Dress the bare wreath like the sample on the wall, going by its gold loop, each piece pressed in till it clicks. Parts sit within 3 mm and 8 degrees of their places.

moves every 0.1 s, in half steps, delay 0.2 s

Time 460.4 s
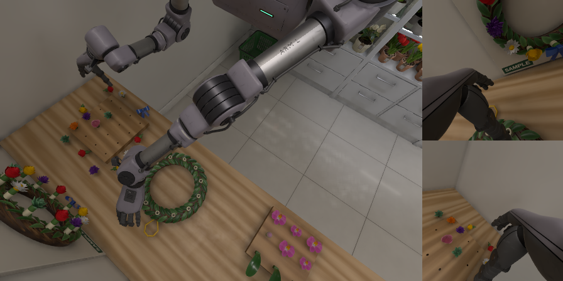C564 R399658398498600499409498542096t515488623i526605624m505606625r484606622l460602603e476633446 L441693282493600496527506596096t515512623i526395624m505394625r484394622l460398603e511591323

hold
Rm500498500
Rm500481499r501490501l500498501
Rm500456485r504458494l505476507
Rm500445462r505437467l511447495
Ri500499500m500460457r503450447l512441467
Rm500484470r501479455l507463454
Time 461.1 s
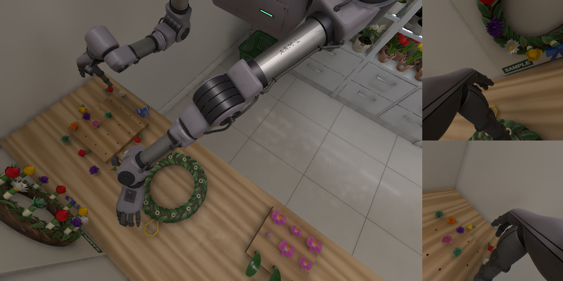C564 R399658398498600499409498542079t515488623i526605624m505560608r488561613l466573609e476633446 L441693282493600496527506596096t515512623i526395624m505394625r484394622l460398603e511591323

Rm500496488l501491467
Ri500501500m500499494r500501493l499502485
Rm500500495l500501494
L505502489500496500500
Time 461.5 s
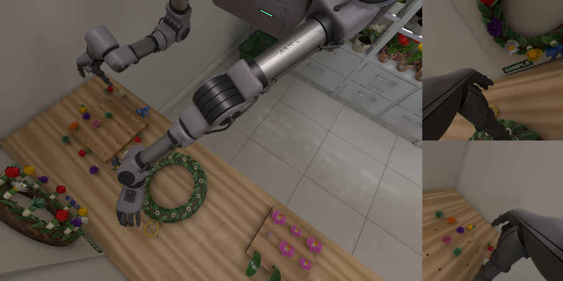C564 R399658398498600499409498542071t515488623i526604624m505543579r489540568l473537564e476633446 L441693282493600496527506596096t515512623i526395624m505394625r484394622l460398603e511591323

L517506472498490501500
Rl500500499 L534512447493482502500
L551514425491474504500
L556514429491472502500e553580518
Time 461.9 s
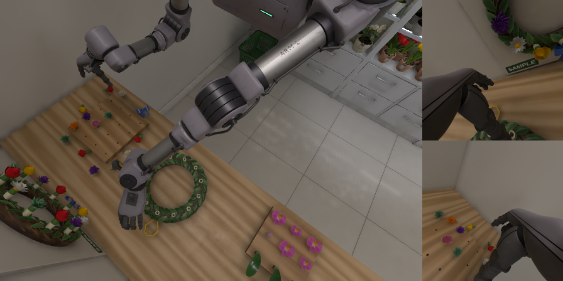C564 R399658398498600499409498542072t515488623i526605625m505544574r489540566l473538560e476633446 L444694278493600494522507597096t515512623i526395624m505394625r484394622l460398603e513592322

L549508446492478500500e554582528
L543506467494484500500e534548518
L538502463493486502500
L540502462494486500500
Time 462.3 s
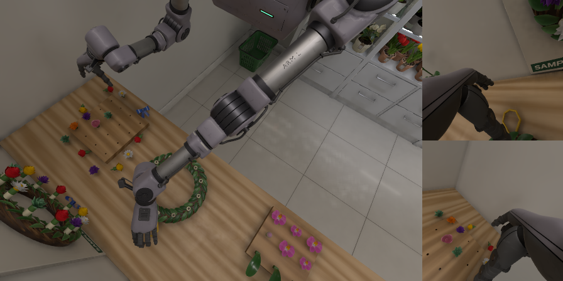C564 R400658398498600499409498542072t515488623i526605625m505544574r489540566l473538559e476633446 L454696265494599488504513599096t515512623i526395624m505394625r484394622l460398603e522606325

L564502452492480500500
L588500440487472500500
L607496440485470500500
L610488445485470500500
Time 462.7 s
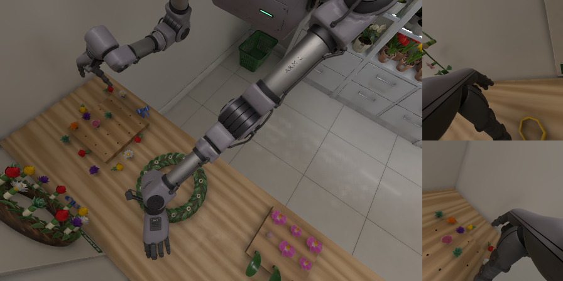C564 R399658398498600499409498542072t515488623i526605625m505544574r489540566l473538559e476633446 L466696255495598481491518598096t515512623i526395624m505394625r484394622l460398603e528611325

L615484454485472500500
L615478463484474499500
L615470471484474497500
L615464477484474499500
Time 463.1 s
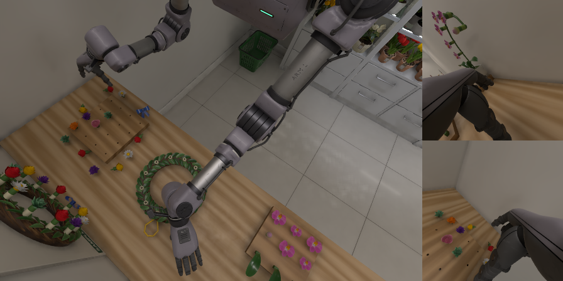C564 R399658398498600499409499542072t515488623i526605625m505544574r489540566l473538559e476633446 L490693243500596470471528591096t515512623i526395624m505394625r484394622l460398603e542622329

L610458486484478499500
L612452495484478499500
L610442503482480499500
L605438510481482501500
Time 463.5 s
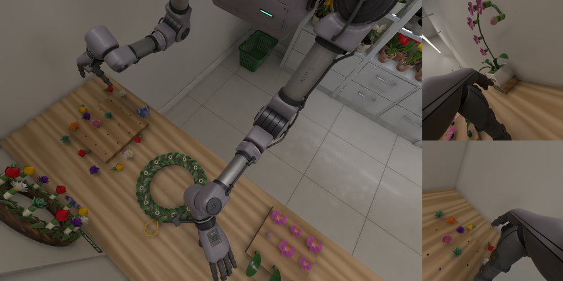C564 R399658398498600499409499542072t515488623i526605625m505544574r489540566l473538559e476633446 L515685239507591460455539581096t515512623i526395624m505394625r484394622l460398603e557630335

L599432518483484501500
L597426526483484501500
L588424534483486501500
L583418543482488503500
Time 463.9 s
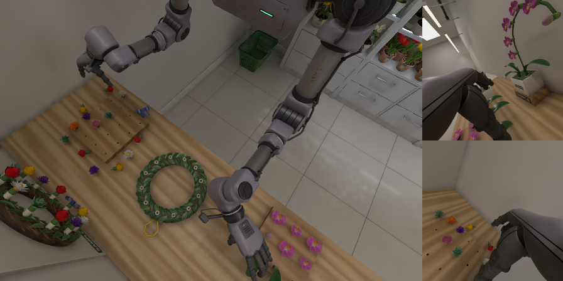C564 R399658398498600499409499542072t515488623i526605625m505544574r489540566l473538559e476633446 L540668242512585449444549567096t515512623i526395624m505394625r484394622l460398603e579636345

L575416549482492503500
L566416551484494504500
L551428548488494505500
L540438543490496505500
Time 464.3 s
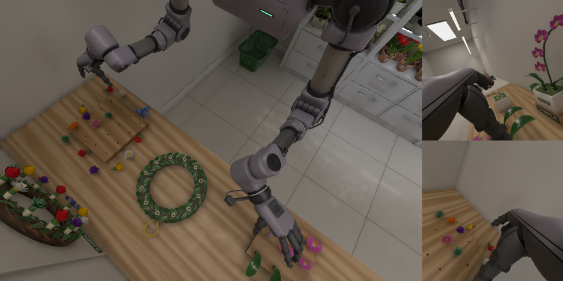C564 R399658398498600499409499542072t515488623i526605625m505544574r489540566l473538559e476633446 L557650252513578439438554557096t515512623i526395624m505394625r484394622l460398603e596635353

L528454533493498504500
L518466524
L509482513498500501500
L503496503498500499500
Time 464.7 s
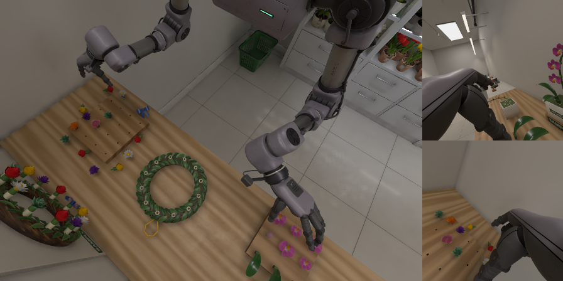C564 R399658398498600499409499542072t515488623i526605625m505544574r489540566l473538559e476633446 L563640259512575435436555553096t515512623i526395624m505394625r484394622l460398603e604633356

hold
hold
hold
R500508500e500508500 L500508500e498510501
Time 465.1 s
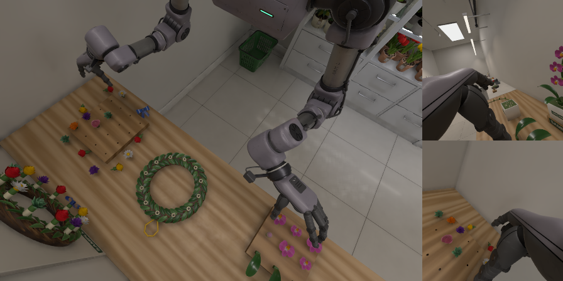C564 R399658398498600499409498542072t515488623i526605625m505544574r489540566l473538559e476633446 L564639260512575435436556553096t515512623i526395624m505394625r484394622l460398603e606632357

R500524500e500524500 L500522500e498524501
R500540500e502538501 L500540500e498538501
R500550500e504542501 L500550500e497544503
R500552500e504544501 L500552500e498544506
R500546500e502542501 L500544500e499542502
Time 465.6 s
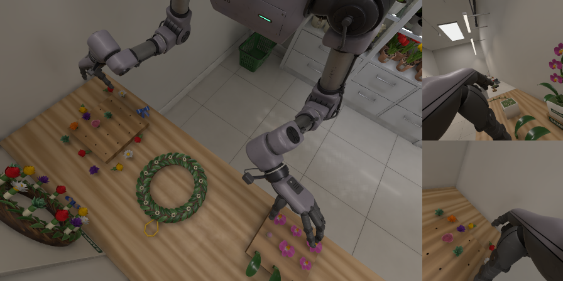C564 R399663398498600499409498542072t515488623i526605625m505544574r489540566l473538559e477637446 L564643260512575435436556552096t515512623i526395624m505394625r484394622l460398603e606637357

R500542500e500542500 L500542500e500542500
R500536500e498542501 L500536500e501542498
R500524500e494538500 L500526500e502538494
R500508500
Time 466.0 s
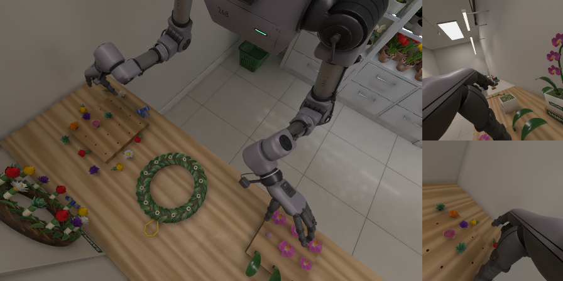C564 R399674398498600499409498542072t515488623i526605625m505544574r489540566l473538559e477647446 L564654260512575435436556552096t515512623i526395624m505394625r484394622l460398603e606646358

hold
hold
hold
hold
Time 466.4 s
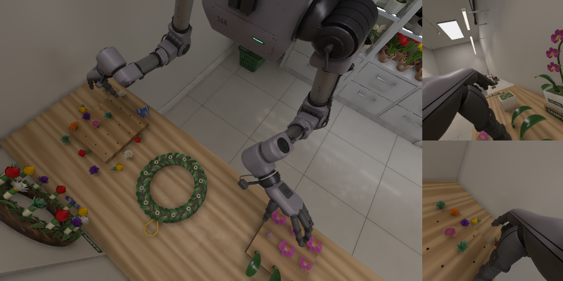C564 R399676398498600499409498542072t515488623i526605625m505544574r489540566l473538559e476651446 L564657260512575435436556552096t515512623i526395624m505394625r484394622l460398603e606651357

R492506498503490503500
R483512495507478504500
R473520492510464507500
R466526488513452512500t500502501i500498501
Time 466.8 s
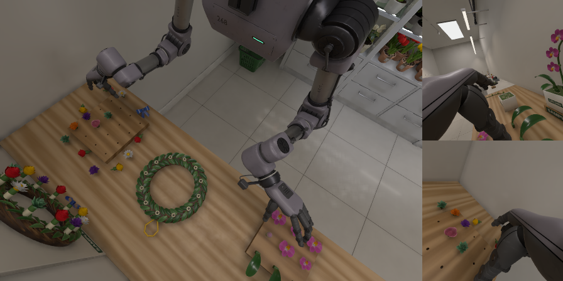C564 R398677398497600501407497537072t515488623i526605625m505544574r489540566l473538559e476651447 L564657260512575435436556552096t515512623i526395624m505394625r484394622l460398603e606651357

R466528488516444515500t500505501i499495501
R466528488516440515500t500508501i499492501
R467526490516438515500t500510501i499491500
R467526490516438515500t500511501i499490500
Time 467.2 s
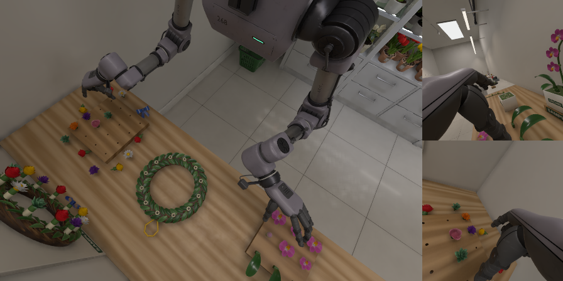C564 R391683396487599509401487501067t515490624i525601626m505544574r489540566l473538559e476650451 L564657260512575435436556553096t515512623i526395624m505394625r484394622l460398603e606651357

R469524491517438513500i499490500
R468524489517438513500i500495500
R467524490516438515500t500502498i500496500
R467524490516438515500t500496499i500499500
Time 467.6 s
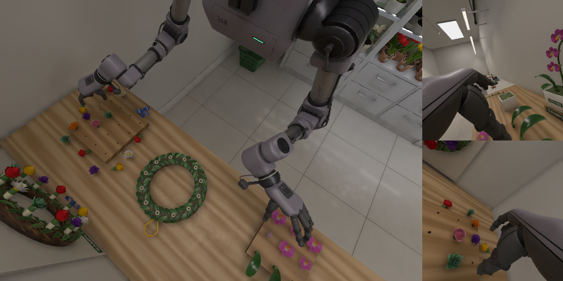C564 R383689393470595512416480450047t515503625i524587626m505544574r489540566l473538559e472646460 L564657260512575435436556553096t515512623i526395624m505394625r484394622l460398603e606651357

R467524490516438515500t500509500i499487499m500500499r500500498l500500499
R467524490516438515500t500501500i500499500m500499500r500500499l500499500
R469524493517442513500t500504500m500500501l500500501
R467524492515446513500m500500501r500500501l500500501
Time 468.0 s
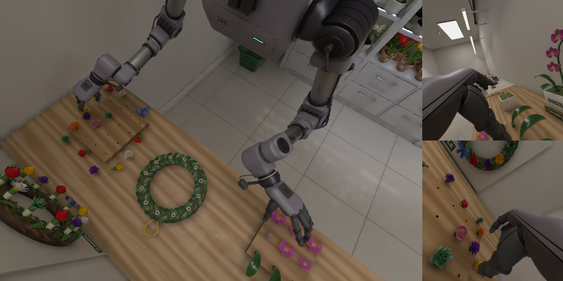C564 R376693391457590508444481419040t515506625i523580625m505544574r489540565l473538559e467643463 L563657260512575435436556553096t515512623i526395624m505394625r484394622l460398603e606651357

R471524492513452512500
R477526493512460510500
R484524497508472507500
R492520500505482504500
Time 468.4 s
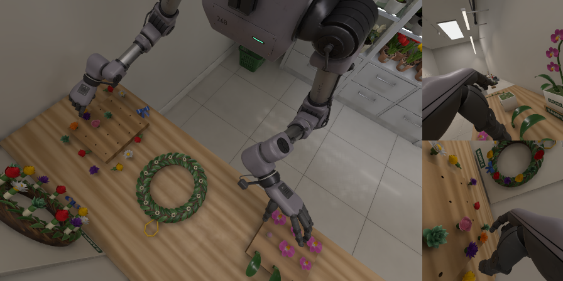C564 R369698389447585500480487403041t515508625i524585626m505544575r489540566l473538560e460640463 L563657260512575435436556553096t515512623i526395624m505394625r484394622l460398603e606651357

R498512501
hold
hold
R498516501i500498500
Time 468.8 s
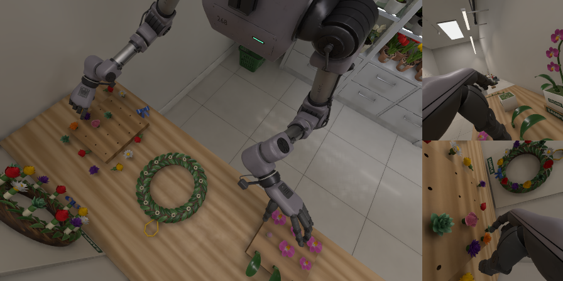C564 R368702389445584496491490401041t515508625i524585626m505544575r489540566l473538560e456639461 L564657260512575435436556553096t515512623i526395624m505394625r484394622l460398603e606651357

R494532500i500499500
R492540500t500504500i500495500m500500499r500500499l500500499
R492538500t500499500i500499500m500500499r500499500
R493532502t500502500i500496500m500500499
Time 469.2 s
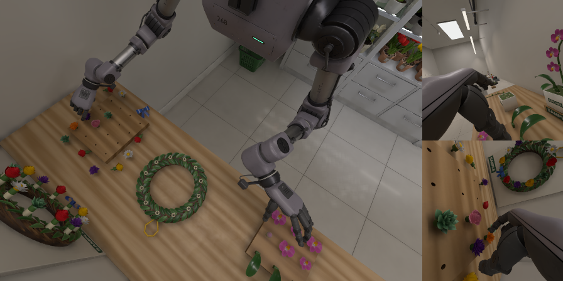C564 R367706389445584496491490401041t515508625i524584626m505544575r489540566l473538560e456640459 L564657260512575435436556552096t515512623i526395624m505394625r484394622l460398603e606651357

R496524501t500502500i500495500m500500501
R498514499m500500501
Rt500503500i500495500r500501500l500500501
Rt500503500i500495500
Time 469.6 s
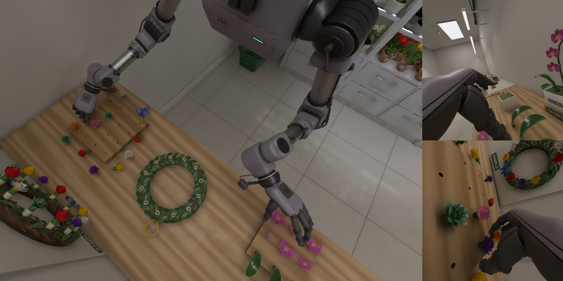C564 R365712389445584496491490401035t515510625i523578626m505544574r489539566l473538559e455642454 L563657260512575435436556552096t515512623i526395624m505394625r484394622l460398603e606651357

Rt500503500i500495500
Rt500504500i500495500
Rt500504500i500495500
Rt500505500i500499500
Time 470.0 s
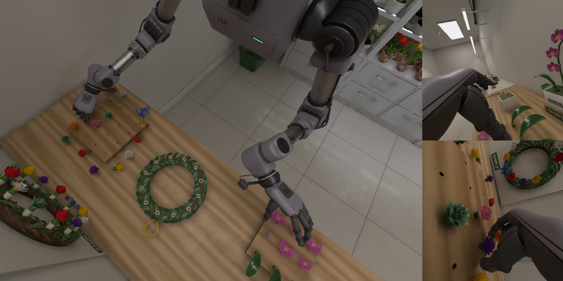C564 R365713389445584496491490401029t515514625i523572626m505544575r489540566l473538560e455642454 L564657260512575435436556552096t515512623i526395624m505394625r484394622l460398603e606651357

Rt500502499i500497499
Rt500506499i499492498m500500498r500500498l500500498
Rt500510499i499487497m500500497r500500497
R500496500t500511499m500500497r500500497l500500497
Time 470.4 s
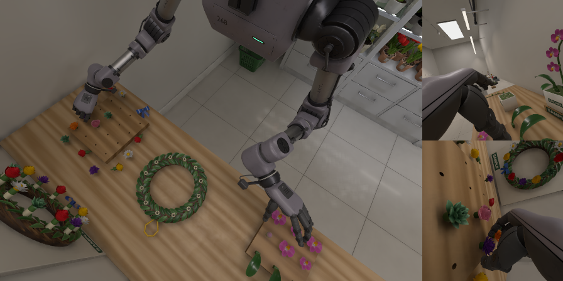C564 R365713389445584496491490401027t515516624i523572626m505544574r489540566l473538560e455642454 L564657260512575435436556553096t515512623i526395624m505394625r484394622l460398603e606651357

R500478500t501512498i499487497m500500497r500500497
R505454497500496500500m500500497r500500497l500500498
R525430484500484500500m500500497r500500497l500500498
R553418470500472500500m500500497r500500497l500500498
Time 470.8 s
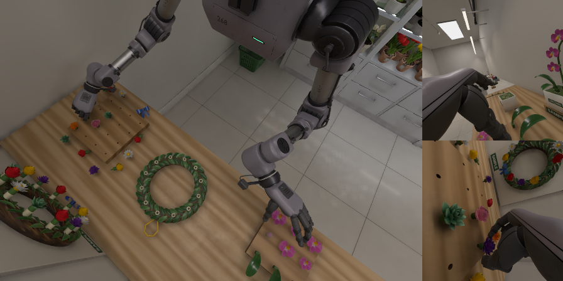C564 R366708389445584496492490401023t514518624i522569625m505544570r489540561l473538556e455641457 L564657260512575435436556553096t515512623i526395624m505394625r484394622l460398603e606651357

R580436453501462498500
R601456438501456498500t502510499m500500497r500501497l500501498
R610472430498452499500
R612484431498448499500m500500497l500501498
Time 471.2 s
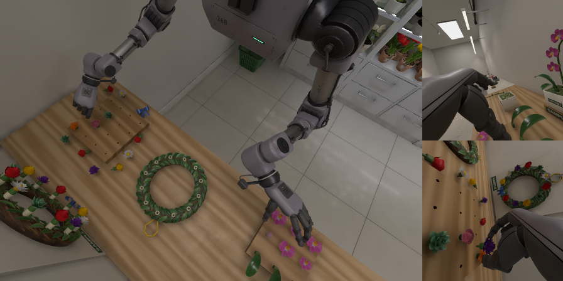C564 R378695381447584485513491401022t515519624i522568625m505544567r488541559l473538555e455637465 L563657260512575435436556553096t515512623i526395624m505394625r484394622l460398603e606651357

R609490432499446498500m500501498r500501499l500501498
R612490429499444498500
R611492428499444498500
R613496427499442498500
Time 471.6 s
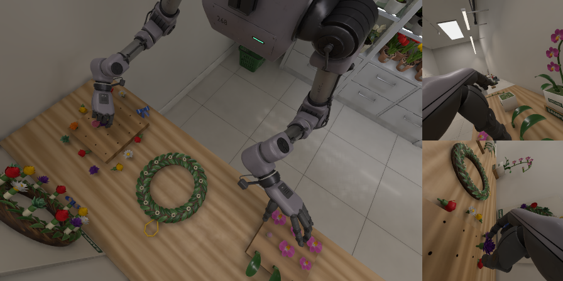C564 R402691366456584467548491413022t515519624i522567625m505544564r488542556l473539552e460640464 L564657260512575435436556552096t515512623i526395624m505394625r484394622l460398603e606651357

R611498426499444498500
R612500424501446498500
R611502426501448498500
R608504429501452498500
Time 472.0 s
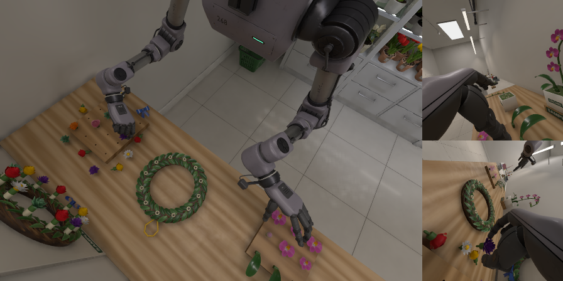C564 R426691350473584452579490439022t515519624i522567625m505545563r488542556l472539551e469649450 L563657260512575435436556552096t515512623i526395624m505394625r484394622l460398603e606651357

R598506435501460498500
R581508444501470498500
R554514464500480500500
R530516482500488500500
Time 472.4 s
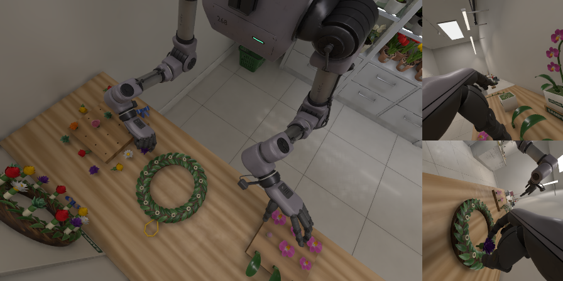C564 R450692335491584446594490469022t515519624i522567625m505545563r488542556l472539551e486654422 L564657260512575435436556552096t515512623i526395624m505394625r484394622l460398603e606651357

R512512493501494498500
R503504497
hold
hold
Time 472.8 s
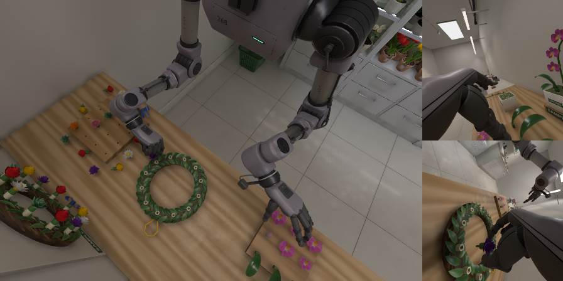C564 R455694332494584446596490474022t515519624i522567625m505545563r488542556l472539551e489654418 L564657260512575435436556552096t515512623i526395624m505394625r484394622l460398603e606651357

R500518500t501511498i499490497m500500499r500501500l500501499
R498536499499500502500t502512498i499489497
R500544500t502515497i499486496
R500542500
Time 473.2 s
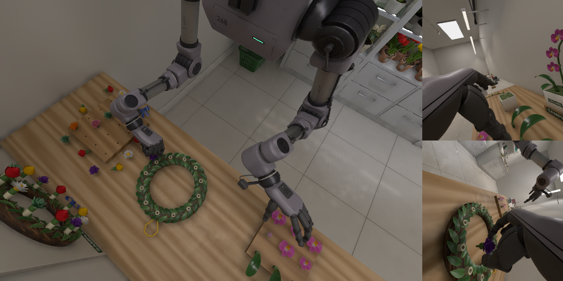C564 R455697332495584446596490474021t515519624i522567625m505545563r488543556l472540551e489654418 L563657260512575435436556553096t515512623i526395624m505394625r484394622l460398603e606651357

R500534500
R500522500t502514498
R500518500
R500518500
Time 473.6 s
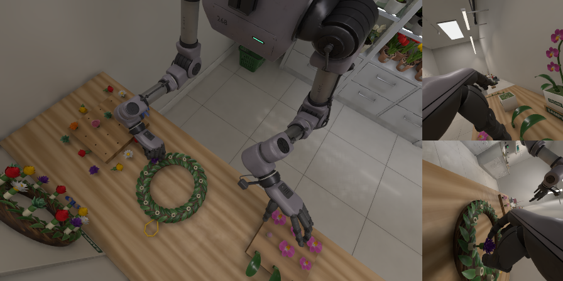C564 R455705332494584446596490474020t515520624i522566625m505545563r488543556l472540551e488654418 L563657260512575435436556552096t515512623i526395624m505394625r484394622l460398603e606651357

R500516500
R499514502
R500514500
R500514500
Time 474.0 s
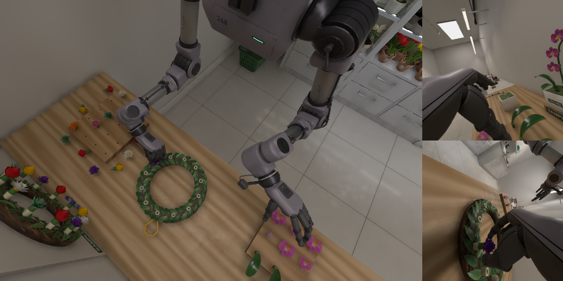C564 R455709332494584446596490474021t515520624i522567625m505545563r488543556l472540551e488654417 L564657260512575435436556553096t515512623i526395624m505394625r484394622l460398603e606651357

R500512500
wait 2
R500504500
R500498500t505514498
R500496500
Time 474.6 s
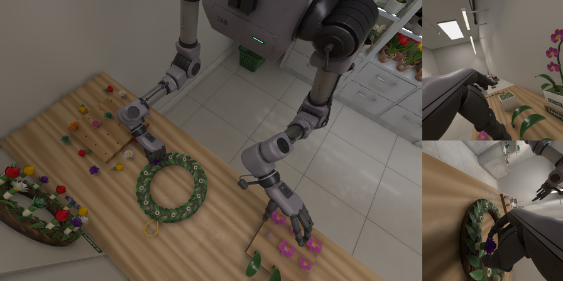C564 R455709332494584445596490475022t513519624i522569625m505545563r488543556l472540551e488654418 L563657260512575435436556553096t515512623i526395624m505394625r484394622l460398603e606651357

R498494499
hold
hold
hold
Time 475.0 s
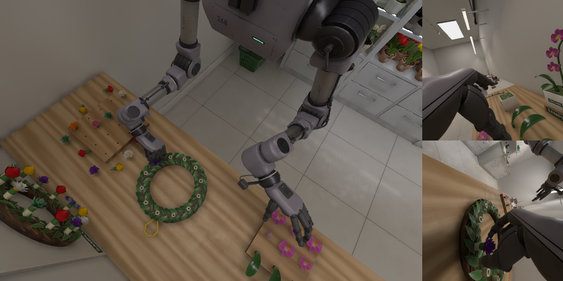C564 R455709332494584446596490475025t514517625i523570626m505545563r488543556l472540551e488654418 L564657260512575435436556553096t515512623i526395624m505394625r484394622l460398603e606651357

R500498500t502509499i499491498
R500500500t500501500i500499500
Rt500499500i500501500
R500496500
R500480506
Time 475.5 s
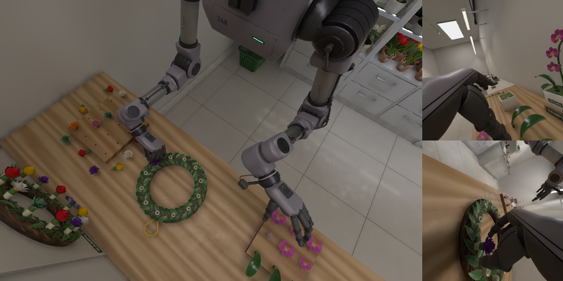C564 R455709332494584446596491475027t514516625i523571626m505545563r488543556l472540551e488654417 L564657260512575435436556553096t515512623i526395624m505394625r484394622l460398603e606651357

R499460512504504499500t500499500i500501500
R491450522519516491500t500496500i500505500m500500501
R481448530534530485500t500500499i500503500m500499505r500498504l500499504
R470460537543538481500t500498500i500505500m500499506r500497507l501497505
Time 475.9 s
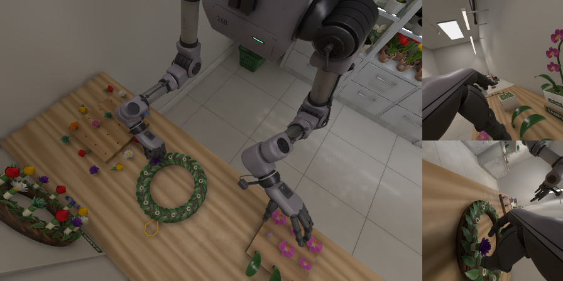C564 R454703334493585448595491472029t514515625i523572626m505545563r488543556l472540551e489654419 L564657260512575435436556553096t515512623i526395624m505394625r484394622l460398603e606651357

R465474542545542480500t501496500i501506500m500500506r500497507l501498506
R462486545545546480500i501506500m500500506r500499505l500499505
R460490545545548482500t500498500m500500505r500500503
R460496543542548485500l500500502
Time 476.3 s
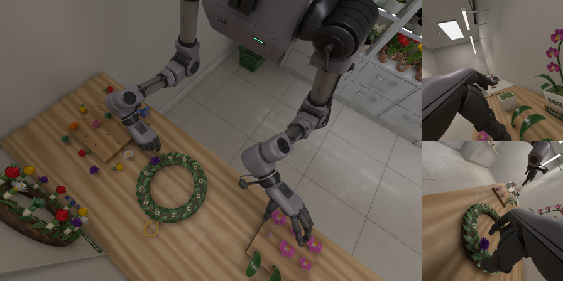C564 R449696342495597475584491447034t514512625i523578626m505544569r489540562l473538556e486654420 L564657260512575435436556553096t515512623i526395624m505394625r484394622l460398603e606651357

R461498541541550487500t500501500m500500502r500500501
R463500541541552487500r500500501
R463502541541554489500
R462504543538556490500
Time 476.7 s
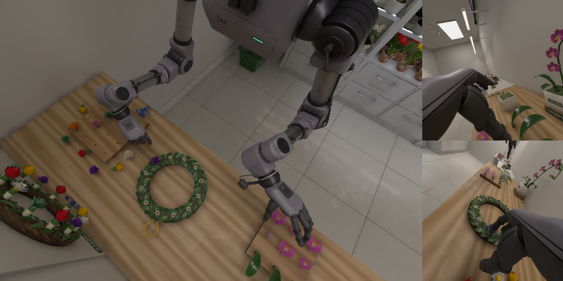C564 R441695353503600507559503419038t515510625i524582626m505544574r489540565l473538559e479654423 L564657260512575435436556553096t515512623i526395624m505394625r484394622l460398603e606651357

R462504543536556492500
R462504543535556494500
R465504542535556496500
R464504544534560499500
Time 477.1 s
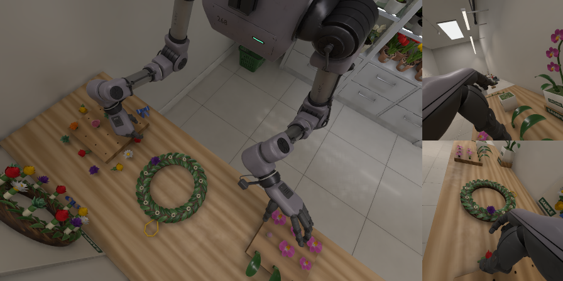C564 R433695363519593530523526406037t515511625i524582626m505544574r489540566l473538559e473653426 L564657260512575435436556553096t515512623i526395624m505394625r484394622l460398603e606651357

R464506546531560501500
R466506546529560502500
R468504547528560504500
R468504547526560505500
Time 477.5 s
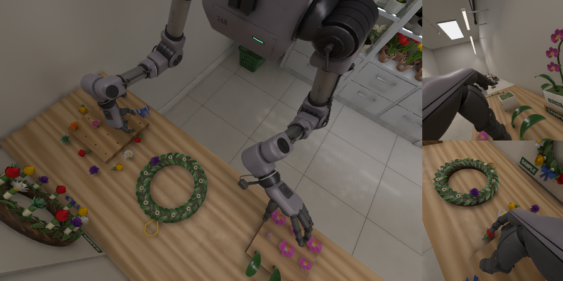C564 R426696373537584540484548414037t515511625i524582626m505544574r489540566l473538559e468651430 L564657260512575435436556553096t515512623i526395624m505394625r484394622l460398603e606651357

R468504547524560509500
R467504549524562511500
R470504547521562512500
R469502549519562514500
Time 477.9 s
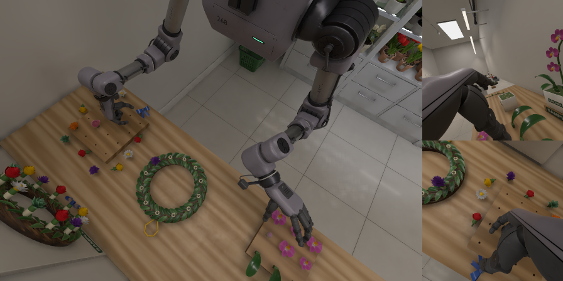C564 R419697384552578535444562445037t515511625i524582626m505544574r489540566l473538559e464650439 L563657260512575435436556553096t515512623i526395624m505394625r484394622l460398603e606651357

R471502550518562518500
R473504550515562519500
R473504550515562521500
R473502550514562523500
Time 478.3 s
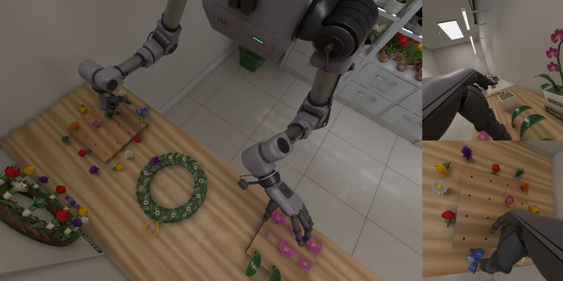C564 R413697393556580522423560480037t515511625i524582626m505544574r489540566l473538559e463648445 L563657260512575435436556553096t515512623i526395624m505394625r484394622l460398603e606651357

R473502550511562526500
R475504551509560528500
R477506552506558529500
R476506553505560533500
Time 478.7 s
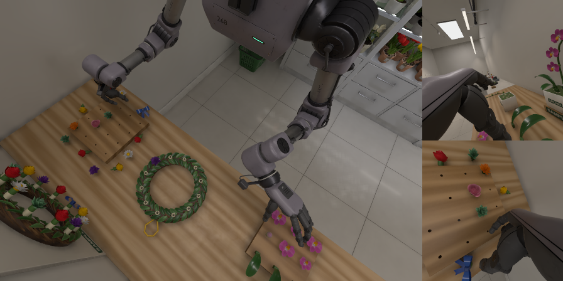C564 R407698403548588505414546524037t515511625i524582626m505544574r489540566l473538559e464646453 L563657260512575435436556553096t515512623i526395624m505394625r484394622l460398603e606651357

R476508553503560534500
R474508553500556535500
R474510555500556537500
R473512557496554541500
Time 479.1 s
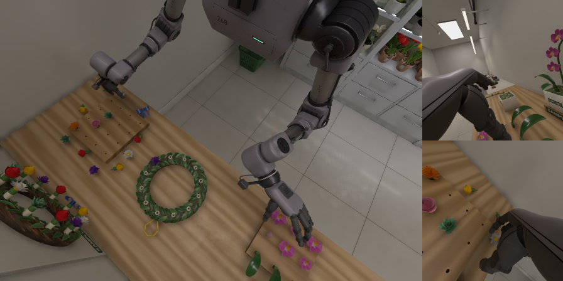C564 R401700414526596492425526561037t515511625i524582626m505544574r489540566l473538559e466644461 L564657260512575435436556553096t515512623i526395624m505394625r484394622l460398603e606651357

R472514554494552542500
R471516558493552544500
R471518556492548541500
R472522552491540539500
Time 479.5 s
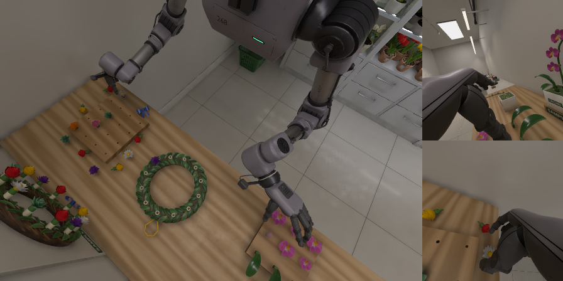C564 R393702425492599485450509586037t515511625i524582626m505544574r489540566l473538559e469642467 L564657260512575435436556553096t515512623i526395624m505394625r484394622l460398603e606651357

R475524543492532533500
R484524527493520523500
R491520510496512513500
R497512503
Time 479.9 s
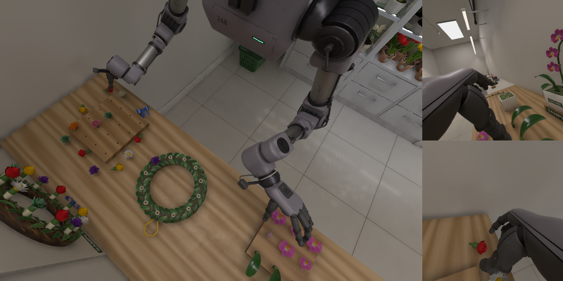C564 R386707437461591486477504597037t515511625i524582626m505544574r489540566l473538559e472642468 L564657260512575435436556553096t515512623i526395624m505394625r484394622l460398603e606651357

hold
hold
R500500500
R500502500i500499500
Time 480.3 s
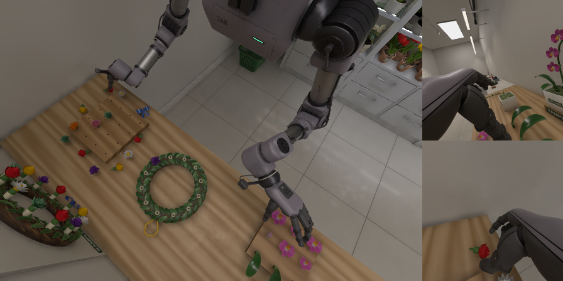C564 R385709438455588487481505598037t515511625i524582626m505544574r489540566l473538559e473643467 L563657260512575435436556553096t515512623i526395624m505394625r484394622l460398603e606651357

R496516499t500499500i500500499
R494530498t500503499i499496499m500500499r500500499
R494538498t500499500i500499500m500499500r500500501
R492540498t500503500i500497500m500500501r500500501
R492534498t500504500i500495500m500500501r500500501
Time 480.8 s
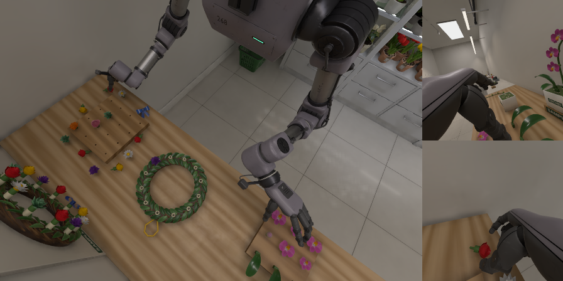C564 R384713438455588487481505598036t515511625i524580625m505544574r489540566l473538559e473644464 L563657260512575435436556552096t515512623i526395624m505394625r484394622l460398603e606651357

R495526496t500504500
R498514499t500504500i500495500r500500499
Rt500504500i500496500
Rt500504500i500496500
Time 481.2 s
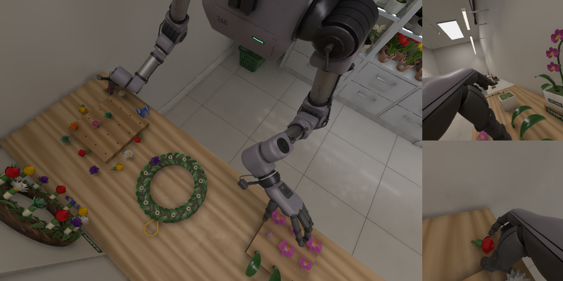C564 R383720437455588487481505598029t515515624i523575625m505543575r489540567l473538559e472646459 L564657260512575435436556552096t515512623i526395624m505394625r484394622l460398603e606651357

Rt500504500i500496500
Rt500505500i500496500
Rt500503500i500498500m500500499
Rt501507499i500494499m500500497r500500498l500500499
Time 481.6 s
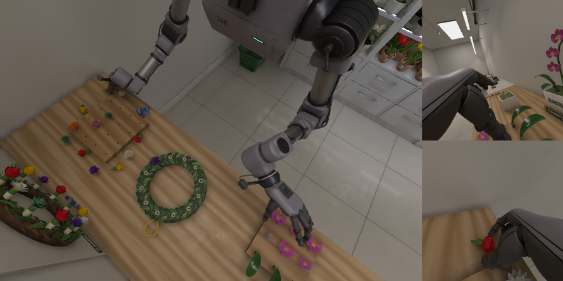C564 R383720437455588487481505598024t515518625i523571625m505543575r489540566l473538559e472647459 L564657260512575435436556553096t515512623i526395624m505394625r484394622l460398603e606651357

Rt501511498i499490498r500500497l500500497
Ri499490497m500500497r500500497
Rt501512498i499488497m500500497r500500497l500500498
R500496500t502512498i499488497m500500497r500500497l500500498
R500476500m500500497r500500497l500500498
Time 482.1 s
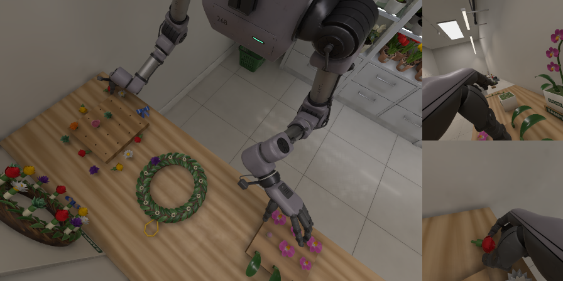C564 R383720437455588487481505598020t514521624i522569625m505543571r489540563l473538556e472647459 L564657260512575435436556553096t515512623i526395624m505394625r484394622l460398603e606651357

R502454499501498498500t502512498i499490498m500500497r500501497l500500498
R505434491503484484500
R512426479506466466500m500500497r500501498l500501498
R521434464506454458500
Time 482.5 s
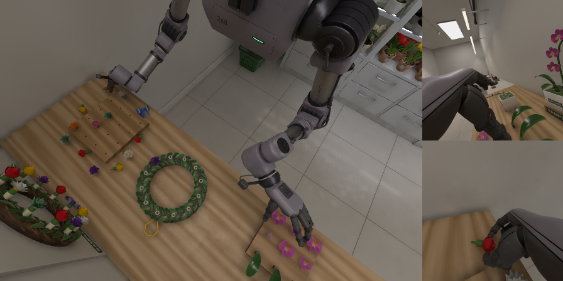C564 R383715437455589487481505598018t514522624i522567625m505544568r489540559l473538554e472645462 L564657260512575435436556553096t515512623i526395624m505394625r484394622l460398603e606651357

R530450455505448456500m500500497r500501498l500501498
R535462450505444456500
R535470450502442457500
R534480449499442460500m500502499r500501499l500501499
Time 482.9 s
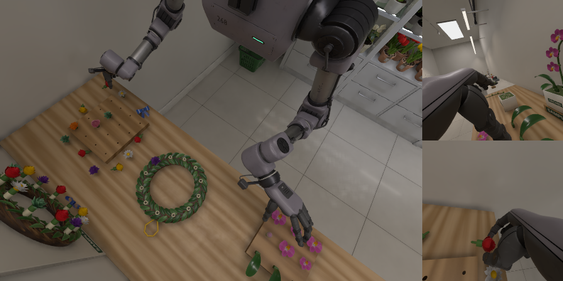C564 R388702430485597482455510589017t514523624i522567625m505544564r488542557l473539552e466638472 L564657260512575435436556553096t515512623i526395624m505394625r484394622l460398603e606651357

R534484449496440463500
R534486449495438467500
R534488449492436469500
R531492451491438472500
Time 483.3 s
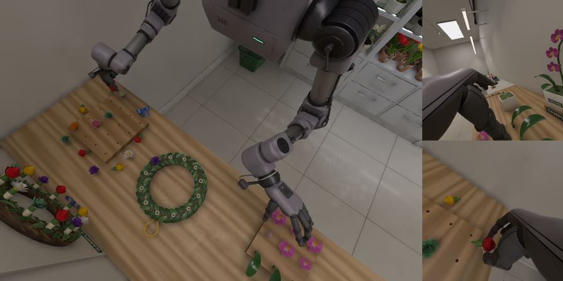C564 R397697420522596484427527562018t514523624i522567625m505545563r488543556l472540551e461634473 L564657260512575435436556552096t515512623i526395624m505394625r484394622l460398603e606651357

R532492449489436474500
R534494449486436477500
R533494451483434480500
R535496452482434484500
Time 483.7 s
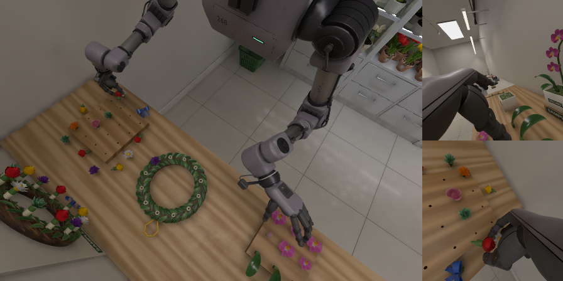C564 R405695409547588495414546522018t514523624i522567625m505545563r488543555l472540551e458635470 L564657260512575435436556552096t515512623i526395624m505394625r484394622l460398603e606651357

R535496452481434488500
R537496452478436491500
R537494452477436493500
R537494452474434497500
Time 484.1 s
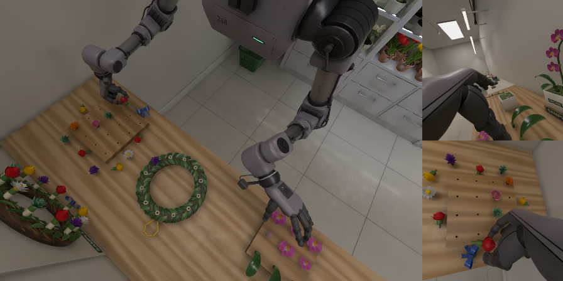C564 R413694399556582510422556473018t514523624i522567625m505545563r488543555l472540551e458638466 L564657260512575435436556552096t515512623i526395624m505394625r484394622l460398603e606651357

R539496453471436498500
R540496455470438502500
R541494454469438506500
R541494454466438509500
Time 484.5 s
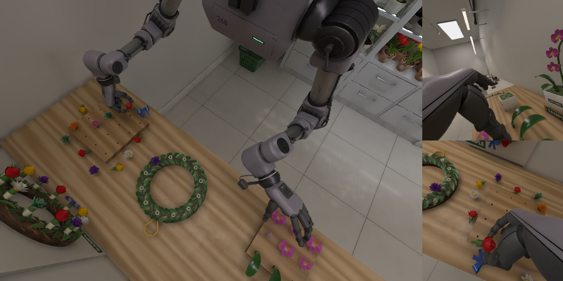C564 R422693389550584521451547427018t514523624i522567625m505545563r488543555l472540551e461642460 L563657260512575435436556552096t515512623i526395624m505394625r484394622l460398603e606651357

R542494456466440511500
R543494458465442513500
R543496460463446514500
R543496460461448518500
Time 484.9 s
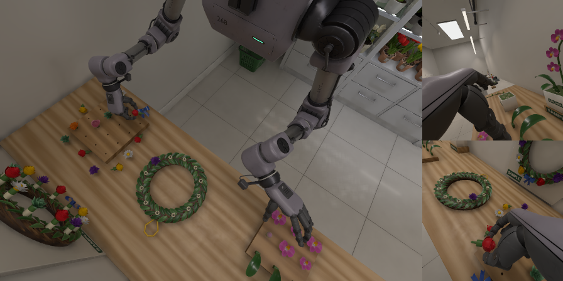C564 R430692380536591519483527405018t514523624i522567625m505545563r488543555l472540551e465645457 L563657260512575435436556552096t515512623i526395624m505394625r484394622l460398603e606651357

R543496460461448520500
R545494459458448523500
R545496461457452525500
R547498462454454528500
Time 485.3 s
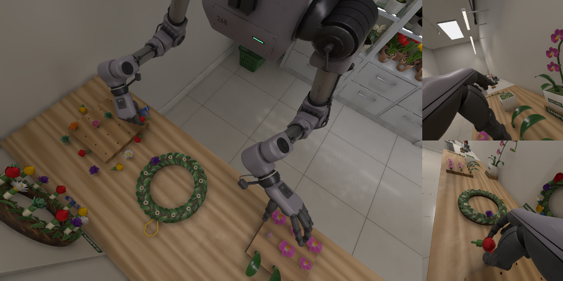C564 R438691370518598503521499402018t514523624i522567625m505545563r488543555l472540551e471648455 L564657260512575435436556552096t515512623i526395624m505394625r484394622l460398603e606651357

R547498462454458530500
R547500460453458532500
R547502460455462533500
R548502458453466534500
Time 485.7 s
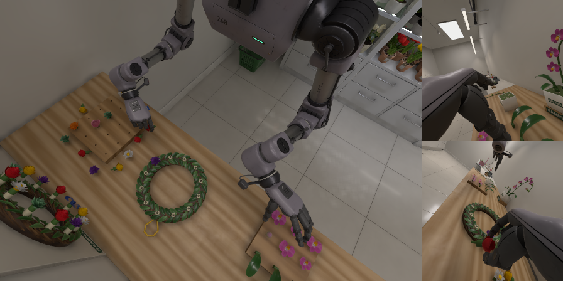C564 R449690360499595470559476423018t514523624i522567625m505545563r488543555l472540551e483650454 L564657260512575435436556552096t515512623i526395624m505394625r484394622l460398603e606651357

R550504458451468538500
R550508456451470540500
R551510454451474538500
R546510457457478533500
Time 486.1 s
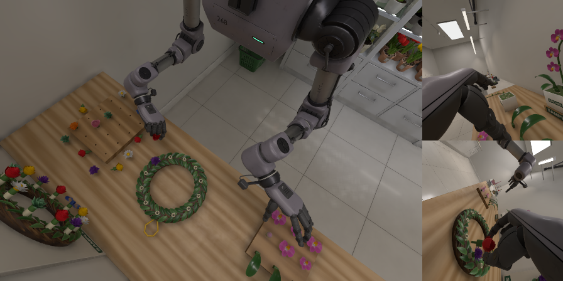C564 R459690349487577437582473450018t514523624i522567625m505545563r488543555l472540551e496652450 L563657260512575435436556552096t515512623i526395624m505394625r484394622l460398603e606651357

R540512464464484529500t503510498l500501500
R528516477475490522500
R514516487486494513500
R503510497
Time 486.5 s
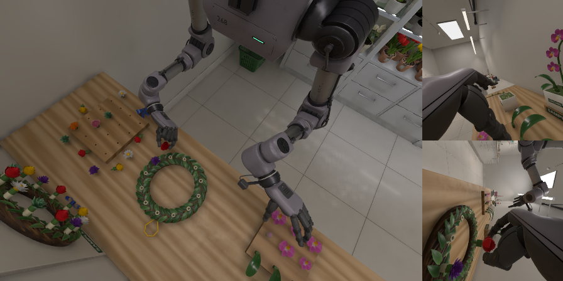C564 R468692340483551416594482470018t515523624i522567625m505545563r488543555l472540551e504652445 L564657260512575435436556552096t515512623i526395624m505394625r484394622l460398603e606651357

hold
R500500500500500500500
hold
R500502500t501511498i499489497
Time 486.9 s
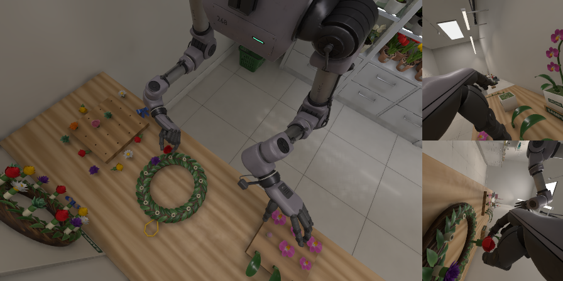C564 R469693339482547414595484472018t515523624i522567625m505545563r488543555l472541551e504652444 L564657260512575435436556552096t515512623i526395624m505394625r484394622l460398603e606651357

R500516500t502513497i499488496
R500532500t502515497i499486496
R500542500
R499542502
R499534502
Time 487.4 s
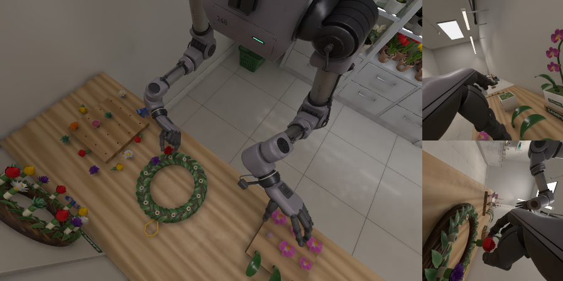C564 R469698339482547414595484472017t515523624i522566625m505545563r488543555l472541551e503653444 L564657260512575435436556552096t515512623i526395624m505394625r484394622l460398603e606651357

R500526500500500500500
R500520500
R500518500
R500516500
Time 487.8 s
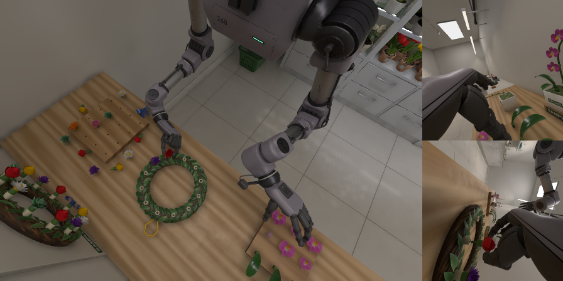C564 R469704339482547414595484472017t515524624i522566625m505545563r488543555l472541551e502653443 L564657260512575435436556553096t515512623i526395624m505394625r484394622l460398603e606651357

R500514500
R500512500
R500514500
hold
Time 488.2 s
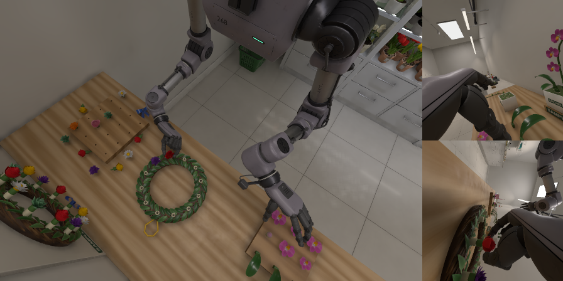C564 R469707339482547413595484472017t514524624i522567625m505545563r488543555l472541551e501653442 L564657260512575435436556552096t515512623i526395624m505394625r484394622l460398603e606651357

hold
hold
R501504502t506514497
R501498502
R500496500
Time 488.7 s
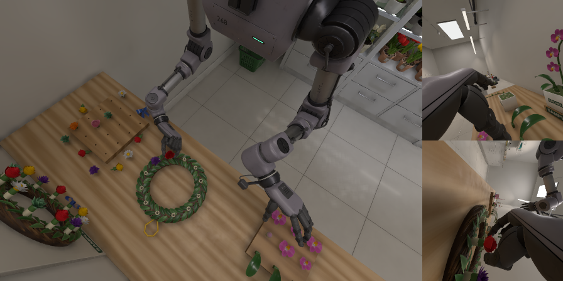C564 R469708338482547413595484472019t512523624i522569626m505545563r488543555l472541551e500653441 L563657260512575435436556553096t515512623i526395624m505394625r484394622l460398603e606651357

R500496500
hold
hold
hold
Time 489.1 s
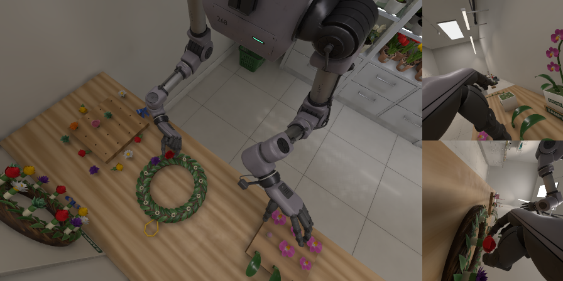C564 R469708339482547414595484472021t514521625i522570626m505545563r488543555l472541551e501653442 L564657260512575435436556553096t515512623i526395624m505394625r484394622l460398603e606651357

R500500500t502509499i499491498
Rt500501500i500499500
Rt500499500i500501500
R499498502
R501480511i500501500
R496460522501502498500t500499500
R469446543506510495500t500496500i500504500m500500501r500500501
R439444559510518493500t500499500i500501500m500499505r500498505l500498504
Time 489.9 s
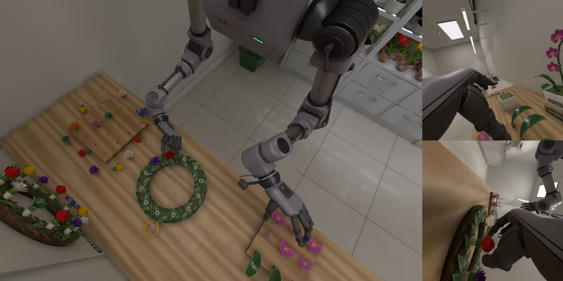C564 R469706339482547414595484472024t514519625i523572626m505545563r488543555l472541551e501653443 L564657260512575435436556552096t515512623i526395624m505394625r484394622l460398603e606651357

R414460567515524490500t501498500i500503500m500499506r500499505l500499504
R397476568518530489500t501496499i501505499m500500506r500499505l500499504
R389488568518532489500t501492499i501508499m500500506r500499505l500499504
R391496566518532489500t500493500i501507500m500499505r500499505l500499504
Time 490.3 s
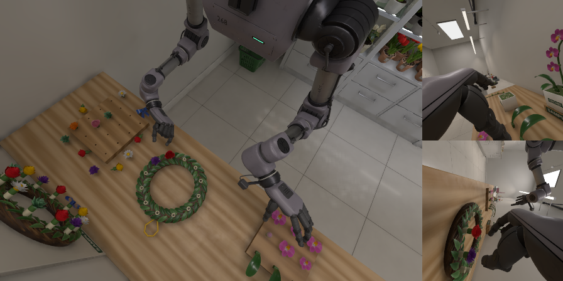C564 R458696351475555420590482460027t514517625i523574626m505544567r488541560l473539554e494649458 L564657260512575435436556553096t515512623i526395624m505394625r484394622l460398603e606651357

R389500566518534487500l500499503
R387502567520536487500i500502500l500499502
R388504569520536489500m500500501
R391504568518534489500
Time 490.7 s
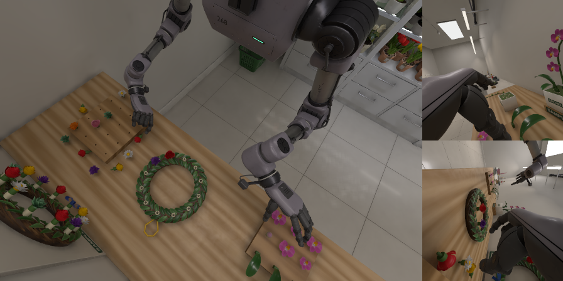C564 R434695366464568436576481438039t515509624i524583626m505544573r489541565l473538558e474639473 L564657260512575435436556553096t515512623i526395624m505394625r484394622l460398603e606651357

R390506570518532489500
R394510569518530489500
R404514564515526492500
R423516550512518495500
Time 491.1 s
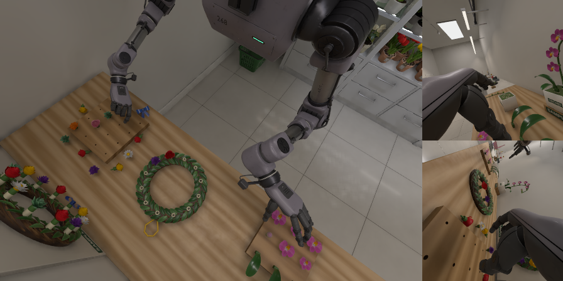C564 R407696383458581458554485417039t515509625i524583626m505544574r489541566l473537559e454624481 L563657260512575435436556553096t515512623i526395624m505394625r484394622l460398603e606651357

R450520529507512496500
R473522515505508497500
R490516505
R498506501
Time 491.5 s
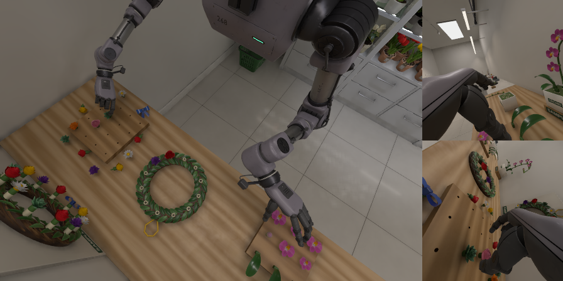C564 R392700392457585470543489410039t515509625i524583626m505544574r489541566l473537559e450623480 L563657260512575435436556553096t515512623i526395624m505394625r484394622l460398603e606651357

hold
hold
R498516499i500498500
R494532498t501503500i500497500
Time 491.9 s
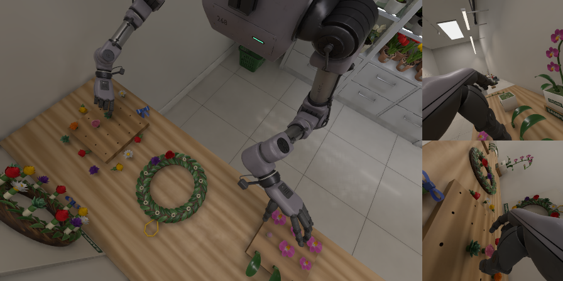C564 R392701393457585471542490410039t515509625i524583626m505544574r489541566l473537559e450623479 L563657260512575435436556553096t515512623i526395624m505394625r484394622l460398603e606651357

R493540496i500496500
R493538496t500499500i500499500
R492532498t500501500i500497500
R494526498t500503500i500495500
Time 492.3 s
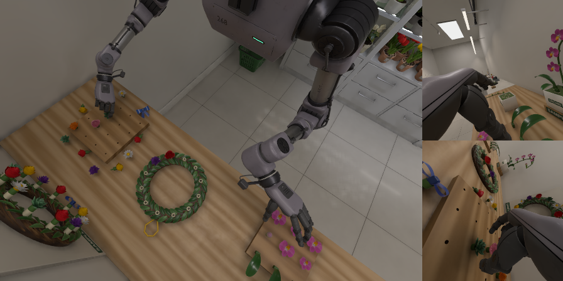C564 R391707392457585471542490410036t515511625i524581626m505544574r489541566l473537559e452628475 L564657260512575435436556552096t515512623i526395624m505394625r484394622l460398603e606651357

R499514498
Rt500504500i500495500
Rt500504500i500495500
Rt500504500i500495500
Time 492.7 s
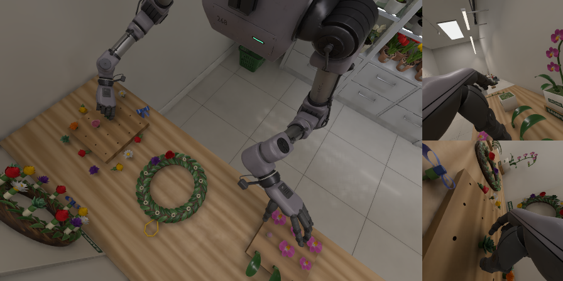C564 R390713392457585471542490410031t515513625i523576626m505544574r489541566l473537559e453632471 L564657260512575435436556552096t515512623i526395624m505394625r484394622l460398603e606651357

Rt500504500i500495500
Rt500505500i500498500
Rt500503499i500497499
Rt500507499i499493498m500500498r500500499l500500499
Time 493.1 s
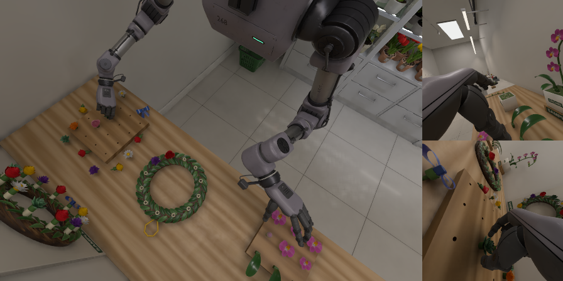C564 R390712392457585471542490410026t515517625i523571626m505544574r489541566l473537559e453632471 L564657260512575435436556553096t515512623i526395624m505394625r484394622l460398603e606651357

Rt501510498i499488497m500500497r500500497l500500497
Rt501511498m500500497
R499498502t501511498i499489497m500500497r500500497l500500497
R501486502i499489498m500500497r500500497l500500498
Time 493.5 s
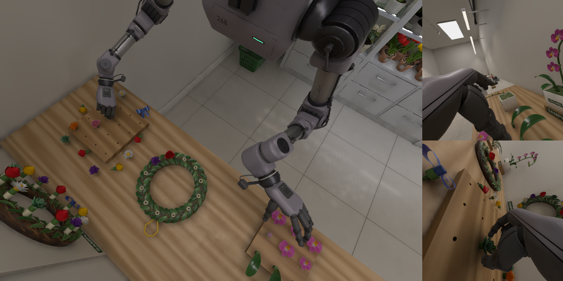C564 R390712392457585471542490410023t515518624i523570625m505544572r489541564l473537558e453632471 L564657260512575435436556553096t515512623i526395624m505394625r484394622l460398603e606651357

R503468503m500500497l500500498
R503446503m500500497r500500497l500500498
R501428502
R498428499t502510499m500500497r500501497l500501498
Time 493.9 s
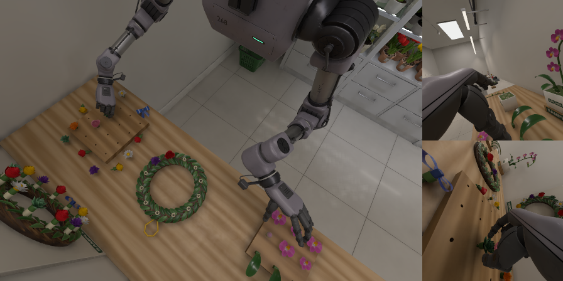C564 R390709392457585471542490410021t515520624i522568625m505544569r489541561l473537555e452630473 L564657260512575435436556553096t515512623i526395624m505394625r484394622l460398603e606651357

R497438497
R497454495t502512498i499489497m500500497r500501498l500501498
R497470497
R498486499
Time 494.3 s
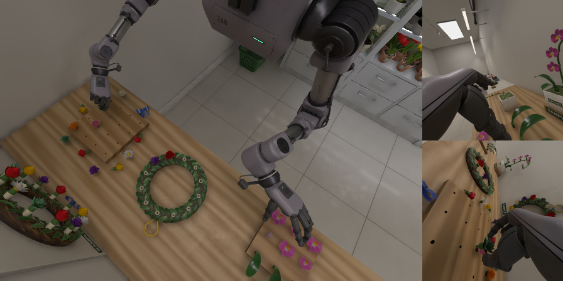C564 R390693392457585471542491410019t515521624i522567625m505544565r488542557l473538552e445616482 L563657260512575435436556553096t515512623i526395624m505394625r484394622l460398603e606651357

Rm500501499r500501499l500501499
hold
hold
B499502504
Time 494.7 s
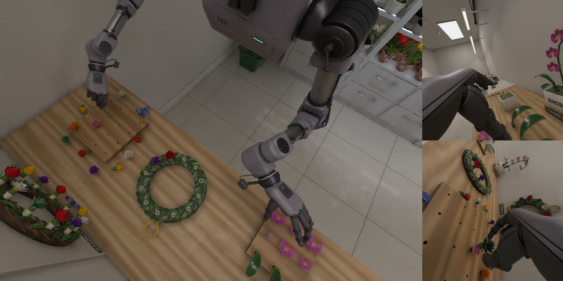C564 R389691392457585471542490410019t515522624i522567625m505544563r488543556l472539551e444613483 L564657260512575435436556553096t515512623i526395624m505394625r484394622l460398603e606651357

B498506515
B496513531
B493520547
B491525560
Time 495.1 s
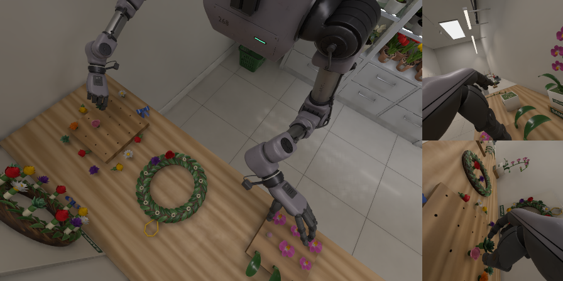C564 R391691387458585470544490411019t515522624i522567625m505545563r488543555l472539551e443614481 L569657261514575435434556551096t515512623i526395624m505394625r484394622l460398603e608651358

R504502499 B490528567
B489529570
B489529568
B490526562
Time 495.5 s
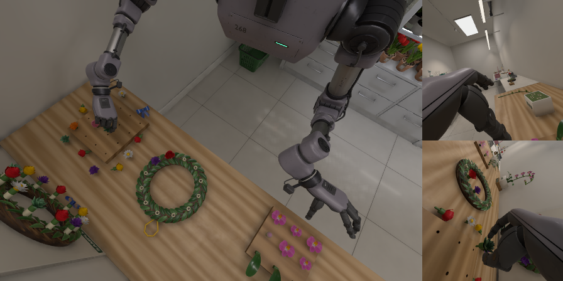C564 R407691357464585463560490420019t515522624i522567625m505545563r488543555l472539551e441614460 L605657264525575439426556538096t515512623i526395624m505394625r484394622l460398603e624651366

B492522554
B494517541
B496510525
hold
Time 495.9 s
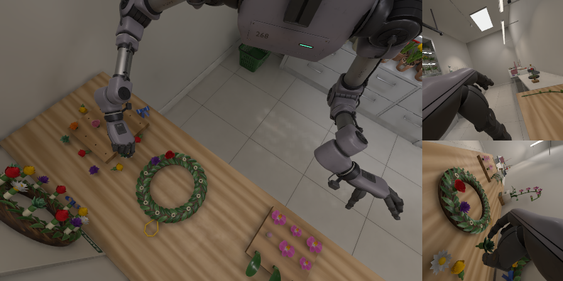C564 R428691330471585457573490432019t515522624i522567625m505545563r488543555l472539551e444614437 L639657274535575444421556524096t515512623i526395624m505394625r484394622l460398603e641650379

hold
hold
hold
hold
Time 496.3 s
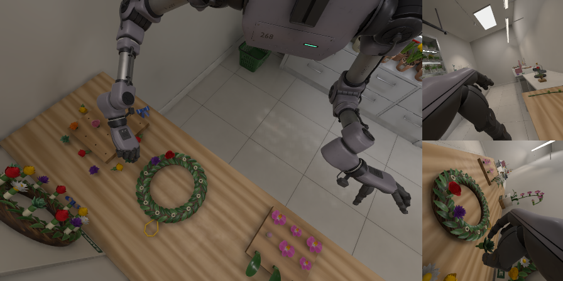C564 R431691327472585456575490434019t515522624i522567625m505545563r488543555l472539551e445614432 L644657277537575445420556522096t515512623i526395624m505394625r484394622l460398603e644651382

hold
R513496485
R528494467500498500500
R552494442500496500500
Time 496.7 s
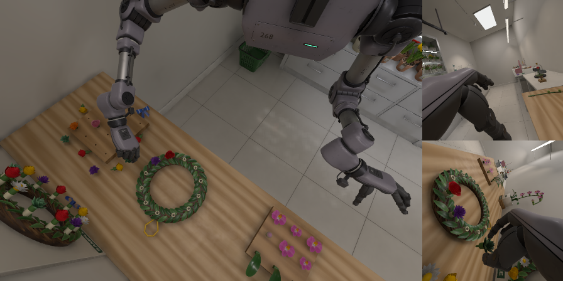C564 R432691326472585456575490434019t515522624i522567625m505545563r488543555l472539551e446615432 L644657277537575445420556522096t515512623i526395624m505394625r484394622l460398603e644651382

R568496424500496500500
R580498411500496500500
R581500407499494502500
R584500406499494502500
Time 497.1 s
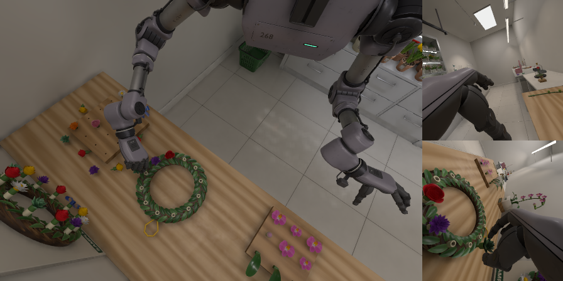C564 R446690311474586455577490437019t515522624i522567625m505545563r488543555l472539551e461635422 L644657277537575445420556522096t515512623i526395624m505394625r484394622l460398603e644651382

R583500408500494500500
R581502409500494500500
R581504409500494500500
R571508421500496500500
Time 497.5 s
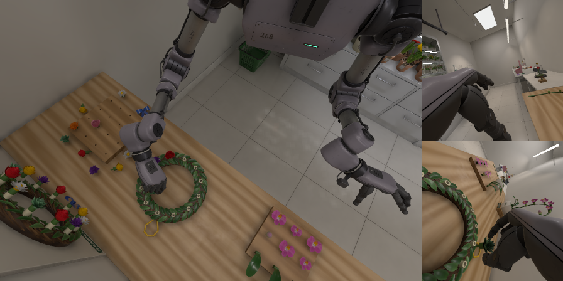C564 R462690293475585454579491440019t515522624i522567625m505545563r488543555l472539551e478648406 L644657277537575445420556522096t515512623i526395624m505394625r484394622l460398603e644651382

R558510436500496500500
R537514459
R519518478
R508514494
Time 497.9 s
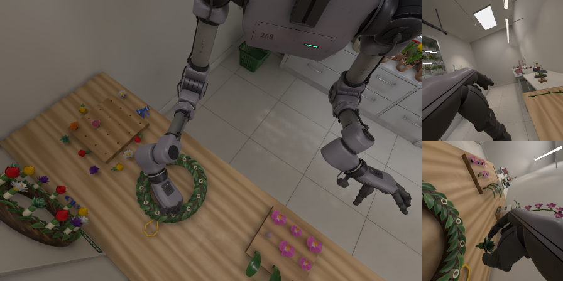C564 R476692277477585453581491443019t515522624i522567625m505545563r488543555l472540551e495652387 L644657277537575445420556522096t515512623i526395624m505394625r484394622l460398603e644651382

Rt501510499i499489497l500501500
R500500500
hold
hold
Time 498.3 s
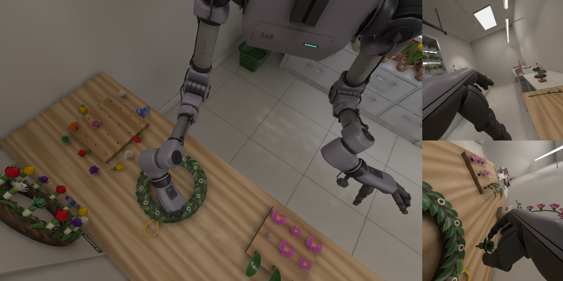C564 R477694276477585453581491443019t515521624i522567625m505545563r488543555l472540551e498652384 L644657277537575445420556522096t515512623i526395624m505394625r484394622l460398603e644651382

hold
R498500501
hold
hold
hold
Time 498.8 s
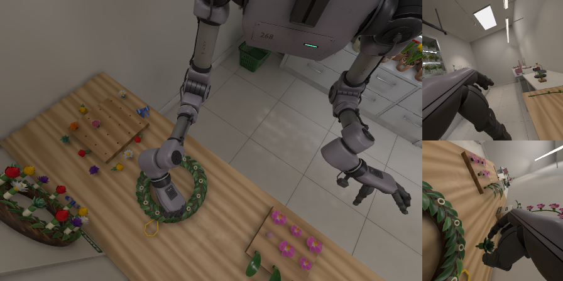C564 R477694276477585453581491443019t514521624i522566625m505545563r488543555l472540551e498652384 L644657277537575445420556522096t515512623i526395624m505394625r484394622l460398603e644651382

R500520500t502513497i499487496
R500538500
R500544500501500498500t503515497i499485496
R500540500
R498532499
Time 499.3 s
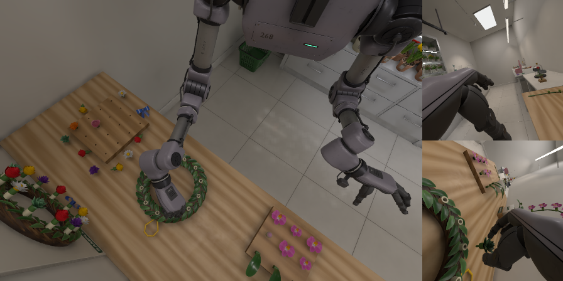C564 R477698276477585453581491443018t515522624i522566625m505545563r488543555l472540551e498652384 L644657277537575445420556522096t515512623i526395624m505394625r484394622l460398603e644651382

R500524500
R502520501
R502518501
R500516500
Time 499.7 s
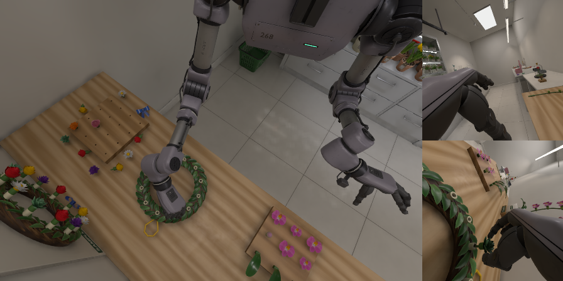C564 R477705276478586453581490443020t515521624i522567626m505545563r488543555l472540551e498652383 L644657277537575445420556522096t515512623i526395624m505394625r484394622l460398603e644651382

R500514500
R499512502
R499514502
hold
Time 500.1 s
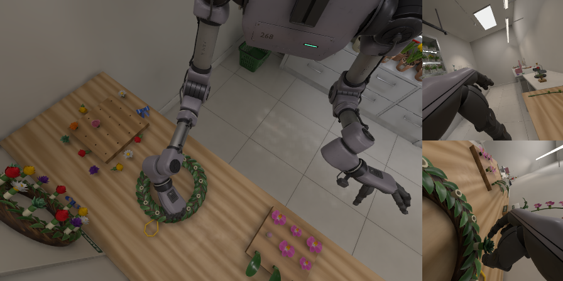C564 R477708276477585453581490443022t514520625i522568626m505545563r488543555l472540551e498652382 L644657277537575445420556522096t515512623i526395624m505394625r484394622l460398603e644651382

hold
R499506502
R499500502
R499498502
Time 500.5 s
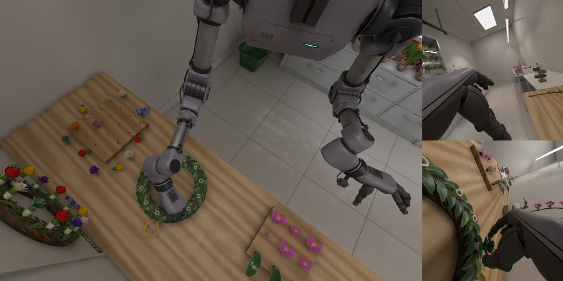C564 R477709276478585453581490443023t514519625i522569626m505545563r488543555l472540551e498652382 L644657277537575445420556522096t515512623i526395624m505394625r484394622l460398603e644651382

R498496499
hold
hold
hold
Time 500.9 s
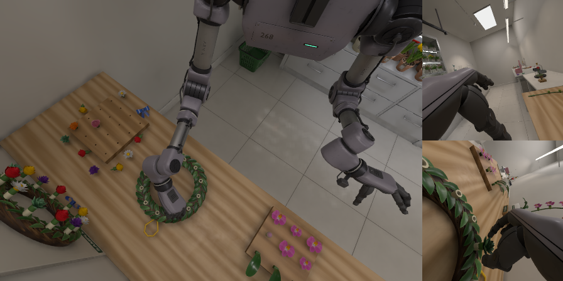C564 R477708276478586453581490443023t515518625i522569626m505545563r488543555l472540551e498652382 L644657277537575445420556522096t515512623i526395624m505394625r484394622l460398603e644651382

R500498500t502509499i499491498
R500500500t500501500i500500501
Rt500499500i500501500
R499496502
R503480505t500499500i500500499
R500462513500502500500i500501500
R487444532500514500500t500496500i500505500m500500501r500500501
R468438553502528501500t500499500i500503500m500499505r500498505l500499504
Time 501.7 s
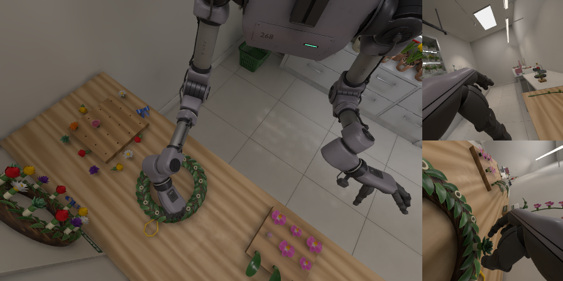C564 R477707276478586453581490443027t514516625i523571626m505545563r488543555l472540551e498652383 L644657277537575445420556522096t515512623i526395624m505394625r484394622l460398603e644651382

R445454574500540500500t500497499i500505499m500498507r500497506
R429476586500546500500t501495499i501506499m500499507r500498507l500499504
R421494592500550500500t501492500i501509500m500500506r500499505l500499504
R420502589499554502500t501492500i501508500r500500504l500499504
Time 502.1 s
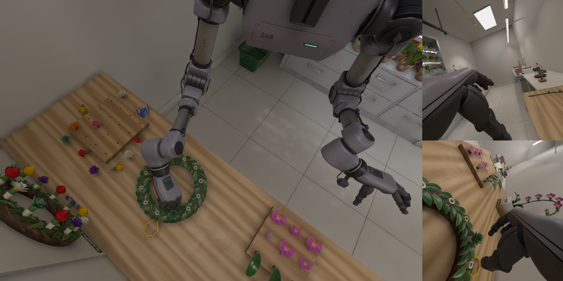C564 R470695287469586459569490429030t514514625i523575626m505543567r489541560l472539554e497654396 L644657277537575445420556522096t515512623i526395624m505394625r484394622l460398603e644651382

R420508589499556502500t500496500m500500503l500499503
R421510592499556502500t499500500l500499502
R422512590499556502500t500501500
R419516591499556502500t500501500
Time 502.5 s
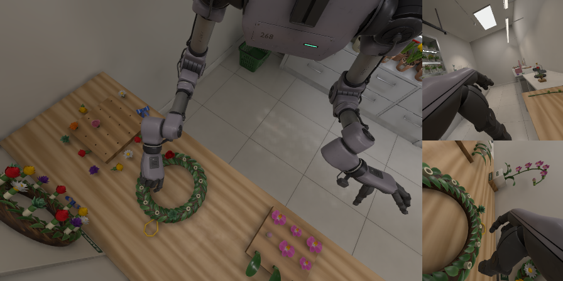C564 R453695307456586473537490408043t515506624i524585626m505543573r489540565l473538558e493651416 L644657277537575445420556522096t515512623i526395624m505394625r484394622l460398603e644651382

R422518590501552502500
R424520588501546502500
R434522577499540502500
R444526563499532502500
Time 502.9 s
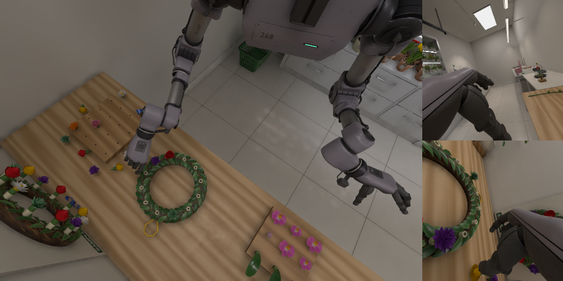C564 R436697327449586492499490400042t515507624i524585626m505543574r489540566l473538559e487646429 L644657277537575445420556522096t515512623i526395624m505394625r484394622l460398603e644651382

R464526537502520501500
R480524519502510501500
R492514506499504502500
hold
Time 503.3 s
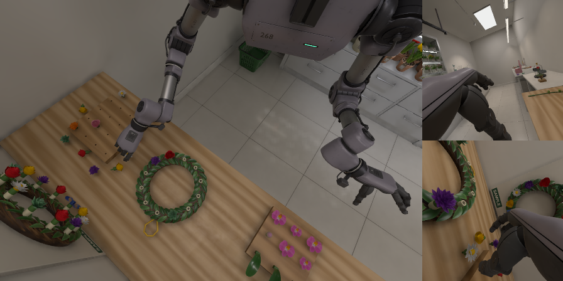C564 R424703341449586505475491404042t515507624i524585626m505543574r489540566l473538559e481642435 L644657277537575445420556522096t515512623i526395624m505394625r484394622l460398603e644651382

hold
hold
R496516501t500502500i500497500
R491534502
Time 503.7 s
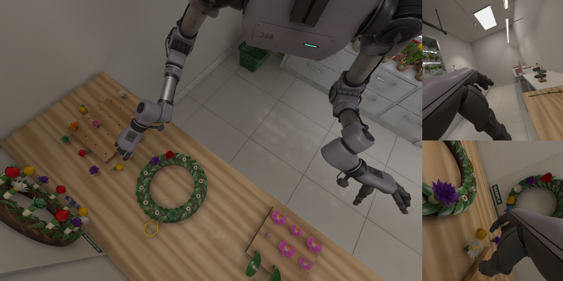C564 R423704341448585505474490404042t515507624i524585626m505543574r489540566l473538559e481642435 L644657277537575445420556522096t515512623i526395624m505394625r484394622l460398603e644651382

R491540502t500506500i499493500m500500498r500500499l500500499
R494536500t500501500i500498500m500501500r500500501l500500501
R493532502t500503500i500496500r500500501l500500501
R494526500t500503500i500495500m500500501
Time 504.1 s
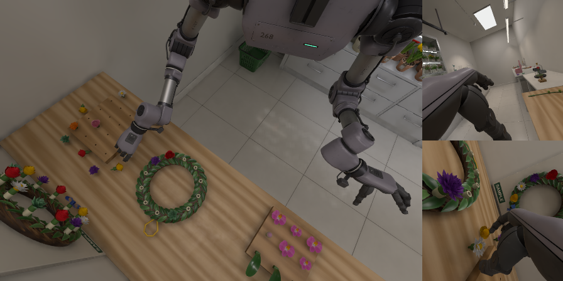C564 R422710341448585505474490404038t515509624i524582626m505543574r489540566l473538559e482643432 L644657277537575445420556522096t515512623i526395624m505394625r484394622l460398603e644651382

R498514501
R500504500t500503500i500495500
Rt500504500i500495500
Rt500504500i500495500
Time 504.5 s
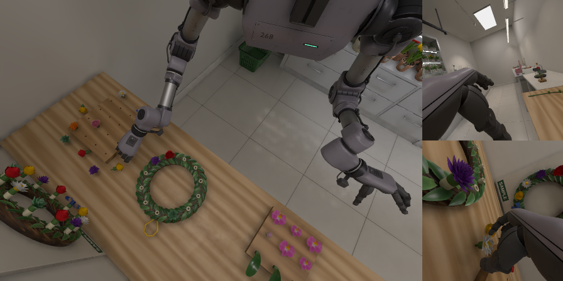C564 R421715342448585505474490404032t515513624i523576626m505544574r489540566l473538560e483645430 L644657277537575445420556522096t515512623i526395624m505394625r484394622l460398603e644651382

Rt500504500i500495500
Ri500496499r500500499l500500499
Rt501508499i500492498m500500497r500500497l500500498
Rt501512498i499489497l500500497
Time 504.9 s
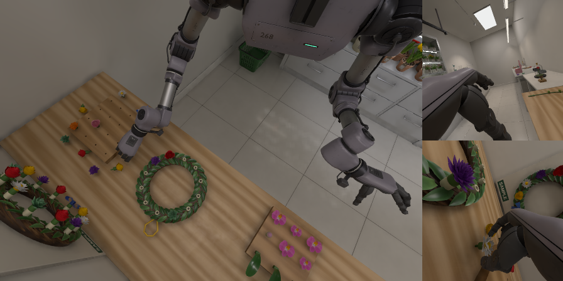C564 R421715342448585505474490404027t515515624i523572626m505543574r489540566l473538560e483645430 L644657277537575445420556522096t515512623i526395624m505394625r484394622l460398603e644651382

Ri499490498m500500497r500500497
Rt501512498i499488497m500500497r500500497l500500498
R500496500m500500497r500500497l500500498
R498476499m500500497r500500497l500500498
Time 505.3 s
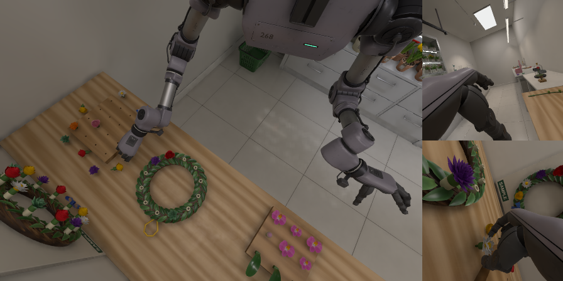C564 R421715342448585505474490404024t515517624i523570625m505544571r489540563l473538557e483645430 L644657277537575445420556522096t515512623i526395624m505394625r484394622l460398603e644651382

R501452496
R511424482500490500500i499490498m500500497r500501497l500500498
R526408460500480500500
R543418431502474501500m500500497r500501498l500501498
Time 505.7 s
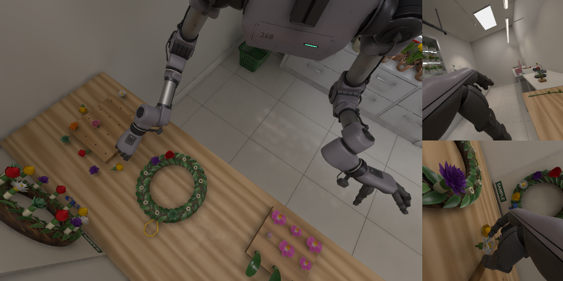C564 R421710341448585505474490404022t514519624i522569625m505544568r489540560l473538555e481643432 L644657277537575445420556522096t515512623i526395624m505394625r484394622l460398603e644651382

R558442407502470499500
R569464391501466498500t502510499m500501498r500501499l500501498
R570478389500464500500
R570486387500462500500
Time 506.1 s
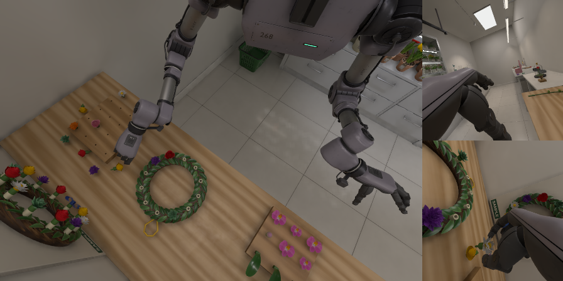C564 R430694327448585496492491401022t514519624i522568625m505544564r488541557l473538553e481644429 L644657277537575445420556522096t515512623i526395624m505394625r484394622l460398603e644651382

R570492389500462500500m500501499r500501499l500501499
R570494387500464500500
R569498391502466501500
R560504403500472500500
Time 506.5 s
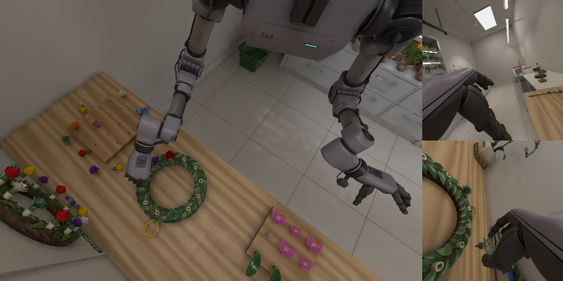C564 R445690303451586483519491402022t515520624i522568625m505545563r488542556l472539551e493652409 L644657277537575445420556522096t515512623i526395624m505394625r484394622l460398603e644651382

R551508419500478500500
R534514447500486500500
R519518472500492500500
R505514489
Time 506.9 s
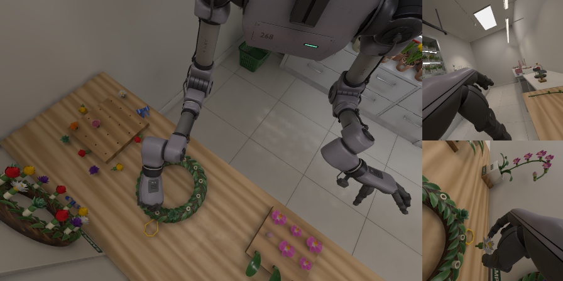C564 R458691282455585474539492408022t515520624i522568625m505545562r488543556l472540551e501653389 L644657277537575445420556522096t515512623i526395624m505394625r484394622l460398603e644651382

R501506498
hold
hold
R500518500t501511498i499489497l500501500
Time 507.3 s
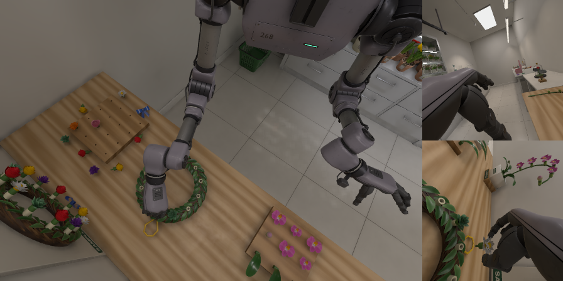C564 R460694278456585472542492410022t515520624i522568625m505545562r488543556l472540551e503653385 L644657277537575445420556522096t515512623i526395624m505394625r484394622l460398603e644651382

R500536500498500499500t501512498i499488497
R499544502t502514497i499486496
R499542502
R500534500
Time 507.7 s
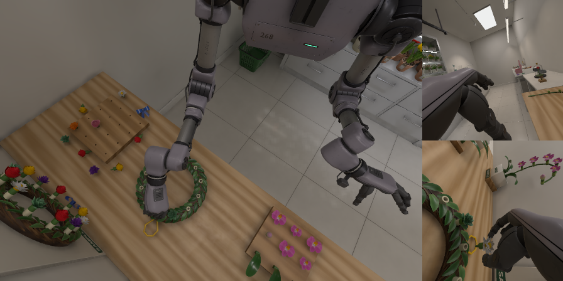C564 R461699278457585471542491410021t514520624i522568625m505545562r488543556l472541551e503653385 L644657277537575445420556522096t515512623i526395624m505394625r484394622l460398603e644651382

R500522500t502514498
R500518500
R500518500
R500516500
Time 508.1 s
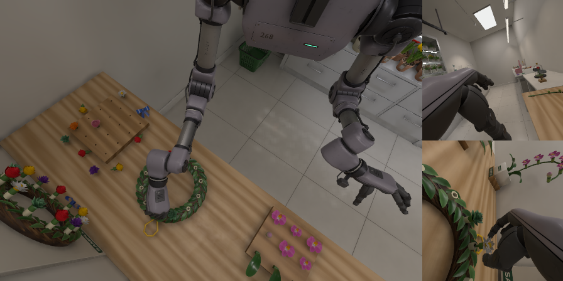C564 R460705278456585471542491410020t514521624i522567625m505545562r488543556l472541551e503653385 L644657277537575445420556522096t515512623i526395624m505394625r484394622l460398603e644651382

R500514500
R500514500
R499512502
R499512502501500498500
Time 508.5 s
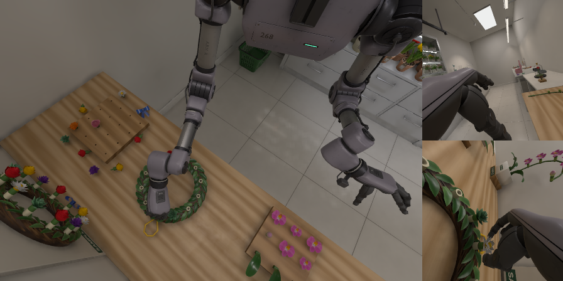C564 R460708278456585471542491410021t514520624i522568625m505545562r488543556l472541551e503653384 L644657277537575445420556522096t515512623i526395624m505394625r484394622l460398603e644651382

Rt505515497
hold
hold
R499504504
R499500504
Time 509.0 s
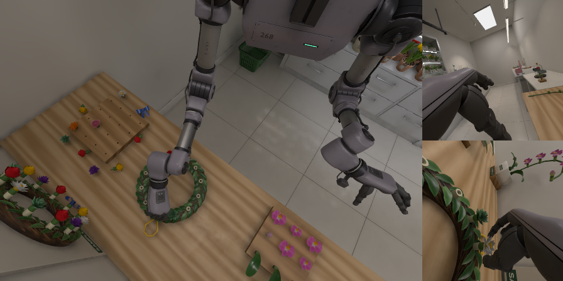C564 R461709278457585471542490410024t513518624i522569625m505545562r488543556l472541551e503653384 L644657277537575445420556522096t515512623i526395624m505394625r484394622l460398603e644651382

R499498502
R499498502
R499498502
hold
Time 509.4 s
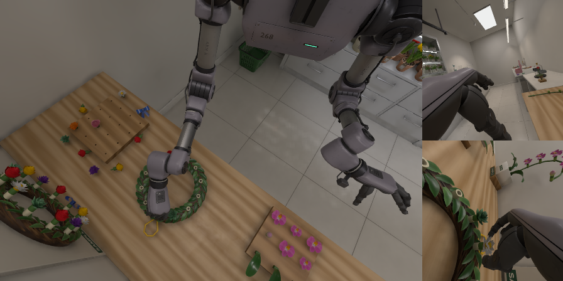C564 R461708278457586471542490410025t514518624i523571626m505545562r488543556l472541551e503653384 L644657277537575445420556522096t515512623i526395624m505394625r484394622l460398603e644651382

hold
Rt502508499i499491498
R500500500t499500500i500499500
Rt500499500i500501500
R500498500
R503480503t501500500i500501500
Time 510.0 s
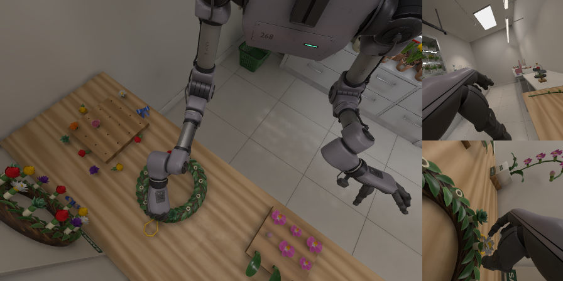C564 R461708278457586471542490410028t513516624i523573626m505545562r488543556l472541551e503653384 L644657277537575445420556522096t515512623i526395624m505394625r484394622l460398603e644651382

R504460509502500499500t500499500
R497440532512498493500t500495500i500505500m500500501
R481436559523496486500t501493500i501509500m500499505r500498505l500498504
R463452585533494480500m500499506r500497506l500499504
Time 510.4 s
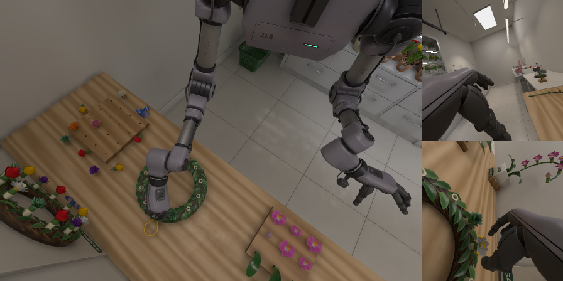C564 R461703280458586473542492410029t514515624i523574626m505545562r488543556l472541551e503653386 L644657277537575445420556522096t515512623i526395624m505394625r484394622l460398603e644651382

R450478600540492476500t501498500m500500506r500498508l500499504
R443496608546492472500m500500506l500499504
R441506610546492470500t500501500m500499505r500500504l500499504
R442514606546492470500l500499503
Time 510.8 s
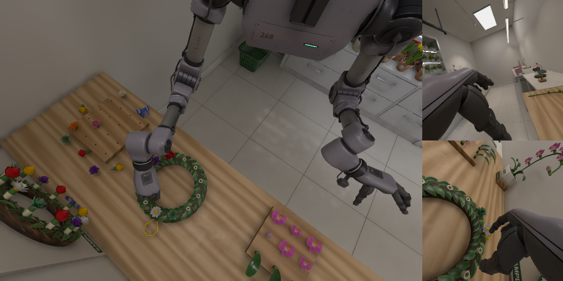C564 R454695299472596494546508412039t515509624i524582626m505545569r489540563l473539555e488652394 L644657277537575445420556522096t515512623i526395624m505394625r484394622l460398603e644651382

R444520607548492470500m500499502l500499502
R444522607548492470500m500500501
R445526605546492472500
R446530605545492474500
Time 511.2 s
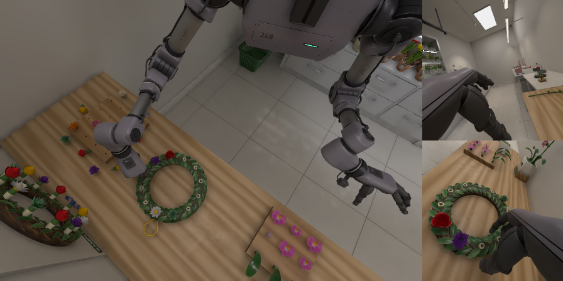C564 R442698323492596526555526420038t515510624i524582626m505543574r489540566l473538559e466642401 L644657277537575445420556522096t515512623i526395624m505394625r484394622l460398603e644651382

R452534601540494476500
R460536586533496480500
R469536572525496484500
R482532547517496490500
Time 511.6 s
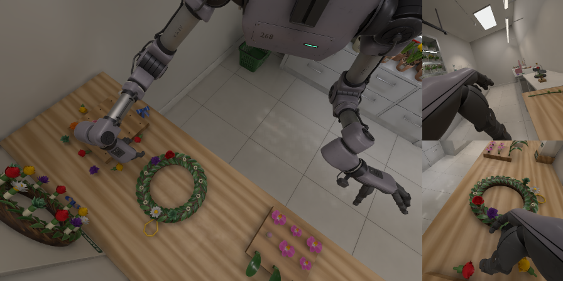C564 R432704346507584554564538433038t515510624i524582626m505543574r489540566l473537559e458636397 L644657277537575445420556522096t515512623i526395624m505394625r484394622l460398603e644651382

R491526524510498495500
R497516510
R497504503
hold
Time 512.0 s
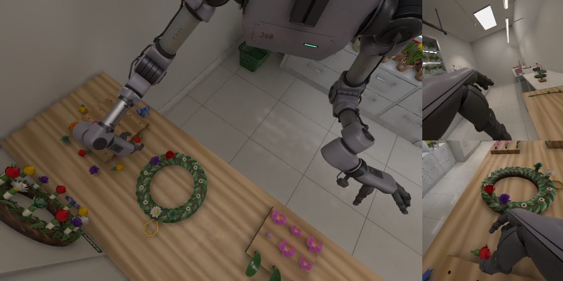C564 R429710355512577563568540439038t515510624i524583626m505543574r489540566l473537559e458635389 L644657277537575445420556522096t515512623i526395624m505394625r484394622l460398603e644651382

R500500500
hold
hold
R496516507t500503500i500497500
R494530515t500504500i500495500
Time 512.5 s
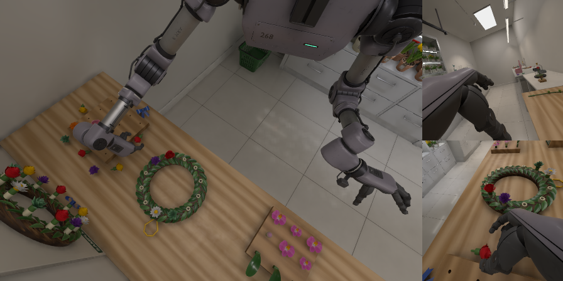C564 R428710356511577563568540439038t515510624i524583626m505543574r489540566l473537559e458635389 L644657277537575445420556522096t515512623i526395624m505394625r484394622l460398603e644651382

R493536517
R494534515t500503500i500496500
R495530511t500503500i500494500
R495524509t500503500i500494500
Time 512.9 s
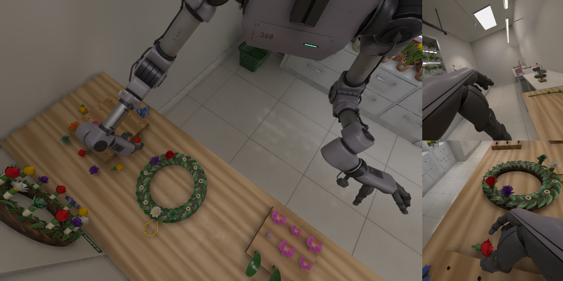C564 R427716358512577563568540439032t515514624i523578626m505543574r489540566l473537559e458635386 L644657277537575445420556522096t515512623i526395624m505394625r484394622l460398603e644651382

Rt500504500i500494500
R500504500t499504500i499494500
Rt498505500i499493500
Ri500498500
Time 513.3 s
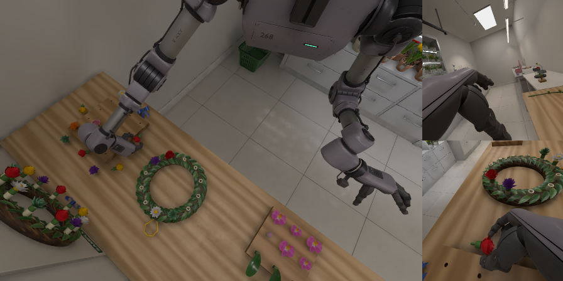C564 R426720360511577563568540439026t517516625i523570626m505543574r489540566l473537559e459634381 L644657277537575445420556522096t515512623i526395624m505394625r484394622l460398603e644651382

R501504502t498506500i500499499
hold
Rt498507499
Rt498507499
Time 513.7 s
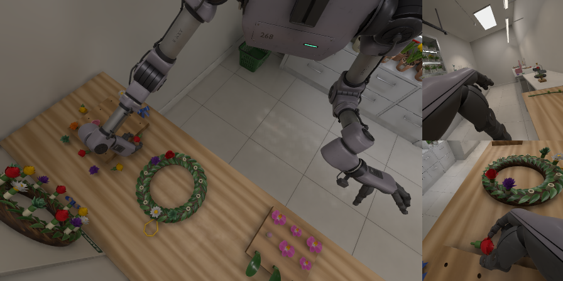C564 R426720360511577563568541439025t517516625i522569626m505543574r489540566l473537559e459634381 L644657277537575445420556522096t515512623i526395624m505394625r484394622l460398603e644651382

Ri500499500
hold
Ri500499500
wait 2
Rt498504499i500497499
Rt498508499i499493499m500500499r500500499l500500499
Rt498513498i499489497m500500497r500500497l500500497
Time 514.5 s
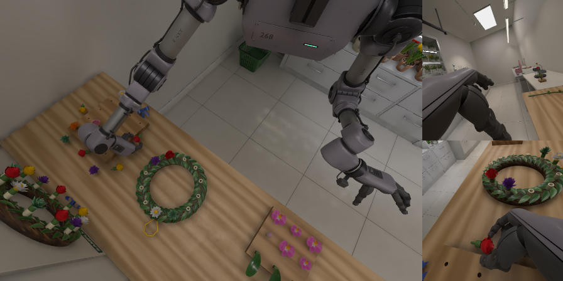C564 R426720360511576564568541439025t517517625i523570626m505543574r489540566l473537559e459634381 L644657277537575445420556522096t515512623i526395624m505394625r484394622l460398603e644651382

Rt498515498i499489497
Ri499490497m500500497r500500497l500500497
Rm500500497r500500497l500500498
Rm500500497l500500498
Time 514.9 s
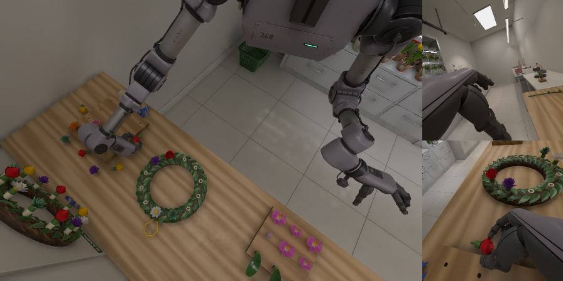C564 R426720360511577563568541439023t517517625i522566625m505544572r489540563l473537557e459634381 L644657277537575445420556522096t515512623i526395624m505394625r484394622l460398603e644651382

Rm500500497r500500497l500500498
R503500503m500500497l500501498
R504482501m500500497r500501497l500501498
R504458499498500499500t499514497i499492498m500500497l500501498
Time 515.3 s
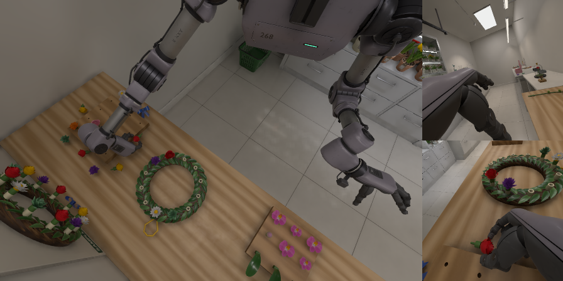C564 R426720360511576564568541439021t517518625i522564624m505544568r489540559l473537554e459634382 L644657277537575445420556522096t515512623i526395624m505394625r484394622l460398603e644651382

R509438490491498504500t502510498m500500497r500501498
R516428482482494505500t503510498i499490497m500501498r500501499l500501499
R534426468473490507500i499489497r500501499
R557430442462488510500m500501499r500501499l500501499
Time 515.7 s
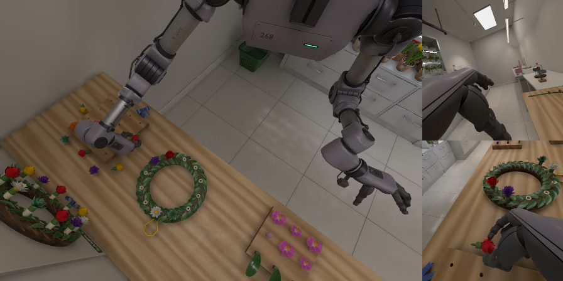C564 R427712359509579561568540438018t514522624i522566625m505544564r488541557l473539552e457635393 L644657277537575445420556522096t515512623i526395624m505394625r484394622l460398603e644651382

R579440421453484511500t503510499l500501499
R588454413448482514500
R591464408444482515500
R592472406439480516500
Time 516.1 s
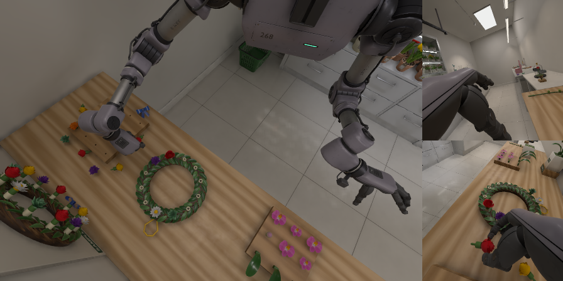C564 R437698347497592539571529436018t516521624i522565625m505545563r488543556l472540551e454632412 L644657277537575445420556522096t515512623i526395624m505394625r484394622l460398603e644651382

R592478406437480517500
R594484405436478519500
R592488406438478519500
R589492407441480518500
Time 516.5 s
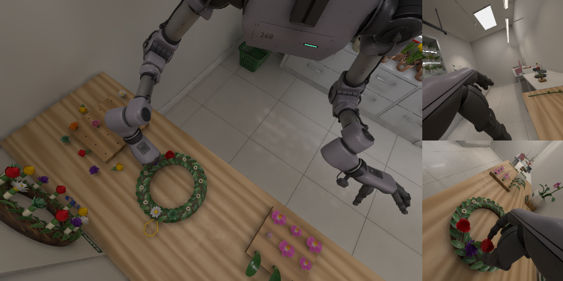C564 R456692325483598496578511439018t517521625i522565625m505545562r488543556l472540550e464639417 L644657277537575445420556522096t515512623i526395624m505394625r484394622l460398603e644651382

R588496407443482517500
R588500405445482517500
R583504408449482516500
R571506421459486513500
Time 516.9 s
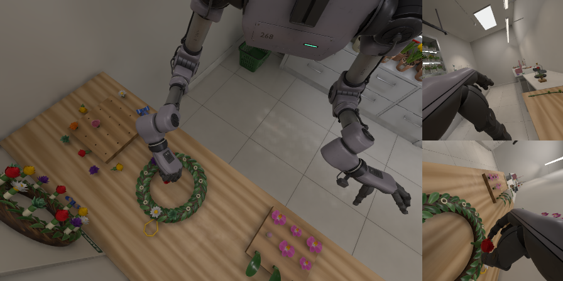C564 R477690301474581448587496451018t517521625i522565625m505545562r488543556l472540550e497653410 L644657277537575445420556522096t515512623i526395624m505394625r484394622l460398603e644651382

R553510440471490508500
R536516463482492505500
R518518482491496504500
Rt501507499i499493498
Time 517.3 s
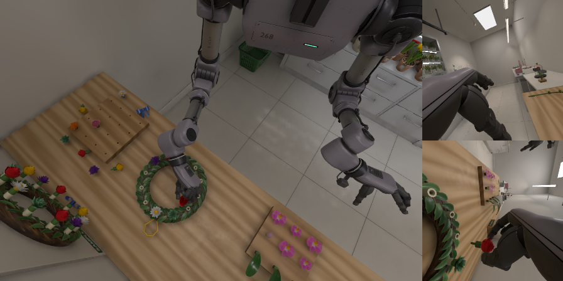C564 R491691284473561426592492461018t517521625i522565625m505545562r488543556l472540550e510655402 L644657277537575445420556522096t515512623i526395624m505394625r484394622l460398603e644651382

Rt501503499i499496499m500500501r500500501l500500501
Rm500499502r500500502l500499502
Rt501504499m500499503r500499503
R500508500t501506499i499495499l500499502
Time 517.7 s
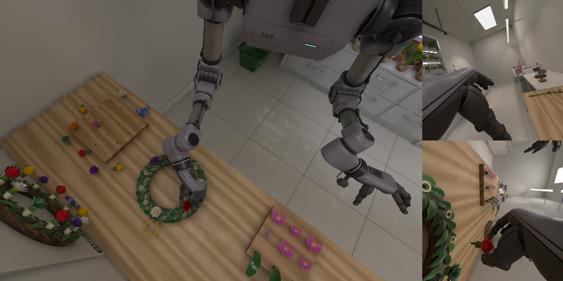C564 R493692283474559424592492462019t517521625i522565625m505545563r488543556l472540551e511655402 L644657277537575445420556522096t515512623i526395624m505394625r484394622l460398603e644651382

R498526499t501507499l500500501
R498540501i499494498
R499544502499500498500r500500499
R499538502
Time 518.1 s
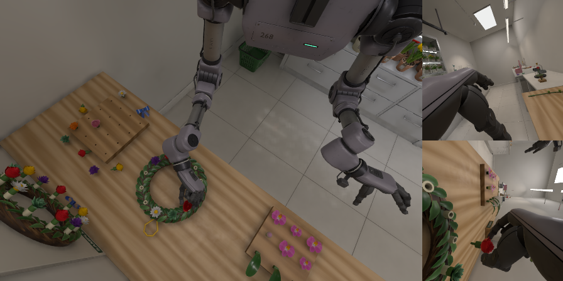C564 R492696283474559424592492462019t517520624i522565625m505544566r488542559l473539553e510655401 L644657277537575445420556522096t515512623i526395624m505394625r484394622l460398603e644651382

R500530500500500500500
R500522500
R502518501
R500516500
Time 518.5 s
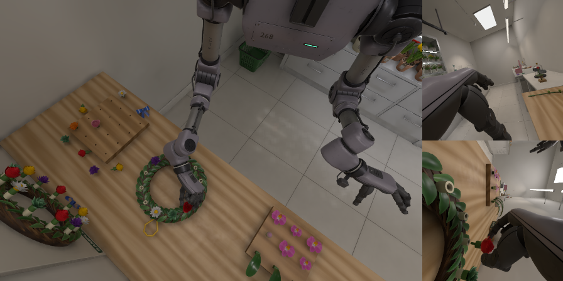C564 R492703283474559423592491462020t517520624i522566625m505544566r488542558l472539553e509655401 L644657277537575445420556522096t515512623i526395624m505394625r484394622l460398603e644651382

R500514500
R500514500
R500514500
R500512500t503509499i499490498m500500499l500500499
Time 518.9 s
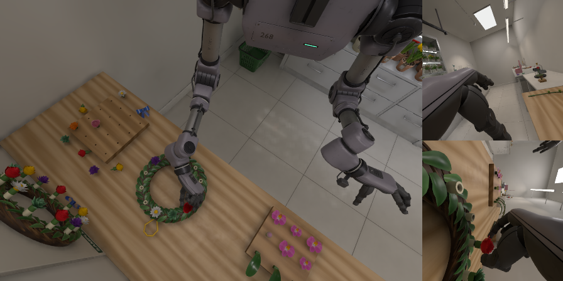C564 R492707283474559423592491462022t517519624i522567625m505544566r488542558l472539553e508655400 L644657277537575445420556522096t515512623i526395624m505394625r484394622l460398603e644651382

Rt504511499i499488497m500501498r500501499
Rt505512498i499487496l500501498
R498506499t505514498i499485496r500501499
Rt504516497i498484495m500500499
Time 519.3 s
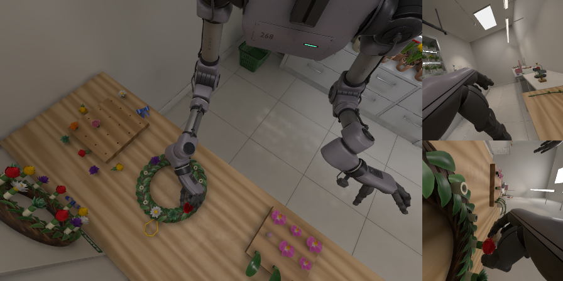C564 R493708283474559423592491462022t516519624i522567625m505545564r488542557l472540552e508655400 L644657277537575445420556522096t515512623i526395624m505394625r484394622l460398603e644651382

R498504499r500500499
R498500499t505516497
R498498499
R498496499
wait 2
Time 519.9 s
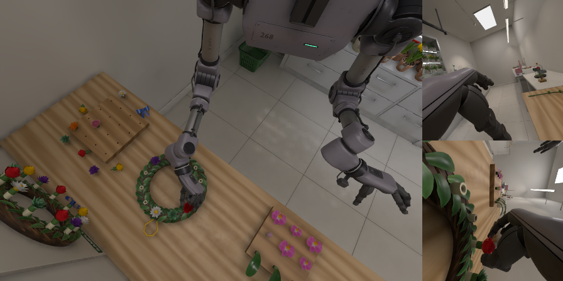C564 R493707283474559423592491462022t517519624i522567625m505545563r488543556l472540551e508655400 L644657277537575445420556522096t515512623i526395624m505394625r484394622l460398603e644651382

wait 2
Rt502509499i499491498
R500500500t500501500i500499500
Rt500499500i500501500
R500498500
R502482507t500499500
R498464514i500501500
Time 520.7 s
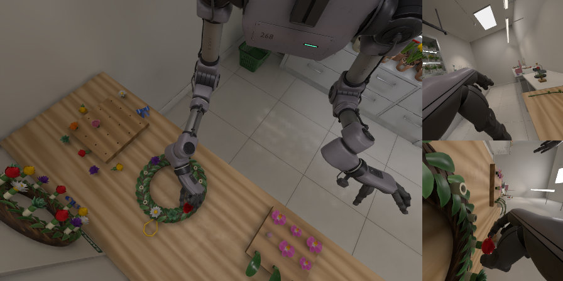C564 R492707283474559423592491462024t517517625i522569626m505545563r488543556l472540551e508655400 L644657277537575445420556522096t515512623i526395624m505394625r484394622l460398603e644651382

R475448528503506497500t500496500i500504500
R443444538506512495500t499499500m500499505r500498504l500498504
R413460541506518493500t499497500i501506500m500498507r500497506l500499504
R395478540506520493500t499495500i501508500m500498507r500498508l500499505
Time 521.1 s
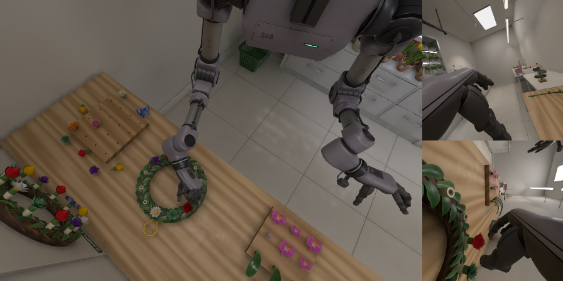C564 R489699287473560425591490459027t517515625i523571626m505545563r488542556l472540551e508655405 L644657277537575445420556522096t515512623i526395624m505394625r484394622l460398603e644651382

R384490539507522492500t499492500i501510500m500500506l500499504
R382496539507522492500t499493500i501509500m500501504r500500504l500499504
R387502538509524492500t499496500m500501503
R384502539509524492500t499500500i500502500
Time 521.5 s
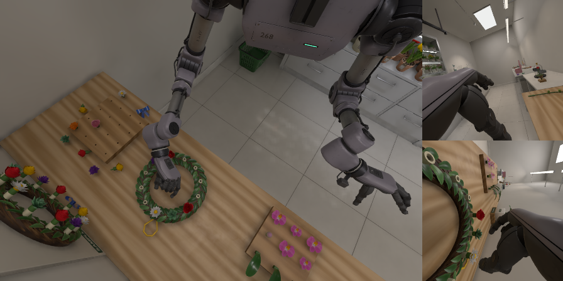C564 R463694297465566434582487444040t516508625i524583626m505543573r489540565l473538558e485649416 L644657277537575445420556522096t515512623i526395624m505394625r484394622l460398603e644651382

R387504538509524492500
R384506539509526492500
R386510540509526492500
R388510540509524492500
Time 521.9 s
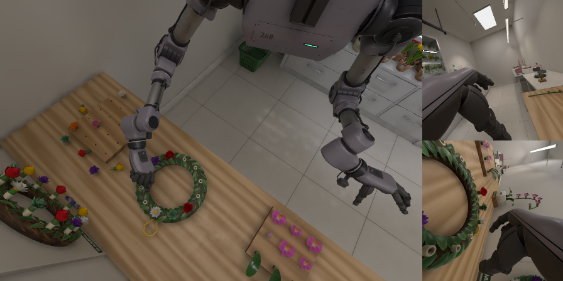C564 R438695306459573446569487429041t515508625i524585626m505544574r489540566l473538559e468640421 L644657277537575445420556522096t515512623i526395624m505394625r484394622l460398603e644651382

R386510540509524492500
R386510540508522494500
R388514540508522494500
R395516540508520494500
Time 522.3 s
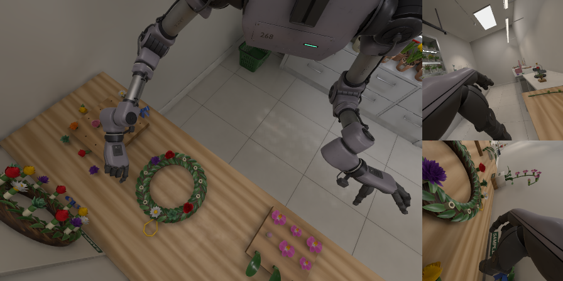C564 R416698314455578456557487419041t515508625i524585626m505544574r489540566l473538559e458634421 L644657277537575445420556522096t515512623i526395624m505394625r484394622l460398603e644651382

R409518534506516495500
R425520528505512497500
R451524517505508497500
R476522505502504499500
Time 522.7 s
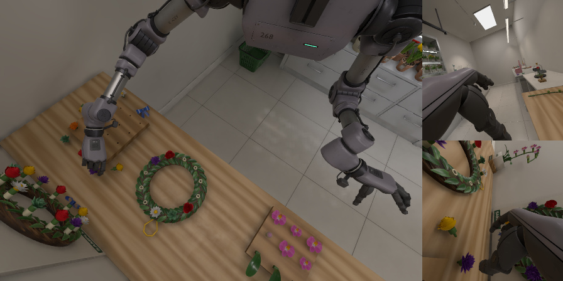C564 R395701322454582466545489411041t515508625i524585626m505544574r489540566l473538559e450627417 L644657277537575445420556522096t515512623i526395624m505394625r484394622l460398603e644651382

R491514502
R498506501
hold
hold
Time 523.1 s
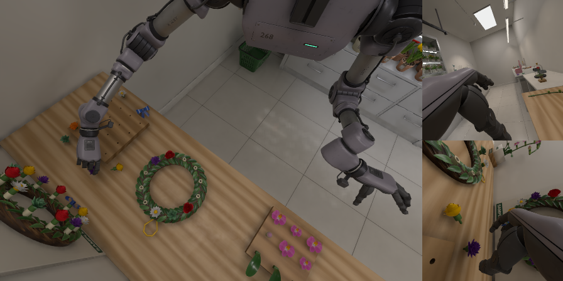C564 R390705324454583468543490410041t515508625i524585626m505544574r489540566l473538559e449628412 L644657277537575445420556522096t515512623i526395624m505394625r484394622l460398603e644651382

R496516499t500499500i500498500
R490532497t501503500i500497500
R491540495i500496500
R491538495t500498500i500499500
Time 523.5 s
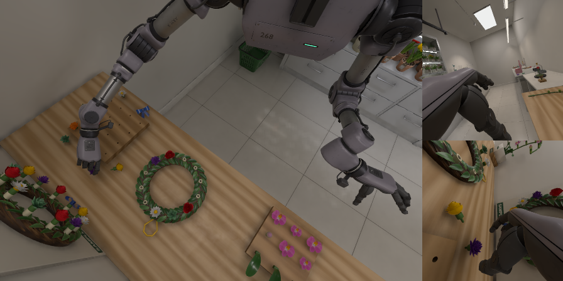C564 R389707324454583469543490410041t515508625i524584626m505544574r489540566l473538559e450628410 L644657277537575445420556522096t515512623i526395624m505394625r484394622l460398603e644651382

R492534498t500500499i500497500
R494524498t500502500i500495500
R496514499t500503500
Rt500505500i500495500
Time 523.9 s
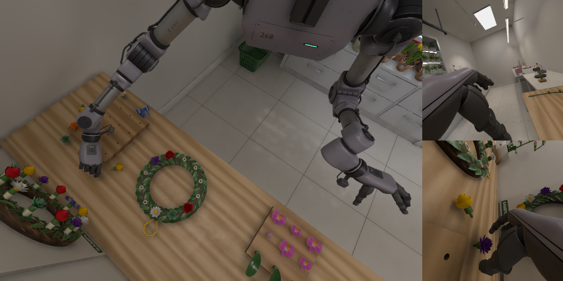C564 R387715323454583468543490410038t515509624i524580626m505544574r489540566l473538559e451630400 L644657277537575445420556522096t515512623i526395624m505394625r484394622l460398603e644651382

R500500500i500495500
Ri500495500
Rt500504500i500495500
Rt500504500i500495500
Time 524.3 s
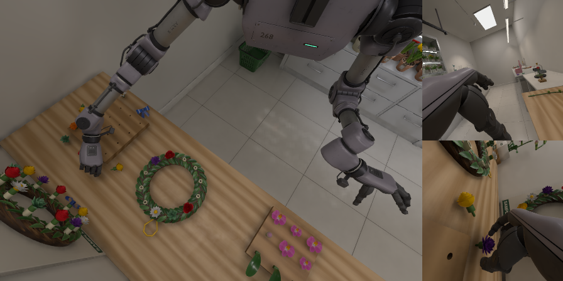C564 R387716323454583468543490410029t515514624i523574626m505544574r489540566l473538559e451630397 L644657277537575445420556522096t515512623i526395624m505394625r484394622l460398603e644651382

Rt500502500i500498500
Rt500506499i499494498m500500499r500500499l500500499
Rt500510499i499490498m500500497r500500497l500500497
Rt501511498i499489497
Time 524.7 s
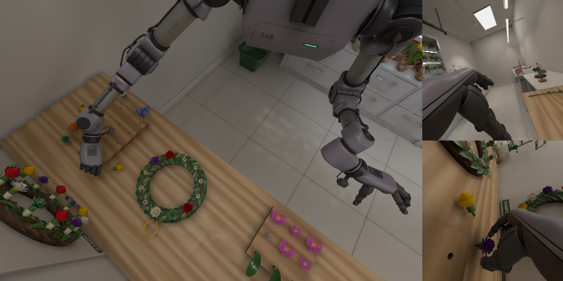C564 R387716323454583469543490410027t515515624i523571626m505544574r489540566l473538559e451630397 L644657277537575445420556522096t515512623i526395624m505394625r484394622l460398603e644651382

R500496500t501512498i499488497m500500497r500500497l500500498
R500478500t502513498m500500497r500500497l500500498
R504454499t502512499m500500497l500500498
R524428495500494500500m500500497r500500497l500500498
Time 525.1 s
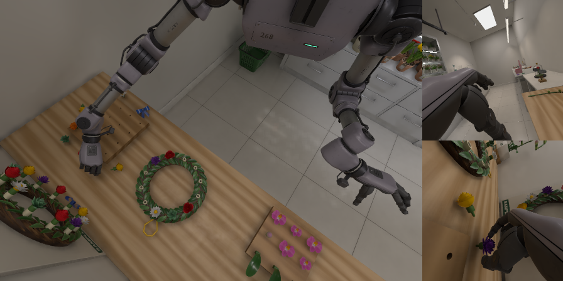C564 R387715323454583469543490410024t514517624i522569625m505544570r489540562l473538556e451630398 L644657277537575445420556522096t515512623i526395624m505394625r484394622l460398603e644651382

R554412487500486500500
R587428480500480500500m500500497r500501497l500501498
R612448472500476500500
R624468469500472500500m500500497r500501498l500501498
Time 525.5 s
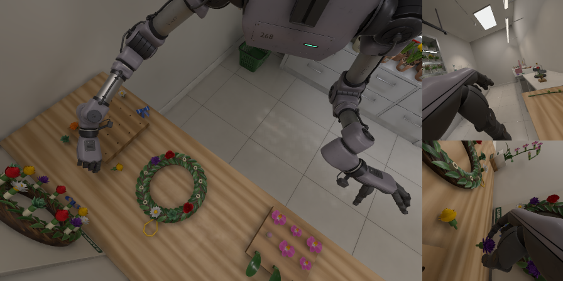C564 R395699321455583466549490413022t515519624i522569625m505544567r489540559l473538554e449627413 L644657277537575445420556522096t515512623i526395624m505394625r484394622l460398603e644651382

R625478470500472500500
R625484470500470500500
R627488470500470500500m500501499r500502499l500501499
R628490469498468499500
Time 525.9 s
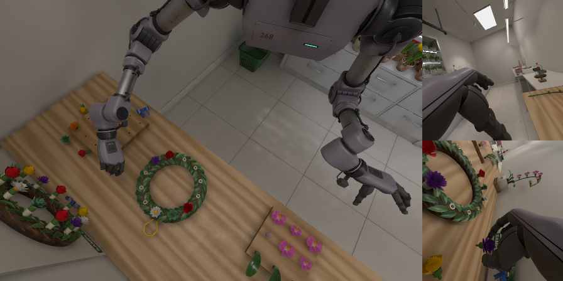C564 R421693314462583458565491424021t515519624i522568625m505544564r488541557l472539552e452628422 L644657277537575445420556522096t515512623i526395624m505394625r484394622l460398603e644651382

R626494468501470498500
R624496467501470498500
R626498468500470500500
R624498469500470500500
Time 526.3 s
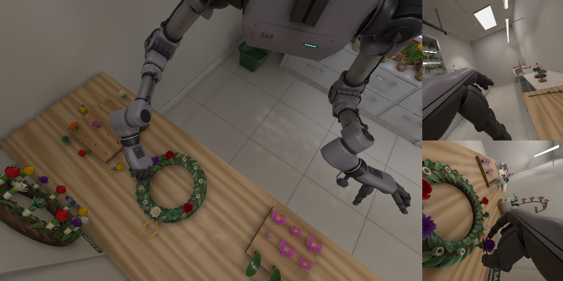C564 R449691308473583451580491441022t515519624i522568625m505545563r488543556l472540551e463637421 L644657277537575445420556522096t515512623i526395624m505394625r484394622l460398603e644651382

R628500469501470498500
R626502468501472498500
R622504469500476500500
R608506473500480500500
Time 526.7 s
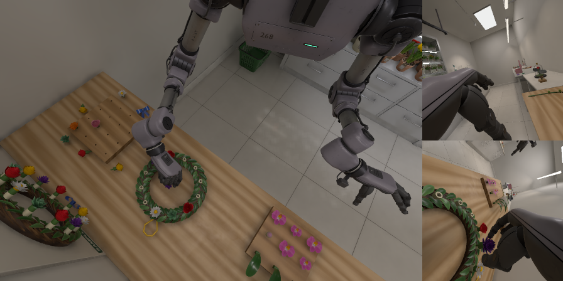C564 R480691300485583446592491462022t515520624i522568625m505545563r488543556l472540551e489651409 L644657277537575445420556522096t515512623i526395624m505394625r484394622l460398603e644651382

R592508477502482501500
R559514484502488501500
R532516491
R513512498501498498500
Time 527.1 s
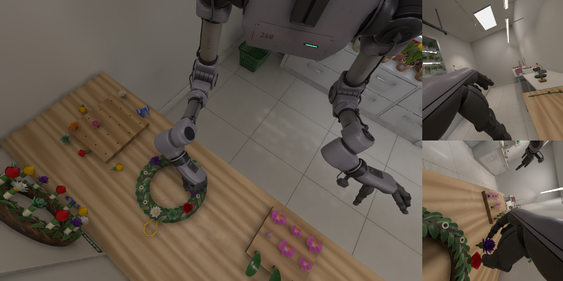C564 R499692295491583444596492473022t515520624i522568625m505545563r488543556l472540551e506655401 L644657277537575445420556522096t515512623i526395624m505394625r484394622l460398603e644651382

hold
hold
hold
R499520502t501511498i499489497
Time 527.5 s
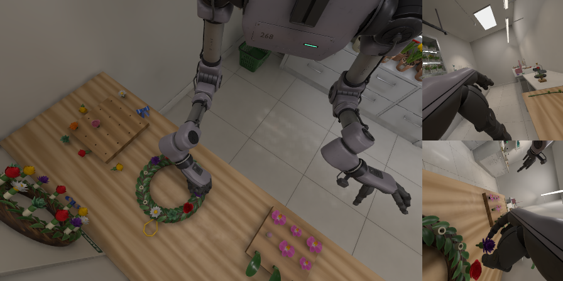C564 R502694294493583444596491475022t515520624i522568625m505545563r488543556l472540551e510655399 L644657277537575445420556522096t515512623i526395624m505394625r484394622l460398603e644651382

R498538501501500502500t501512498i499488497
R498546501t502514498i499486497
R500540500
R500532500
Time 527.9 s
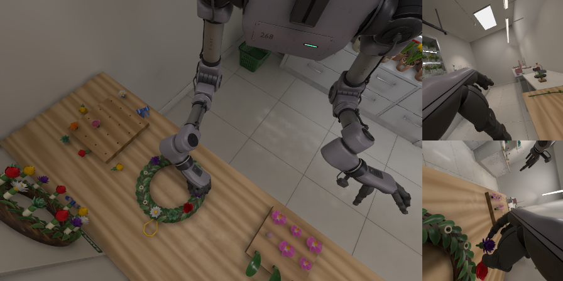C564 R501699295492583445596492475021t514520624i522568625m505545563r488543556l472540551e510655399 L644657277537575445420556522096t515512623i526395624m505394625r484394622l460398603e644651382

R500524500t502514497i499485496
R500520500
R500518500
R500516500
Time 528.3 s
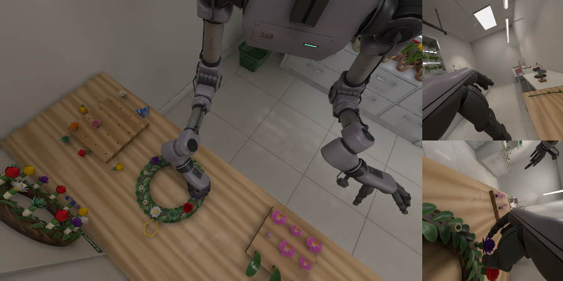C564 R501706295492583445596493475023t514519624i522569626m505545563r488543556l472540551e510655398 L644657277537575445420556522096t515512623i526395624m505394625r484394622l460398603e644651382

R498514499
R498512499
R498514501
hold
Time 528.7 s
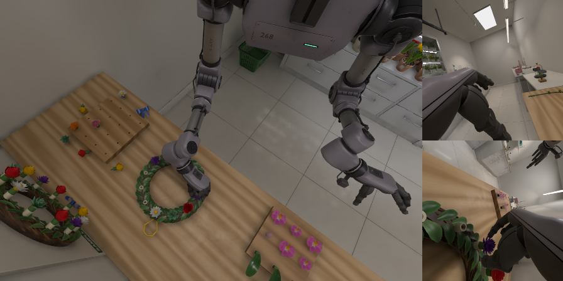C564 R502709294492583445596492475024t514518624i523570626m505545563r488543556l472540551e510655398 L644657277537575445420556522096t515512623i526395624m505394625r484394622l460398603e644651382

Rt505516497
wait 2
R498504501
R498500501
R498498501
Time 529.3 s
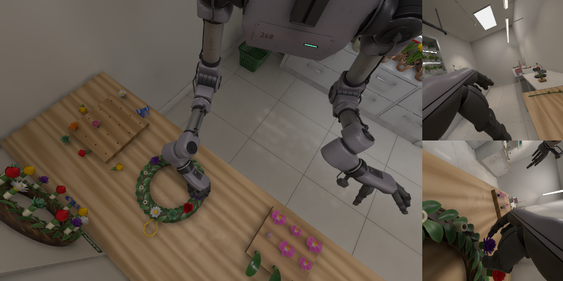C564 R502709294492583445596492475025t513518624i523571626m505545563r488543556l472540551e510655398 L644657277537575445420556522096t515512623i526395624m505394625r484394622l460398603e644651382

R498496499
R498496499
hold
hold
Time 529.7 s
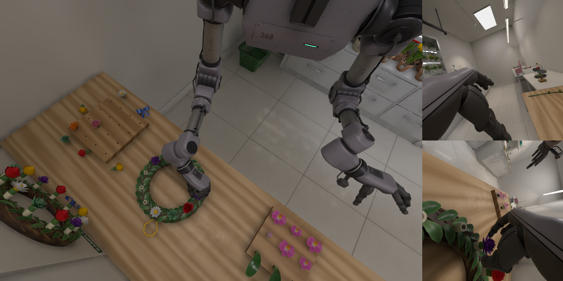C564 R502709295492583445596492475025t515517624i523571626m505545563r488543556l472540551e510655398 L644657277537575445420556522096t515512623i526395624m505394625r484394622l460398603e644651382

Rt501508499i499491498
R500500500t499500500i500499500
Rt500499500i500501500
R499496502
R500478506t500499500i500501500
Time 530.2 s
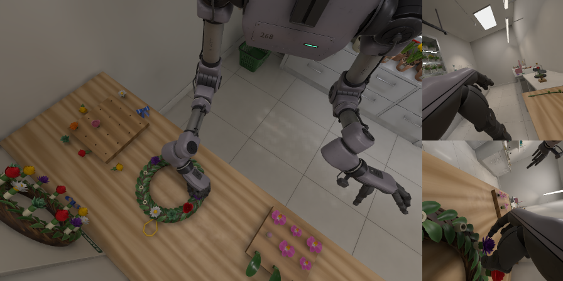C564 R501709295492583445596493475027t515516624i523572626m505545563r488543556l472540551e510655398 L644657277537575445420556522096t515512623i526395624m505394625r484394622l460398603e644651382

R499458510504504499500
R488448511519516491500t500496500i500504500m500500501
R476450510536530483500t500499500i500503499m500499505r500498505l500499504
R462460510545540482500t500497500i500505499m500500506r500497506l501497505
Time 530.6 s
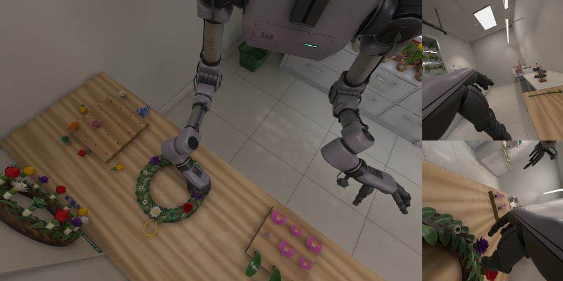C564 R501703296491585448596492472029t515515624i523573626m505545563r488543556l472540551e510655399 L644657277537575445420556522096t515512623i526395624m505394625r484394622l460398603e644651382

R453474511547546480500t500494500i501506499m500500506r500497507l501498506
R447484510547550480500t500495500i501506500m500500506r500499505l500499505
R446492507546550484500t500498500m500499505r500500504
R448496508546552486500t500501500i500501500
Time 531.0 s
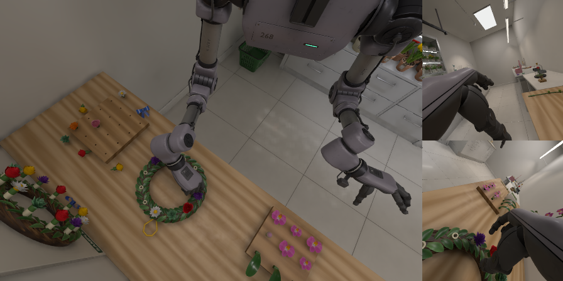C564 R493696300493598480581494442037t515510624i523580625m505544570r489540563l473537557e505654395 L644657277537575445420556522096t515512623i526395624m505394625r484394622l460398603e644651382

R450498508541554487500t500502500l500500501
R449502510540556491500
R451504511540556493500
R453504511535558494500
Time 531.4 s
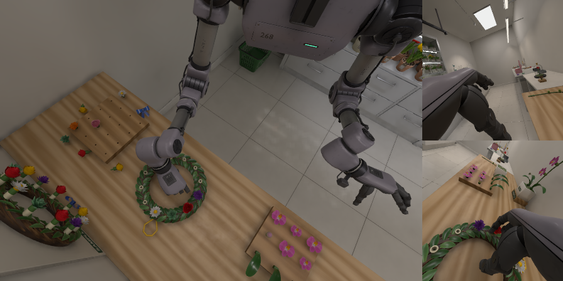C564 R482695303503599514553510416038t515510624i524582626m505543574r489540566l473538559e497653389 L644657277537575445420556522096t515512623i526395624m505394625r484394622l460398603e644651382

R451504511535560496500
R452504513532560497500
R455504512529562500500
R456506516529564502500
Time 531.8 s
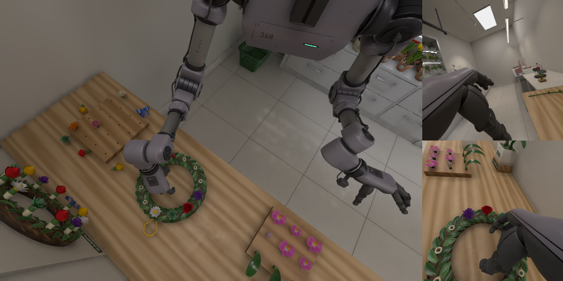C564 R472696306518592535514533407037t515510624i524582625m505543574r489540566l473538559e490651385 L644657277537575445420556522096t515512623i526395624m505394625r484394622l460398603e644651382

R456506516528564504500
R456504516526564505500
R458504517522564509500
R459504519520566510500
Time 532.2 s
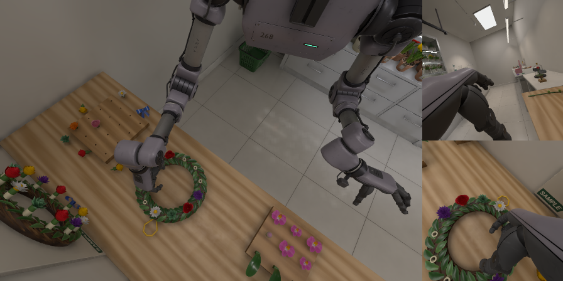C564 R463696310536584541471552419037t515510624i524582625m505543574r489540566l473538559e486649383 L644657277537575445420556522096t515512623i526395624m505394625r484394622l460398603e644651382

R461504518518566511500
R461504518517566513500
R461504518516564515500
R463504520513564518500
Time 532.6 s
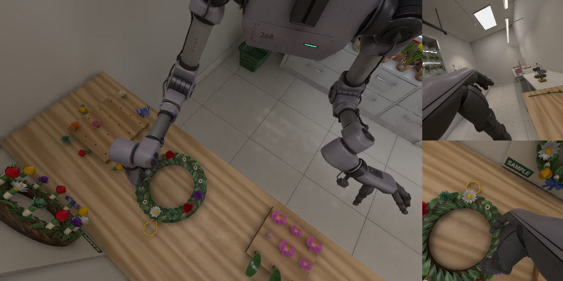C564 R453697314549582530431558456037t515510624i524582625m505543574r489540566l473538559e483648383 L644657277537575445420556522096t515512623i526395624m505394625r484394622l460398603e644651382

R463504520511566520500
R465504519508564521500
R465504519507564525500
R467504520505564526500
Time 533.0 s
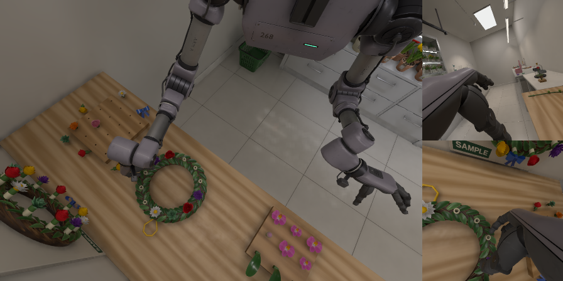C564 R446698317549586515414550495037t515510624i524582625m505543574r489540566l473538559e482648384 L644657277537575445420556522096t515512623i526395624m505394625r484394622l460398603e644651382

R469506520502564528500
R467506520502562530500
R468508518499562531500
R466508517497562532500
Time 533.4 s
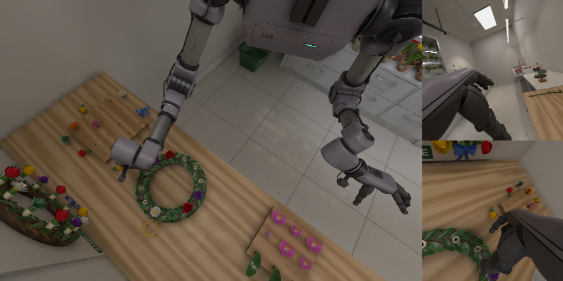C564 R438699320534594498413532538037t515510624i524582625m505543574r489540566l473538559e483649384 L644657277537575445420556522096t515512623i526395624m505394625r484394622l460398603e644651382

R466510517496560534500
R466512517495558538500
R468514518493556540500
R463516518490556541500
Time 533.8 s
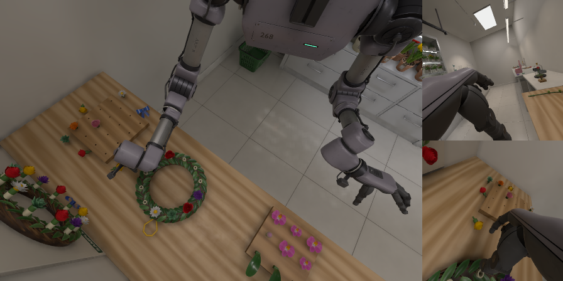C564 R430701324506599486433514573037t515510624i524582625m505543574r489540566l473538559e485649383 L644657277537575445420556522096t515512623i526395624m505394625r484394622l460398603e644651382

R462518516490552541500
R467520513489546536500
R474524509491538531500
R482522505493526523500
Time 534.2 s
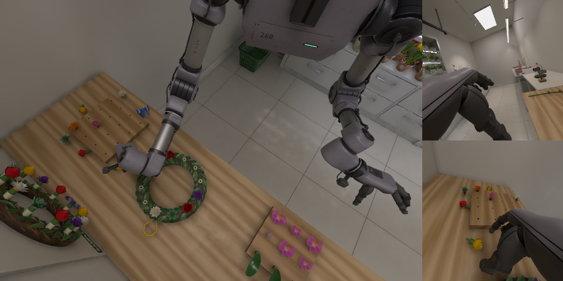C564 R421705327471594484464505593037t515510624i524582625m505543574r489540566l473538559e486649380 L644657277537575445420556522096t515512623i526395624m505394625r484394622l460398603e644651382

R491518502496514513500
R498510501498506506500
hold
hold
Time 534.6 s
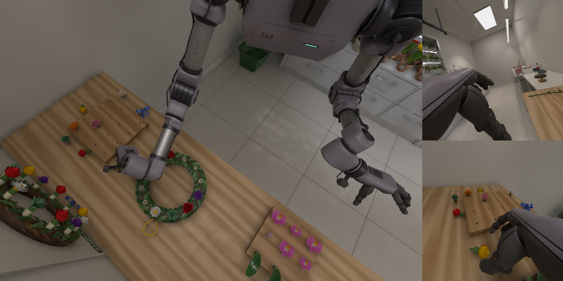C564 R417709329456589486479505598037t515510624i524582625m505543574r489540566l473538560e487647375 L644657277537575445420556522096t515512623i526395624m505394625r484394622l460398603e644651382

R496516499t500501500i500498500
R494534500t500500501i500499500
R492540498t500505500i499495500m500500499l500500499
R492538498t500501500i500499500m500500501l500500501
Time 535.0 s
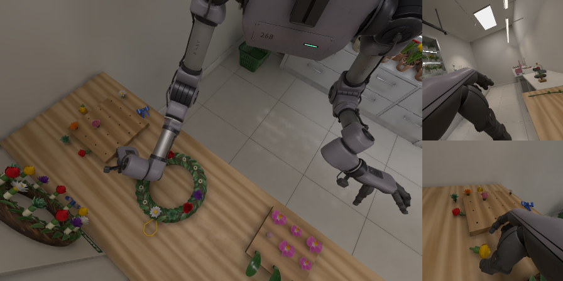C564 R416712329455588487480505598036t515511624i524581625m505543574r489540566l473538560e487647374 L644657277537575445420556522096t515512623i526395624m505394625r484394622l460398603e644651382

R494532498t500503500i500496500l500500501
R496524499t500503500i500495500m500500501l500500501
R498514499
Rt500504500i500495500l500500499
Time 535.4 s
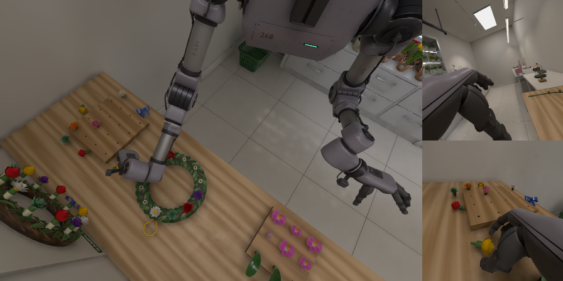C564 R415719328455588487480505598032t515513625i523578626m505543575r489540566l473537560e486645369 L644657277537575445420556522096t515512623i526395624m505394625r484394622l460398603e644651382

Rt500504500i500495500
R500500500t500504500i500495500
Rt500504500i500495500
Ri500498499m500500499
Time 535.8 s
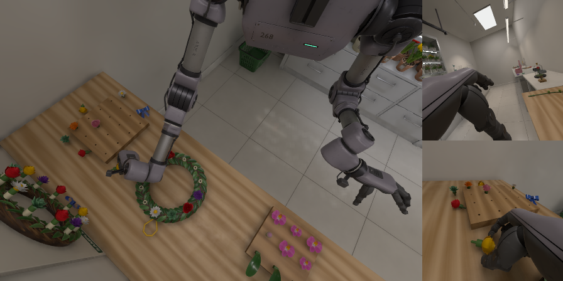C564 R415720328455588486480505598024t515518625i523571626m505543575r489540566l473538559e486644368 L644657277537575445420556522096t515512623i526395624m505394625r484394622l460398603e644651382

Rt500507499i499494499m500500498r500500499l500500499
Rt501512498i499490498m500500497r500500497l500500497
Ri499490498m500500497
Rt502513498i499488497m500500497r500500497l500500498
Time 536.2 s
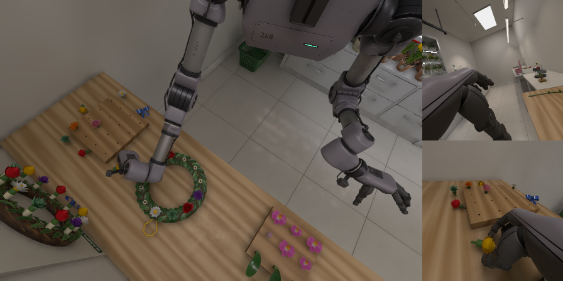C564 R415720328455588486480505598022t515519625i523570626m505543573r489540565l473538559e486644368 L644657277537575445420556522096t515512623i526395624m505394625r484394622l460398603e644651382

R500496500i499488497m500500497r500500497l500500498
R502480501m500500497l500500498
R506458502m500500497r500500497l500500498
R504428501
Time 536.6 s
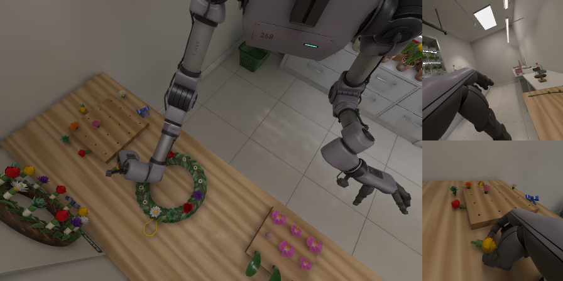C564 R415719328455588486480505598019t514521624i522568625m505543569r489540561l473538555e486644368 L644657277537575445420556522096t515512623i526395624m505394625r484394622l460398603e644651382

R500406500m500500497r500501497l500501498
R496404499
R496418501m500500497l500501498
R496438499m500501498r500501499
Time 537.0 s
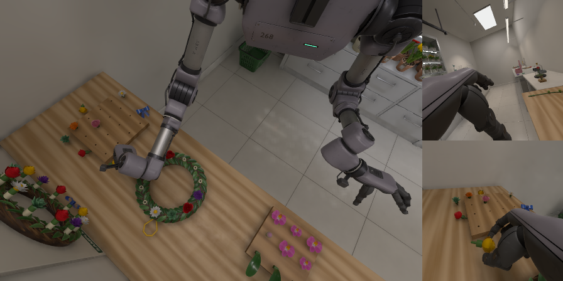C564 R415703328455588486479505598018t515522624i522567625m505543566r488541558l473538553e486647375 L644657277537575445420556522096t515512623i526395624m505394625r484394622l460398603e644651382

R496462499
R498482499m500501499r500501499l500501499
hold
hold
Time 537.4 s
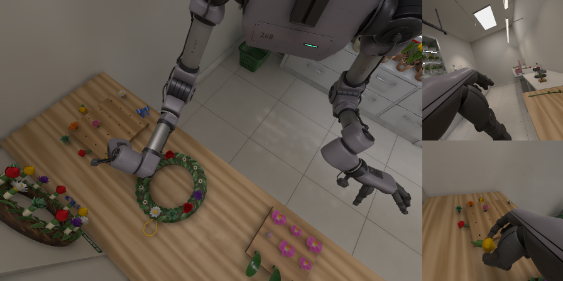C564 R415692328455588486480505598018t515522624i522567625m505544563r488542556l473539552e484647378 L644657277537575445420556522096t515512623i526395624m505394625r484394622l460398603e644651382

hold
hold
B492500495
B479500488
B464501479
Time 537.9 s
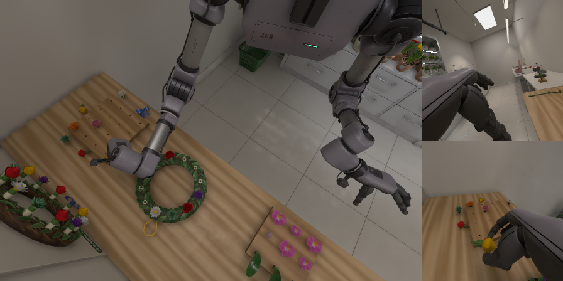C564 R415692328455588486480505598018t515522624i522566625m505545563r488542556l472540551e484647378 L644657277537575445420556522096t515512623i526395624m505394625r484394622l460398603e644651382

R500502506 B452502472
B444502467
B439503465
B439503465
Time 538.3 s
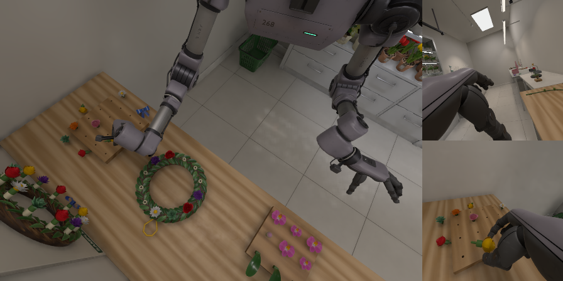C564 R415691354454588490486505599018t515522624i522566625m505545563r488542556l472540551e486647395 L641657287533575443422556527096t515512623i526395624m505394625r484394622l460398603e647651391

B445502467
B453502471
B463502478
B477501487
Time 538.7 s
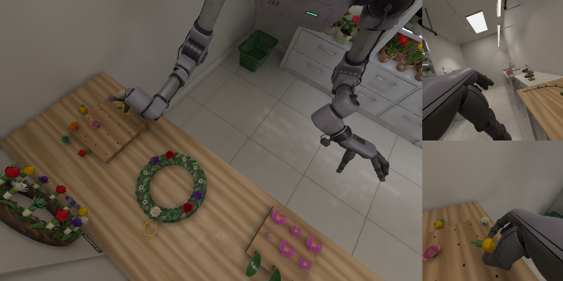C564 R420692398454588495497505600018t515522624i522566625m505545563r488542556l472540551e497647434 L637657306527575439425556536096t515512623i526395624m505394625r484394622l460398603e655651410

hold
hold
hold
hold
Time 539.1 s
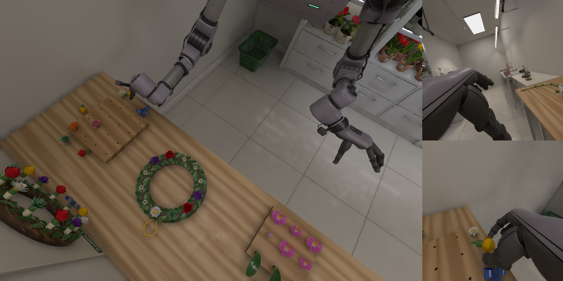C564 R422692407453588496500505600018t515522624i522566625m505545563r488542556l472540551e500647442 L636657311525575439426556538096t515512623i526395624m505394625r484394622l460398603e657651414

hold
hold
hold
R504498495502494494500
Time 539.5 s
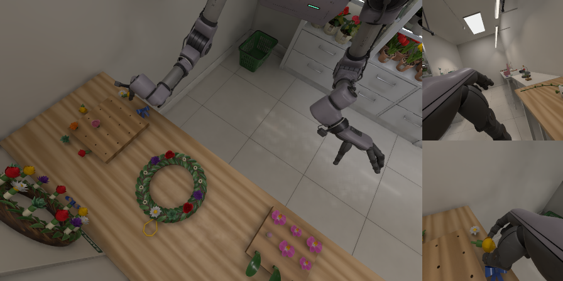C564 R422692406453588496500505600018t515522624i522566625m505545563r488542556l472540551e499647441 L636657310525575439426556538096t515512623i526395624m505394625r484394622l460398603e657651413

R510494488501486488500
R519492478500474477500
R525494472502460465500
R526496468502450459500
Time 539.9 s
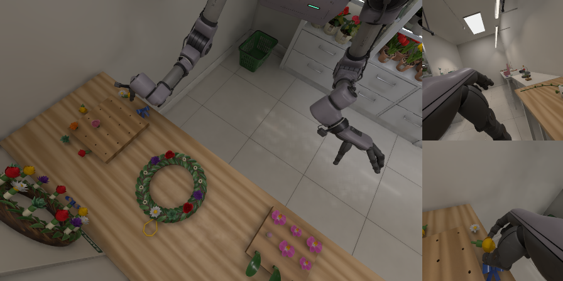C564 R424691404462592492490505599018t515522624i522566625m505545563r488542556l472540551e500647442 L636657310525575439426556538096t515512623i526395624m505394625r484394622l460398603e657651413

R524496467500448458500
R524496467499446460500
R525498466499442462500
R524498467496442465500
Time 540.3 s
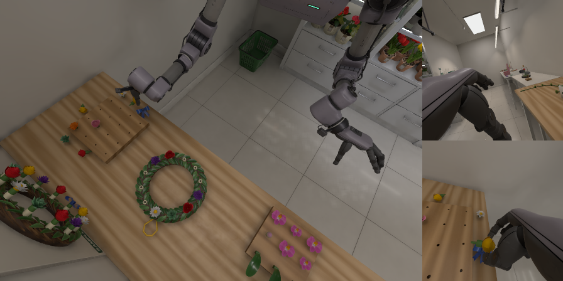C564 R430690397492599485460511591018t515522624i522566625m505545563r488542556l472540551e499647442 L636657310525575439426556538096t515512623i526395624m505394625r484394622l460398603e657651413

R522498467496442465500
R520500466494442469500
R523502465492440471500
R525502466489438472500
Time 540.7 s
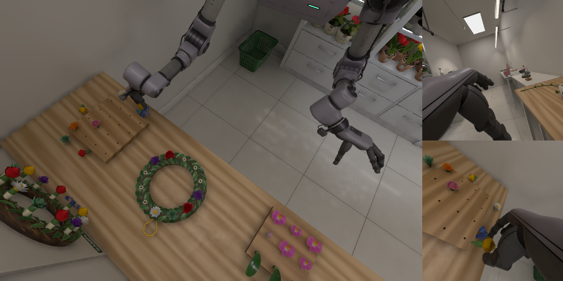C564 R437690390524596486430527567018t515522624i522566625m505545563r488542556l472540551e497646442 L636657310525575439426556538096t515512623i526395624m505394625r484394622l460398603e657651413

R522502467489438474500
R523500465488436476500
R522500467485438479500
R525502466484438483500
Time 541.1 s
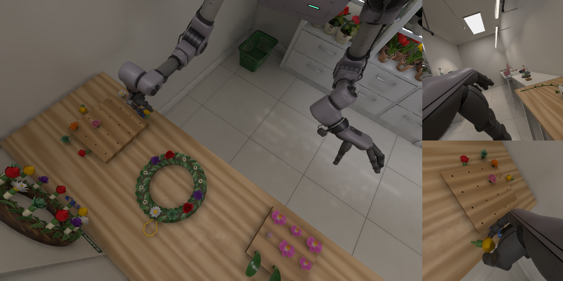C564 R443690383548588497416547527018t515522624i522566625m505545563r488542556l472540551e495645441 L636657310525575439426556538096t515512623i526395624m505394625r484394622l460398603e657651413

R525502466482436484500
R527502464479436486500
R527500464478436489500
R529500465478436491500
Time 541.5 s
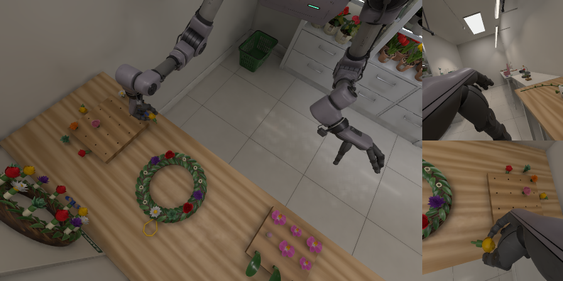C564 R449690375557581513423558475018t515522624i522566625m505545563r488542556l472540551e493643438 L636657310525575439426556538096t515512623i526395624m505394625r484394622l460398603e657651413

R529500465475436493500
R529500465472438496500
R531500465471440500500
R532500468470440502500
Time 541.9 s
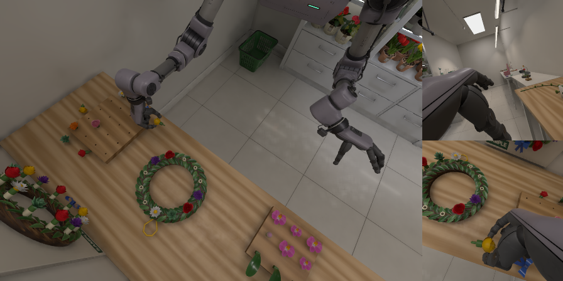C564 R454690369553581524444555438018t515522624i522566625m505545563r488542556l472540551e494643436 L636657310525575439426556538096t515512623i526395624m505394625r484394622l460398603e657651413

R532498468468440503500
R532496468465442504500
R534496468464442508500
R536498469464446510500
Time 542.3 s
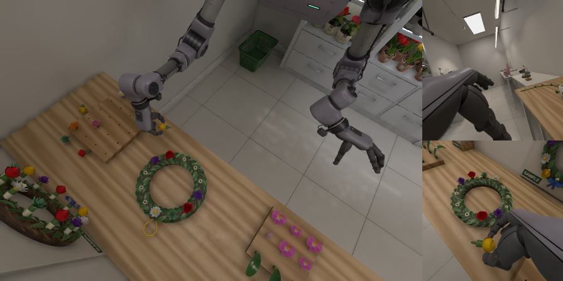C564 R461690362540588526478536409018t515522624i522566625m505545563r488542556l472540551e495643435 L636657310525575439426556538096t515512623i526395624m505394625r484394622l460398603e657651413

R536498471461448512500
R536498471458448515500
R538498471458450517500
R539498472456452521500
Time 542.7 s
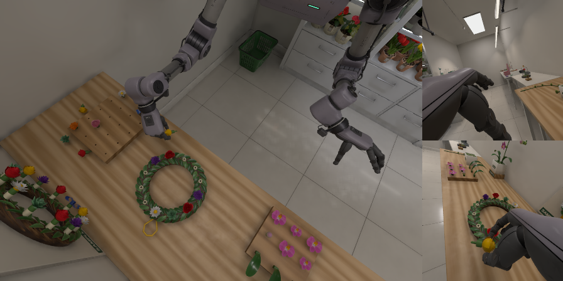C564 R468690355524596513516509402018t515522624i522566625m505545563r488542556l472540551e498645436 L636657310525575439426556538096t515512623i526395624m505394625r484394622l460398603e657651413

R539500472456454523500
R539500472453456524500
R539500472450460527500
R539502472452464530500
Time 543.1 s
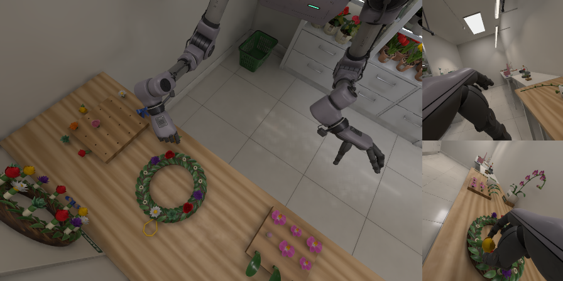C564 R477690346506598482554482418018t515522624i522566625m505545563r488542556l472540551e504648439 L636657310525575439426556538096t515512623i526395624m505394625r484394622l460398603e657651413

R542504471451464532500
R543504467451468534500
R546506465448472535500
R547510466448474537500
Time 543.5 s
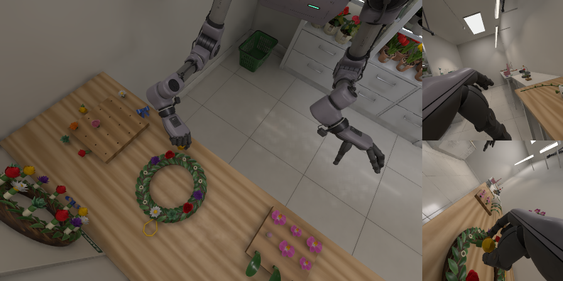C564 R484690340495588453575472440018t515522624i522566625m505545563r488542556l472540551e509650442 L636657310525575439426556538096t515512623i526395624m505394625r484394622l460398603e657651413

R548510464450478537500
R544512465457484533500
R536514469464488529500
R525516480475492520500
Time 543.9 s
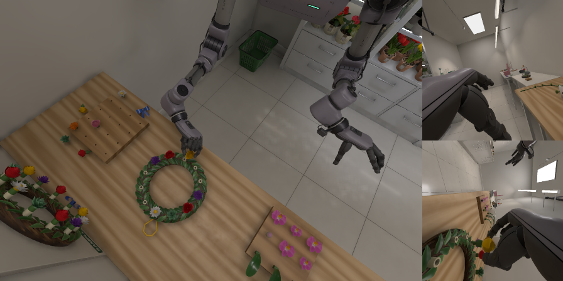C564 R494690331486562423591477465018t515522624i522566625m505545563r488542556l472540551e517652443 L636657310525575439426556538096t515512623i526395624m505394625r484394622l460398603e657651413

R511514491486496513500
R503508497
hold
R500500500
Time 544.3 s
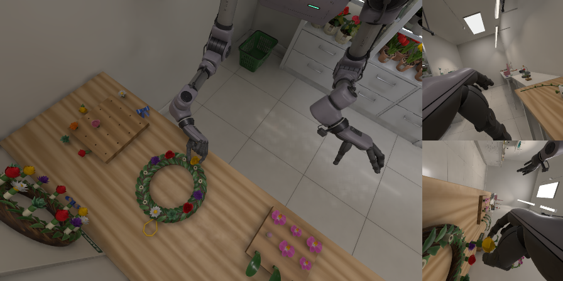C564 R498693327482547414595484472018t515522624i522566625m505545563r488542556l472540551e521653442 L636657310525575439426556538096t515512623i526395624m505394625r484394622l460398603e657651413

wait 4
R501500498
hold
R501500498498500499500
Rt503511498r500501500l500501500
hold
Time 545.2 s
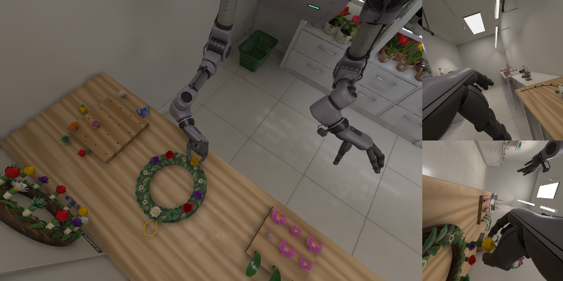C564 R498693326483547414595484472018t515522624i522566625m505545563r488542556l472540551e521653441 L636657310525575439426556538096t515512623i526395624m505394625r484394622l460398603e657651413

R500508500t503514497i499489497
R500524500501500498500i499488497
R500538500t502516496i499486496
R500544500499500498500
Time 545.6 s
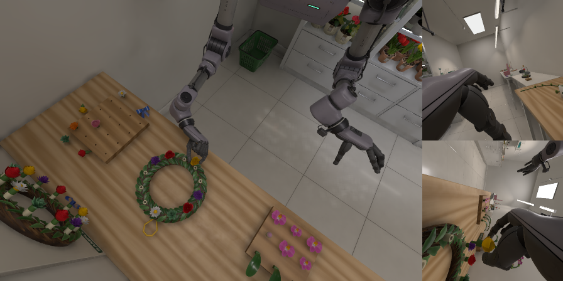C564 R498694326483546413595483472018t515522624i522566625m505545563r488543556l472540551e520653441 L636657310525575439426556538096t515512623i526395624m505394625r484394622l460398603e657651413

R500540500
R499530502
R500522500
R500520500
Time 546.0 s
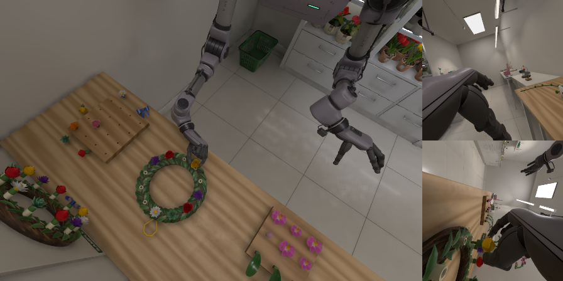C564 R498702326483546413594482472018t515523624i522567625m505545563r488543556l472541551e518652439 L636657310525575439426556538096t515512623i526395624m505394625r484394622l460398603e657651413

R500518500
R500514500
R500514500
R500512500
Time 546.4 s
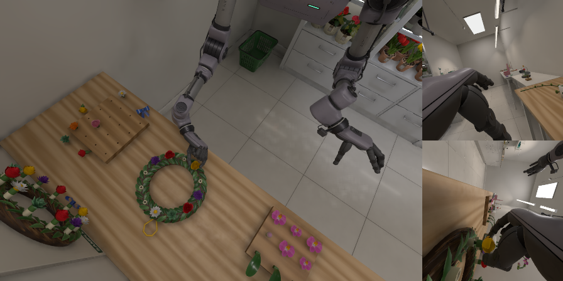C564 R498707326483546413594482472020t514521624i522568626m505545563r488543556l472541551e517651437 L636657310525575439426556538096t515512623i526395624m505394625r484394622l460398603e657651413

R501512502
R501510502
Rt506517497
hold
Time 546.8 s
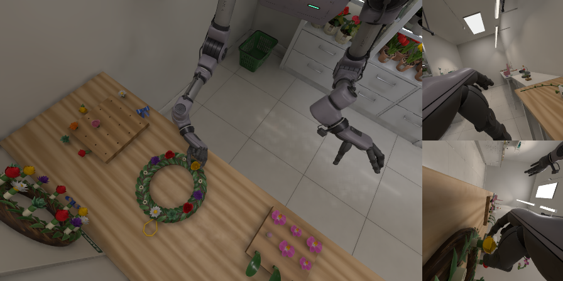C564 R498708326483546413594482472021t513521624i522569626m505545563r488543556l472541551e516651437 L636657310525575439426556538096t515512623i526395624m505394625r484394622l460398603e657651413

hold
R502504501
R502498501
R500496500t507517497
R500496500
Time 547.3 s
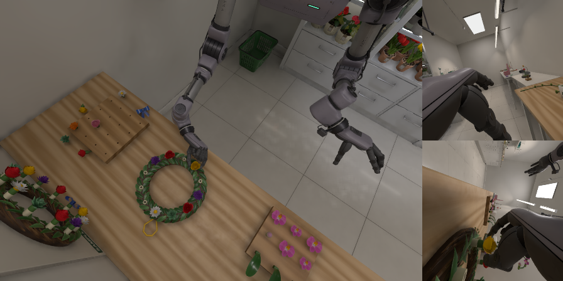C564 R498708326483546413594482472021t512521624i522569626m505545563r488543556l472541551e516651437 L636657310525575439426556538096t515512623i526395624m505394625r484394622l460398603e657651413

hold
hold
hold
Rt503509499i499491498
R500500500t499500500i500499500
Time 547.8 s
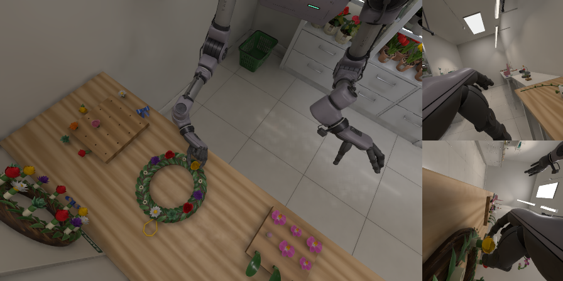C564 R498708326483546413594482472023t514519625i522570626m505545563r488543556l472541551e517651437 L636657310525575439426556538096t515512623i526395624m505394625r484394622l460398603e657651413

Rt500499500i500501500
R500498500
R499480510t501500500i500501500
R495460524500502500500t500499500i500501500
R472452552505506497500t500496500i500505500m500500501
R447450574507512496500t500499500i500502500m500499505r500498504l500498504
R426462589510516495500t500498500i500504500m500500506r500497506l500499504
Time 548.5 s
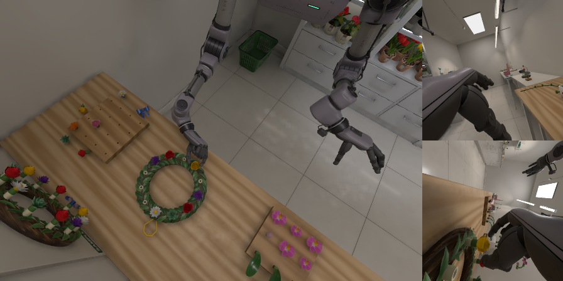C564 R498703329483546413594482472025t514518625i523571626m505545563r488543556l472541551e518652441 L636657310525575439426556538096t515512623i526395624m505394625r484394622l460398603e657651413

R415478592510518493500t501495500i501506500m500500506r500497507l500499504
R409490592510520493500t501492500i501509500m500500506r500499506l500499504
R404496595510522493500t501492500i501509500m500499505l500499504
R407498592510524493500t500495500l500499503
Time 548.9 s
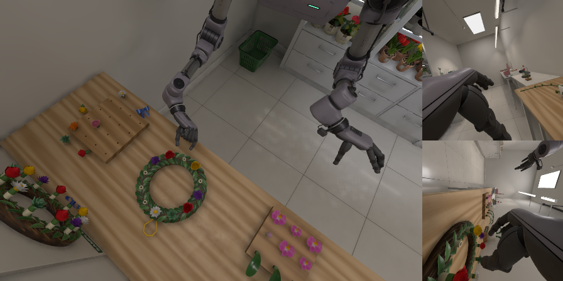C564 R483695346476553419590481461031t515515625i523577626m505544569r489540562l473539555e511652461 L636657310525575439426556538096t515512623i526395624m505394625r484394622l460398603e657651413

R407498592513524491500r500500501
R407500592513524491500
R407502592512522493500
R409504592512522493500t500501500
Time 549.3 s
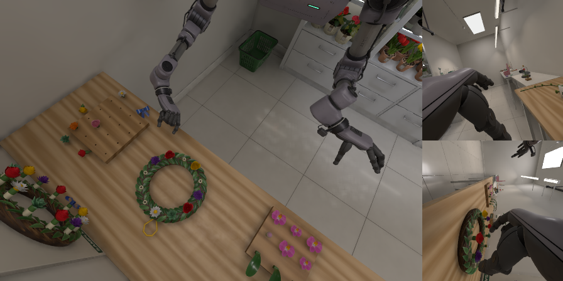C564 R463695367467562429581480444042t515507625i524585626m505543574r489540565l473538559e496644480 L636657310525575439426556538096t515512623i526395624m505394625r484394622l460398603e657651413

R406506593515524492500
R407506592515524492500
R406508593512524493500
R409508592512522493500
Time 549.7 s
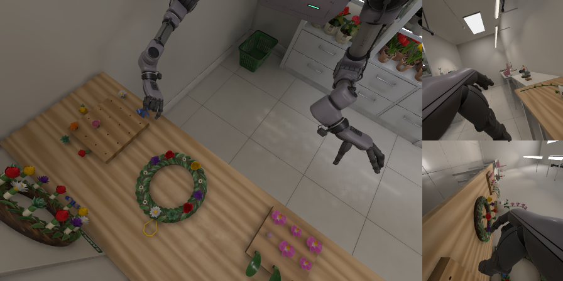C564 R443696387460571442569481430042t515507625i524585626m505543574r489540566l473538559e482630493 L636657310525575439426556538096t515512623i526395624m505394625r484394622l460398603e657651413

R408510594512522493500
R411512593512520493500
R413514591512518493500
R420516581510516495500
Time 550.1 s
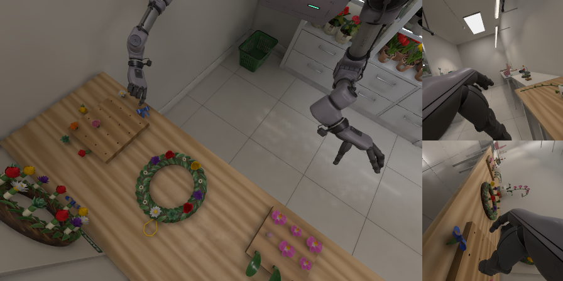C564 R420698410455579458553486417042t515508625i524585626m505543574r489540566l473538559e469613498 L636657310525575439426556538096t515512623i526395624m505394625r484394622l460398603e657651413

R433518566507512496500
R456522543505508497500
R477522520502506499500
R492516506
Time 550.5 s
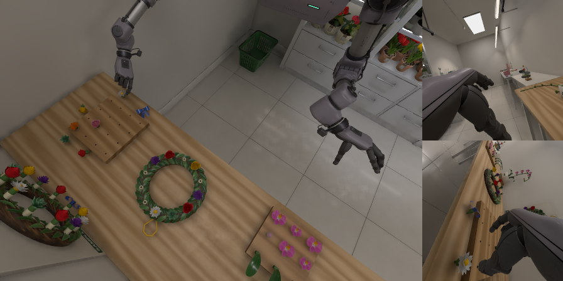C564 R405701425455583467544489411042t515508625i524585626m505543574r489540566l473538559e467612496 L636657310525575439426556538096t515512623i526395624m505394625r484394622l460398603e657651413

hold
hold
hold
R494516500t500499500
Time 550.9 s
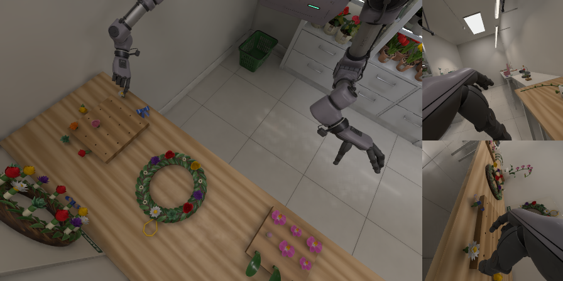C564 R402704428454583469542490410042t515508625i524585626m505543574r489540566l473538559e468615493 L636657310525575439426556538096t515512623i526395624m505394625r484394622l460398603e657651413

R490530499t500502500i500497500
R491540495
R490538497i500497500
R492534498t500502500i500496500
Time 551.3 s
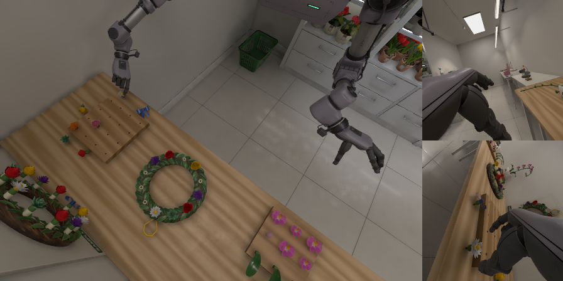C564 R401708428454583469542490410041t515507625i524585626m505543574r489540566l473538559e468619489 L636657310525575439426556538096t515512623i526395624m505394625r484394622l460398603e657651413

R495526496t500502500
R499514498i500496500
Rt500503500i500495500
Ri500494500
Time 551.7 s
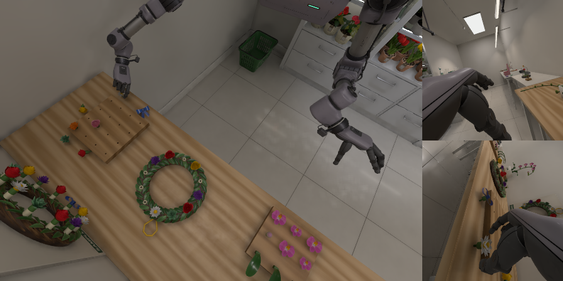C564 R399715427454583469542489410036t515510625i523580626m505543574r489540566l473538559e468624479 L636657310525575439426556538096t515512623i526395624m505394625r484394622l460398603e657651413

R498500499t499503500i499494500
Rt499503500i499493500
R500500500t500504500i500493500
Rt501501500i500497499
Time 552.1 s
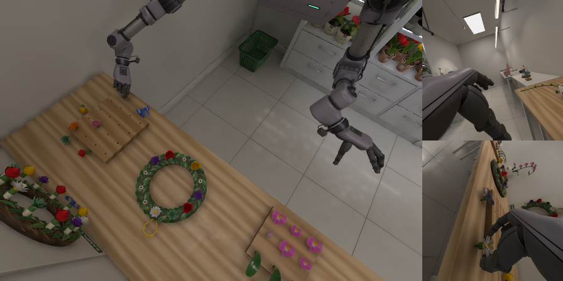C564 R399715427454583469542490410030t515513625i523574626m505543574r489540566l473538559e468624478 L636657310525575439426556538096t515512623i526395624m505394625r484394622l460398603e657651413

Rt501506499i500494498m500500499r500500499
Rt501511498i499490497m500500497r500500497l500500498
Rt501513498i499489497
R500496500m500500497r500500497l500500497
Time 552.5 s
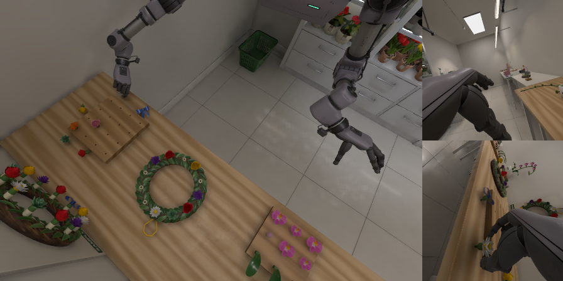C564 R399715427454583469542490410028t515513625i523570626m505543574r489540566l473538559e468624478 L636657310525575439426556538096t515512623i526395624m505394625r484394622l460398603e657651413

R498478499t501512499i499488497m500500497r500500497
R501456496m500500497l500500498
R518432480500494500500t502511499m500500497r500500497l500500498
R540420457500488500500
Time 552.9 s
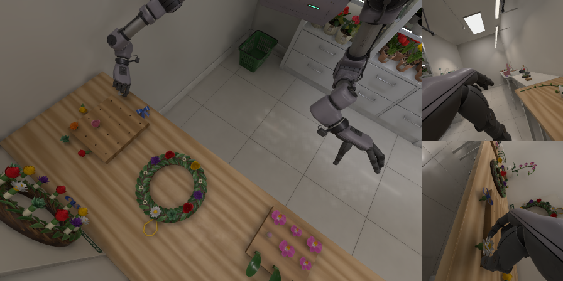C564 R399714427454583469542490410025t514516624i522568625m505543570r489540562l473538556e468623480 L636657310525575439426556538096t515512623i526395624m505394625r484394622l460398603e657651413

R561432432500484500500i499490498m500500497r500501497l500501498
R577452416500480500500
R585468408498478499500
R586476404498478499500m500501498r500501499l500501498
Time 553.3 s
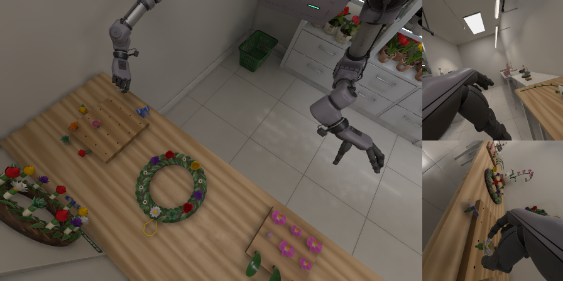C564 R407699419456584467548491413023t514517624i522567625m505543566r489540558l473538554e467613495 L636657310525575439426556538096t515512623i526395624m505394625r484394622l460398603e657651413

R585482402500478500500
R584486404500476500500
R587488402498476501500m500501499r500501499l500501499
R586492404498476501500
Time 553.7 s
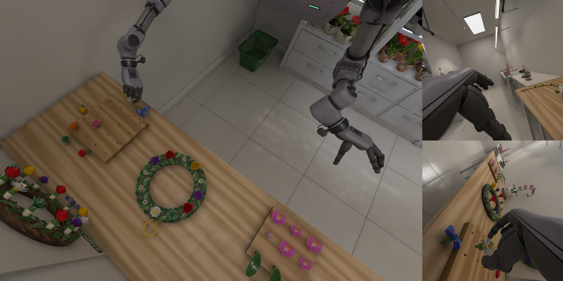C564 R425693399462584460562491422023t514517624i522566625m505544564r488542557l472539552e471620494 L636657310525575439426556538096t515512623i526395624m505394625r484394622l460398603e657651413

R586494404500476500500
R584494406500474500500t502513498i499489497r500501500
R584494406500474500500
R584496406500476500500
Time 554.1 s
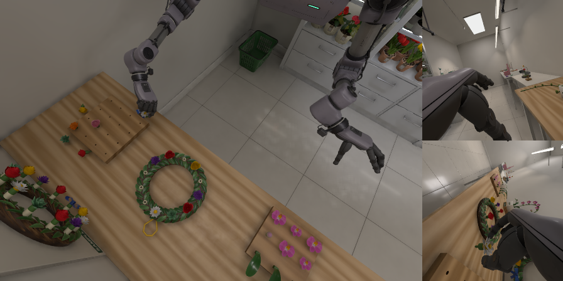C564 R446691375471583453576491436023t514517624i522566625m505545563r488543556l472540551e485639476 L636657310525575439426556538096t515512623i526395624m505394625r484394622l460398603e657651414

R584498406500476500500
R584498404500474500500
R584498406501476502500
R584498406501478502500
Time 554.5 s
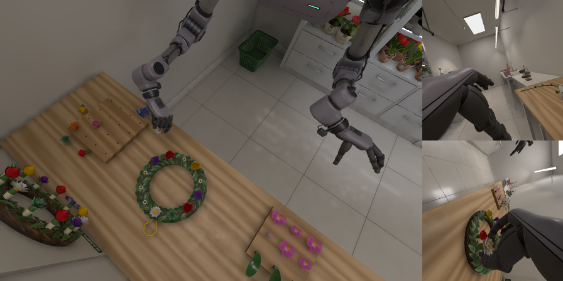C564 R462691357478583448586491449023t514518624i522566625m505545563r488543556l472540551e495647459 L636657310525575439426556538096t515512623i526395624m505394625r484394622l460398603e657651414

R586500404500478500500
R584500404500478500500
R584502406502478501500
R583502408502480501500
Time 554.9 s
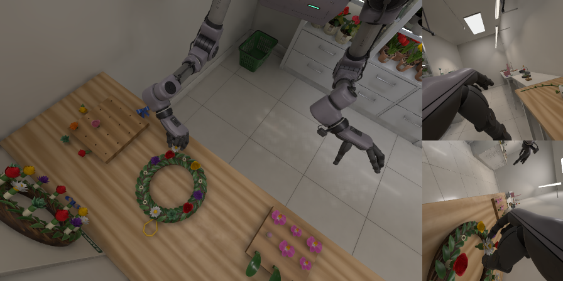C564 R481690337487583446593492465022t514518624i522566625m505545563r488543556l472540551e508648435 L636657310525575439426556538096t515512623i526395624m505394625r484394622l460398603e657651414

R573504419500484500500
R558508436500488500500
R540514455500492500500
R522514473
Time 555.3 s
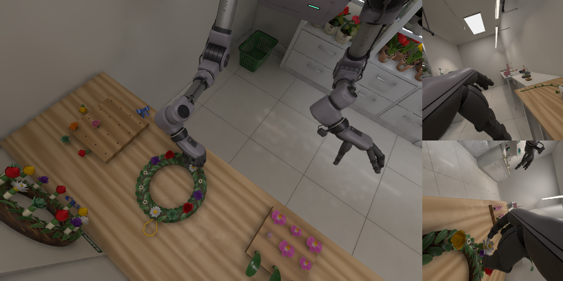C564 R500691316496583445598492480022t514518624i522566625m505545563r488543556l472540551e518640411 L636657310525575439426556538096t515512623i526395624m505394625r484394622l460398603e657651414

R509510490
R502504499
hold
hold
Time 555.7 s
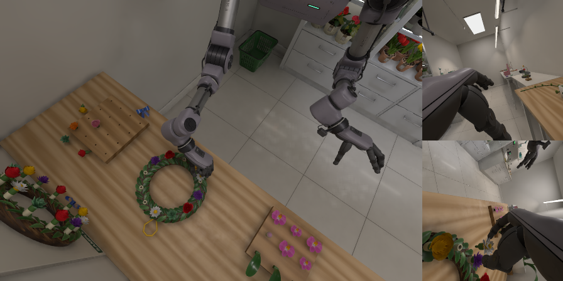C564 R505694311497583445598492483022t514518624i522566625m505545563r488543556l472540551e519637407 L636657310525575439426556538096t515512623i526395624m505394625r484394622l460398603e657651413

R499518502t503514498i499487497
R498538501t503515498
R498544499501500498500i499486496
R498542499
R500532500
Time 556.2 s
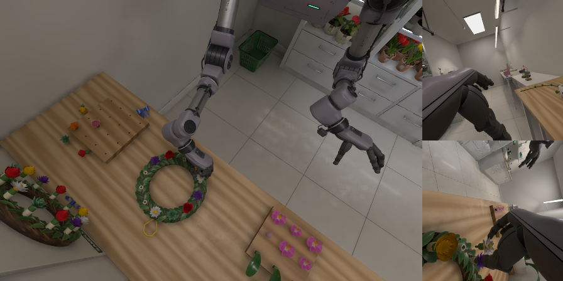C564 R505698311497583445598492482022t514519624i522566626m505545563r488543556l472540551e518637407 L636657310525575439426556538096t515512623i526395624m505394625r484394622l460398603e657651413

R499526502
R499520502
R500516500
R500514500
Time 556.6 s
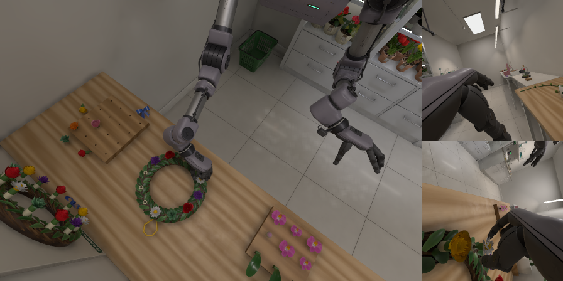C564 R505705311498583445598491483023t514518624i522567626m505545563r488543556l472540551e515634404 L636657310525575439426556538096t515512623i526395624m505394625r484394622l460398603e657651413

R500514500
R500514500
R500514500
hold
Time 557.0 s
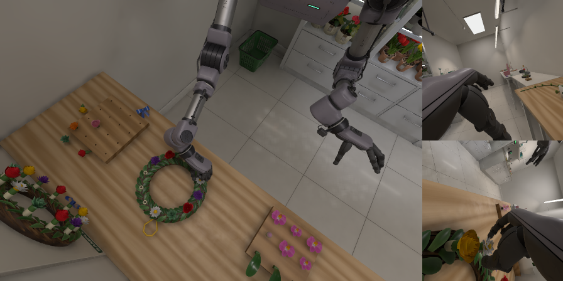C564 R504708311498583445598491483025t514516625i522568626m505545563r488543556l472540551e513632402 L636657310525575439426556538096t515512623i526395624m505394625r484394622l460398603e657651413

R501510502
hold
hold
R501504502
R501498502
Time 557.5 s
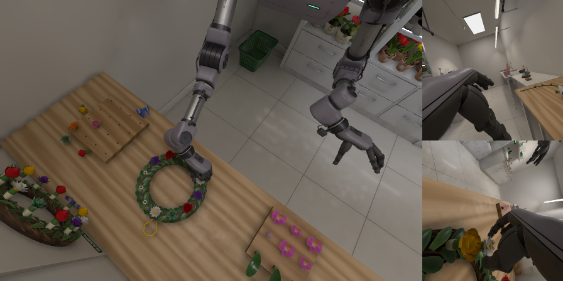C564 R504709310497583445598491482026t513516624i522570626m505545563r488543556l472540551e513631401 L636657310525575439426556538096t515512623i526395624m505394625r484394622l460398603e657651414

R501494502
R502494501
hold
hold
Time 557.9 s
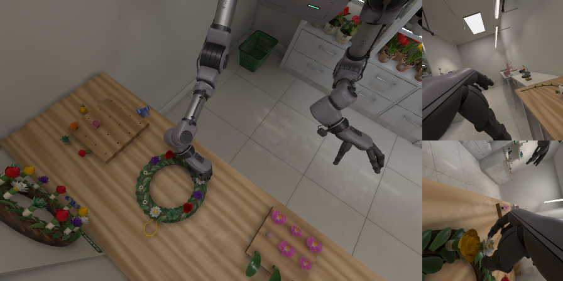C564 R504708311497583445598492482027t514515625i522570626m505545563r488543556l472540551e514632402 L636657310525575439426556538096t515512623i526395624m505394625r484394622l460398603e657651413

R501496498
hold
hold
Rt503514498i499486496
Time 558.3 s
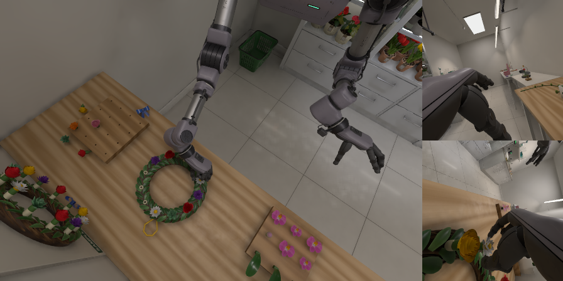C564 R504708311497583445598491483027t514515625i522569626m505545563r488543556l472540551e514632402 L636657310525575439426556538096t515512623i526395624m505394625r484394622l460398603e657651413

R500500500t501505500i500495499
Rt500499500i500501500
R500496500
R499480504i500501500
R499464512t500499500i500501500
R488450534501508502500t500497500i500503500
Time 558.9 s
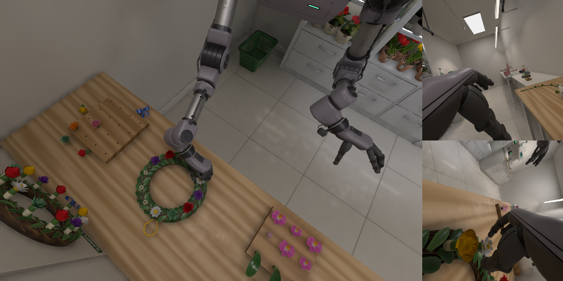C564 R504706311498583445598491483030t514513625i523571626m505545563r488543556l472540551e515634404 L636657310525575439426556538096t515512623i526395624m505394625r484394622l460398603e657651413

R474444553504516507500t501503500i500498500m500498512r501497510l501497509
R453458574505524510500t501507499i500497499
R434474585507530512500
R425492593507534512500t500506500
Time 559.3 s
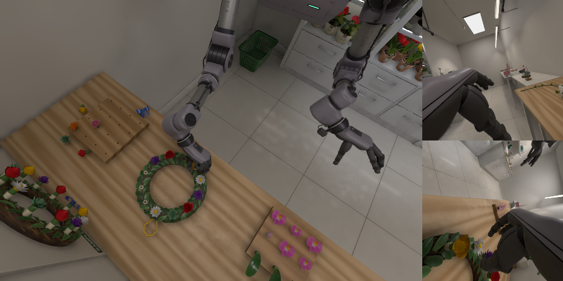C564 R501696319490584447597495475028t515514625i523571626m505543569r489541561l473538555e520642414 L636657310525575439426556538096t515512623i526395624m505394625r484394622l460398603e657651413

R423500594509536513500t500504500
R423504594508538515500t500504500
R424508590508538515500t500501500i500498500
R423512592508540517500t500505499i499493499m500500498r500500499l500500499
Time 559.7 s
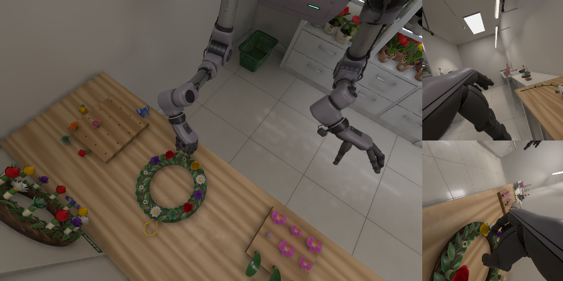C564 R484694339470585456587506452020t515521624i522569625m505543574r489540566l473537559e521650433 L636657310525575439426556538096t515512623i526395624m505394625r484394622l460398603e657651413

R423512592510540517500t500501500i500501500m500501500r500500501l500501500
R425514593510540517500r500500501
R426516591508540515500i500504501m500500501l500500501
R426518591508538515500
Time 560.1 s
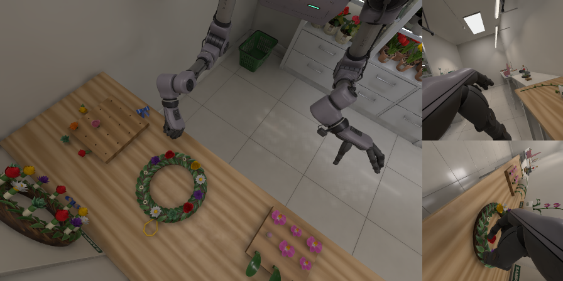C564 R465697362448582476565520427017t515524624i522568625m505544574r489540566l473538559e518654454 L636657310525575439426556538096t515512623i526395624m505394625r484394622l460398603e657651413

R424520590508536515500
R426522589508536515500
R429524588508532515500
R436526577507526512500
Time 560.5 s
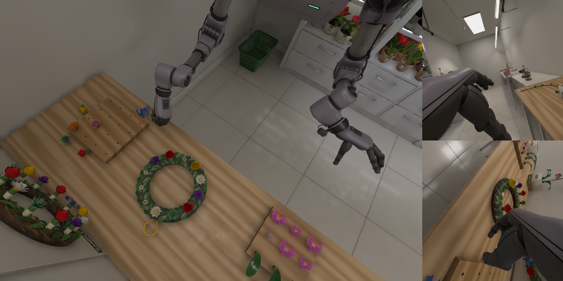C564 R450700380437578494544529415018t515523624i522570626m505544574r489540566l473538560e515653465 L636657310525575439426556538096t515512623i526395624m505394625r484394622l460398603e657651413

R446526563505522510500
R462524543502516507500
R478522527501508502500
R490514514
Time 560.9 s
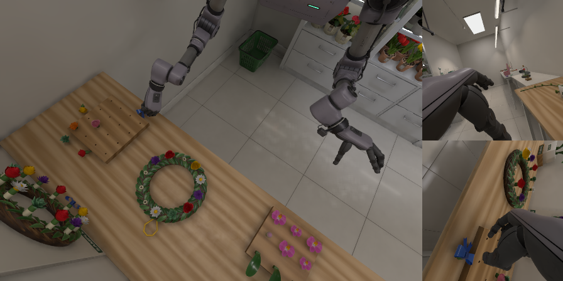C564 R437705396431572510525535410018t515523624i522569626m505544574r489540566l473538560e509650475 L636657310525575439426556538096t515512623i526395624m505394625r484394622l460398603e657651413

R497506503
hold
R501500498
Rt500501500i500498500
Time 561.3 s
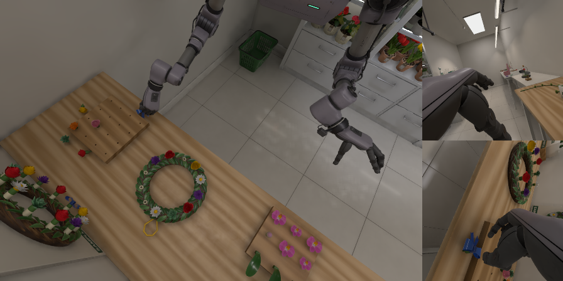C564 R435708398431572511522536409018t515523624i522569626m505544574r489540566l473538560e508650477 L636657310525575439426556538096t515512623i526395624m505394625r484394622l460398603e657651413

R493510504
R487524509501500502500t500505499i499494498m500500499r500500499l500500499
R484532512t500502500i500498500m500500499
R484534512i500498500
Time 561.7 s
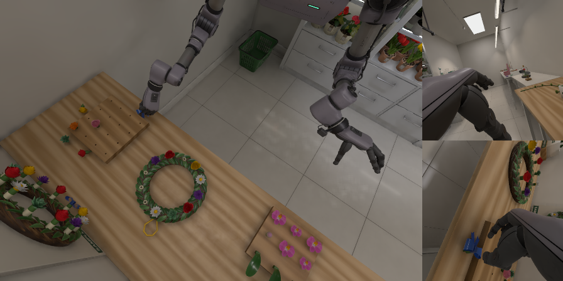C564 R434709399431572511522536409016t515524624i522568626m505544574r489540566l473538560e508650476 L636657310525575439426556538096t515512623i526395624m505394625r484394622l460398603e657651413

R484528512t500504499i499495499m500500499r500500499l500500499
R486522511t500500501i500499500m500500501r500500501l500500501
R494512507t500503501i500497501m500500501r500500501l500500501
R499506504t500498501i500498501
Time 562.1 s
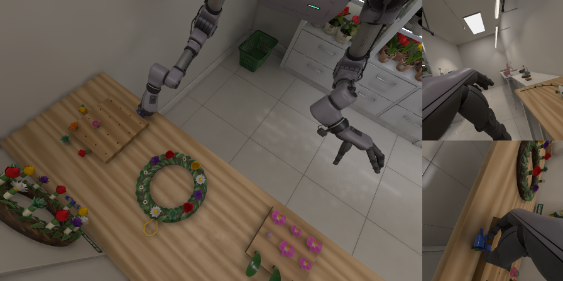C564 R430716401431571512522537410010t515528623i522562625m505544573r489540565l473538559e507649475 L636657310525575439426556538096t515512623i526395624m505394625r484394622l460398603e657651413

Ri500495500
Ri499493499
Rt501507499i500497499
Rt502512498i500495498m500500497r500500497l500500498
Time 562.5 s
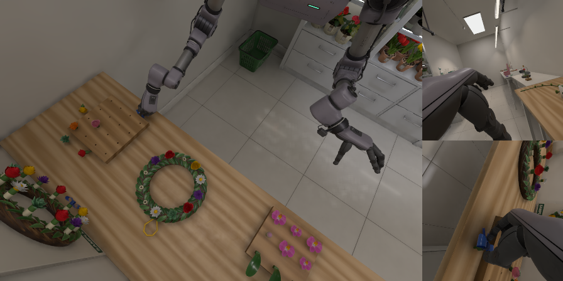C564 R430717402431571512522537410012t514525625i522560626m505544574r489540566l473538560e506649475 L636657310525575439426556538096t515512623i526395624m505394625r484394622l460398603e657651413

hold
Rt501510498i499493498m500500497r500500497l500500497
Rm500500497r500500497
Ri499492497m500500497r500500497l500500498
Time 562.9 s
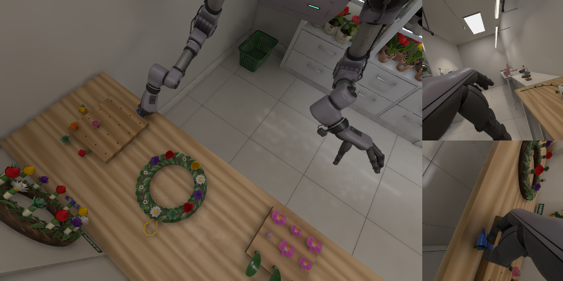C564 R430717402430571512522537410009t514528625i522560626m505544572r489540564l473538558e506649475 L636657310525575439426556538096t515512623i526395624m505394625r484394622l460398603e657651413

Rm500500497r500500497l500500498
R506486495i499491497m500500497r500500497l500500498
R511468491t502509498m500500497l500500498
R511442491m500500497r500501498l500501498
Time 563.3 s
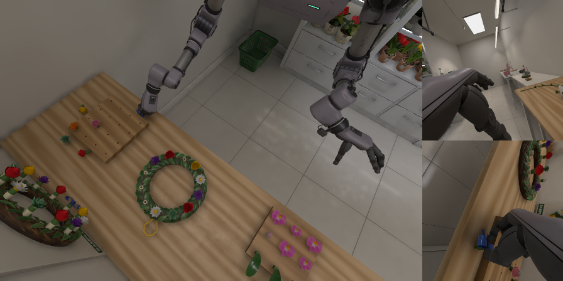C564 R430717402431571512522537410008t514529625i522560625m505544568r489540560l473538555e506649475 L636657310525575439426556538096t515512623i526395624m505394625r484394622l460398603e657651413

R503418497m500500497l500501498
R495410503t502510497i499491497m500501498r500501498l500501498
R491418508t502511497i499490496r500501498
R492442506t502511497i499489496m500501499r500501499l500501499
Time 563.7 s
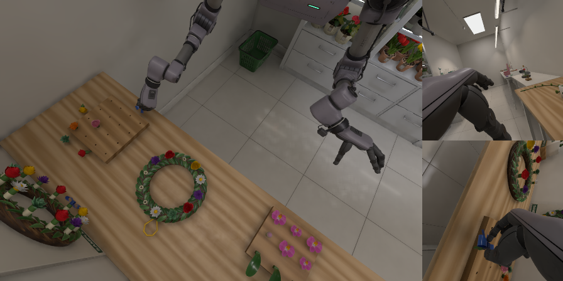C564 R431702400430571511522536410007t514529624i521559625m505544564r488541558l473539553e505648479 L636657310525575439426556538096t515512623i526395624m505394625r484394622l460398603e657651413

R493460504r500501499
R495480503l500501499
hold
hold
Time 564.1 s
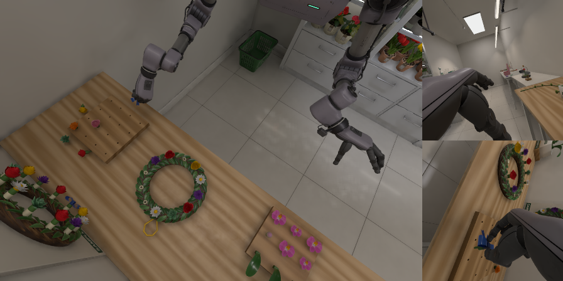C564 R430691402430571512522537410006t514530624i521558625m505545563r488543556l472540551e498644485 L636657310525575439426556538096t515512623i526395624m505394625r484394622l460398603e657651413

hold
hold
B501499502
B505494510
B510486522
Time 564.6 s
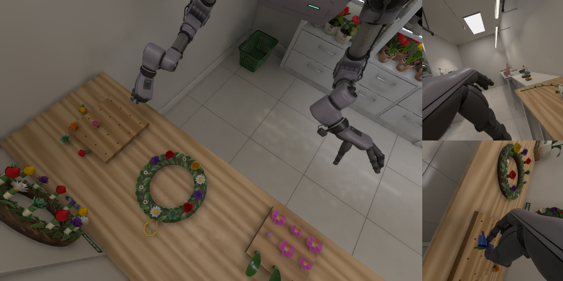C564 R430691402431571512522537410006t514531624i521558625m505545563r488543555l472540551e498643485 L636657310525575439426556538096t515512623i526395624m505394625r484394622l460398603e657651413

B516478536
B521470548
B526464558
B531459566
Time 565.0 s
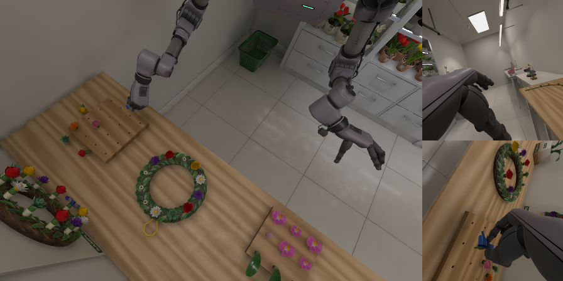C564 R425691388430571506529537412005t514531624i521558625m505545563r488543555l472540551e489643479 L638657313530575441423556532096t515512623i526395624m505394625r484394622l460398603e653651417

B534457570
B535456574
B536454577
B535455575
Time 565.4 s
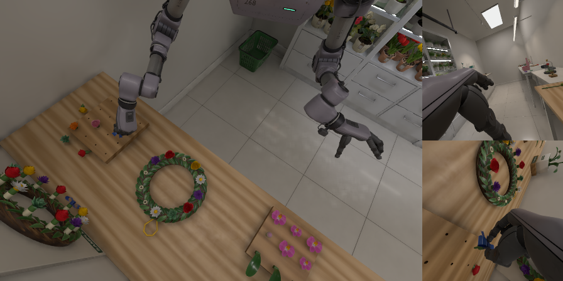C564 R417691347430571490548537421005t514531624i521558625m505545563r488543555l472540551e457643447 L642657322542575449418556514096t515512623i526395624m505394625r484394622l460398603e631650427

B533457571
B531460566
R502500501 B527465558
B521472547
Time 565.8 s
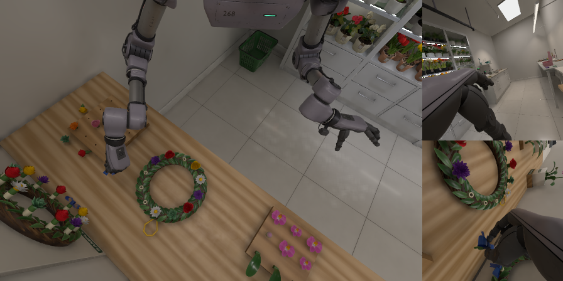C564 R418691312433571477563537431005t514531624i521558625m505545563r488543555l472540551e440643422 L643657330551575458417556498096t515512623i526395624m505394625r484394622l460398603e615650431

B516479536
B510486523
B504493510
hold
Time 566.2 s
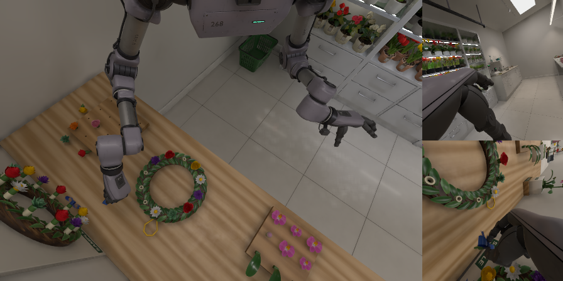C564 R423691288437571469571537440005t514531624i521558625m505545563r488543555l472540551e429643397 L643657336556575465418556487096t515512623i526395624m505394625r484394622l460398603e600651432

hold
hold
hold
hold
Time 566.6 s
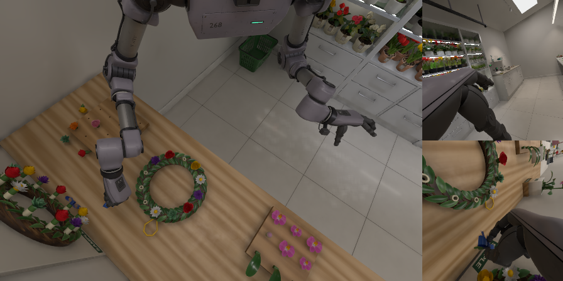C564 R423691287437571468572537441005t514531624i521558625m505545563r488543555l472540551e428643394 L643657336557575466418556486096t515512623i526395624m505394625r484394622l460398603e598651432

hold
R515496513501492496500
R531494528502482492500
R551494548506466487500
R568496561507454483500
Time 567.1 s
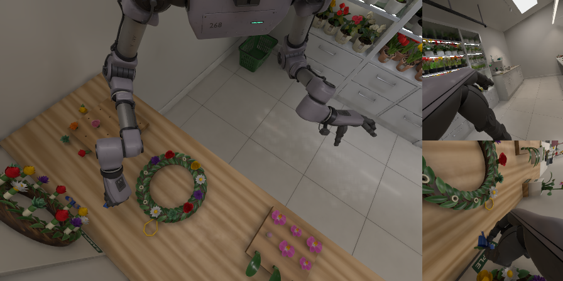C564 R424691288439572467573536442005t514531624i521558625m505545563r488543555l472540551e427643395 L643657336557575466418556486096t515512623i526395624m505394625r484394622l460398603e598651432

R574496567508444479500
R573498565509442476500
R569496562510440474500
R568498559510440474500
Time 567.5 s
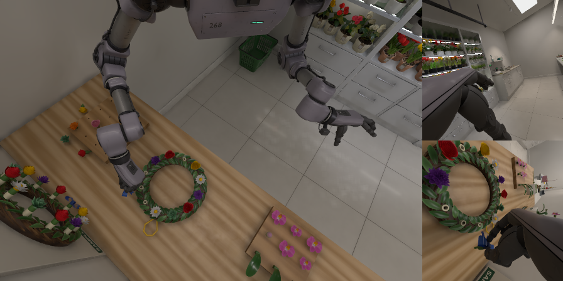C564 R438690299459579454591529470005t514531624i521558625m505545563r488543555l472540551e417636404 L643657336557575466418556486096t515512623i526395624m505394625r484394622l460398603e598651432

R568498561510438474500
R564500558509440476500
R567500557509438476500
R569500556509438476500
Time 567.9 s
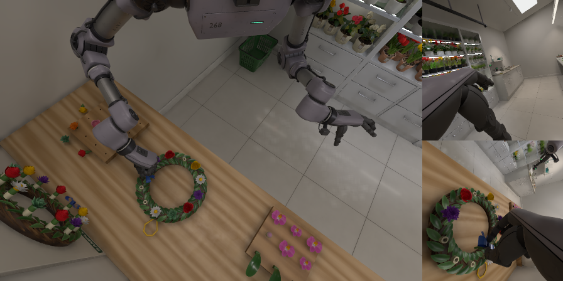C564 R454690312496586449598512513005t514531624i521558625m505545563r488543555l472540551e405624404 L643657336557575466418556486096t515512623i526395624m505394625r484394622l460398603e598651432

R575502557512438474500
R573504557511442476500
R570506554508448479500
R559508546507460483500
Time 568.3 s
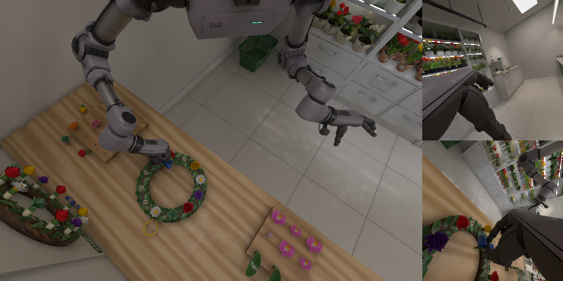C564 R472690327535586464580492560005t514531624i521558625m505545563r488543555l472540551e413632400 L643657336557575466418556486096t515512623i526395624m505394625r484394622l460398603e598651432

R541514531505472489500
R525518516504482495500
R508512507
R501504502502498499500
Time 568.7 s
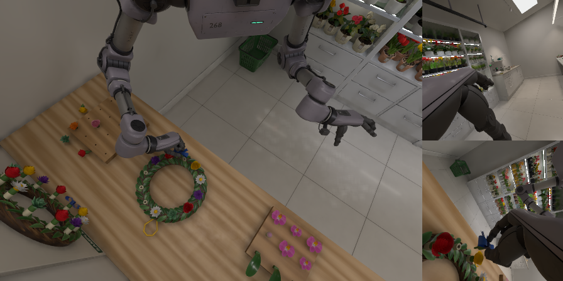C564 R483692335551583478562483577005t514531624i521558625m505545563r488543555l472540551e424641401 L643657336557575466418556486096t515512623i526395624m505394625r484394622l460398603e598651432

hold
hold
R499518496507500496500t502512497i499489496
R498536493514500494500t502513496
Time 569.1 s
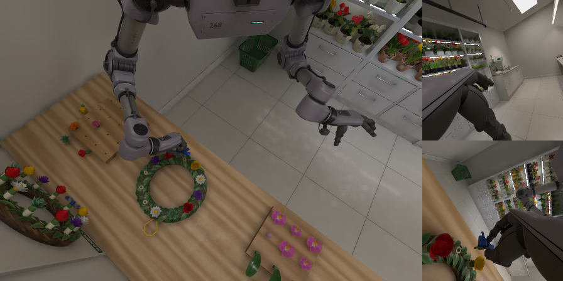C564 R484693336553582480559481579005t514531624i521558625m505545563r488543555l472540551e427643400 L643657336557575466418556486096t515512623i526395624m505394625r484394622l460398603e598651432

R500544494514498494500t503514496i499487495
R499542498509498496500
R498536499
R500526500
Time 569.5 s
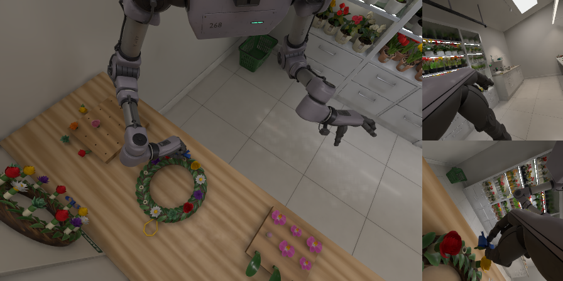C564 R484699336556582487557473577004t514532624i521558625m505545563r488543555l472540551e431645397 L643657336557575466418556486096t515512623i526395624m505394625r484394622l460398603e598651432

R499520502
R500516500
R500516500
R500514500
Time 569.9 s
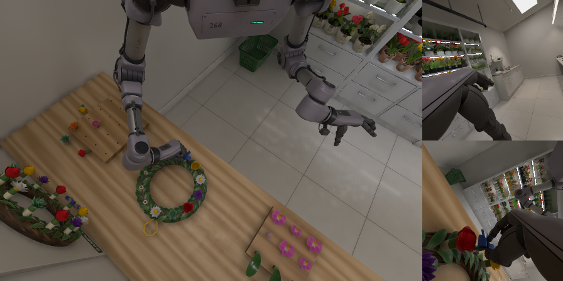C564 R484706336557581489557471577006t513531624i521559625m505545563r488543555l472540551e435647395 L643657336557575466418556486096t515512623i526395624m505394625r484394622l460398603e598651432

R498514499
R499514498
Rt505512497
R500512500
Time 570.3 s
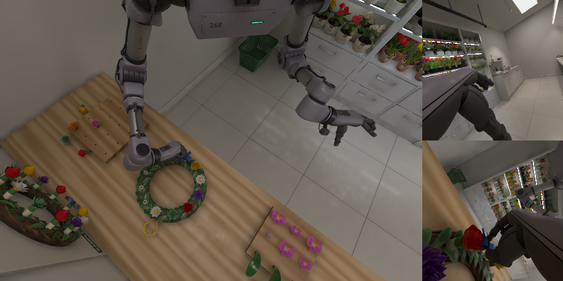C564 R484708336557581489557471577006t512532624i522562626m505545563r488543555l472540551e437648394 L643657336557575466418556486096t515512623i526395624m505394625r484394622l460398603e598651432

Rt504513497
hold
R502510501
R502506501
R502500501
R502496501
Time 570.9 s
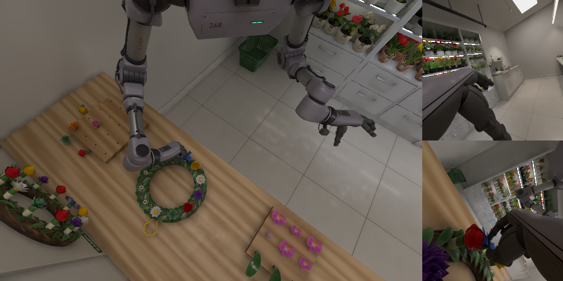C564 R484708336557581489557471577007t512532624i522563626m505545563r488543555l472540551e437648394 L643657336557575466418556486096t515512623i526395624m505394625r484394622l460398603e598651432

R500496500
R501496498
hold
hold
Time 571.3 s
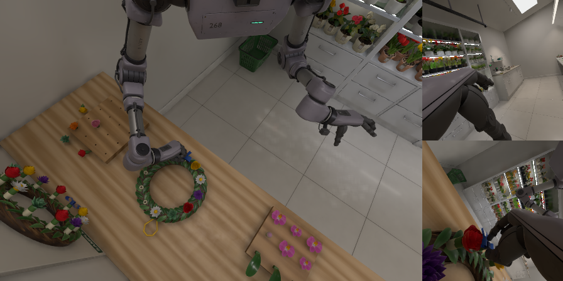C564 R484708336557582489557471577007t513531624i522562626m505545563r488543555l472540551e436648395 L643657336557575466418556486096t515512623i526395624m505394625r484394622l460398603e598651432

Rt503515495i499484494
hold
Rt502513496i499486495
Rt501506498i499492498
R500500500t501507498m500500501r500500501l500500501
Rt502507498
R500500500m500499502r500499502l500499502
Rt502506499
hold
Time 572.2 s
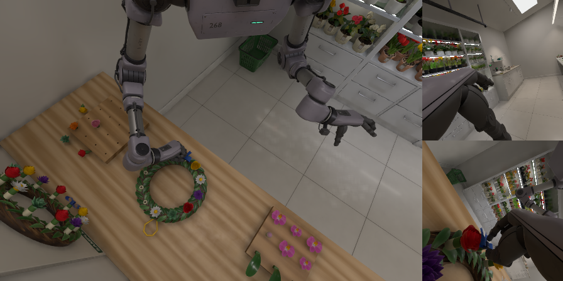C564 R484707336557582489557471577006t513532624i522561626m505544564r488542557l472539552e436648395 L643657336557575466418556486096t515512623i526395624m505394625r484394622l460398603e598651432

hold
Rt501503499i500496499
Rt500500499i500501500
Rt500499500
Ri500501500
Rt500499500
Rt500499500i500501500
Rt500495500i500505500
Rt500496500
Rt501498500m500500501r500500501l500500501
Rt502501500i500501499m500499505r500499504l500499503
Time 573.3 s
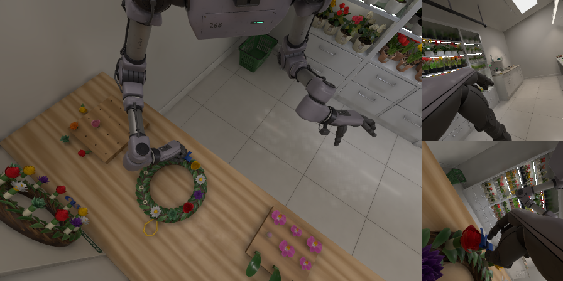C564 R484707336557582489557471577012t512527624i522565626m505544565r488542558l473539553e436648395 L643657336557575466418556486096t515512623i526395624m505394625r484394622l460398603e598651432

Rt502501500m500500506r500499505l500499504
Ri500499499m500500506r500499505l500499504
Ri500499500m500500504r500499504l500499503
Rm500500503l500500502
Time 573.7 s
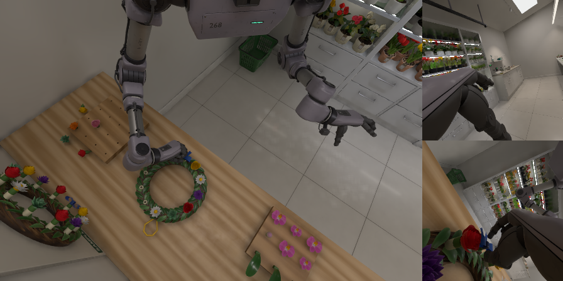C564 R484707336557582489557471577013t514527624i522567625m505544570r489541562l473538556e436648395 L643657336557575466418556486096t515512623i526395624m505394625r484394622l460398603e598651432

Rr500500502
Rl500500501
R498488501501500498500
R494468507t501500501
R490450526510498495500
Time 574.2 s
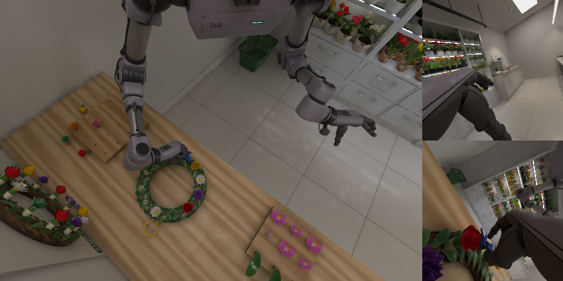C564 R484707336557581489557471577013t514527624i522566626m505544574r489540566l473538559e436648395 L643657336557575466418556486096t515512623i526395624m505394625r484394622l460398603e598651432

R493436558522494490500
R491436587531494488500t500496500i500504500
R483446610541494487500t500493500i501507500
R469462614549496489500t500490500i501510500
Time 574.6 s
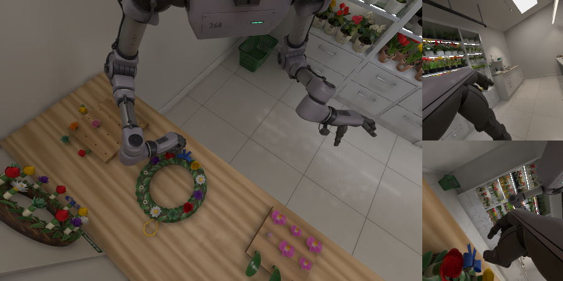C564 R483694347561579501553458574014t515526625i522567626m505544574r489540566l473538559e424641400 L643657336557575466418556486096t515512623i526395624m505394625r484394622l460398603e598651432

R455474610552502494500t500492500
R434486606556508502500
R416500594555516510500
R401514582551522519500
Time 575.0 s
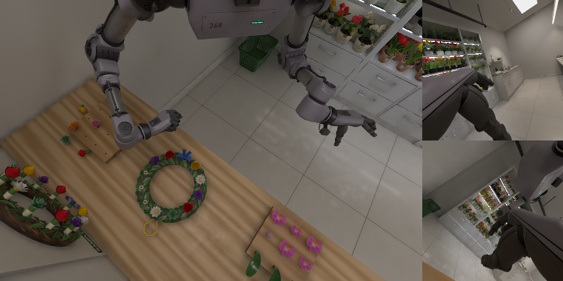C564 R476687369565572525551435556028t515517625i523576626m505544574r489540566l473538559e414632406 L643657336557575466418556486096t515512623i526395624m505394625r484394622l460398603e599651432

R391526566542526527500
R388532547533524530500
R383538537525522534500
R383538530518520539500
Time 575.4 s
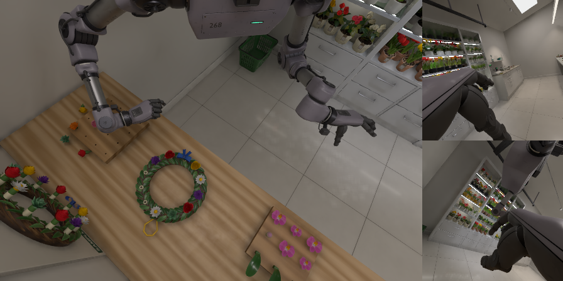C564 R450692387558571539571432518029t515516625i523577626m505544574r489540566l473538559e399613409 L643657336557575466418556486096t515512623i526395624m505394625r484394622l460398603e599651432

R382538526511516541500
R379536521507512542500
R378532519503510540500
R381528515501506540500
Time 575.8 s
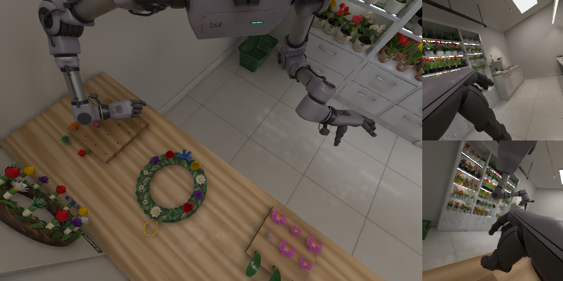C564 R428700392544580540587451503029t515516625i523577626m505544574r489540566l473538559e394606407 L643657336557575466418556486096t515512623i526395624m505394625r484394622l460398603e598651432

R379524515499504539500
R378520512497502539500
R376514512496498541500
R378510512495494540500
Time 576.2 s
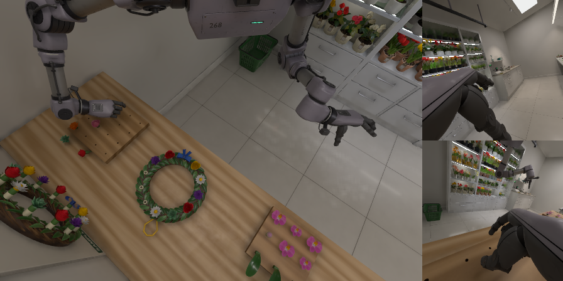C564 R400706395521590539597478498029t515516625i523577626m505544574r489540566l473538559e391600404 L643657336557575466418556486096t515512623i526395624m505394625r484394622l460398603e598651432

R374506511495492540500
R386504511494492534500
R400504508495490530500
R427506506497490524500
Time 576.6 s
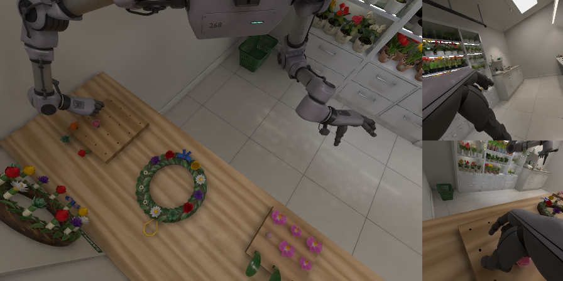C564 R372708398493593536600506502029t515516625i523577626m505544574r489540566l473538559e389596401 L643657336557575466418556486096t515512623i526395624m505394625r484394622l460398603e598651432

R453508505497492516500
R474508505499496510500
hold
hold
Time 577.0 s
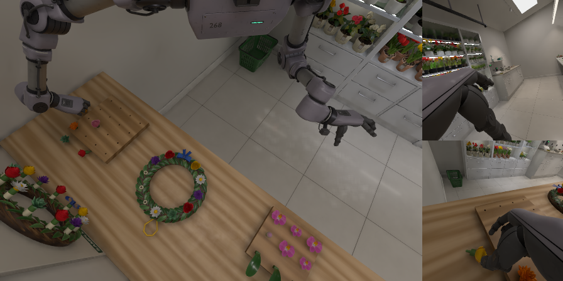C564 R357709399478592533598521507029t515516625i523577626m505544574r489540566l473538559e390598400 L643657336557575466418556486096t515512623i526395624m505394625r484394622l460398603e598651432

R500500500
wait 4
R502502501
hold
hold
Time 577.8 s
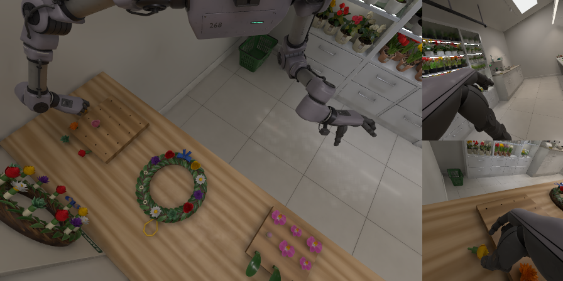C564 R357709399477591533597522507029t515516625i523577626m505544574r489540566l473538559e390599401 L643657336557575466418556486096t515512623i526395624m505394625r484394622l460398603e598651432

hold
R493514502500498500500
R490532505
R492542506
R491540504t500504500i500498500
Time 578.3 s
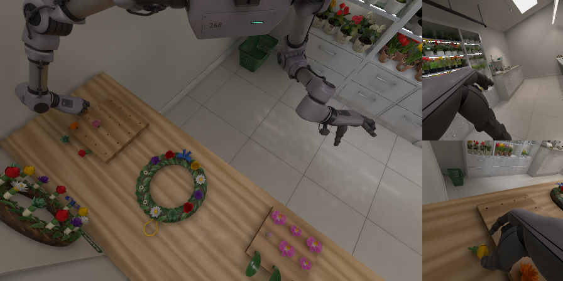C564 R356710400476591533597522508029t515516625i523577626m505544574r489540566l473538559e391601401 L643657336557575466418556486096t515512623i526395624m505394625r484394622l460398603e598651432

R489532503499498502500t500507500i499495500
R495526503
R499516502t500506500i499495500
R499506502500500500500t500501500i500499500
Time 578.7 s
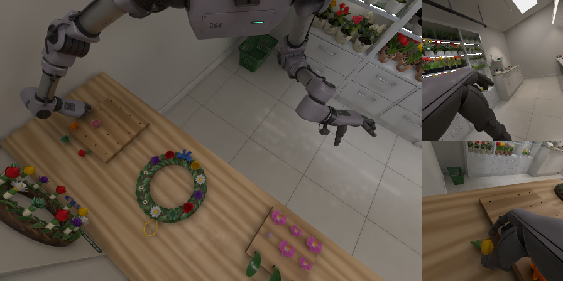C564 R354718401477592533597522508025t515519625i523575626m505544574r489540566l473538559e398616396 L643657336557575466418556486096t515512623i526395624m505394625r484394622l460398603e598651432

Rt501505499i500495499r500500499
R500500500t501509498i499491498m500500497r500500497l500500498
Rt501512497i499489497
Ri499490498m500500497r500500497l500500497
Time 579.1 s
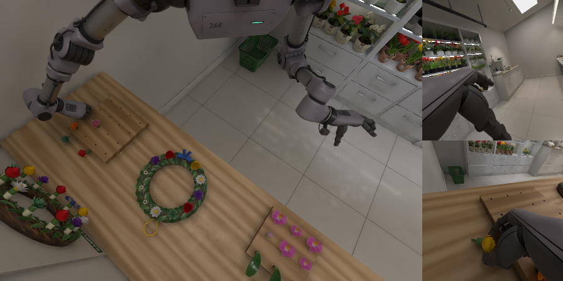C564 R354720401476592533597522508021t515522625i523572626m505544574r489540566l473538559e400619393 L643657336557575466418556486096t515512623i526395624m505394625r484394622l460398603e598651432

Rt501511498i499489498m500500497r500500497
Rm500500497l500500498
Rt502510498m500500497r500500497l500500498
Rm500500497l500500498
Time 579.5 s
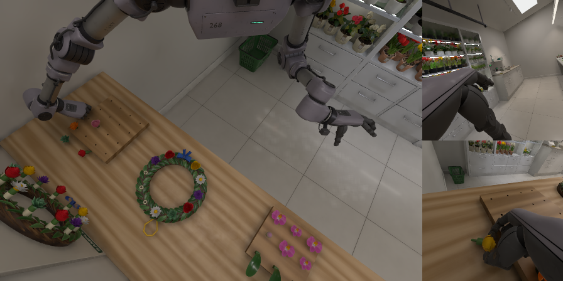C564 R354720401476592533597522508017t514525624i523570625m505544569r489540561l473538556e400619394 L643657336557575466418556486096t515512623i526395624m505394625r484394622l460398603e598651432

R498496499m500500497r500501497l500501498
R496478499
R493454502503500503500m500500497r500501498l500501498
R477436522516502517500
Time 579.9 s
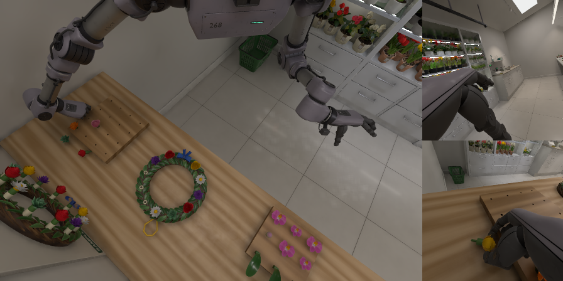C564 R354720401476592533597522508016t514525624i522569625m505544566r488541558l473538554e400618394 L643657336557575466418556486096t515512623i526395624m505394625r484394622l460398603e598651432

R460434538530502532500t502511498i499489497m500501498r500501499l500501498
R452442536535502546500
R451458519532502555500
R450470500523500563500
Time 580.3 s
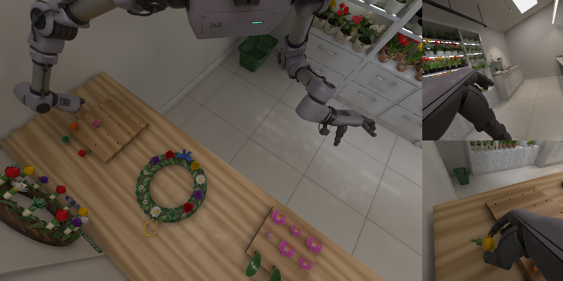C564 R349708405465583543594533511016t514526624i522569625m505544563r488542556l473539552e391602402 L643657336557575466418556486096t515512623i526395624m505394625r484394622l460398603e598651432

R451480484514496567500
R456488466503494568500
R461492449492492569500
R472492431480488567500
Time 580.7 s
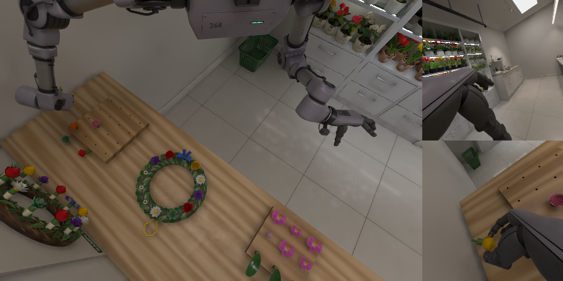C564 R335699406432548555567572521015t514526624i522568625m505545563r488542556l472539551e390598405 L643657336557575466418556486096t515512623i526395624m505394625r484394622l460398603e598651432

R481492422473484563500
R495494409462482558500
R510494403454480549500
R523494398448478541500
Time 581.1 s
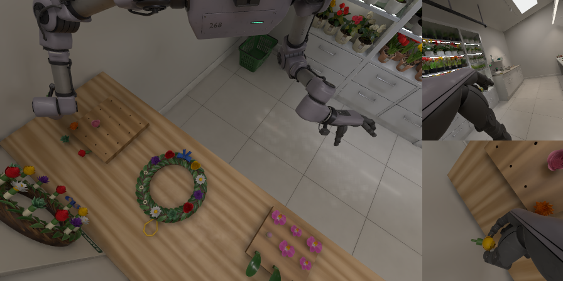C564 R329696391412518544525596511015t514526624i522568625m505545563r488542556l472539551e394605409 L643657336557575466418556486096t515512623i526395624m505394625r484394622l460398603e598651432

R538494397444476534500
R555494395438476526500
R568492395436474519500
R579492400436472511500
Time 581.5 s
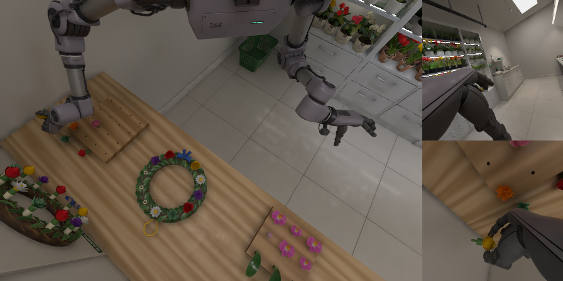C564 R334694371404506528500598480015t514526624i522568625m505545563r488542556l472539551e397609413 L643657336557575466418556486096t515512623i526395624m505394625r484394622l460398603e598651432

R589492407439470503500
R600494415443470496500
R605494424447470489500
R611494432448470485500
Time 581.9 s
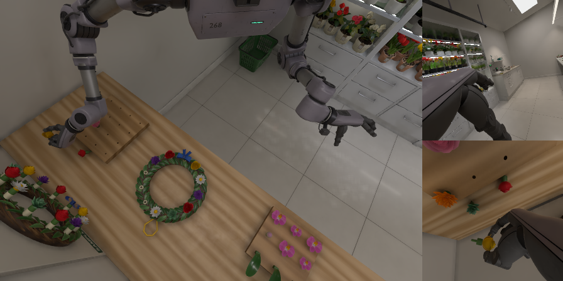C564 R353692347400507503503575434015t514526624i522568625m505545563r488542556l472539551e403616419 L643657336557575466418556486096t515512623i526395624m505394625r484394622l460398603e598651432

R615494440453470482500
R619496449457470477500
R619496456461470476500
R623496463464470473500
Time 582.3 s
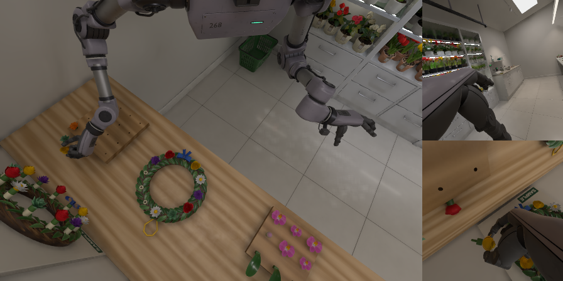C564 R374691333403515481524549416015t514526624i522568625m505545563r488542556l472539551e407619423 L643657336557575466418556486096t515512623i526395624m505394625r484394622l460398603e598651432

R628496469469468472500
R625496478473470471500
R625498484475470470500
R626500489479470471500
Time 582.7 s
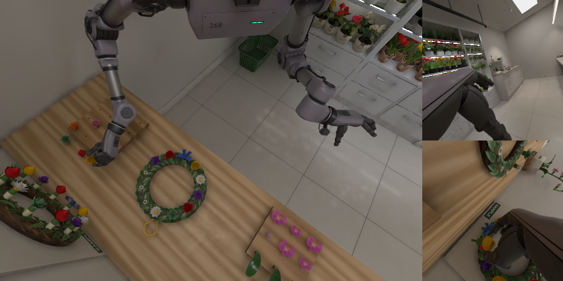C564 R401690324414525456549519415015t514526624i522568625m505545563r488542556l472539551e413623427 L643657336557575466418556486096t515512623i526395624m505394625r484394622l460398603e598651432

R626502491484468470500
R610504495489472474500
R590506497494478479500
R561512499496484486500
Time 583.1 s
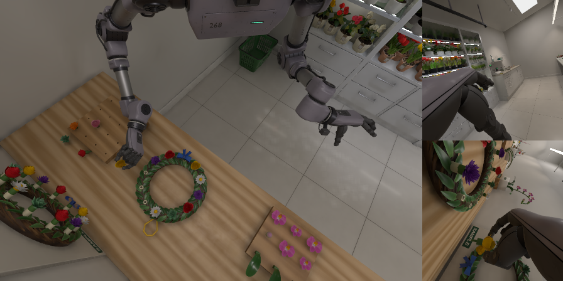C564 R429690321432533434568493427015t514526624i522568625m505545563r488542556l472539551e420627431 L643657336557575466418556486096t515512623i526395624m505394625r484394622l460398603e598651432

R534516499496490491500
R513512498
hold
hold
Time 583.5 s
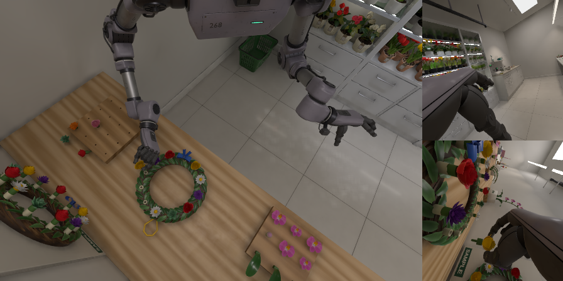C564 R444693321445537425575482436015t514526624i522568625m505545563r488542556l472539551e425631431 L643657336557575466418556486096t515512623i526395624m505394625r484394622l460398603e598651432

hold
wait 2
R500498500
R498498499
hold
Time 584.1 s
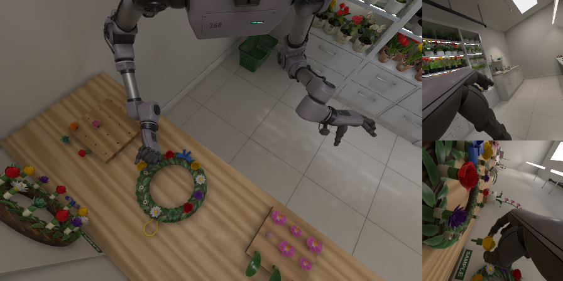C564 R444693321445537425575482436015t514526624i522568625m505545563r488542556l472539551e425631431 L643657336557575466418556486096t515512623i526395624m505394625r484394622l460398603e598651432

hold
hold
R500516500t503512497i499488497r500501500l500501500
R500532500t503513497i499487497
R500542500499500498500
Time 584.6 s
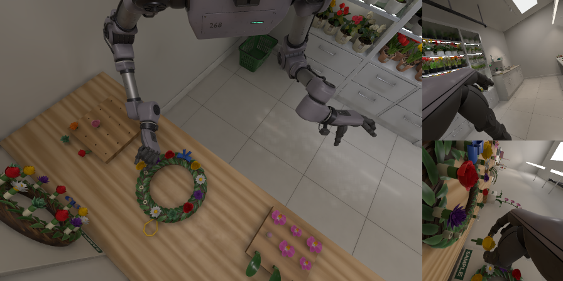C564 R444693321445537425575482436015t514526624i522568625m505545563r488542556l472539551e425631431 L643657336557575466418556486096t515512623i526395624m505394625r484394622l460398603e598651432

R500544500
R500536500i499486496
R500526500t502514497
R500518500
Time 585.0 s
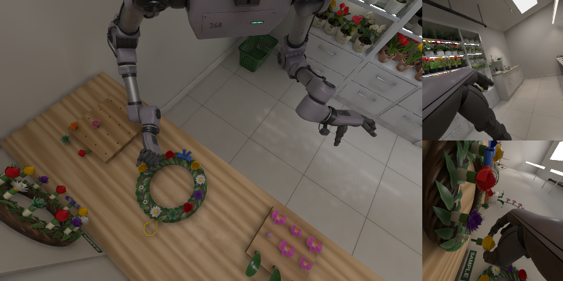C564 R444702321445537425575481436016t515526624i522569626m505545563r488543556l472540551e429635428 L643657336557575466418556486096t515512623i526395624m505394625r484394622l460398603e598651432

R500518500
R500518500
R500516500
R500512500
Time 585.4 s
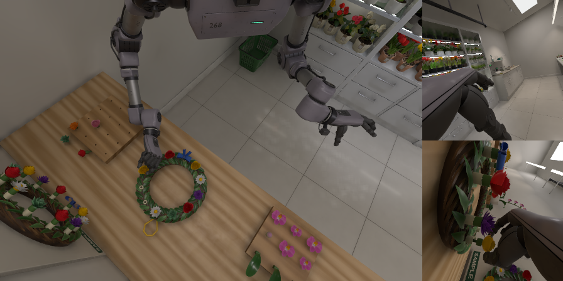C564 R444707321445537425575481436018t514524625i522569626m505545563r488543556l472540551e430637427 L643657336557575466418556486096t515512623i526395624m505394625r484394622l460398603e598651432

R499512502t505516496
R499512502
hold
Rt508517497
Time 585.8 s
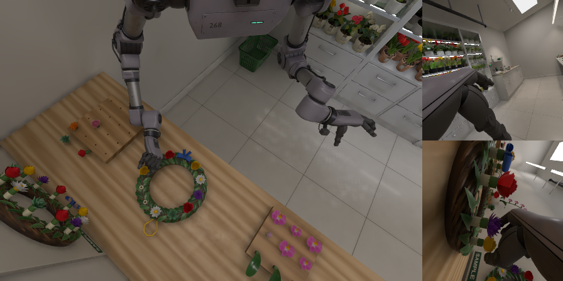C564 R444708320445537425575480436019t511524624i523571626m505545563r488543556l472540551e431638426 L643657336557575466418556486096t515512623i526395624m505394625r484394622l460398603e598651432

hold
hold
R499502502
R499498502t509517496
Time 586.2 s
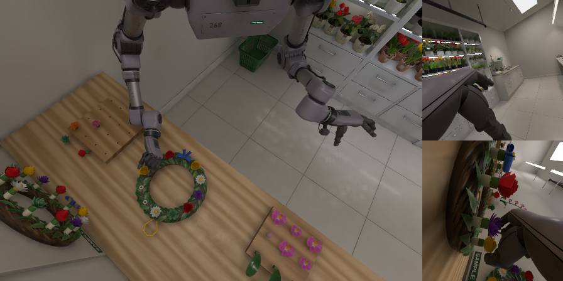C564 R444708321445537425575480436019t511523624i523571626m505545563r488543556l472540551e431638426 L643657336557575466418556486096t515512623i526395624m505394625r484394622l460398603e598651432

R499496502
R499494502
hold
hold
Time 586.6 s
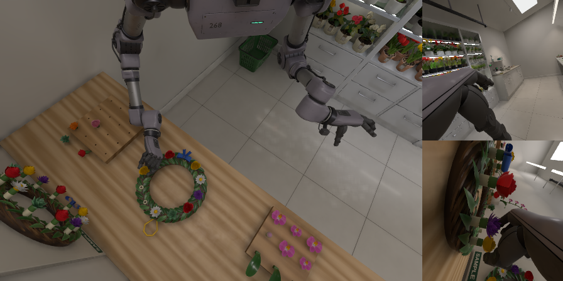C564 R444708321445537425575481436019t514523625i523571626m505545563r488543556l472540551e431637426 L643657336557575466418556486096t515512623i526395624m505394625r484394622l460398603e598651432

hold
Rt504513497i499487497
R500500500t501504499i499496499
Rt500499500i500501500
R500498500
R503482505i500501500
R505464510t500499500
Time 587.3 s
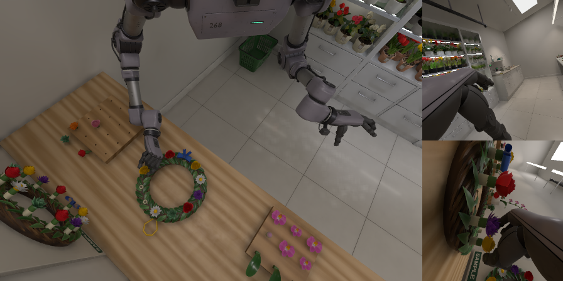C564 R444707321445537425575481436021t514522625i523572626m505545563r488543556l472540551e431637427 L643657336557575466418556486096t515512623i526395624m505394625r484394622l460398603e598651432

R503444505t500498500i500503500
R497434495t500493500i500506500m500499504r500499503l500499503
R494444492t501492500i501507500m500498507r500498506l501498505
R497466497t500495500i500504500m500498507r500497507l501498506
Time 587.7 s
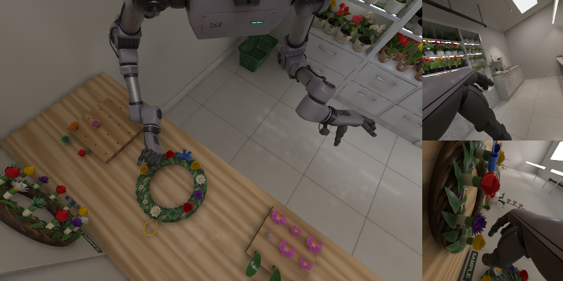C564 R445700322445538425575481436024t514520625i523573626m505545563r488543556l472540551e428634430 L643657336557575466418556486096t515512623i526395624m505394625r484394622l460398603e598651432

R500480500m500500506r500498506
R500488500m500501505l500499503
Rr500500502
hold
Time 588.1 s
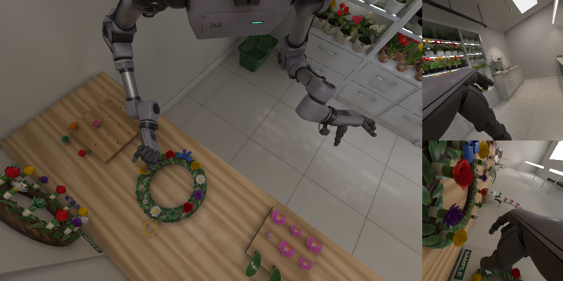C564 R444691321446538425575481436032t515513625i523580626m505543571r489540564l473538557e424630431 L643657336557575466418556486096t515512623i526395624m505394625r484394622l460398603e598651432

Rr500500501l500500501
hold
B500500499
B497497491
B493492477
B488485461
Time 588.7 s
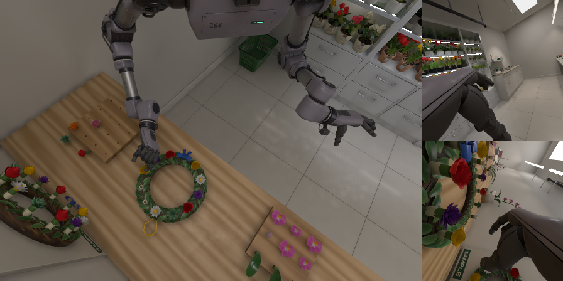C564 R444691321445537425575481436033t515513625i523580626m505544574r489540566l473537559e424629432 L643657336557575466418556486096t515512623i526395624m505394625r484394622l460398603e598651432

B484480448
B480477438
B478475431
R499500502 B478474430
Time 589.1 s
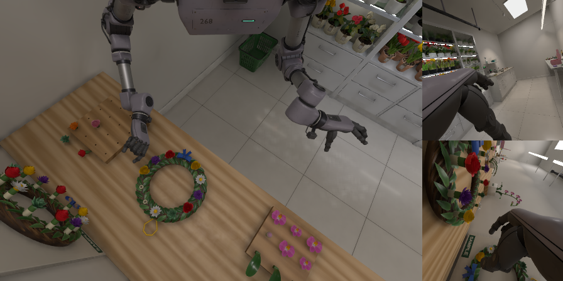C564 R429691333438537431568481429033t515513625i523580626m505544574r489540566l473537559e420629445 L629657328553575460417556495096t515512623i526395624m505394625r484394622l460398603e594651427

B478475431
B480477437
B484481449
B489486463
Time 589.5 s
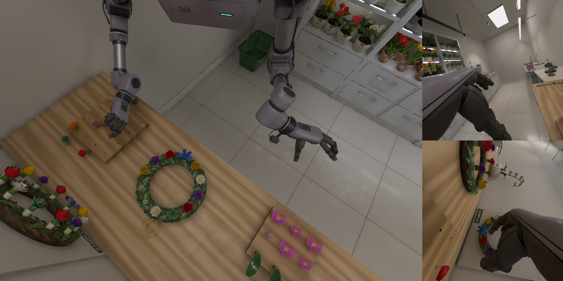C564 R402691362425537445551481416033t515513625i523580626m505544574r489540566l473537559e417629474 L596657316544575450418556512096t515512623i526395624m505394625r484394622l460398603e583651420

B493492478
hold
hold
hold
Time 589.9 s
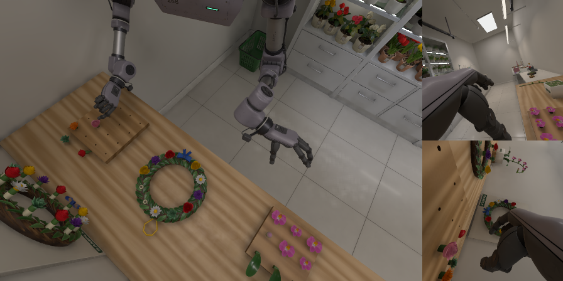C564 R390691382419537455541481411033t515513625i523580626m505544574r489540566l473537559e418629491 L577657312537575445420556522096t515512623i526395624m505394625r484394622l460398603e576651418

hold
hold
hold
hold
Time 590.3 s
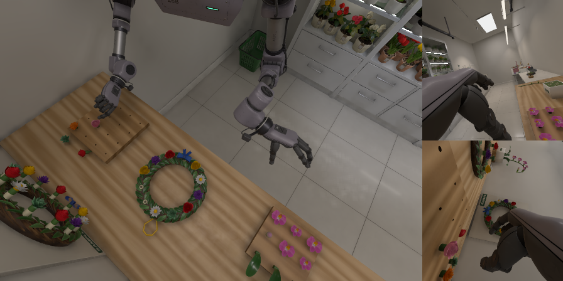C564 R390691382419537455541481411033t515513625i523580626m505544574r489540566l473537559e418629491 L577657312537575445420556522096t515512623i526395624m505394625r484394622l460398603e577651418

R497500495500504500500
R494500486498514501500
R487504465496532501500
R480508448498550501500t500498500i500502500
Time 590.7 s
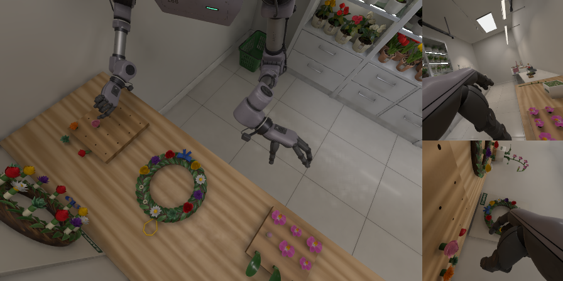C564 R390691381418537457539481410033t515513625i523580626m505544574r489540566l473537559e418630490 L577657312537575445420556522096t515512623i526395624m505394625r484394622l460398603e577651418

R478510441503560497500t500497500i500503500
R475510443512564489500
R472508446518562480500
R471508448523556471500
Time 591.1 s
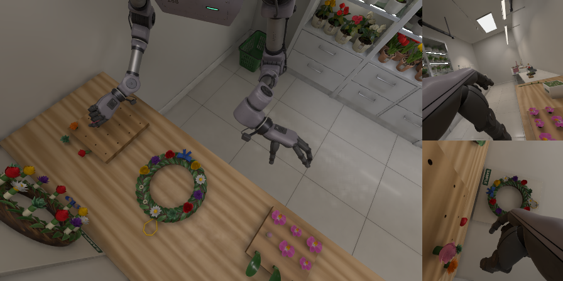C564 R384692372408538490503481402036t514511625i524582626m505544574r489540566l473537559e437644477 L577657312537575445420556522096t515512623i526395624m505394625r484394622l460398603e577651418

R473508450528546460500
R472506452529538452500
R472506454527526443500
R471508458524516438500
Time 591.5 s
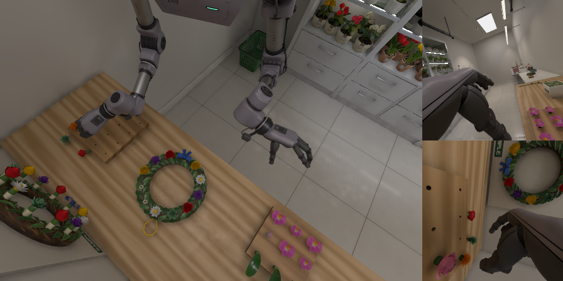C564 R378696362427559535461507408037t514511625i524582626m505544574r489540566l473537559e448654442 L577657312537575445420556522096t515512623i526395624m505394625r484394622l460398603e577651418

R469508462517504434500
R469508464509494432500
R470508466501486432500
R474510469494480436500
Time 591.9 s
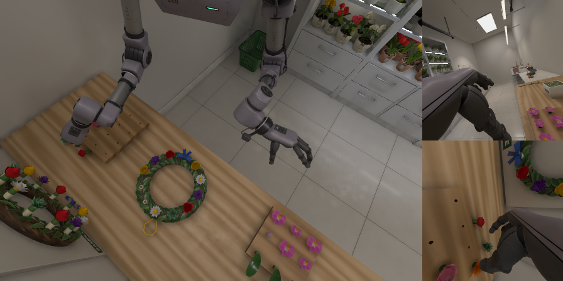C564 R373699354463580547468537413037t515511625i524582626m505544574r489540566l473537559e430653425 L577657312537575445420556522096t515512623i526395624m505394625r484394622l460398603e577651418

R475512472485474437500
R476514474478472441500
R476516476470470445500
R478520477466470451500
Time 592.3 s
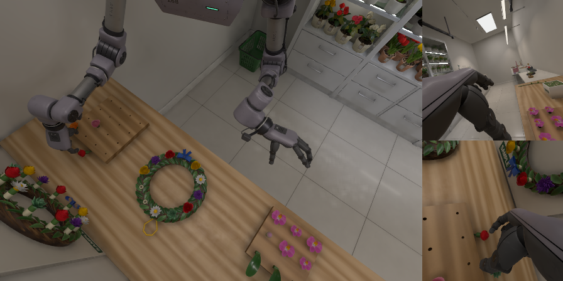C564 R369701348490592538498538408037t515511625i524582626m505544574r489540566l473537559e412648423 L577657312537575445420556522096t515512623i526395624m505394625r484394622l460398603e577651418

R482522484466474461500
R487522488467480470500
R491522495477486479500
R496518499485492487500
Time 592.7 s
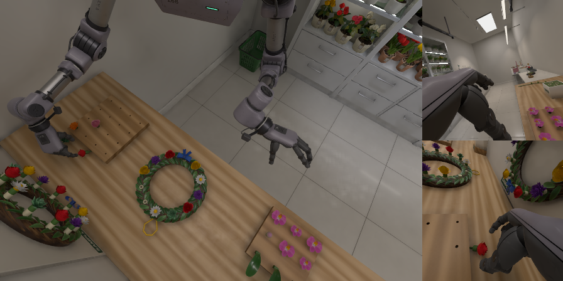C564 R366705343516597518528513405037t514511625i524582626m505544574r489540566l473537559e396639421 L577657312537575445420556522096t515512623i526395624m505394625r484394622l460398603e577651418

R500510500
R499506502
hold
R500500500
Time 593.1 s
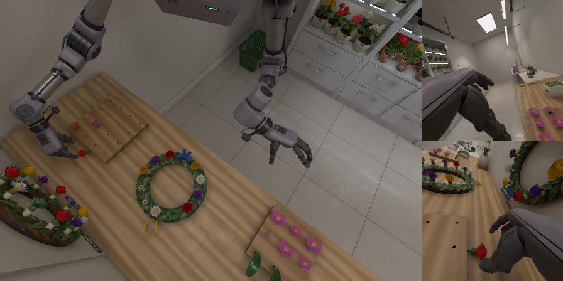C564 R366708342523597510533502406037t514511625i524582626m505544574r489540566l473537559e393636419 L577657312537575445420556522096t515512623i526395624m505394625r484394622l460398603e577651418

hold
R500502500t501501500i500499500
R499516502
R501532502t501506499i500494499m500500499r500500499l500500499
R503542503499498502500t500502500i500498500m500500501r500500501l500501500
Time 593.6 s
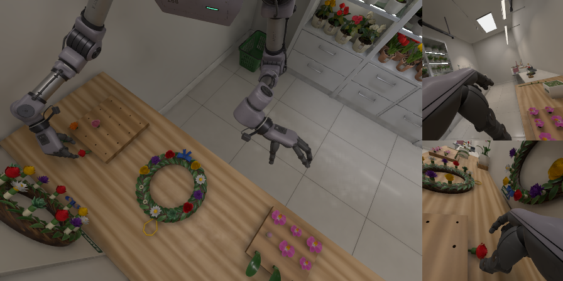C564 R366709342522597510533502406037t515511625i524582626m505544574r489540566l473537559e393636419 L577657312537575445420556522096t515512623i526395624m505394625r484394622l460398603e577651418

R504542501t500502500i500497500m500500501r500501500l500501500
R502534501t500506499i500493499m500500498r500500498l500500499
R501526502t500502500i500497500m500500499r500500499l500499500
R500514500t500504500i500496500m500500501r500500501
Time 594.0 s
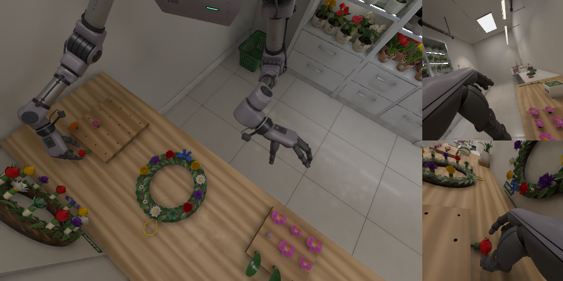C564 R366717343522597510534502406031t515514625i523578626m505544574r489540566l473538559e395636414 L577657312537575445420556522096t515512623i526395624m505394625r484394622l460398603e577651418

Rt500503500i500497500m500500501l500500501
Rt500504500i500496500m500500501r500500501
Rt500504500i500496500
Rt500502500i500498500
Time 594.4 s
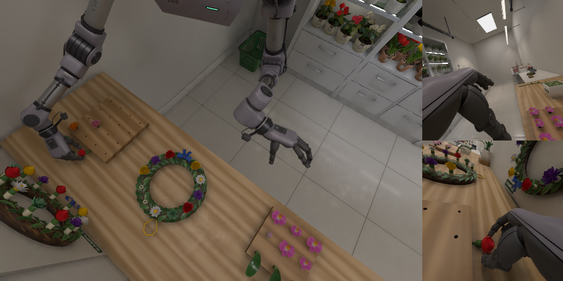C564 R366720343522597509534502406024t515519624i523572625m505544574r489540566l473537559e395635410 L577657312537575445420556522096t515512623i526395624m505394625r484394622l460398603e577651418

Rt500506499i499494499m500500498r500500498l500500498
Rt500510498i499490498m500500497r500500497
Rt501510498m500500497r500500497l500500497
Rt502512498i499488497m500500497r500500497
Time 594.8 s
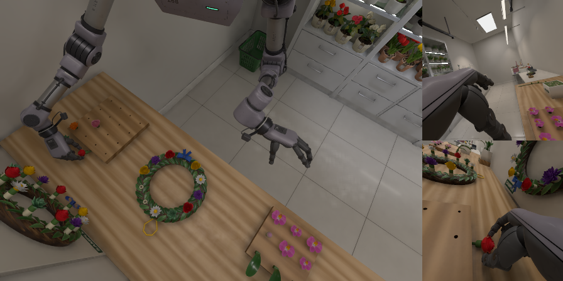C564 R366720343521597509534502406022t515521624i523571626m505544573r489540565l473538559e395635411 L577657312537575445420556522096t515512623i526395624m505394625r484394622l460398603e577651418

Rm500500497r500500497l500500498
R500496500t502512498m500500497r500500497l500500498
R500480500m500500497r500500497l500500498
R502456499498498499500
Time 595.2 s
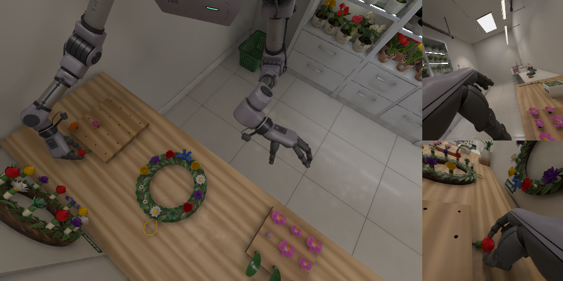C564 R366720343522597509534502406019t514522624i522569625m505544569r489540561l473538556e395635411 L577657312537575445420556522096t515512623i526395624m505394625r484394622l460398603e577651418

R517428490491490504500m500500497r500501497l500501498
R537410480481480509500
R567420463472470511500m500500497r500501498l500501498
R588436447467464513500
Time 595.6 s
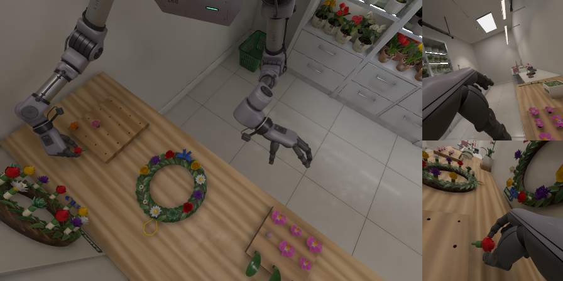C564 R370705341517598504541497409017t514523624i522568625m505544565r488541557l473538553e394638423 L577657312537575445420556522096t515512623i526395624m505394625r484394622l460398603e577651418

R604452437464460515500m500501498r500501499l500501498
R606466435462458516500
R606476435460456517500
R606482435458456517500
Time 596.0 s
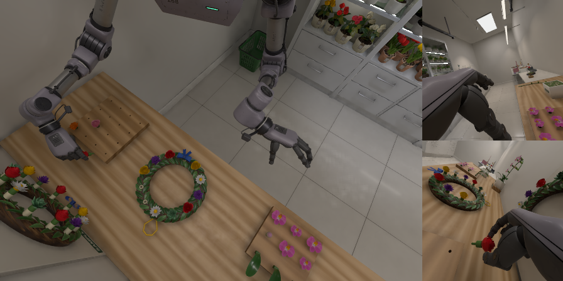C564 R390694328508598482566481427018t515524624i522568625m505545563r488542556l472540551e403643424 L577657312537575445420556522096t515512623i526395624m505394625r484394622l460398603e577651418

R606486435458454517500
R604490435460454517500
R603492434460456517500
R604496435461458518500
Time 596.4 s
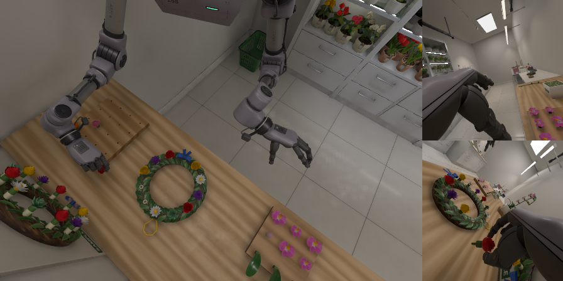C564 R410691314506591458586474456017t515524624i522568625m505545563r488542556l472540551e414647418 L577657312537575445420556522096t515512623i526395624m505394625r484394622l460398603e577651418

R602498436464460517500
R600500435464462515500
R590504443471468512500
R574508453478476510500
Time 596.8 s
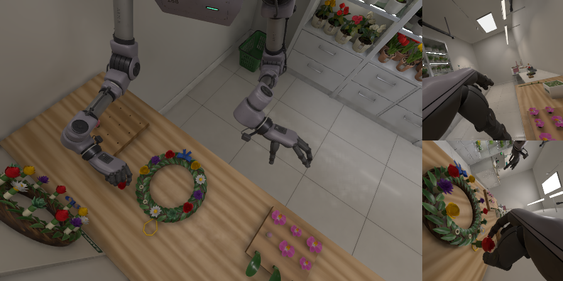C564 R432690299512577437597478492017t515524624i522568625m505545563r488542556l472540551e428648405 L577657312537575445420556522096t515512623i526395624m505394625r484394622l460398603e577651418

R546512470485484508500
R523516484491492504500t503511498i499490498r500501500l500501500
R510512495
R502504499500498500500
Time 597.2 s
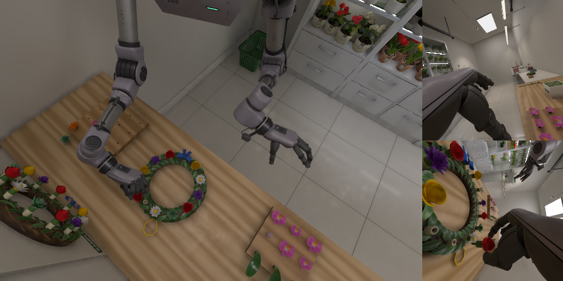C564 R447692290518567428598486511017t515524624i522568625m505545563r488543556l472540551e438644394 L577657312537575445420556522096t515512623i526395624m505394625r484394622l460398603e577651418

R500500500
hold
hold
hold
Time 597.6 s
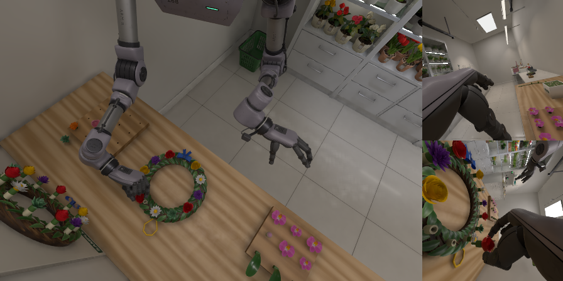C564 R447693290519567428598486512017t515524624i522568625m505545563r488543556l472540551e438644393 L577657312537575445420556522096t515512623i526395624m505394625r484394622l460398603e577651418

R498518499t502513497i499488497
R498536499i499487496
R498544499498502499500t502515497i499486496
R498540501
R499532502500500500500
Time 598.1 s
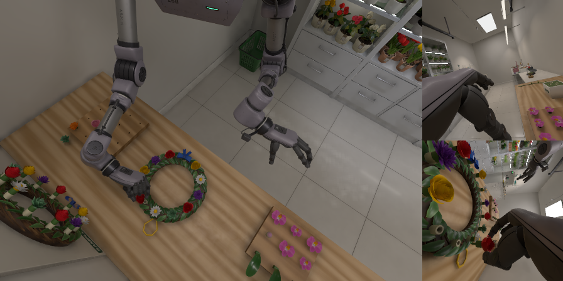C564 R447696290519567428598486512017t515524624i522567625m505545563r488543556l472540551e437643392 L577657312537575445420556522096t515512623i526395624m505394625r484394622l460398603e577651418

R500522500
R501520498
R500518500
R500516500
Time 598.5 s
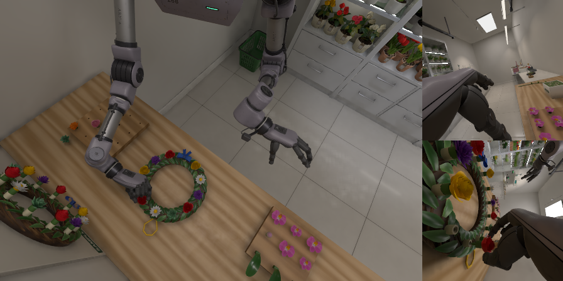C564 R447704290518566427598485512018t514523625i522568625m505545563r488543556l472540551e435641390 L577657312537575445420556522096t515512623i526395624m505394625r484394622l460398603e577651418

R500514500
R500514500
R499512502
R499512502
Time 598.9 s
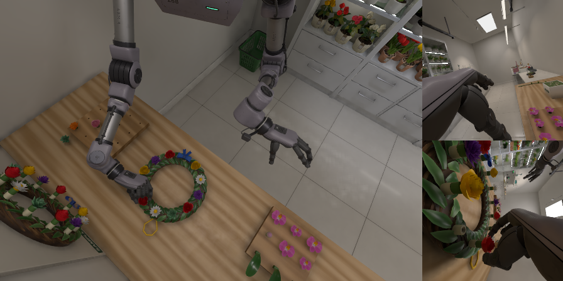C564 R447707290518566427598485512020t514522625i522570626m505545563r488543556l472540551e435640388 L577657312537575445420556522096t515512623i526395624m505394625r484394622l460398603e577651418

R499510502
Rt506516497
hold
hold
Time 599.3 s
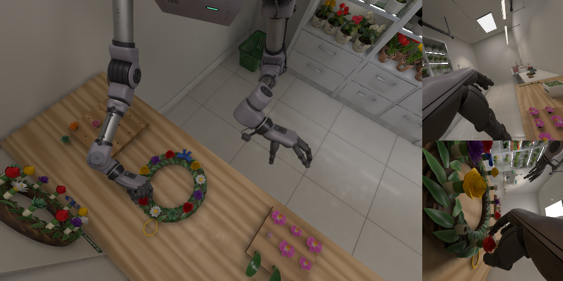C564 R447708289519566427598485512020t513523624i523571626m505545563r488543556l472540551e434639387 L577657312537575445420556522096t515512623i526395624m505394625r484394622l460398603e577651418

R499502502
R499498502
R499496502
R500496500
R500496500
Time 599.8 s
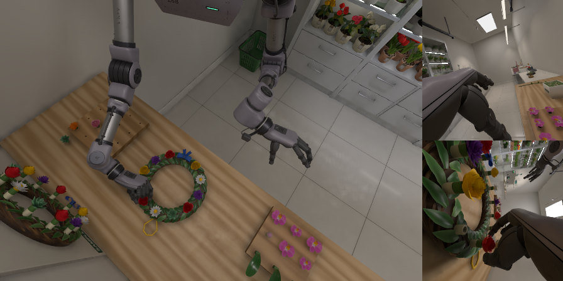C564 R447707290518566427598485512020t514522625i523571626m505545563r488543556l472540551e435640388 L577657312537575445420556522096t515512623i526395624m505394625r484394622l460398603e577651418

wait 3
Rt502509498i499491498
R500500500t499500500i500500501
Rt500499500i500501500
R500496500
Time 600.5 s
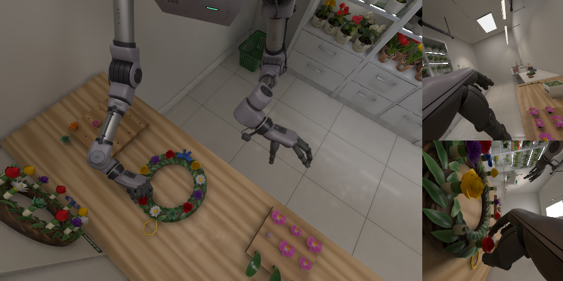C564 R447707290518566427598486512022t515521625i523571626m505545563r488543556l472540551e435640388 L577657312537575445420556522096t515512623i526395624m505394625r484394622l460398603e577651418

R498480508t500499500i500500499
R491462518500502500500t500499500i500501500
R464448539502508501500t500495500i500505500m500500501r500499501l500500501
R438446557504516499500t500499500i500502500m500499505r500498505l500499504
R415462569507520498500t500497500i500504500m500498507r500497507l501497505
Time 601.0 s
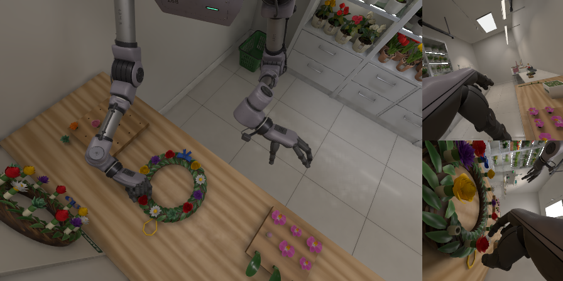C564 R446702291518566427598486511024t515519625i523572626m505545563r488543556l472541551e436643393 L577657312537575445420556522096t515512623i526395624m505394625r484394622l460398603e577651418

R402480573509524498500t500495500i500506500m500499507r500498506l501498506
R395494574509526498500t500492500i501509500m500500506r500499505
R393500573509528498500i500506500l500500503
R393504575509528498500m500500503r500500502
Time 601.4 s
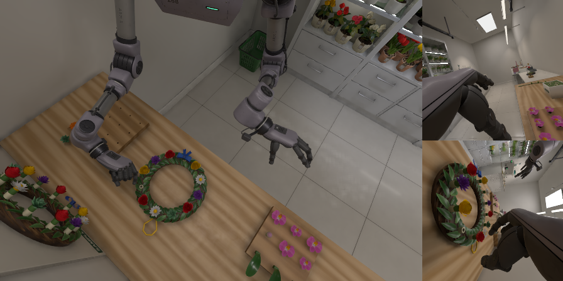C564 R426694307506571429599485494032t515514625i523579626m505543571r489540563l473538557e425651417 L577657312537575445420556522096t515512623i526395624m505394625r484394622l460398603e577651418

R391504574509530498500
R393506575509530498500
R395506574509530498500
R398508572509530498500
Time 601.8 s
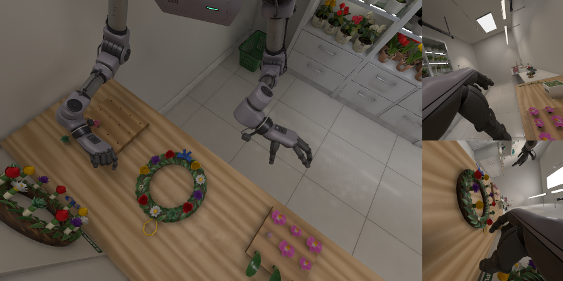C564 R406694321494575434596485475039t515509625i524583626m505543574r489540566l473538559e413649431 L577657312537575445420556522096t515512623i526395624m505394625r484394622l460398603e577651418

R398510572509530498500
R397510574509528498500
R395512576509528498500
R395514574509526498500
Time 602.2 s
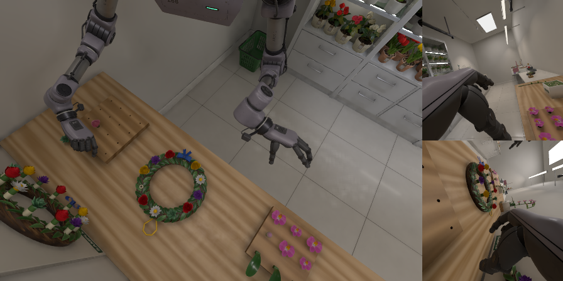C564 R383696337482579442587486453039t515509625i524583626m505543574r489540566l473538559e398640447 L577657312537575445420556522096t515512623i526395624m505394625r484394622l460398603e577651418

R400516571508524500500
R411518562506520500500
R427522552504516499500
R451524532504510499500
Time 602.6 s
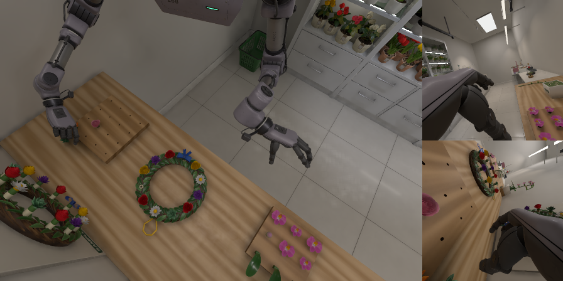C564 R361699353472583452576489437039t515509625i524583626m505543574r489540566l473538559e385628457 L577657312537575445420556522096t515512623i526395624m505394625r484394622l460398603e577651418

R475522516504506501500
R493514504
R498506501
hold
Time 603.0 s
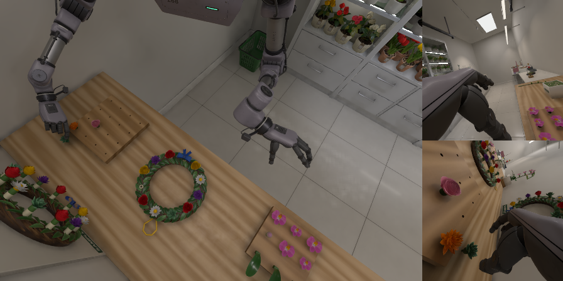C564 R349704361469584457571490430039t515509625i524583626m505543574r489540566l473538559e382624457 L577657312537575445420556522096t515512623i526395624m505394625r484394622l460398603e577651418

hold
hold
hold
R494516498t501502500i500497500
R490532497t501501500i500498500
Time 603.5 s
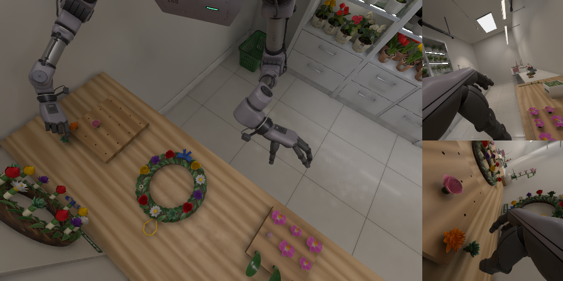C564 R349705361468584457571491430039t515509625i524583626m505543574r489540566l473538559e382625457 L577657312537575445420556522096t515512623i526395624m505394625r484394622l460398603e577651418

R493540496t501506499i500494499m500500498r500500499l500500499
R493538496t500501500i500498500m500501500r500500501l500500501
R495532494t500503500i500496500r500500501
R497526495t499503500i499495500m500500501
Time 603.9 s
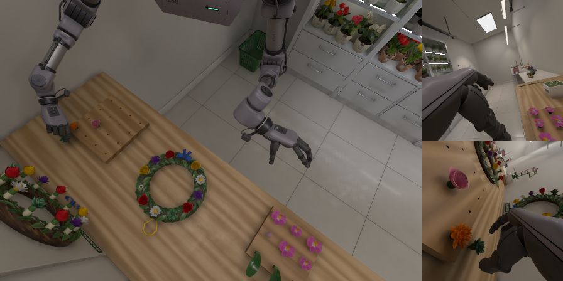C564 R347710361468584457571490430035t515511625i524580626m505543574r489540565l473538559e385629453 L577657312537575445420556522096t515512623i526395624m505394625r484394622l460398603e577651418

R499514498
Rt500504500i500495500
Rt500504500i499496500
Rt500504500i499496500
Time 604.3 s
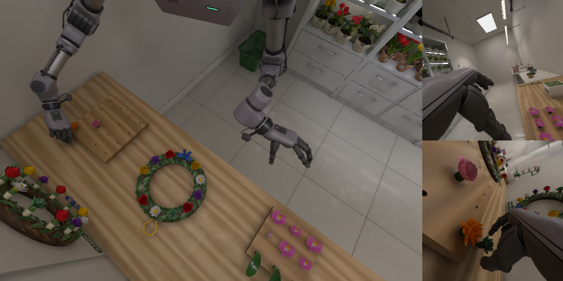C564 R347716360468584457571491430028t515516624i523574625m505543574r489540566l473538560e387632448 L577657312537575445420556522096t515512623i526395624m505394625r484394622l460398603e577651418

Rt500501500i500498500
Rt501504499i500496499m500500499r500500499l500500499
Rt501508498i500492498m500500497r500500497l500500497
Rt501512498i499489497
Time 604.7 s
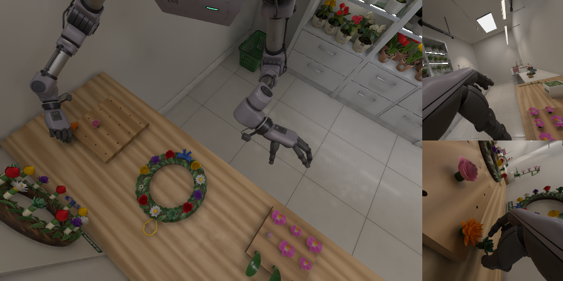C564 R347715360468584457571491430024t515518625i523571626m505543574r489540566l473538560e387632448 L577657312537575445420556522096t515512623i526395624m505394625r484394622l460398603e577651418

Ri499490498m500500497r500500497l500500498
Rt501511499i499489498m500500497r500500497l500500498
R500498500m500500497r500500497l500500498
R500480500m500500497r500500497l500500498
R502458499
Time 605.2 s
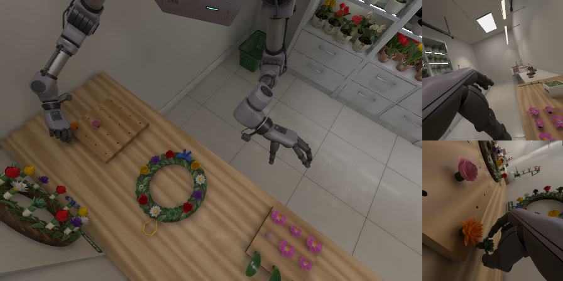C564 R347715360468584457571491430021t514520624i522569625m505544570r489540562l473538556e387632448 L577657312537575445420556522096t515512623i526395624m505394625r484394622l460398603e577651418

R515430490500494500500t502510498m500500497r500501497l500501498
R538414478500486500500
R568426461500480500500m500500497r500501498l500501498
R590446447502476501500
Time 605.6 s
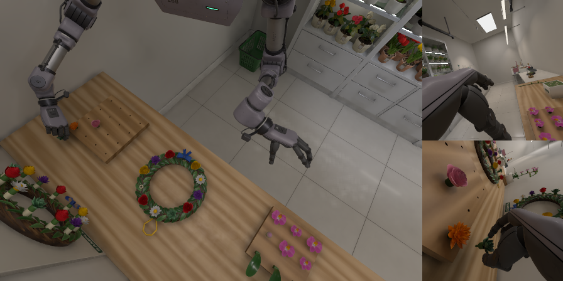C564 R348707359469585456572491431020t514521624i522568625m505544567r489540559l473538554e384628453 L577657312537575445420556522096t515512623i526395624m505394625r484394622l460398603e577651418

R603466438502474501500m500501498r500501499l500501498
R606476437502472501500
R606482437502470501500t501511498i499489497m500501499r500501499l500501499
R606486437502470501500
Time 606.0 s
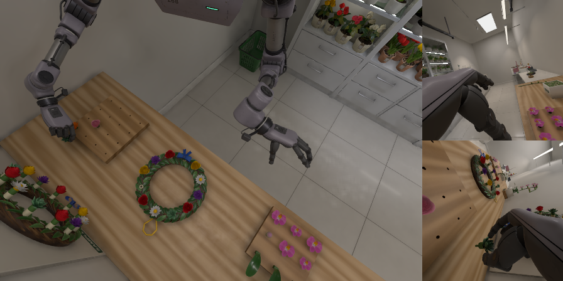C564 R366694349476585453582492444019t515522624i522568625m505544564r488542557l472539552e386629454 L577657312537575445420556522096t515512623i526395624m505394625r484394622l460398603e577651418

R606490437502470501500
R608494436502470499500
R604496437502470499500
R606496437502470501500
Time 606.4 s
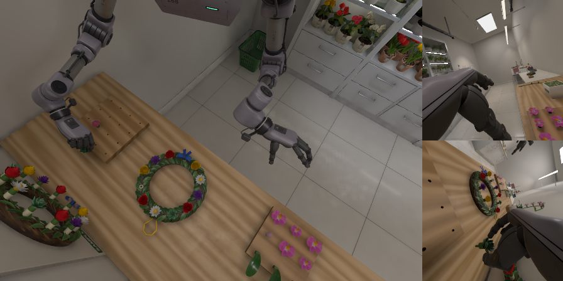C564 R392691333487586450594494466019t514522624i522567625m505545563r488543556l472540551e404645436 L577657312537575445420556522096t515512623i526395624m505394625r484394622l460398603e576651418

R608496436502470501500
R608498436502470501500
R604502437502472501500
R603504440502476501500
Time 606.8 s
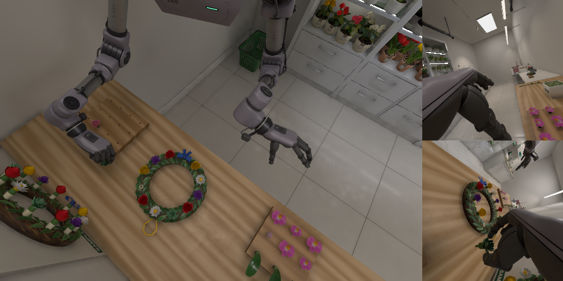C564 R413690321497586449599494485019t514522624i522567625m505545563r488543556l472540551e418650421 L577657312537575445420556522096t515512623i526395624m505394625r484394622l460398603e576651418

R590506447502480501500
R572508459502484501500
R548512472502490501500
R527516485502494501500
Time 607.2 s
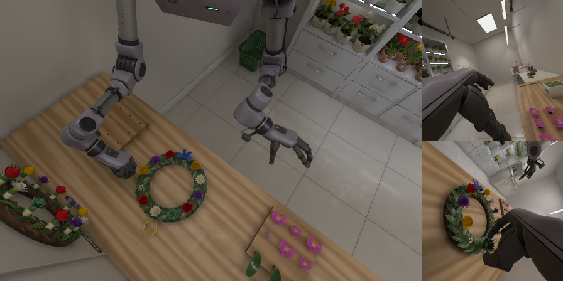C564 R434691309506587450600495503018t514522624i522567625m505545563r488543556l472540551e435648403 L577657312537575445420556522096t515512623i526395624m505394625r484394622l460398603e577651418

R510512495
hold
hold
hold
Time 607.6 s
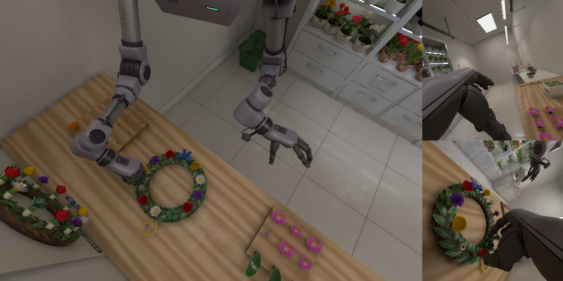C564 R442694304509587452599495509018t514522624i522567625m505545563r488543556l472540551e440646397 L577657312537575445420556522096t515512623i526395624m505394625r484394622l460398603e577651418

R498518499499500498500t503513498i499487497
R498536499500500494500
R498544499t503514497i499486496
R498542499
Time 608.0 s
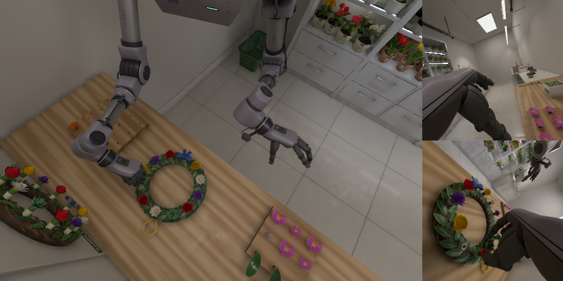C564 R442698304510587452599493509018t514523624i522567625m505545563r488543556l472540551e439645397 L577657312537575445420556522096t515512623i526395624m505394625r484394622l460398603e577651418

R498532501
R498524501
R500518500
R501516498
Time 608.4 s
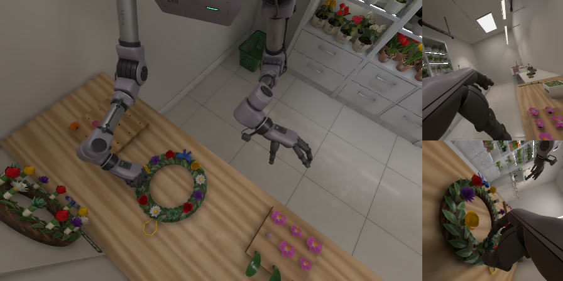C564 R441705305511587452599492509019t514522624i522567625m505545563r488543556l472540551e438645396 L577657312537575445420556522096t515512623i526395624m505394625r484394622l460398603e577651418

R500516500
R499516502
R499514502
R499514502
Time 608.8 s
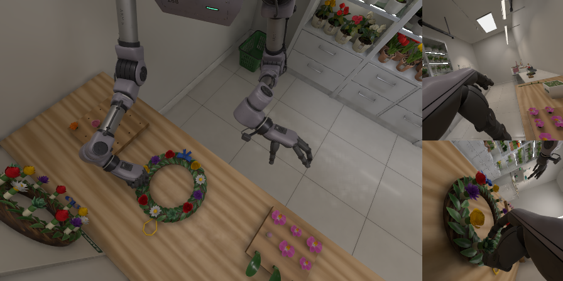C564 R441708304511587452599492509021t514521624i522569626m505545563r488543556l472540551e437644394 L577657312537575445420556522096t515512623i526395624m505394625r484394622l460398603e577651418

hold
hold
R499506502
R499500502
R499498502t505516497
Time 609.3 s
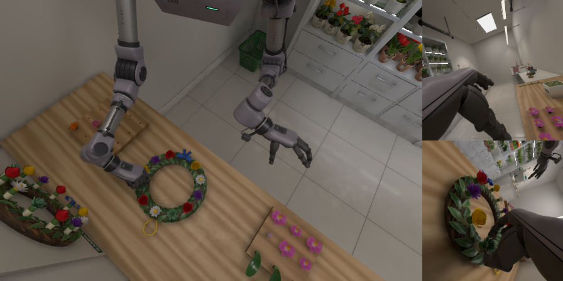C564 R441709304511587451599492509022t513520624i523571626m505545563r488543556l472540551e437644394 L577657312537575445420556522096t515512623i526395624m505394625r484394622l460398603e577651418

R500496500
hold
hold
hold
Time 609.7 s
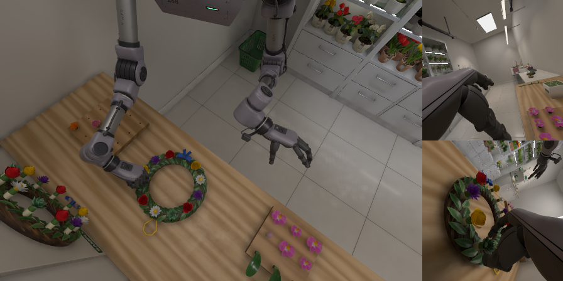C564 R441708304511587452599492509023t515520624i523570626m505545563r488543556l472540551e437644394 L577657312537575445420556522096t515512623i526395624m505394625r484394622l460398603e577651418

Rt501508499i499491498
R500500500t499500500i500499500
Rt500499500i500501500
R498496499
R498480506t501500500i500501500
R492460512t500499500
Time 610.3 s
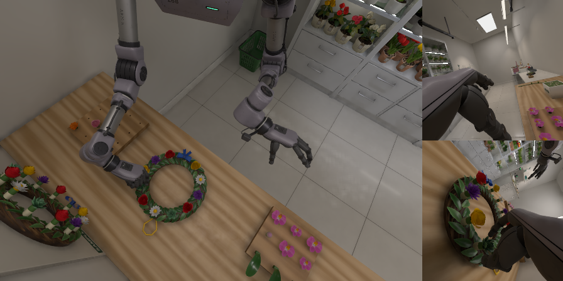C564 R441708304511587452599492509026t515518624i523572626m505545563r488543556l472540551e437644394 L577657312537575445420556522096t515512623i526395624m505394625r484394622l460398603e577651418

R473440530t500495500i501505500m500500501
R447430545t500499500i500502500m500499505r500498505l500499504
R424436559501500498500t500497500i501504500m500498507r500499505l501497505
R412448566t500495500i501506500m500499507r500499505l501498506
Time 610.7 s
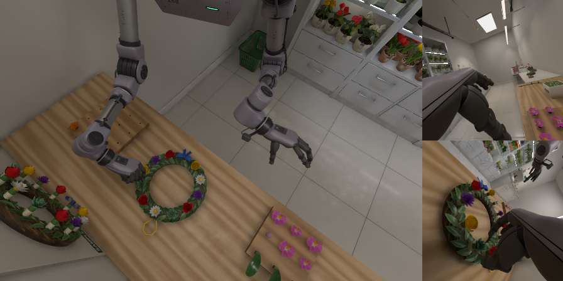C564 R435696310511587452599493508030t515515624i523576626m505544564r488542557l472540552e435648403 L577657312537575445420556522096t515512623i526395624m505394625r484394622l460398603e577651418

R405448570t500491500i501509500m500500506r500499505l500499504
R410450567t500490500i501510500r500499505l500500503
R420454560t500489500i501510500m500500503l500500502
R436458548t500489500i501510500
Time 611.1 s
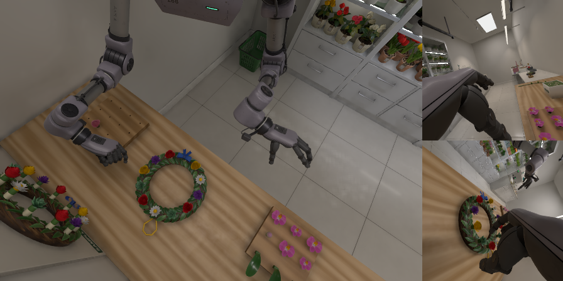C564 R417685324511587452599492508042t515507625i524585626m505543573r489540564l473538558e415648417 L577657312537575445420556522096t515512623i526395624m505394625r484394622l460398603e577651418

R458466531t500494500
R474476519
R487488509
hold
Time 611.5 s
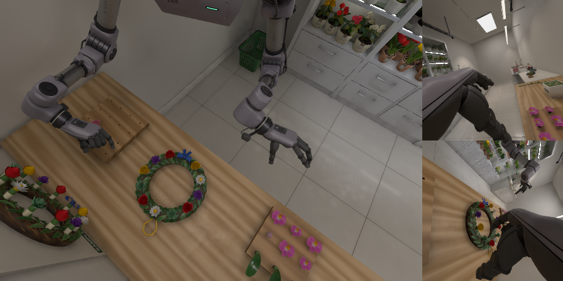C564 R407678332511587452599492508056t515497625i525594626m505543574r489540566l473538559e404644425 L577657312537575445420556522096t515512623i526395624m505394625r484394622l460398603e577651418

hold
hold
hold
hold
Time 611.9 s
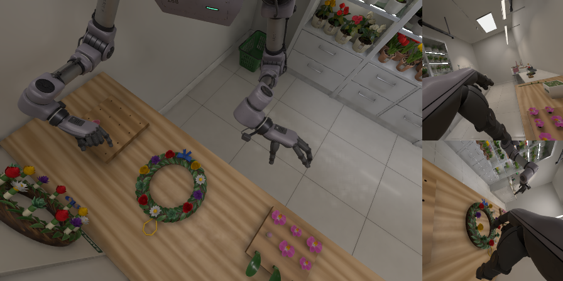C564 R406677332511587452599491508056t515498625i525594626m505543574r489540566l473538559e401643426 L577657312537575445420556522096t515512623i526395624m505394625r484394622l460398603e577651418

hold
hold
hold
hold
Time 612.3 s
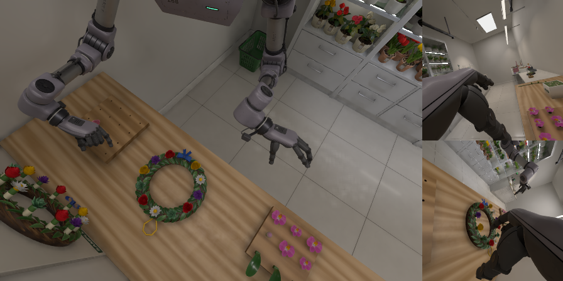C564 R406677332511587452599491508056t515498625i525594626m505543574r489540566l473538559e401643426 L577657312537575445420556522096t515512623i526395624m505394625r484394622l460398603e577651418

hold
hold
hold
hold
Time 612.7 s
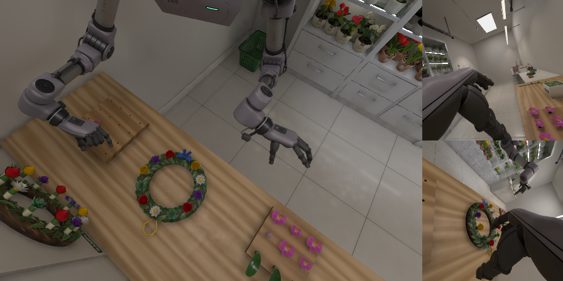C564 R406677332511587452599491508056t515498625i525594626m505543574r489540566l473538559e401643426 L577657312537575445420556522096t515512623i526395624m505394625r484394622l460398603e577651418

done
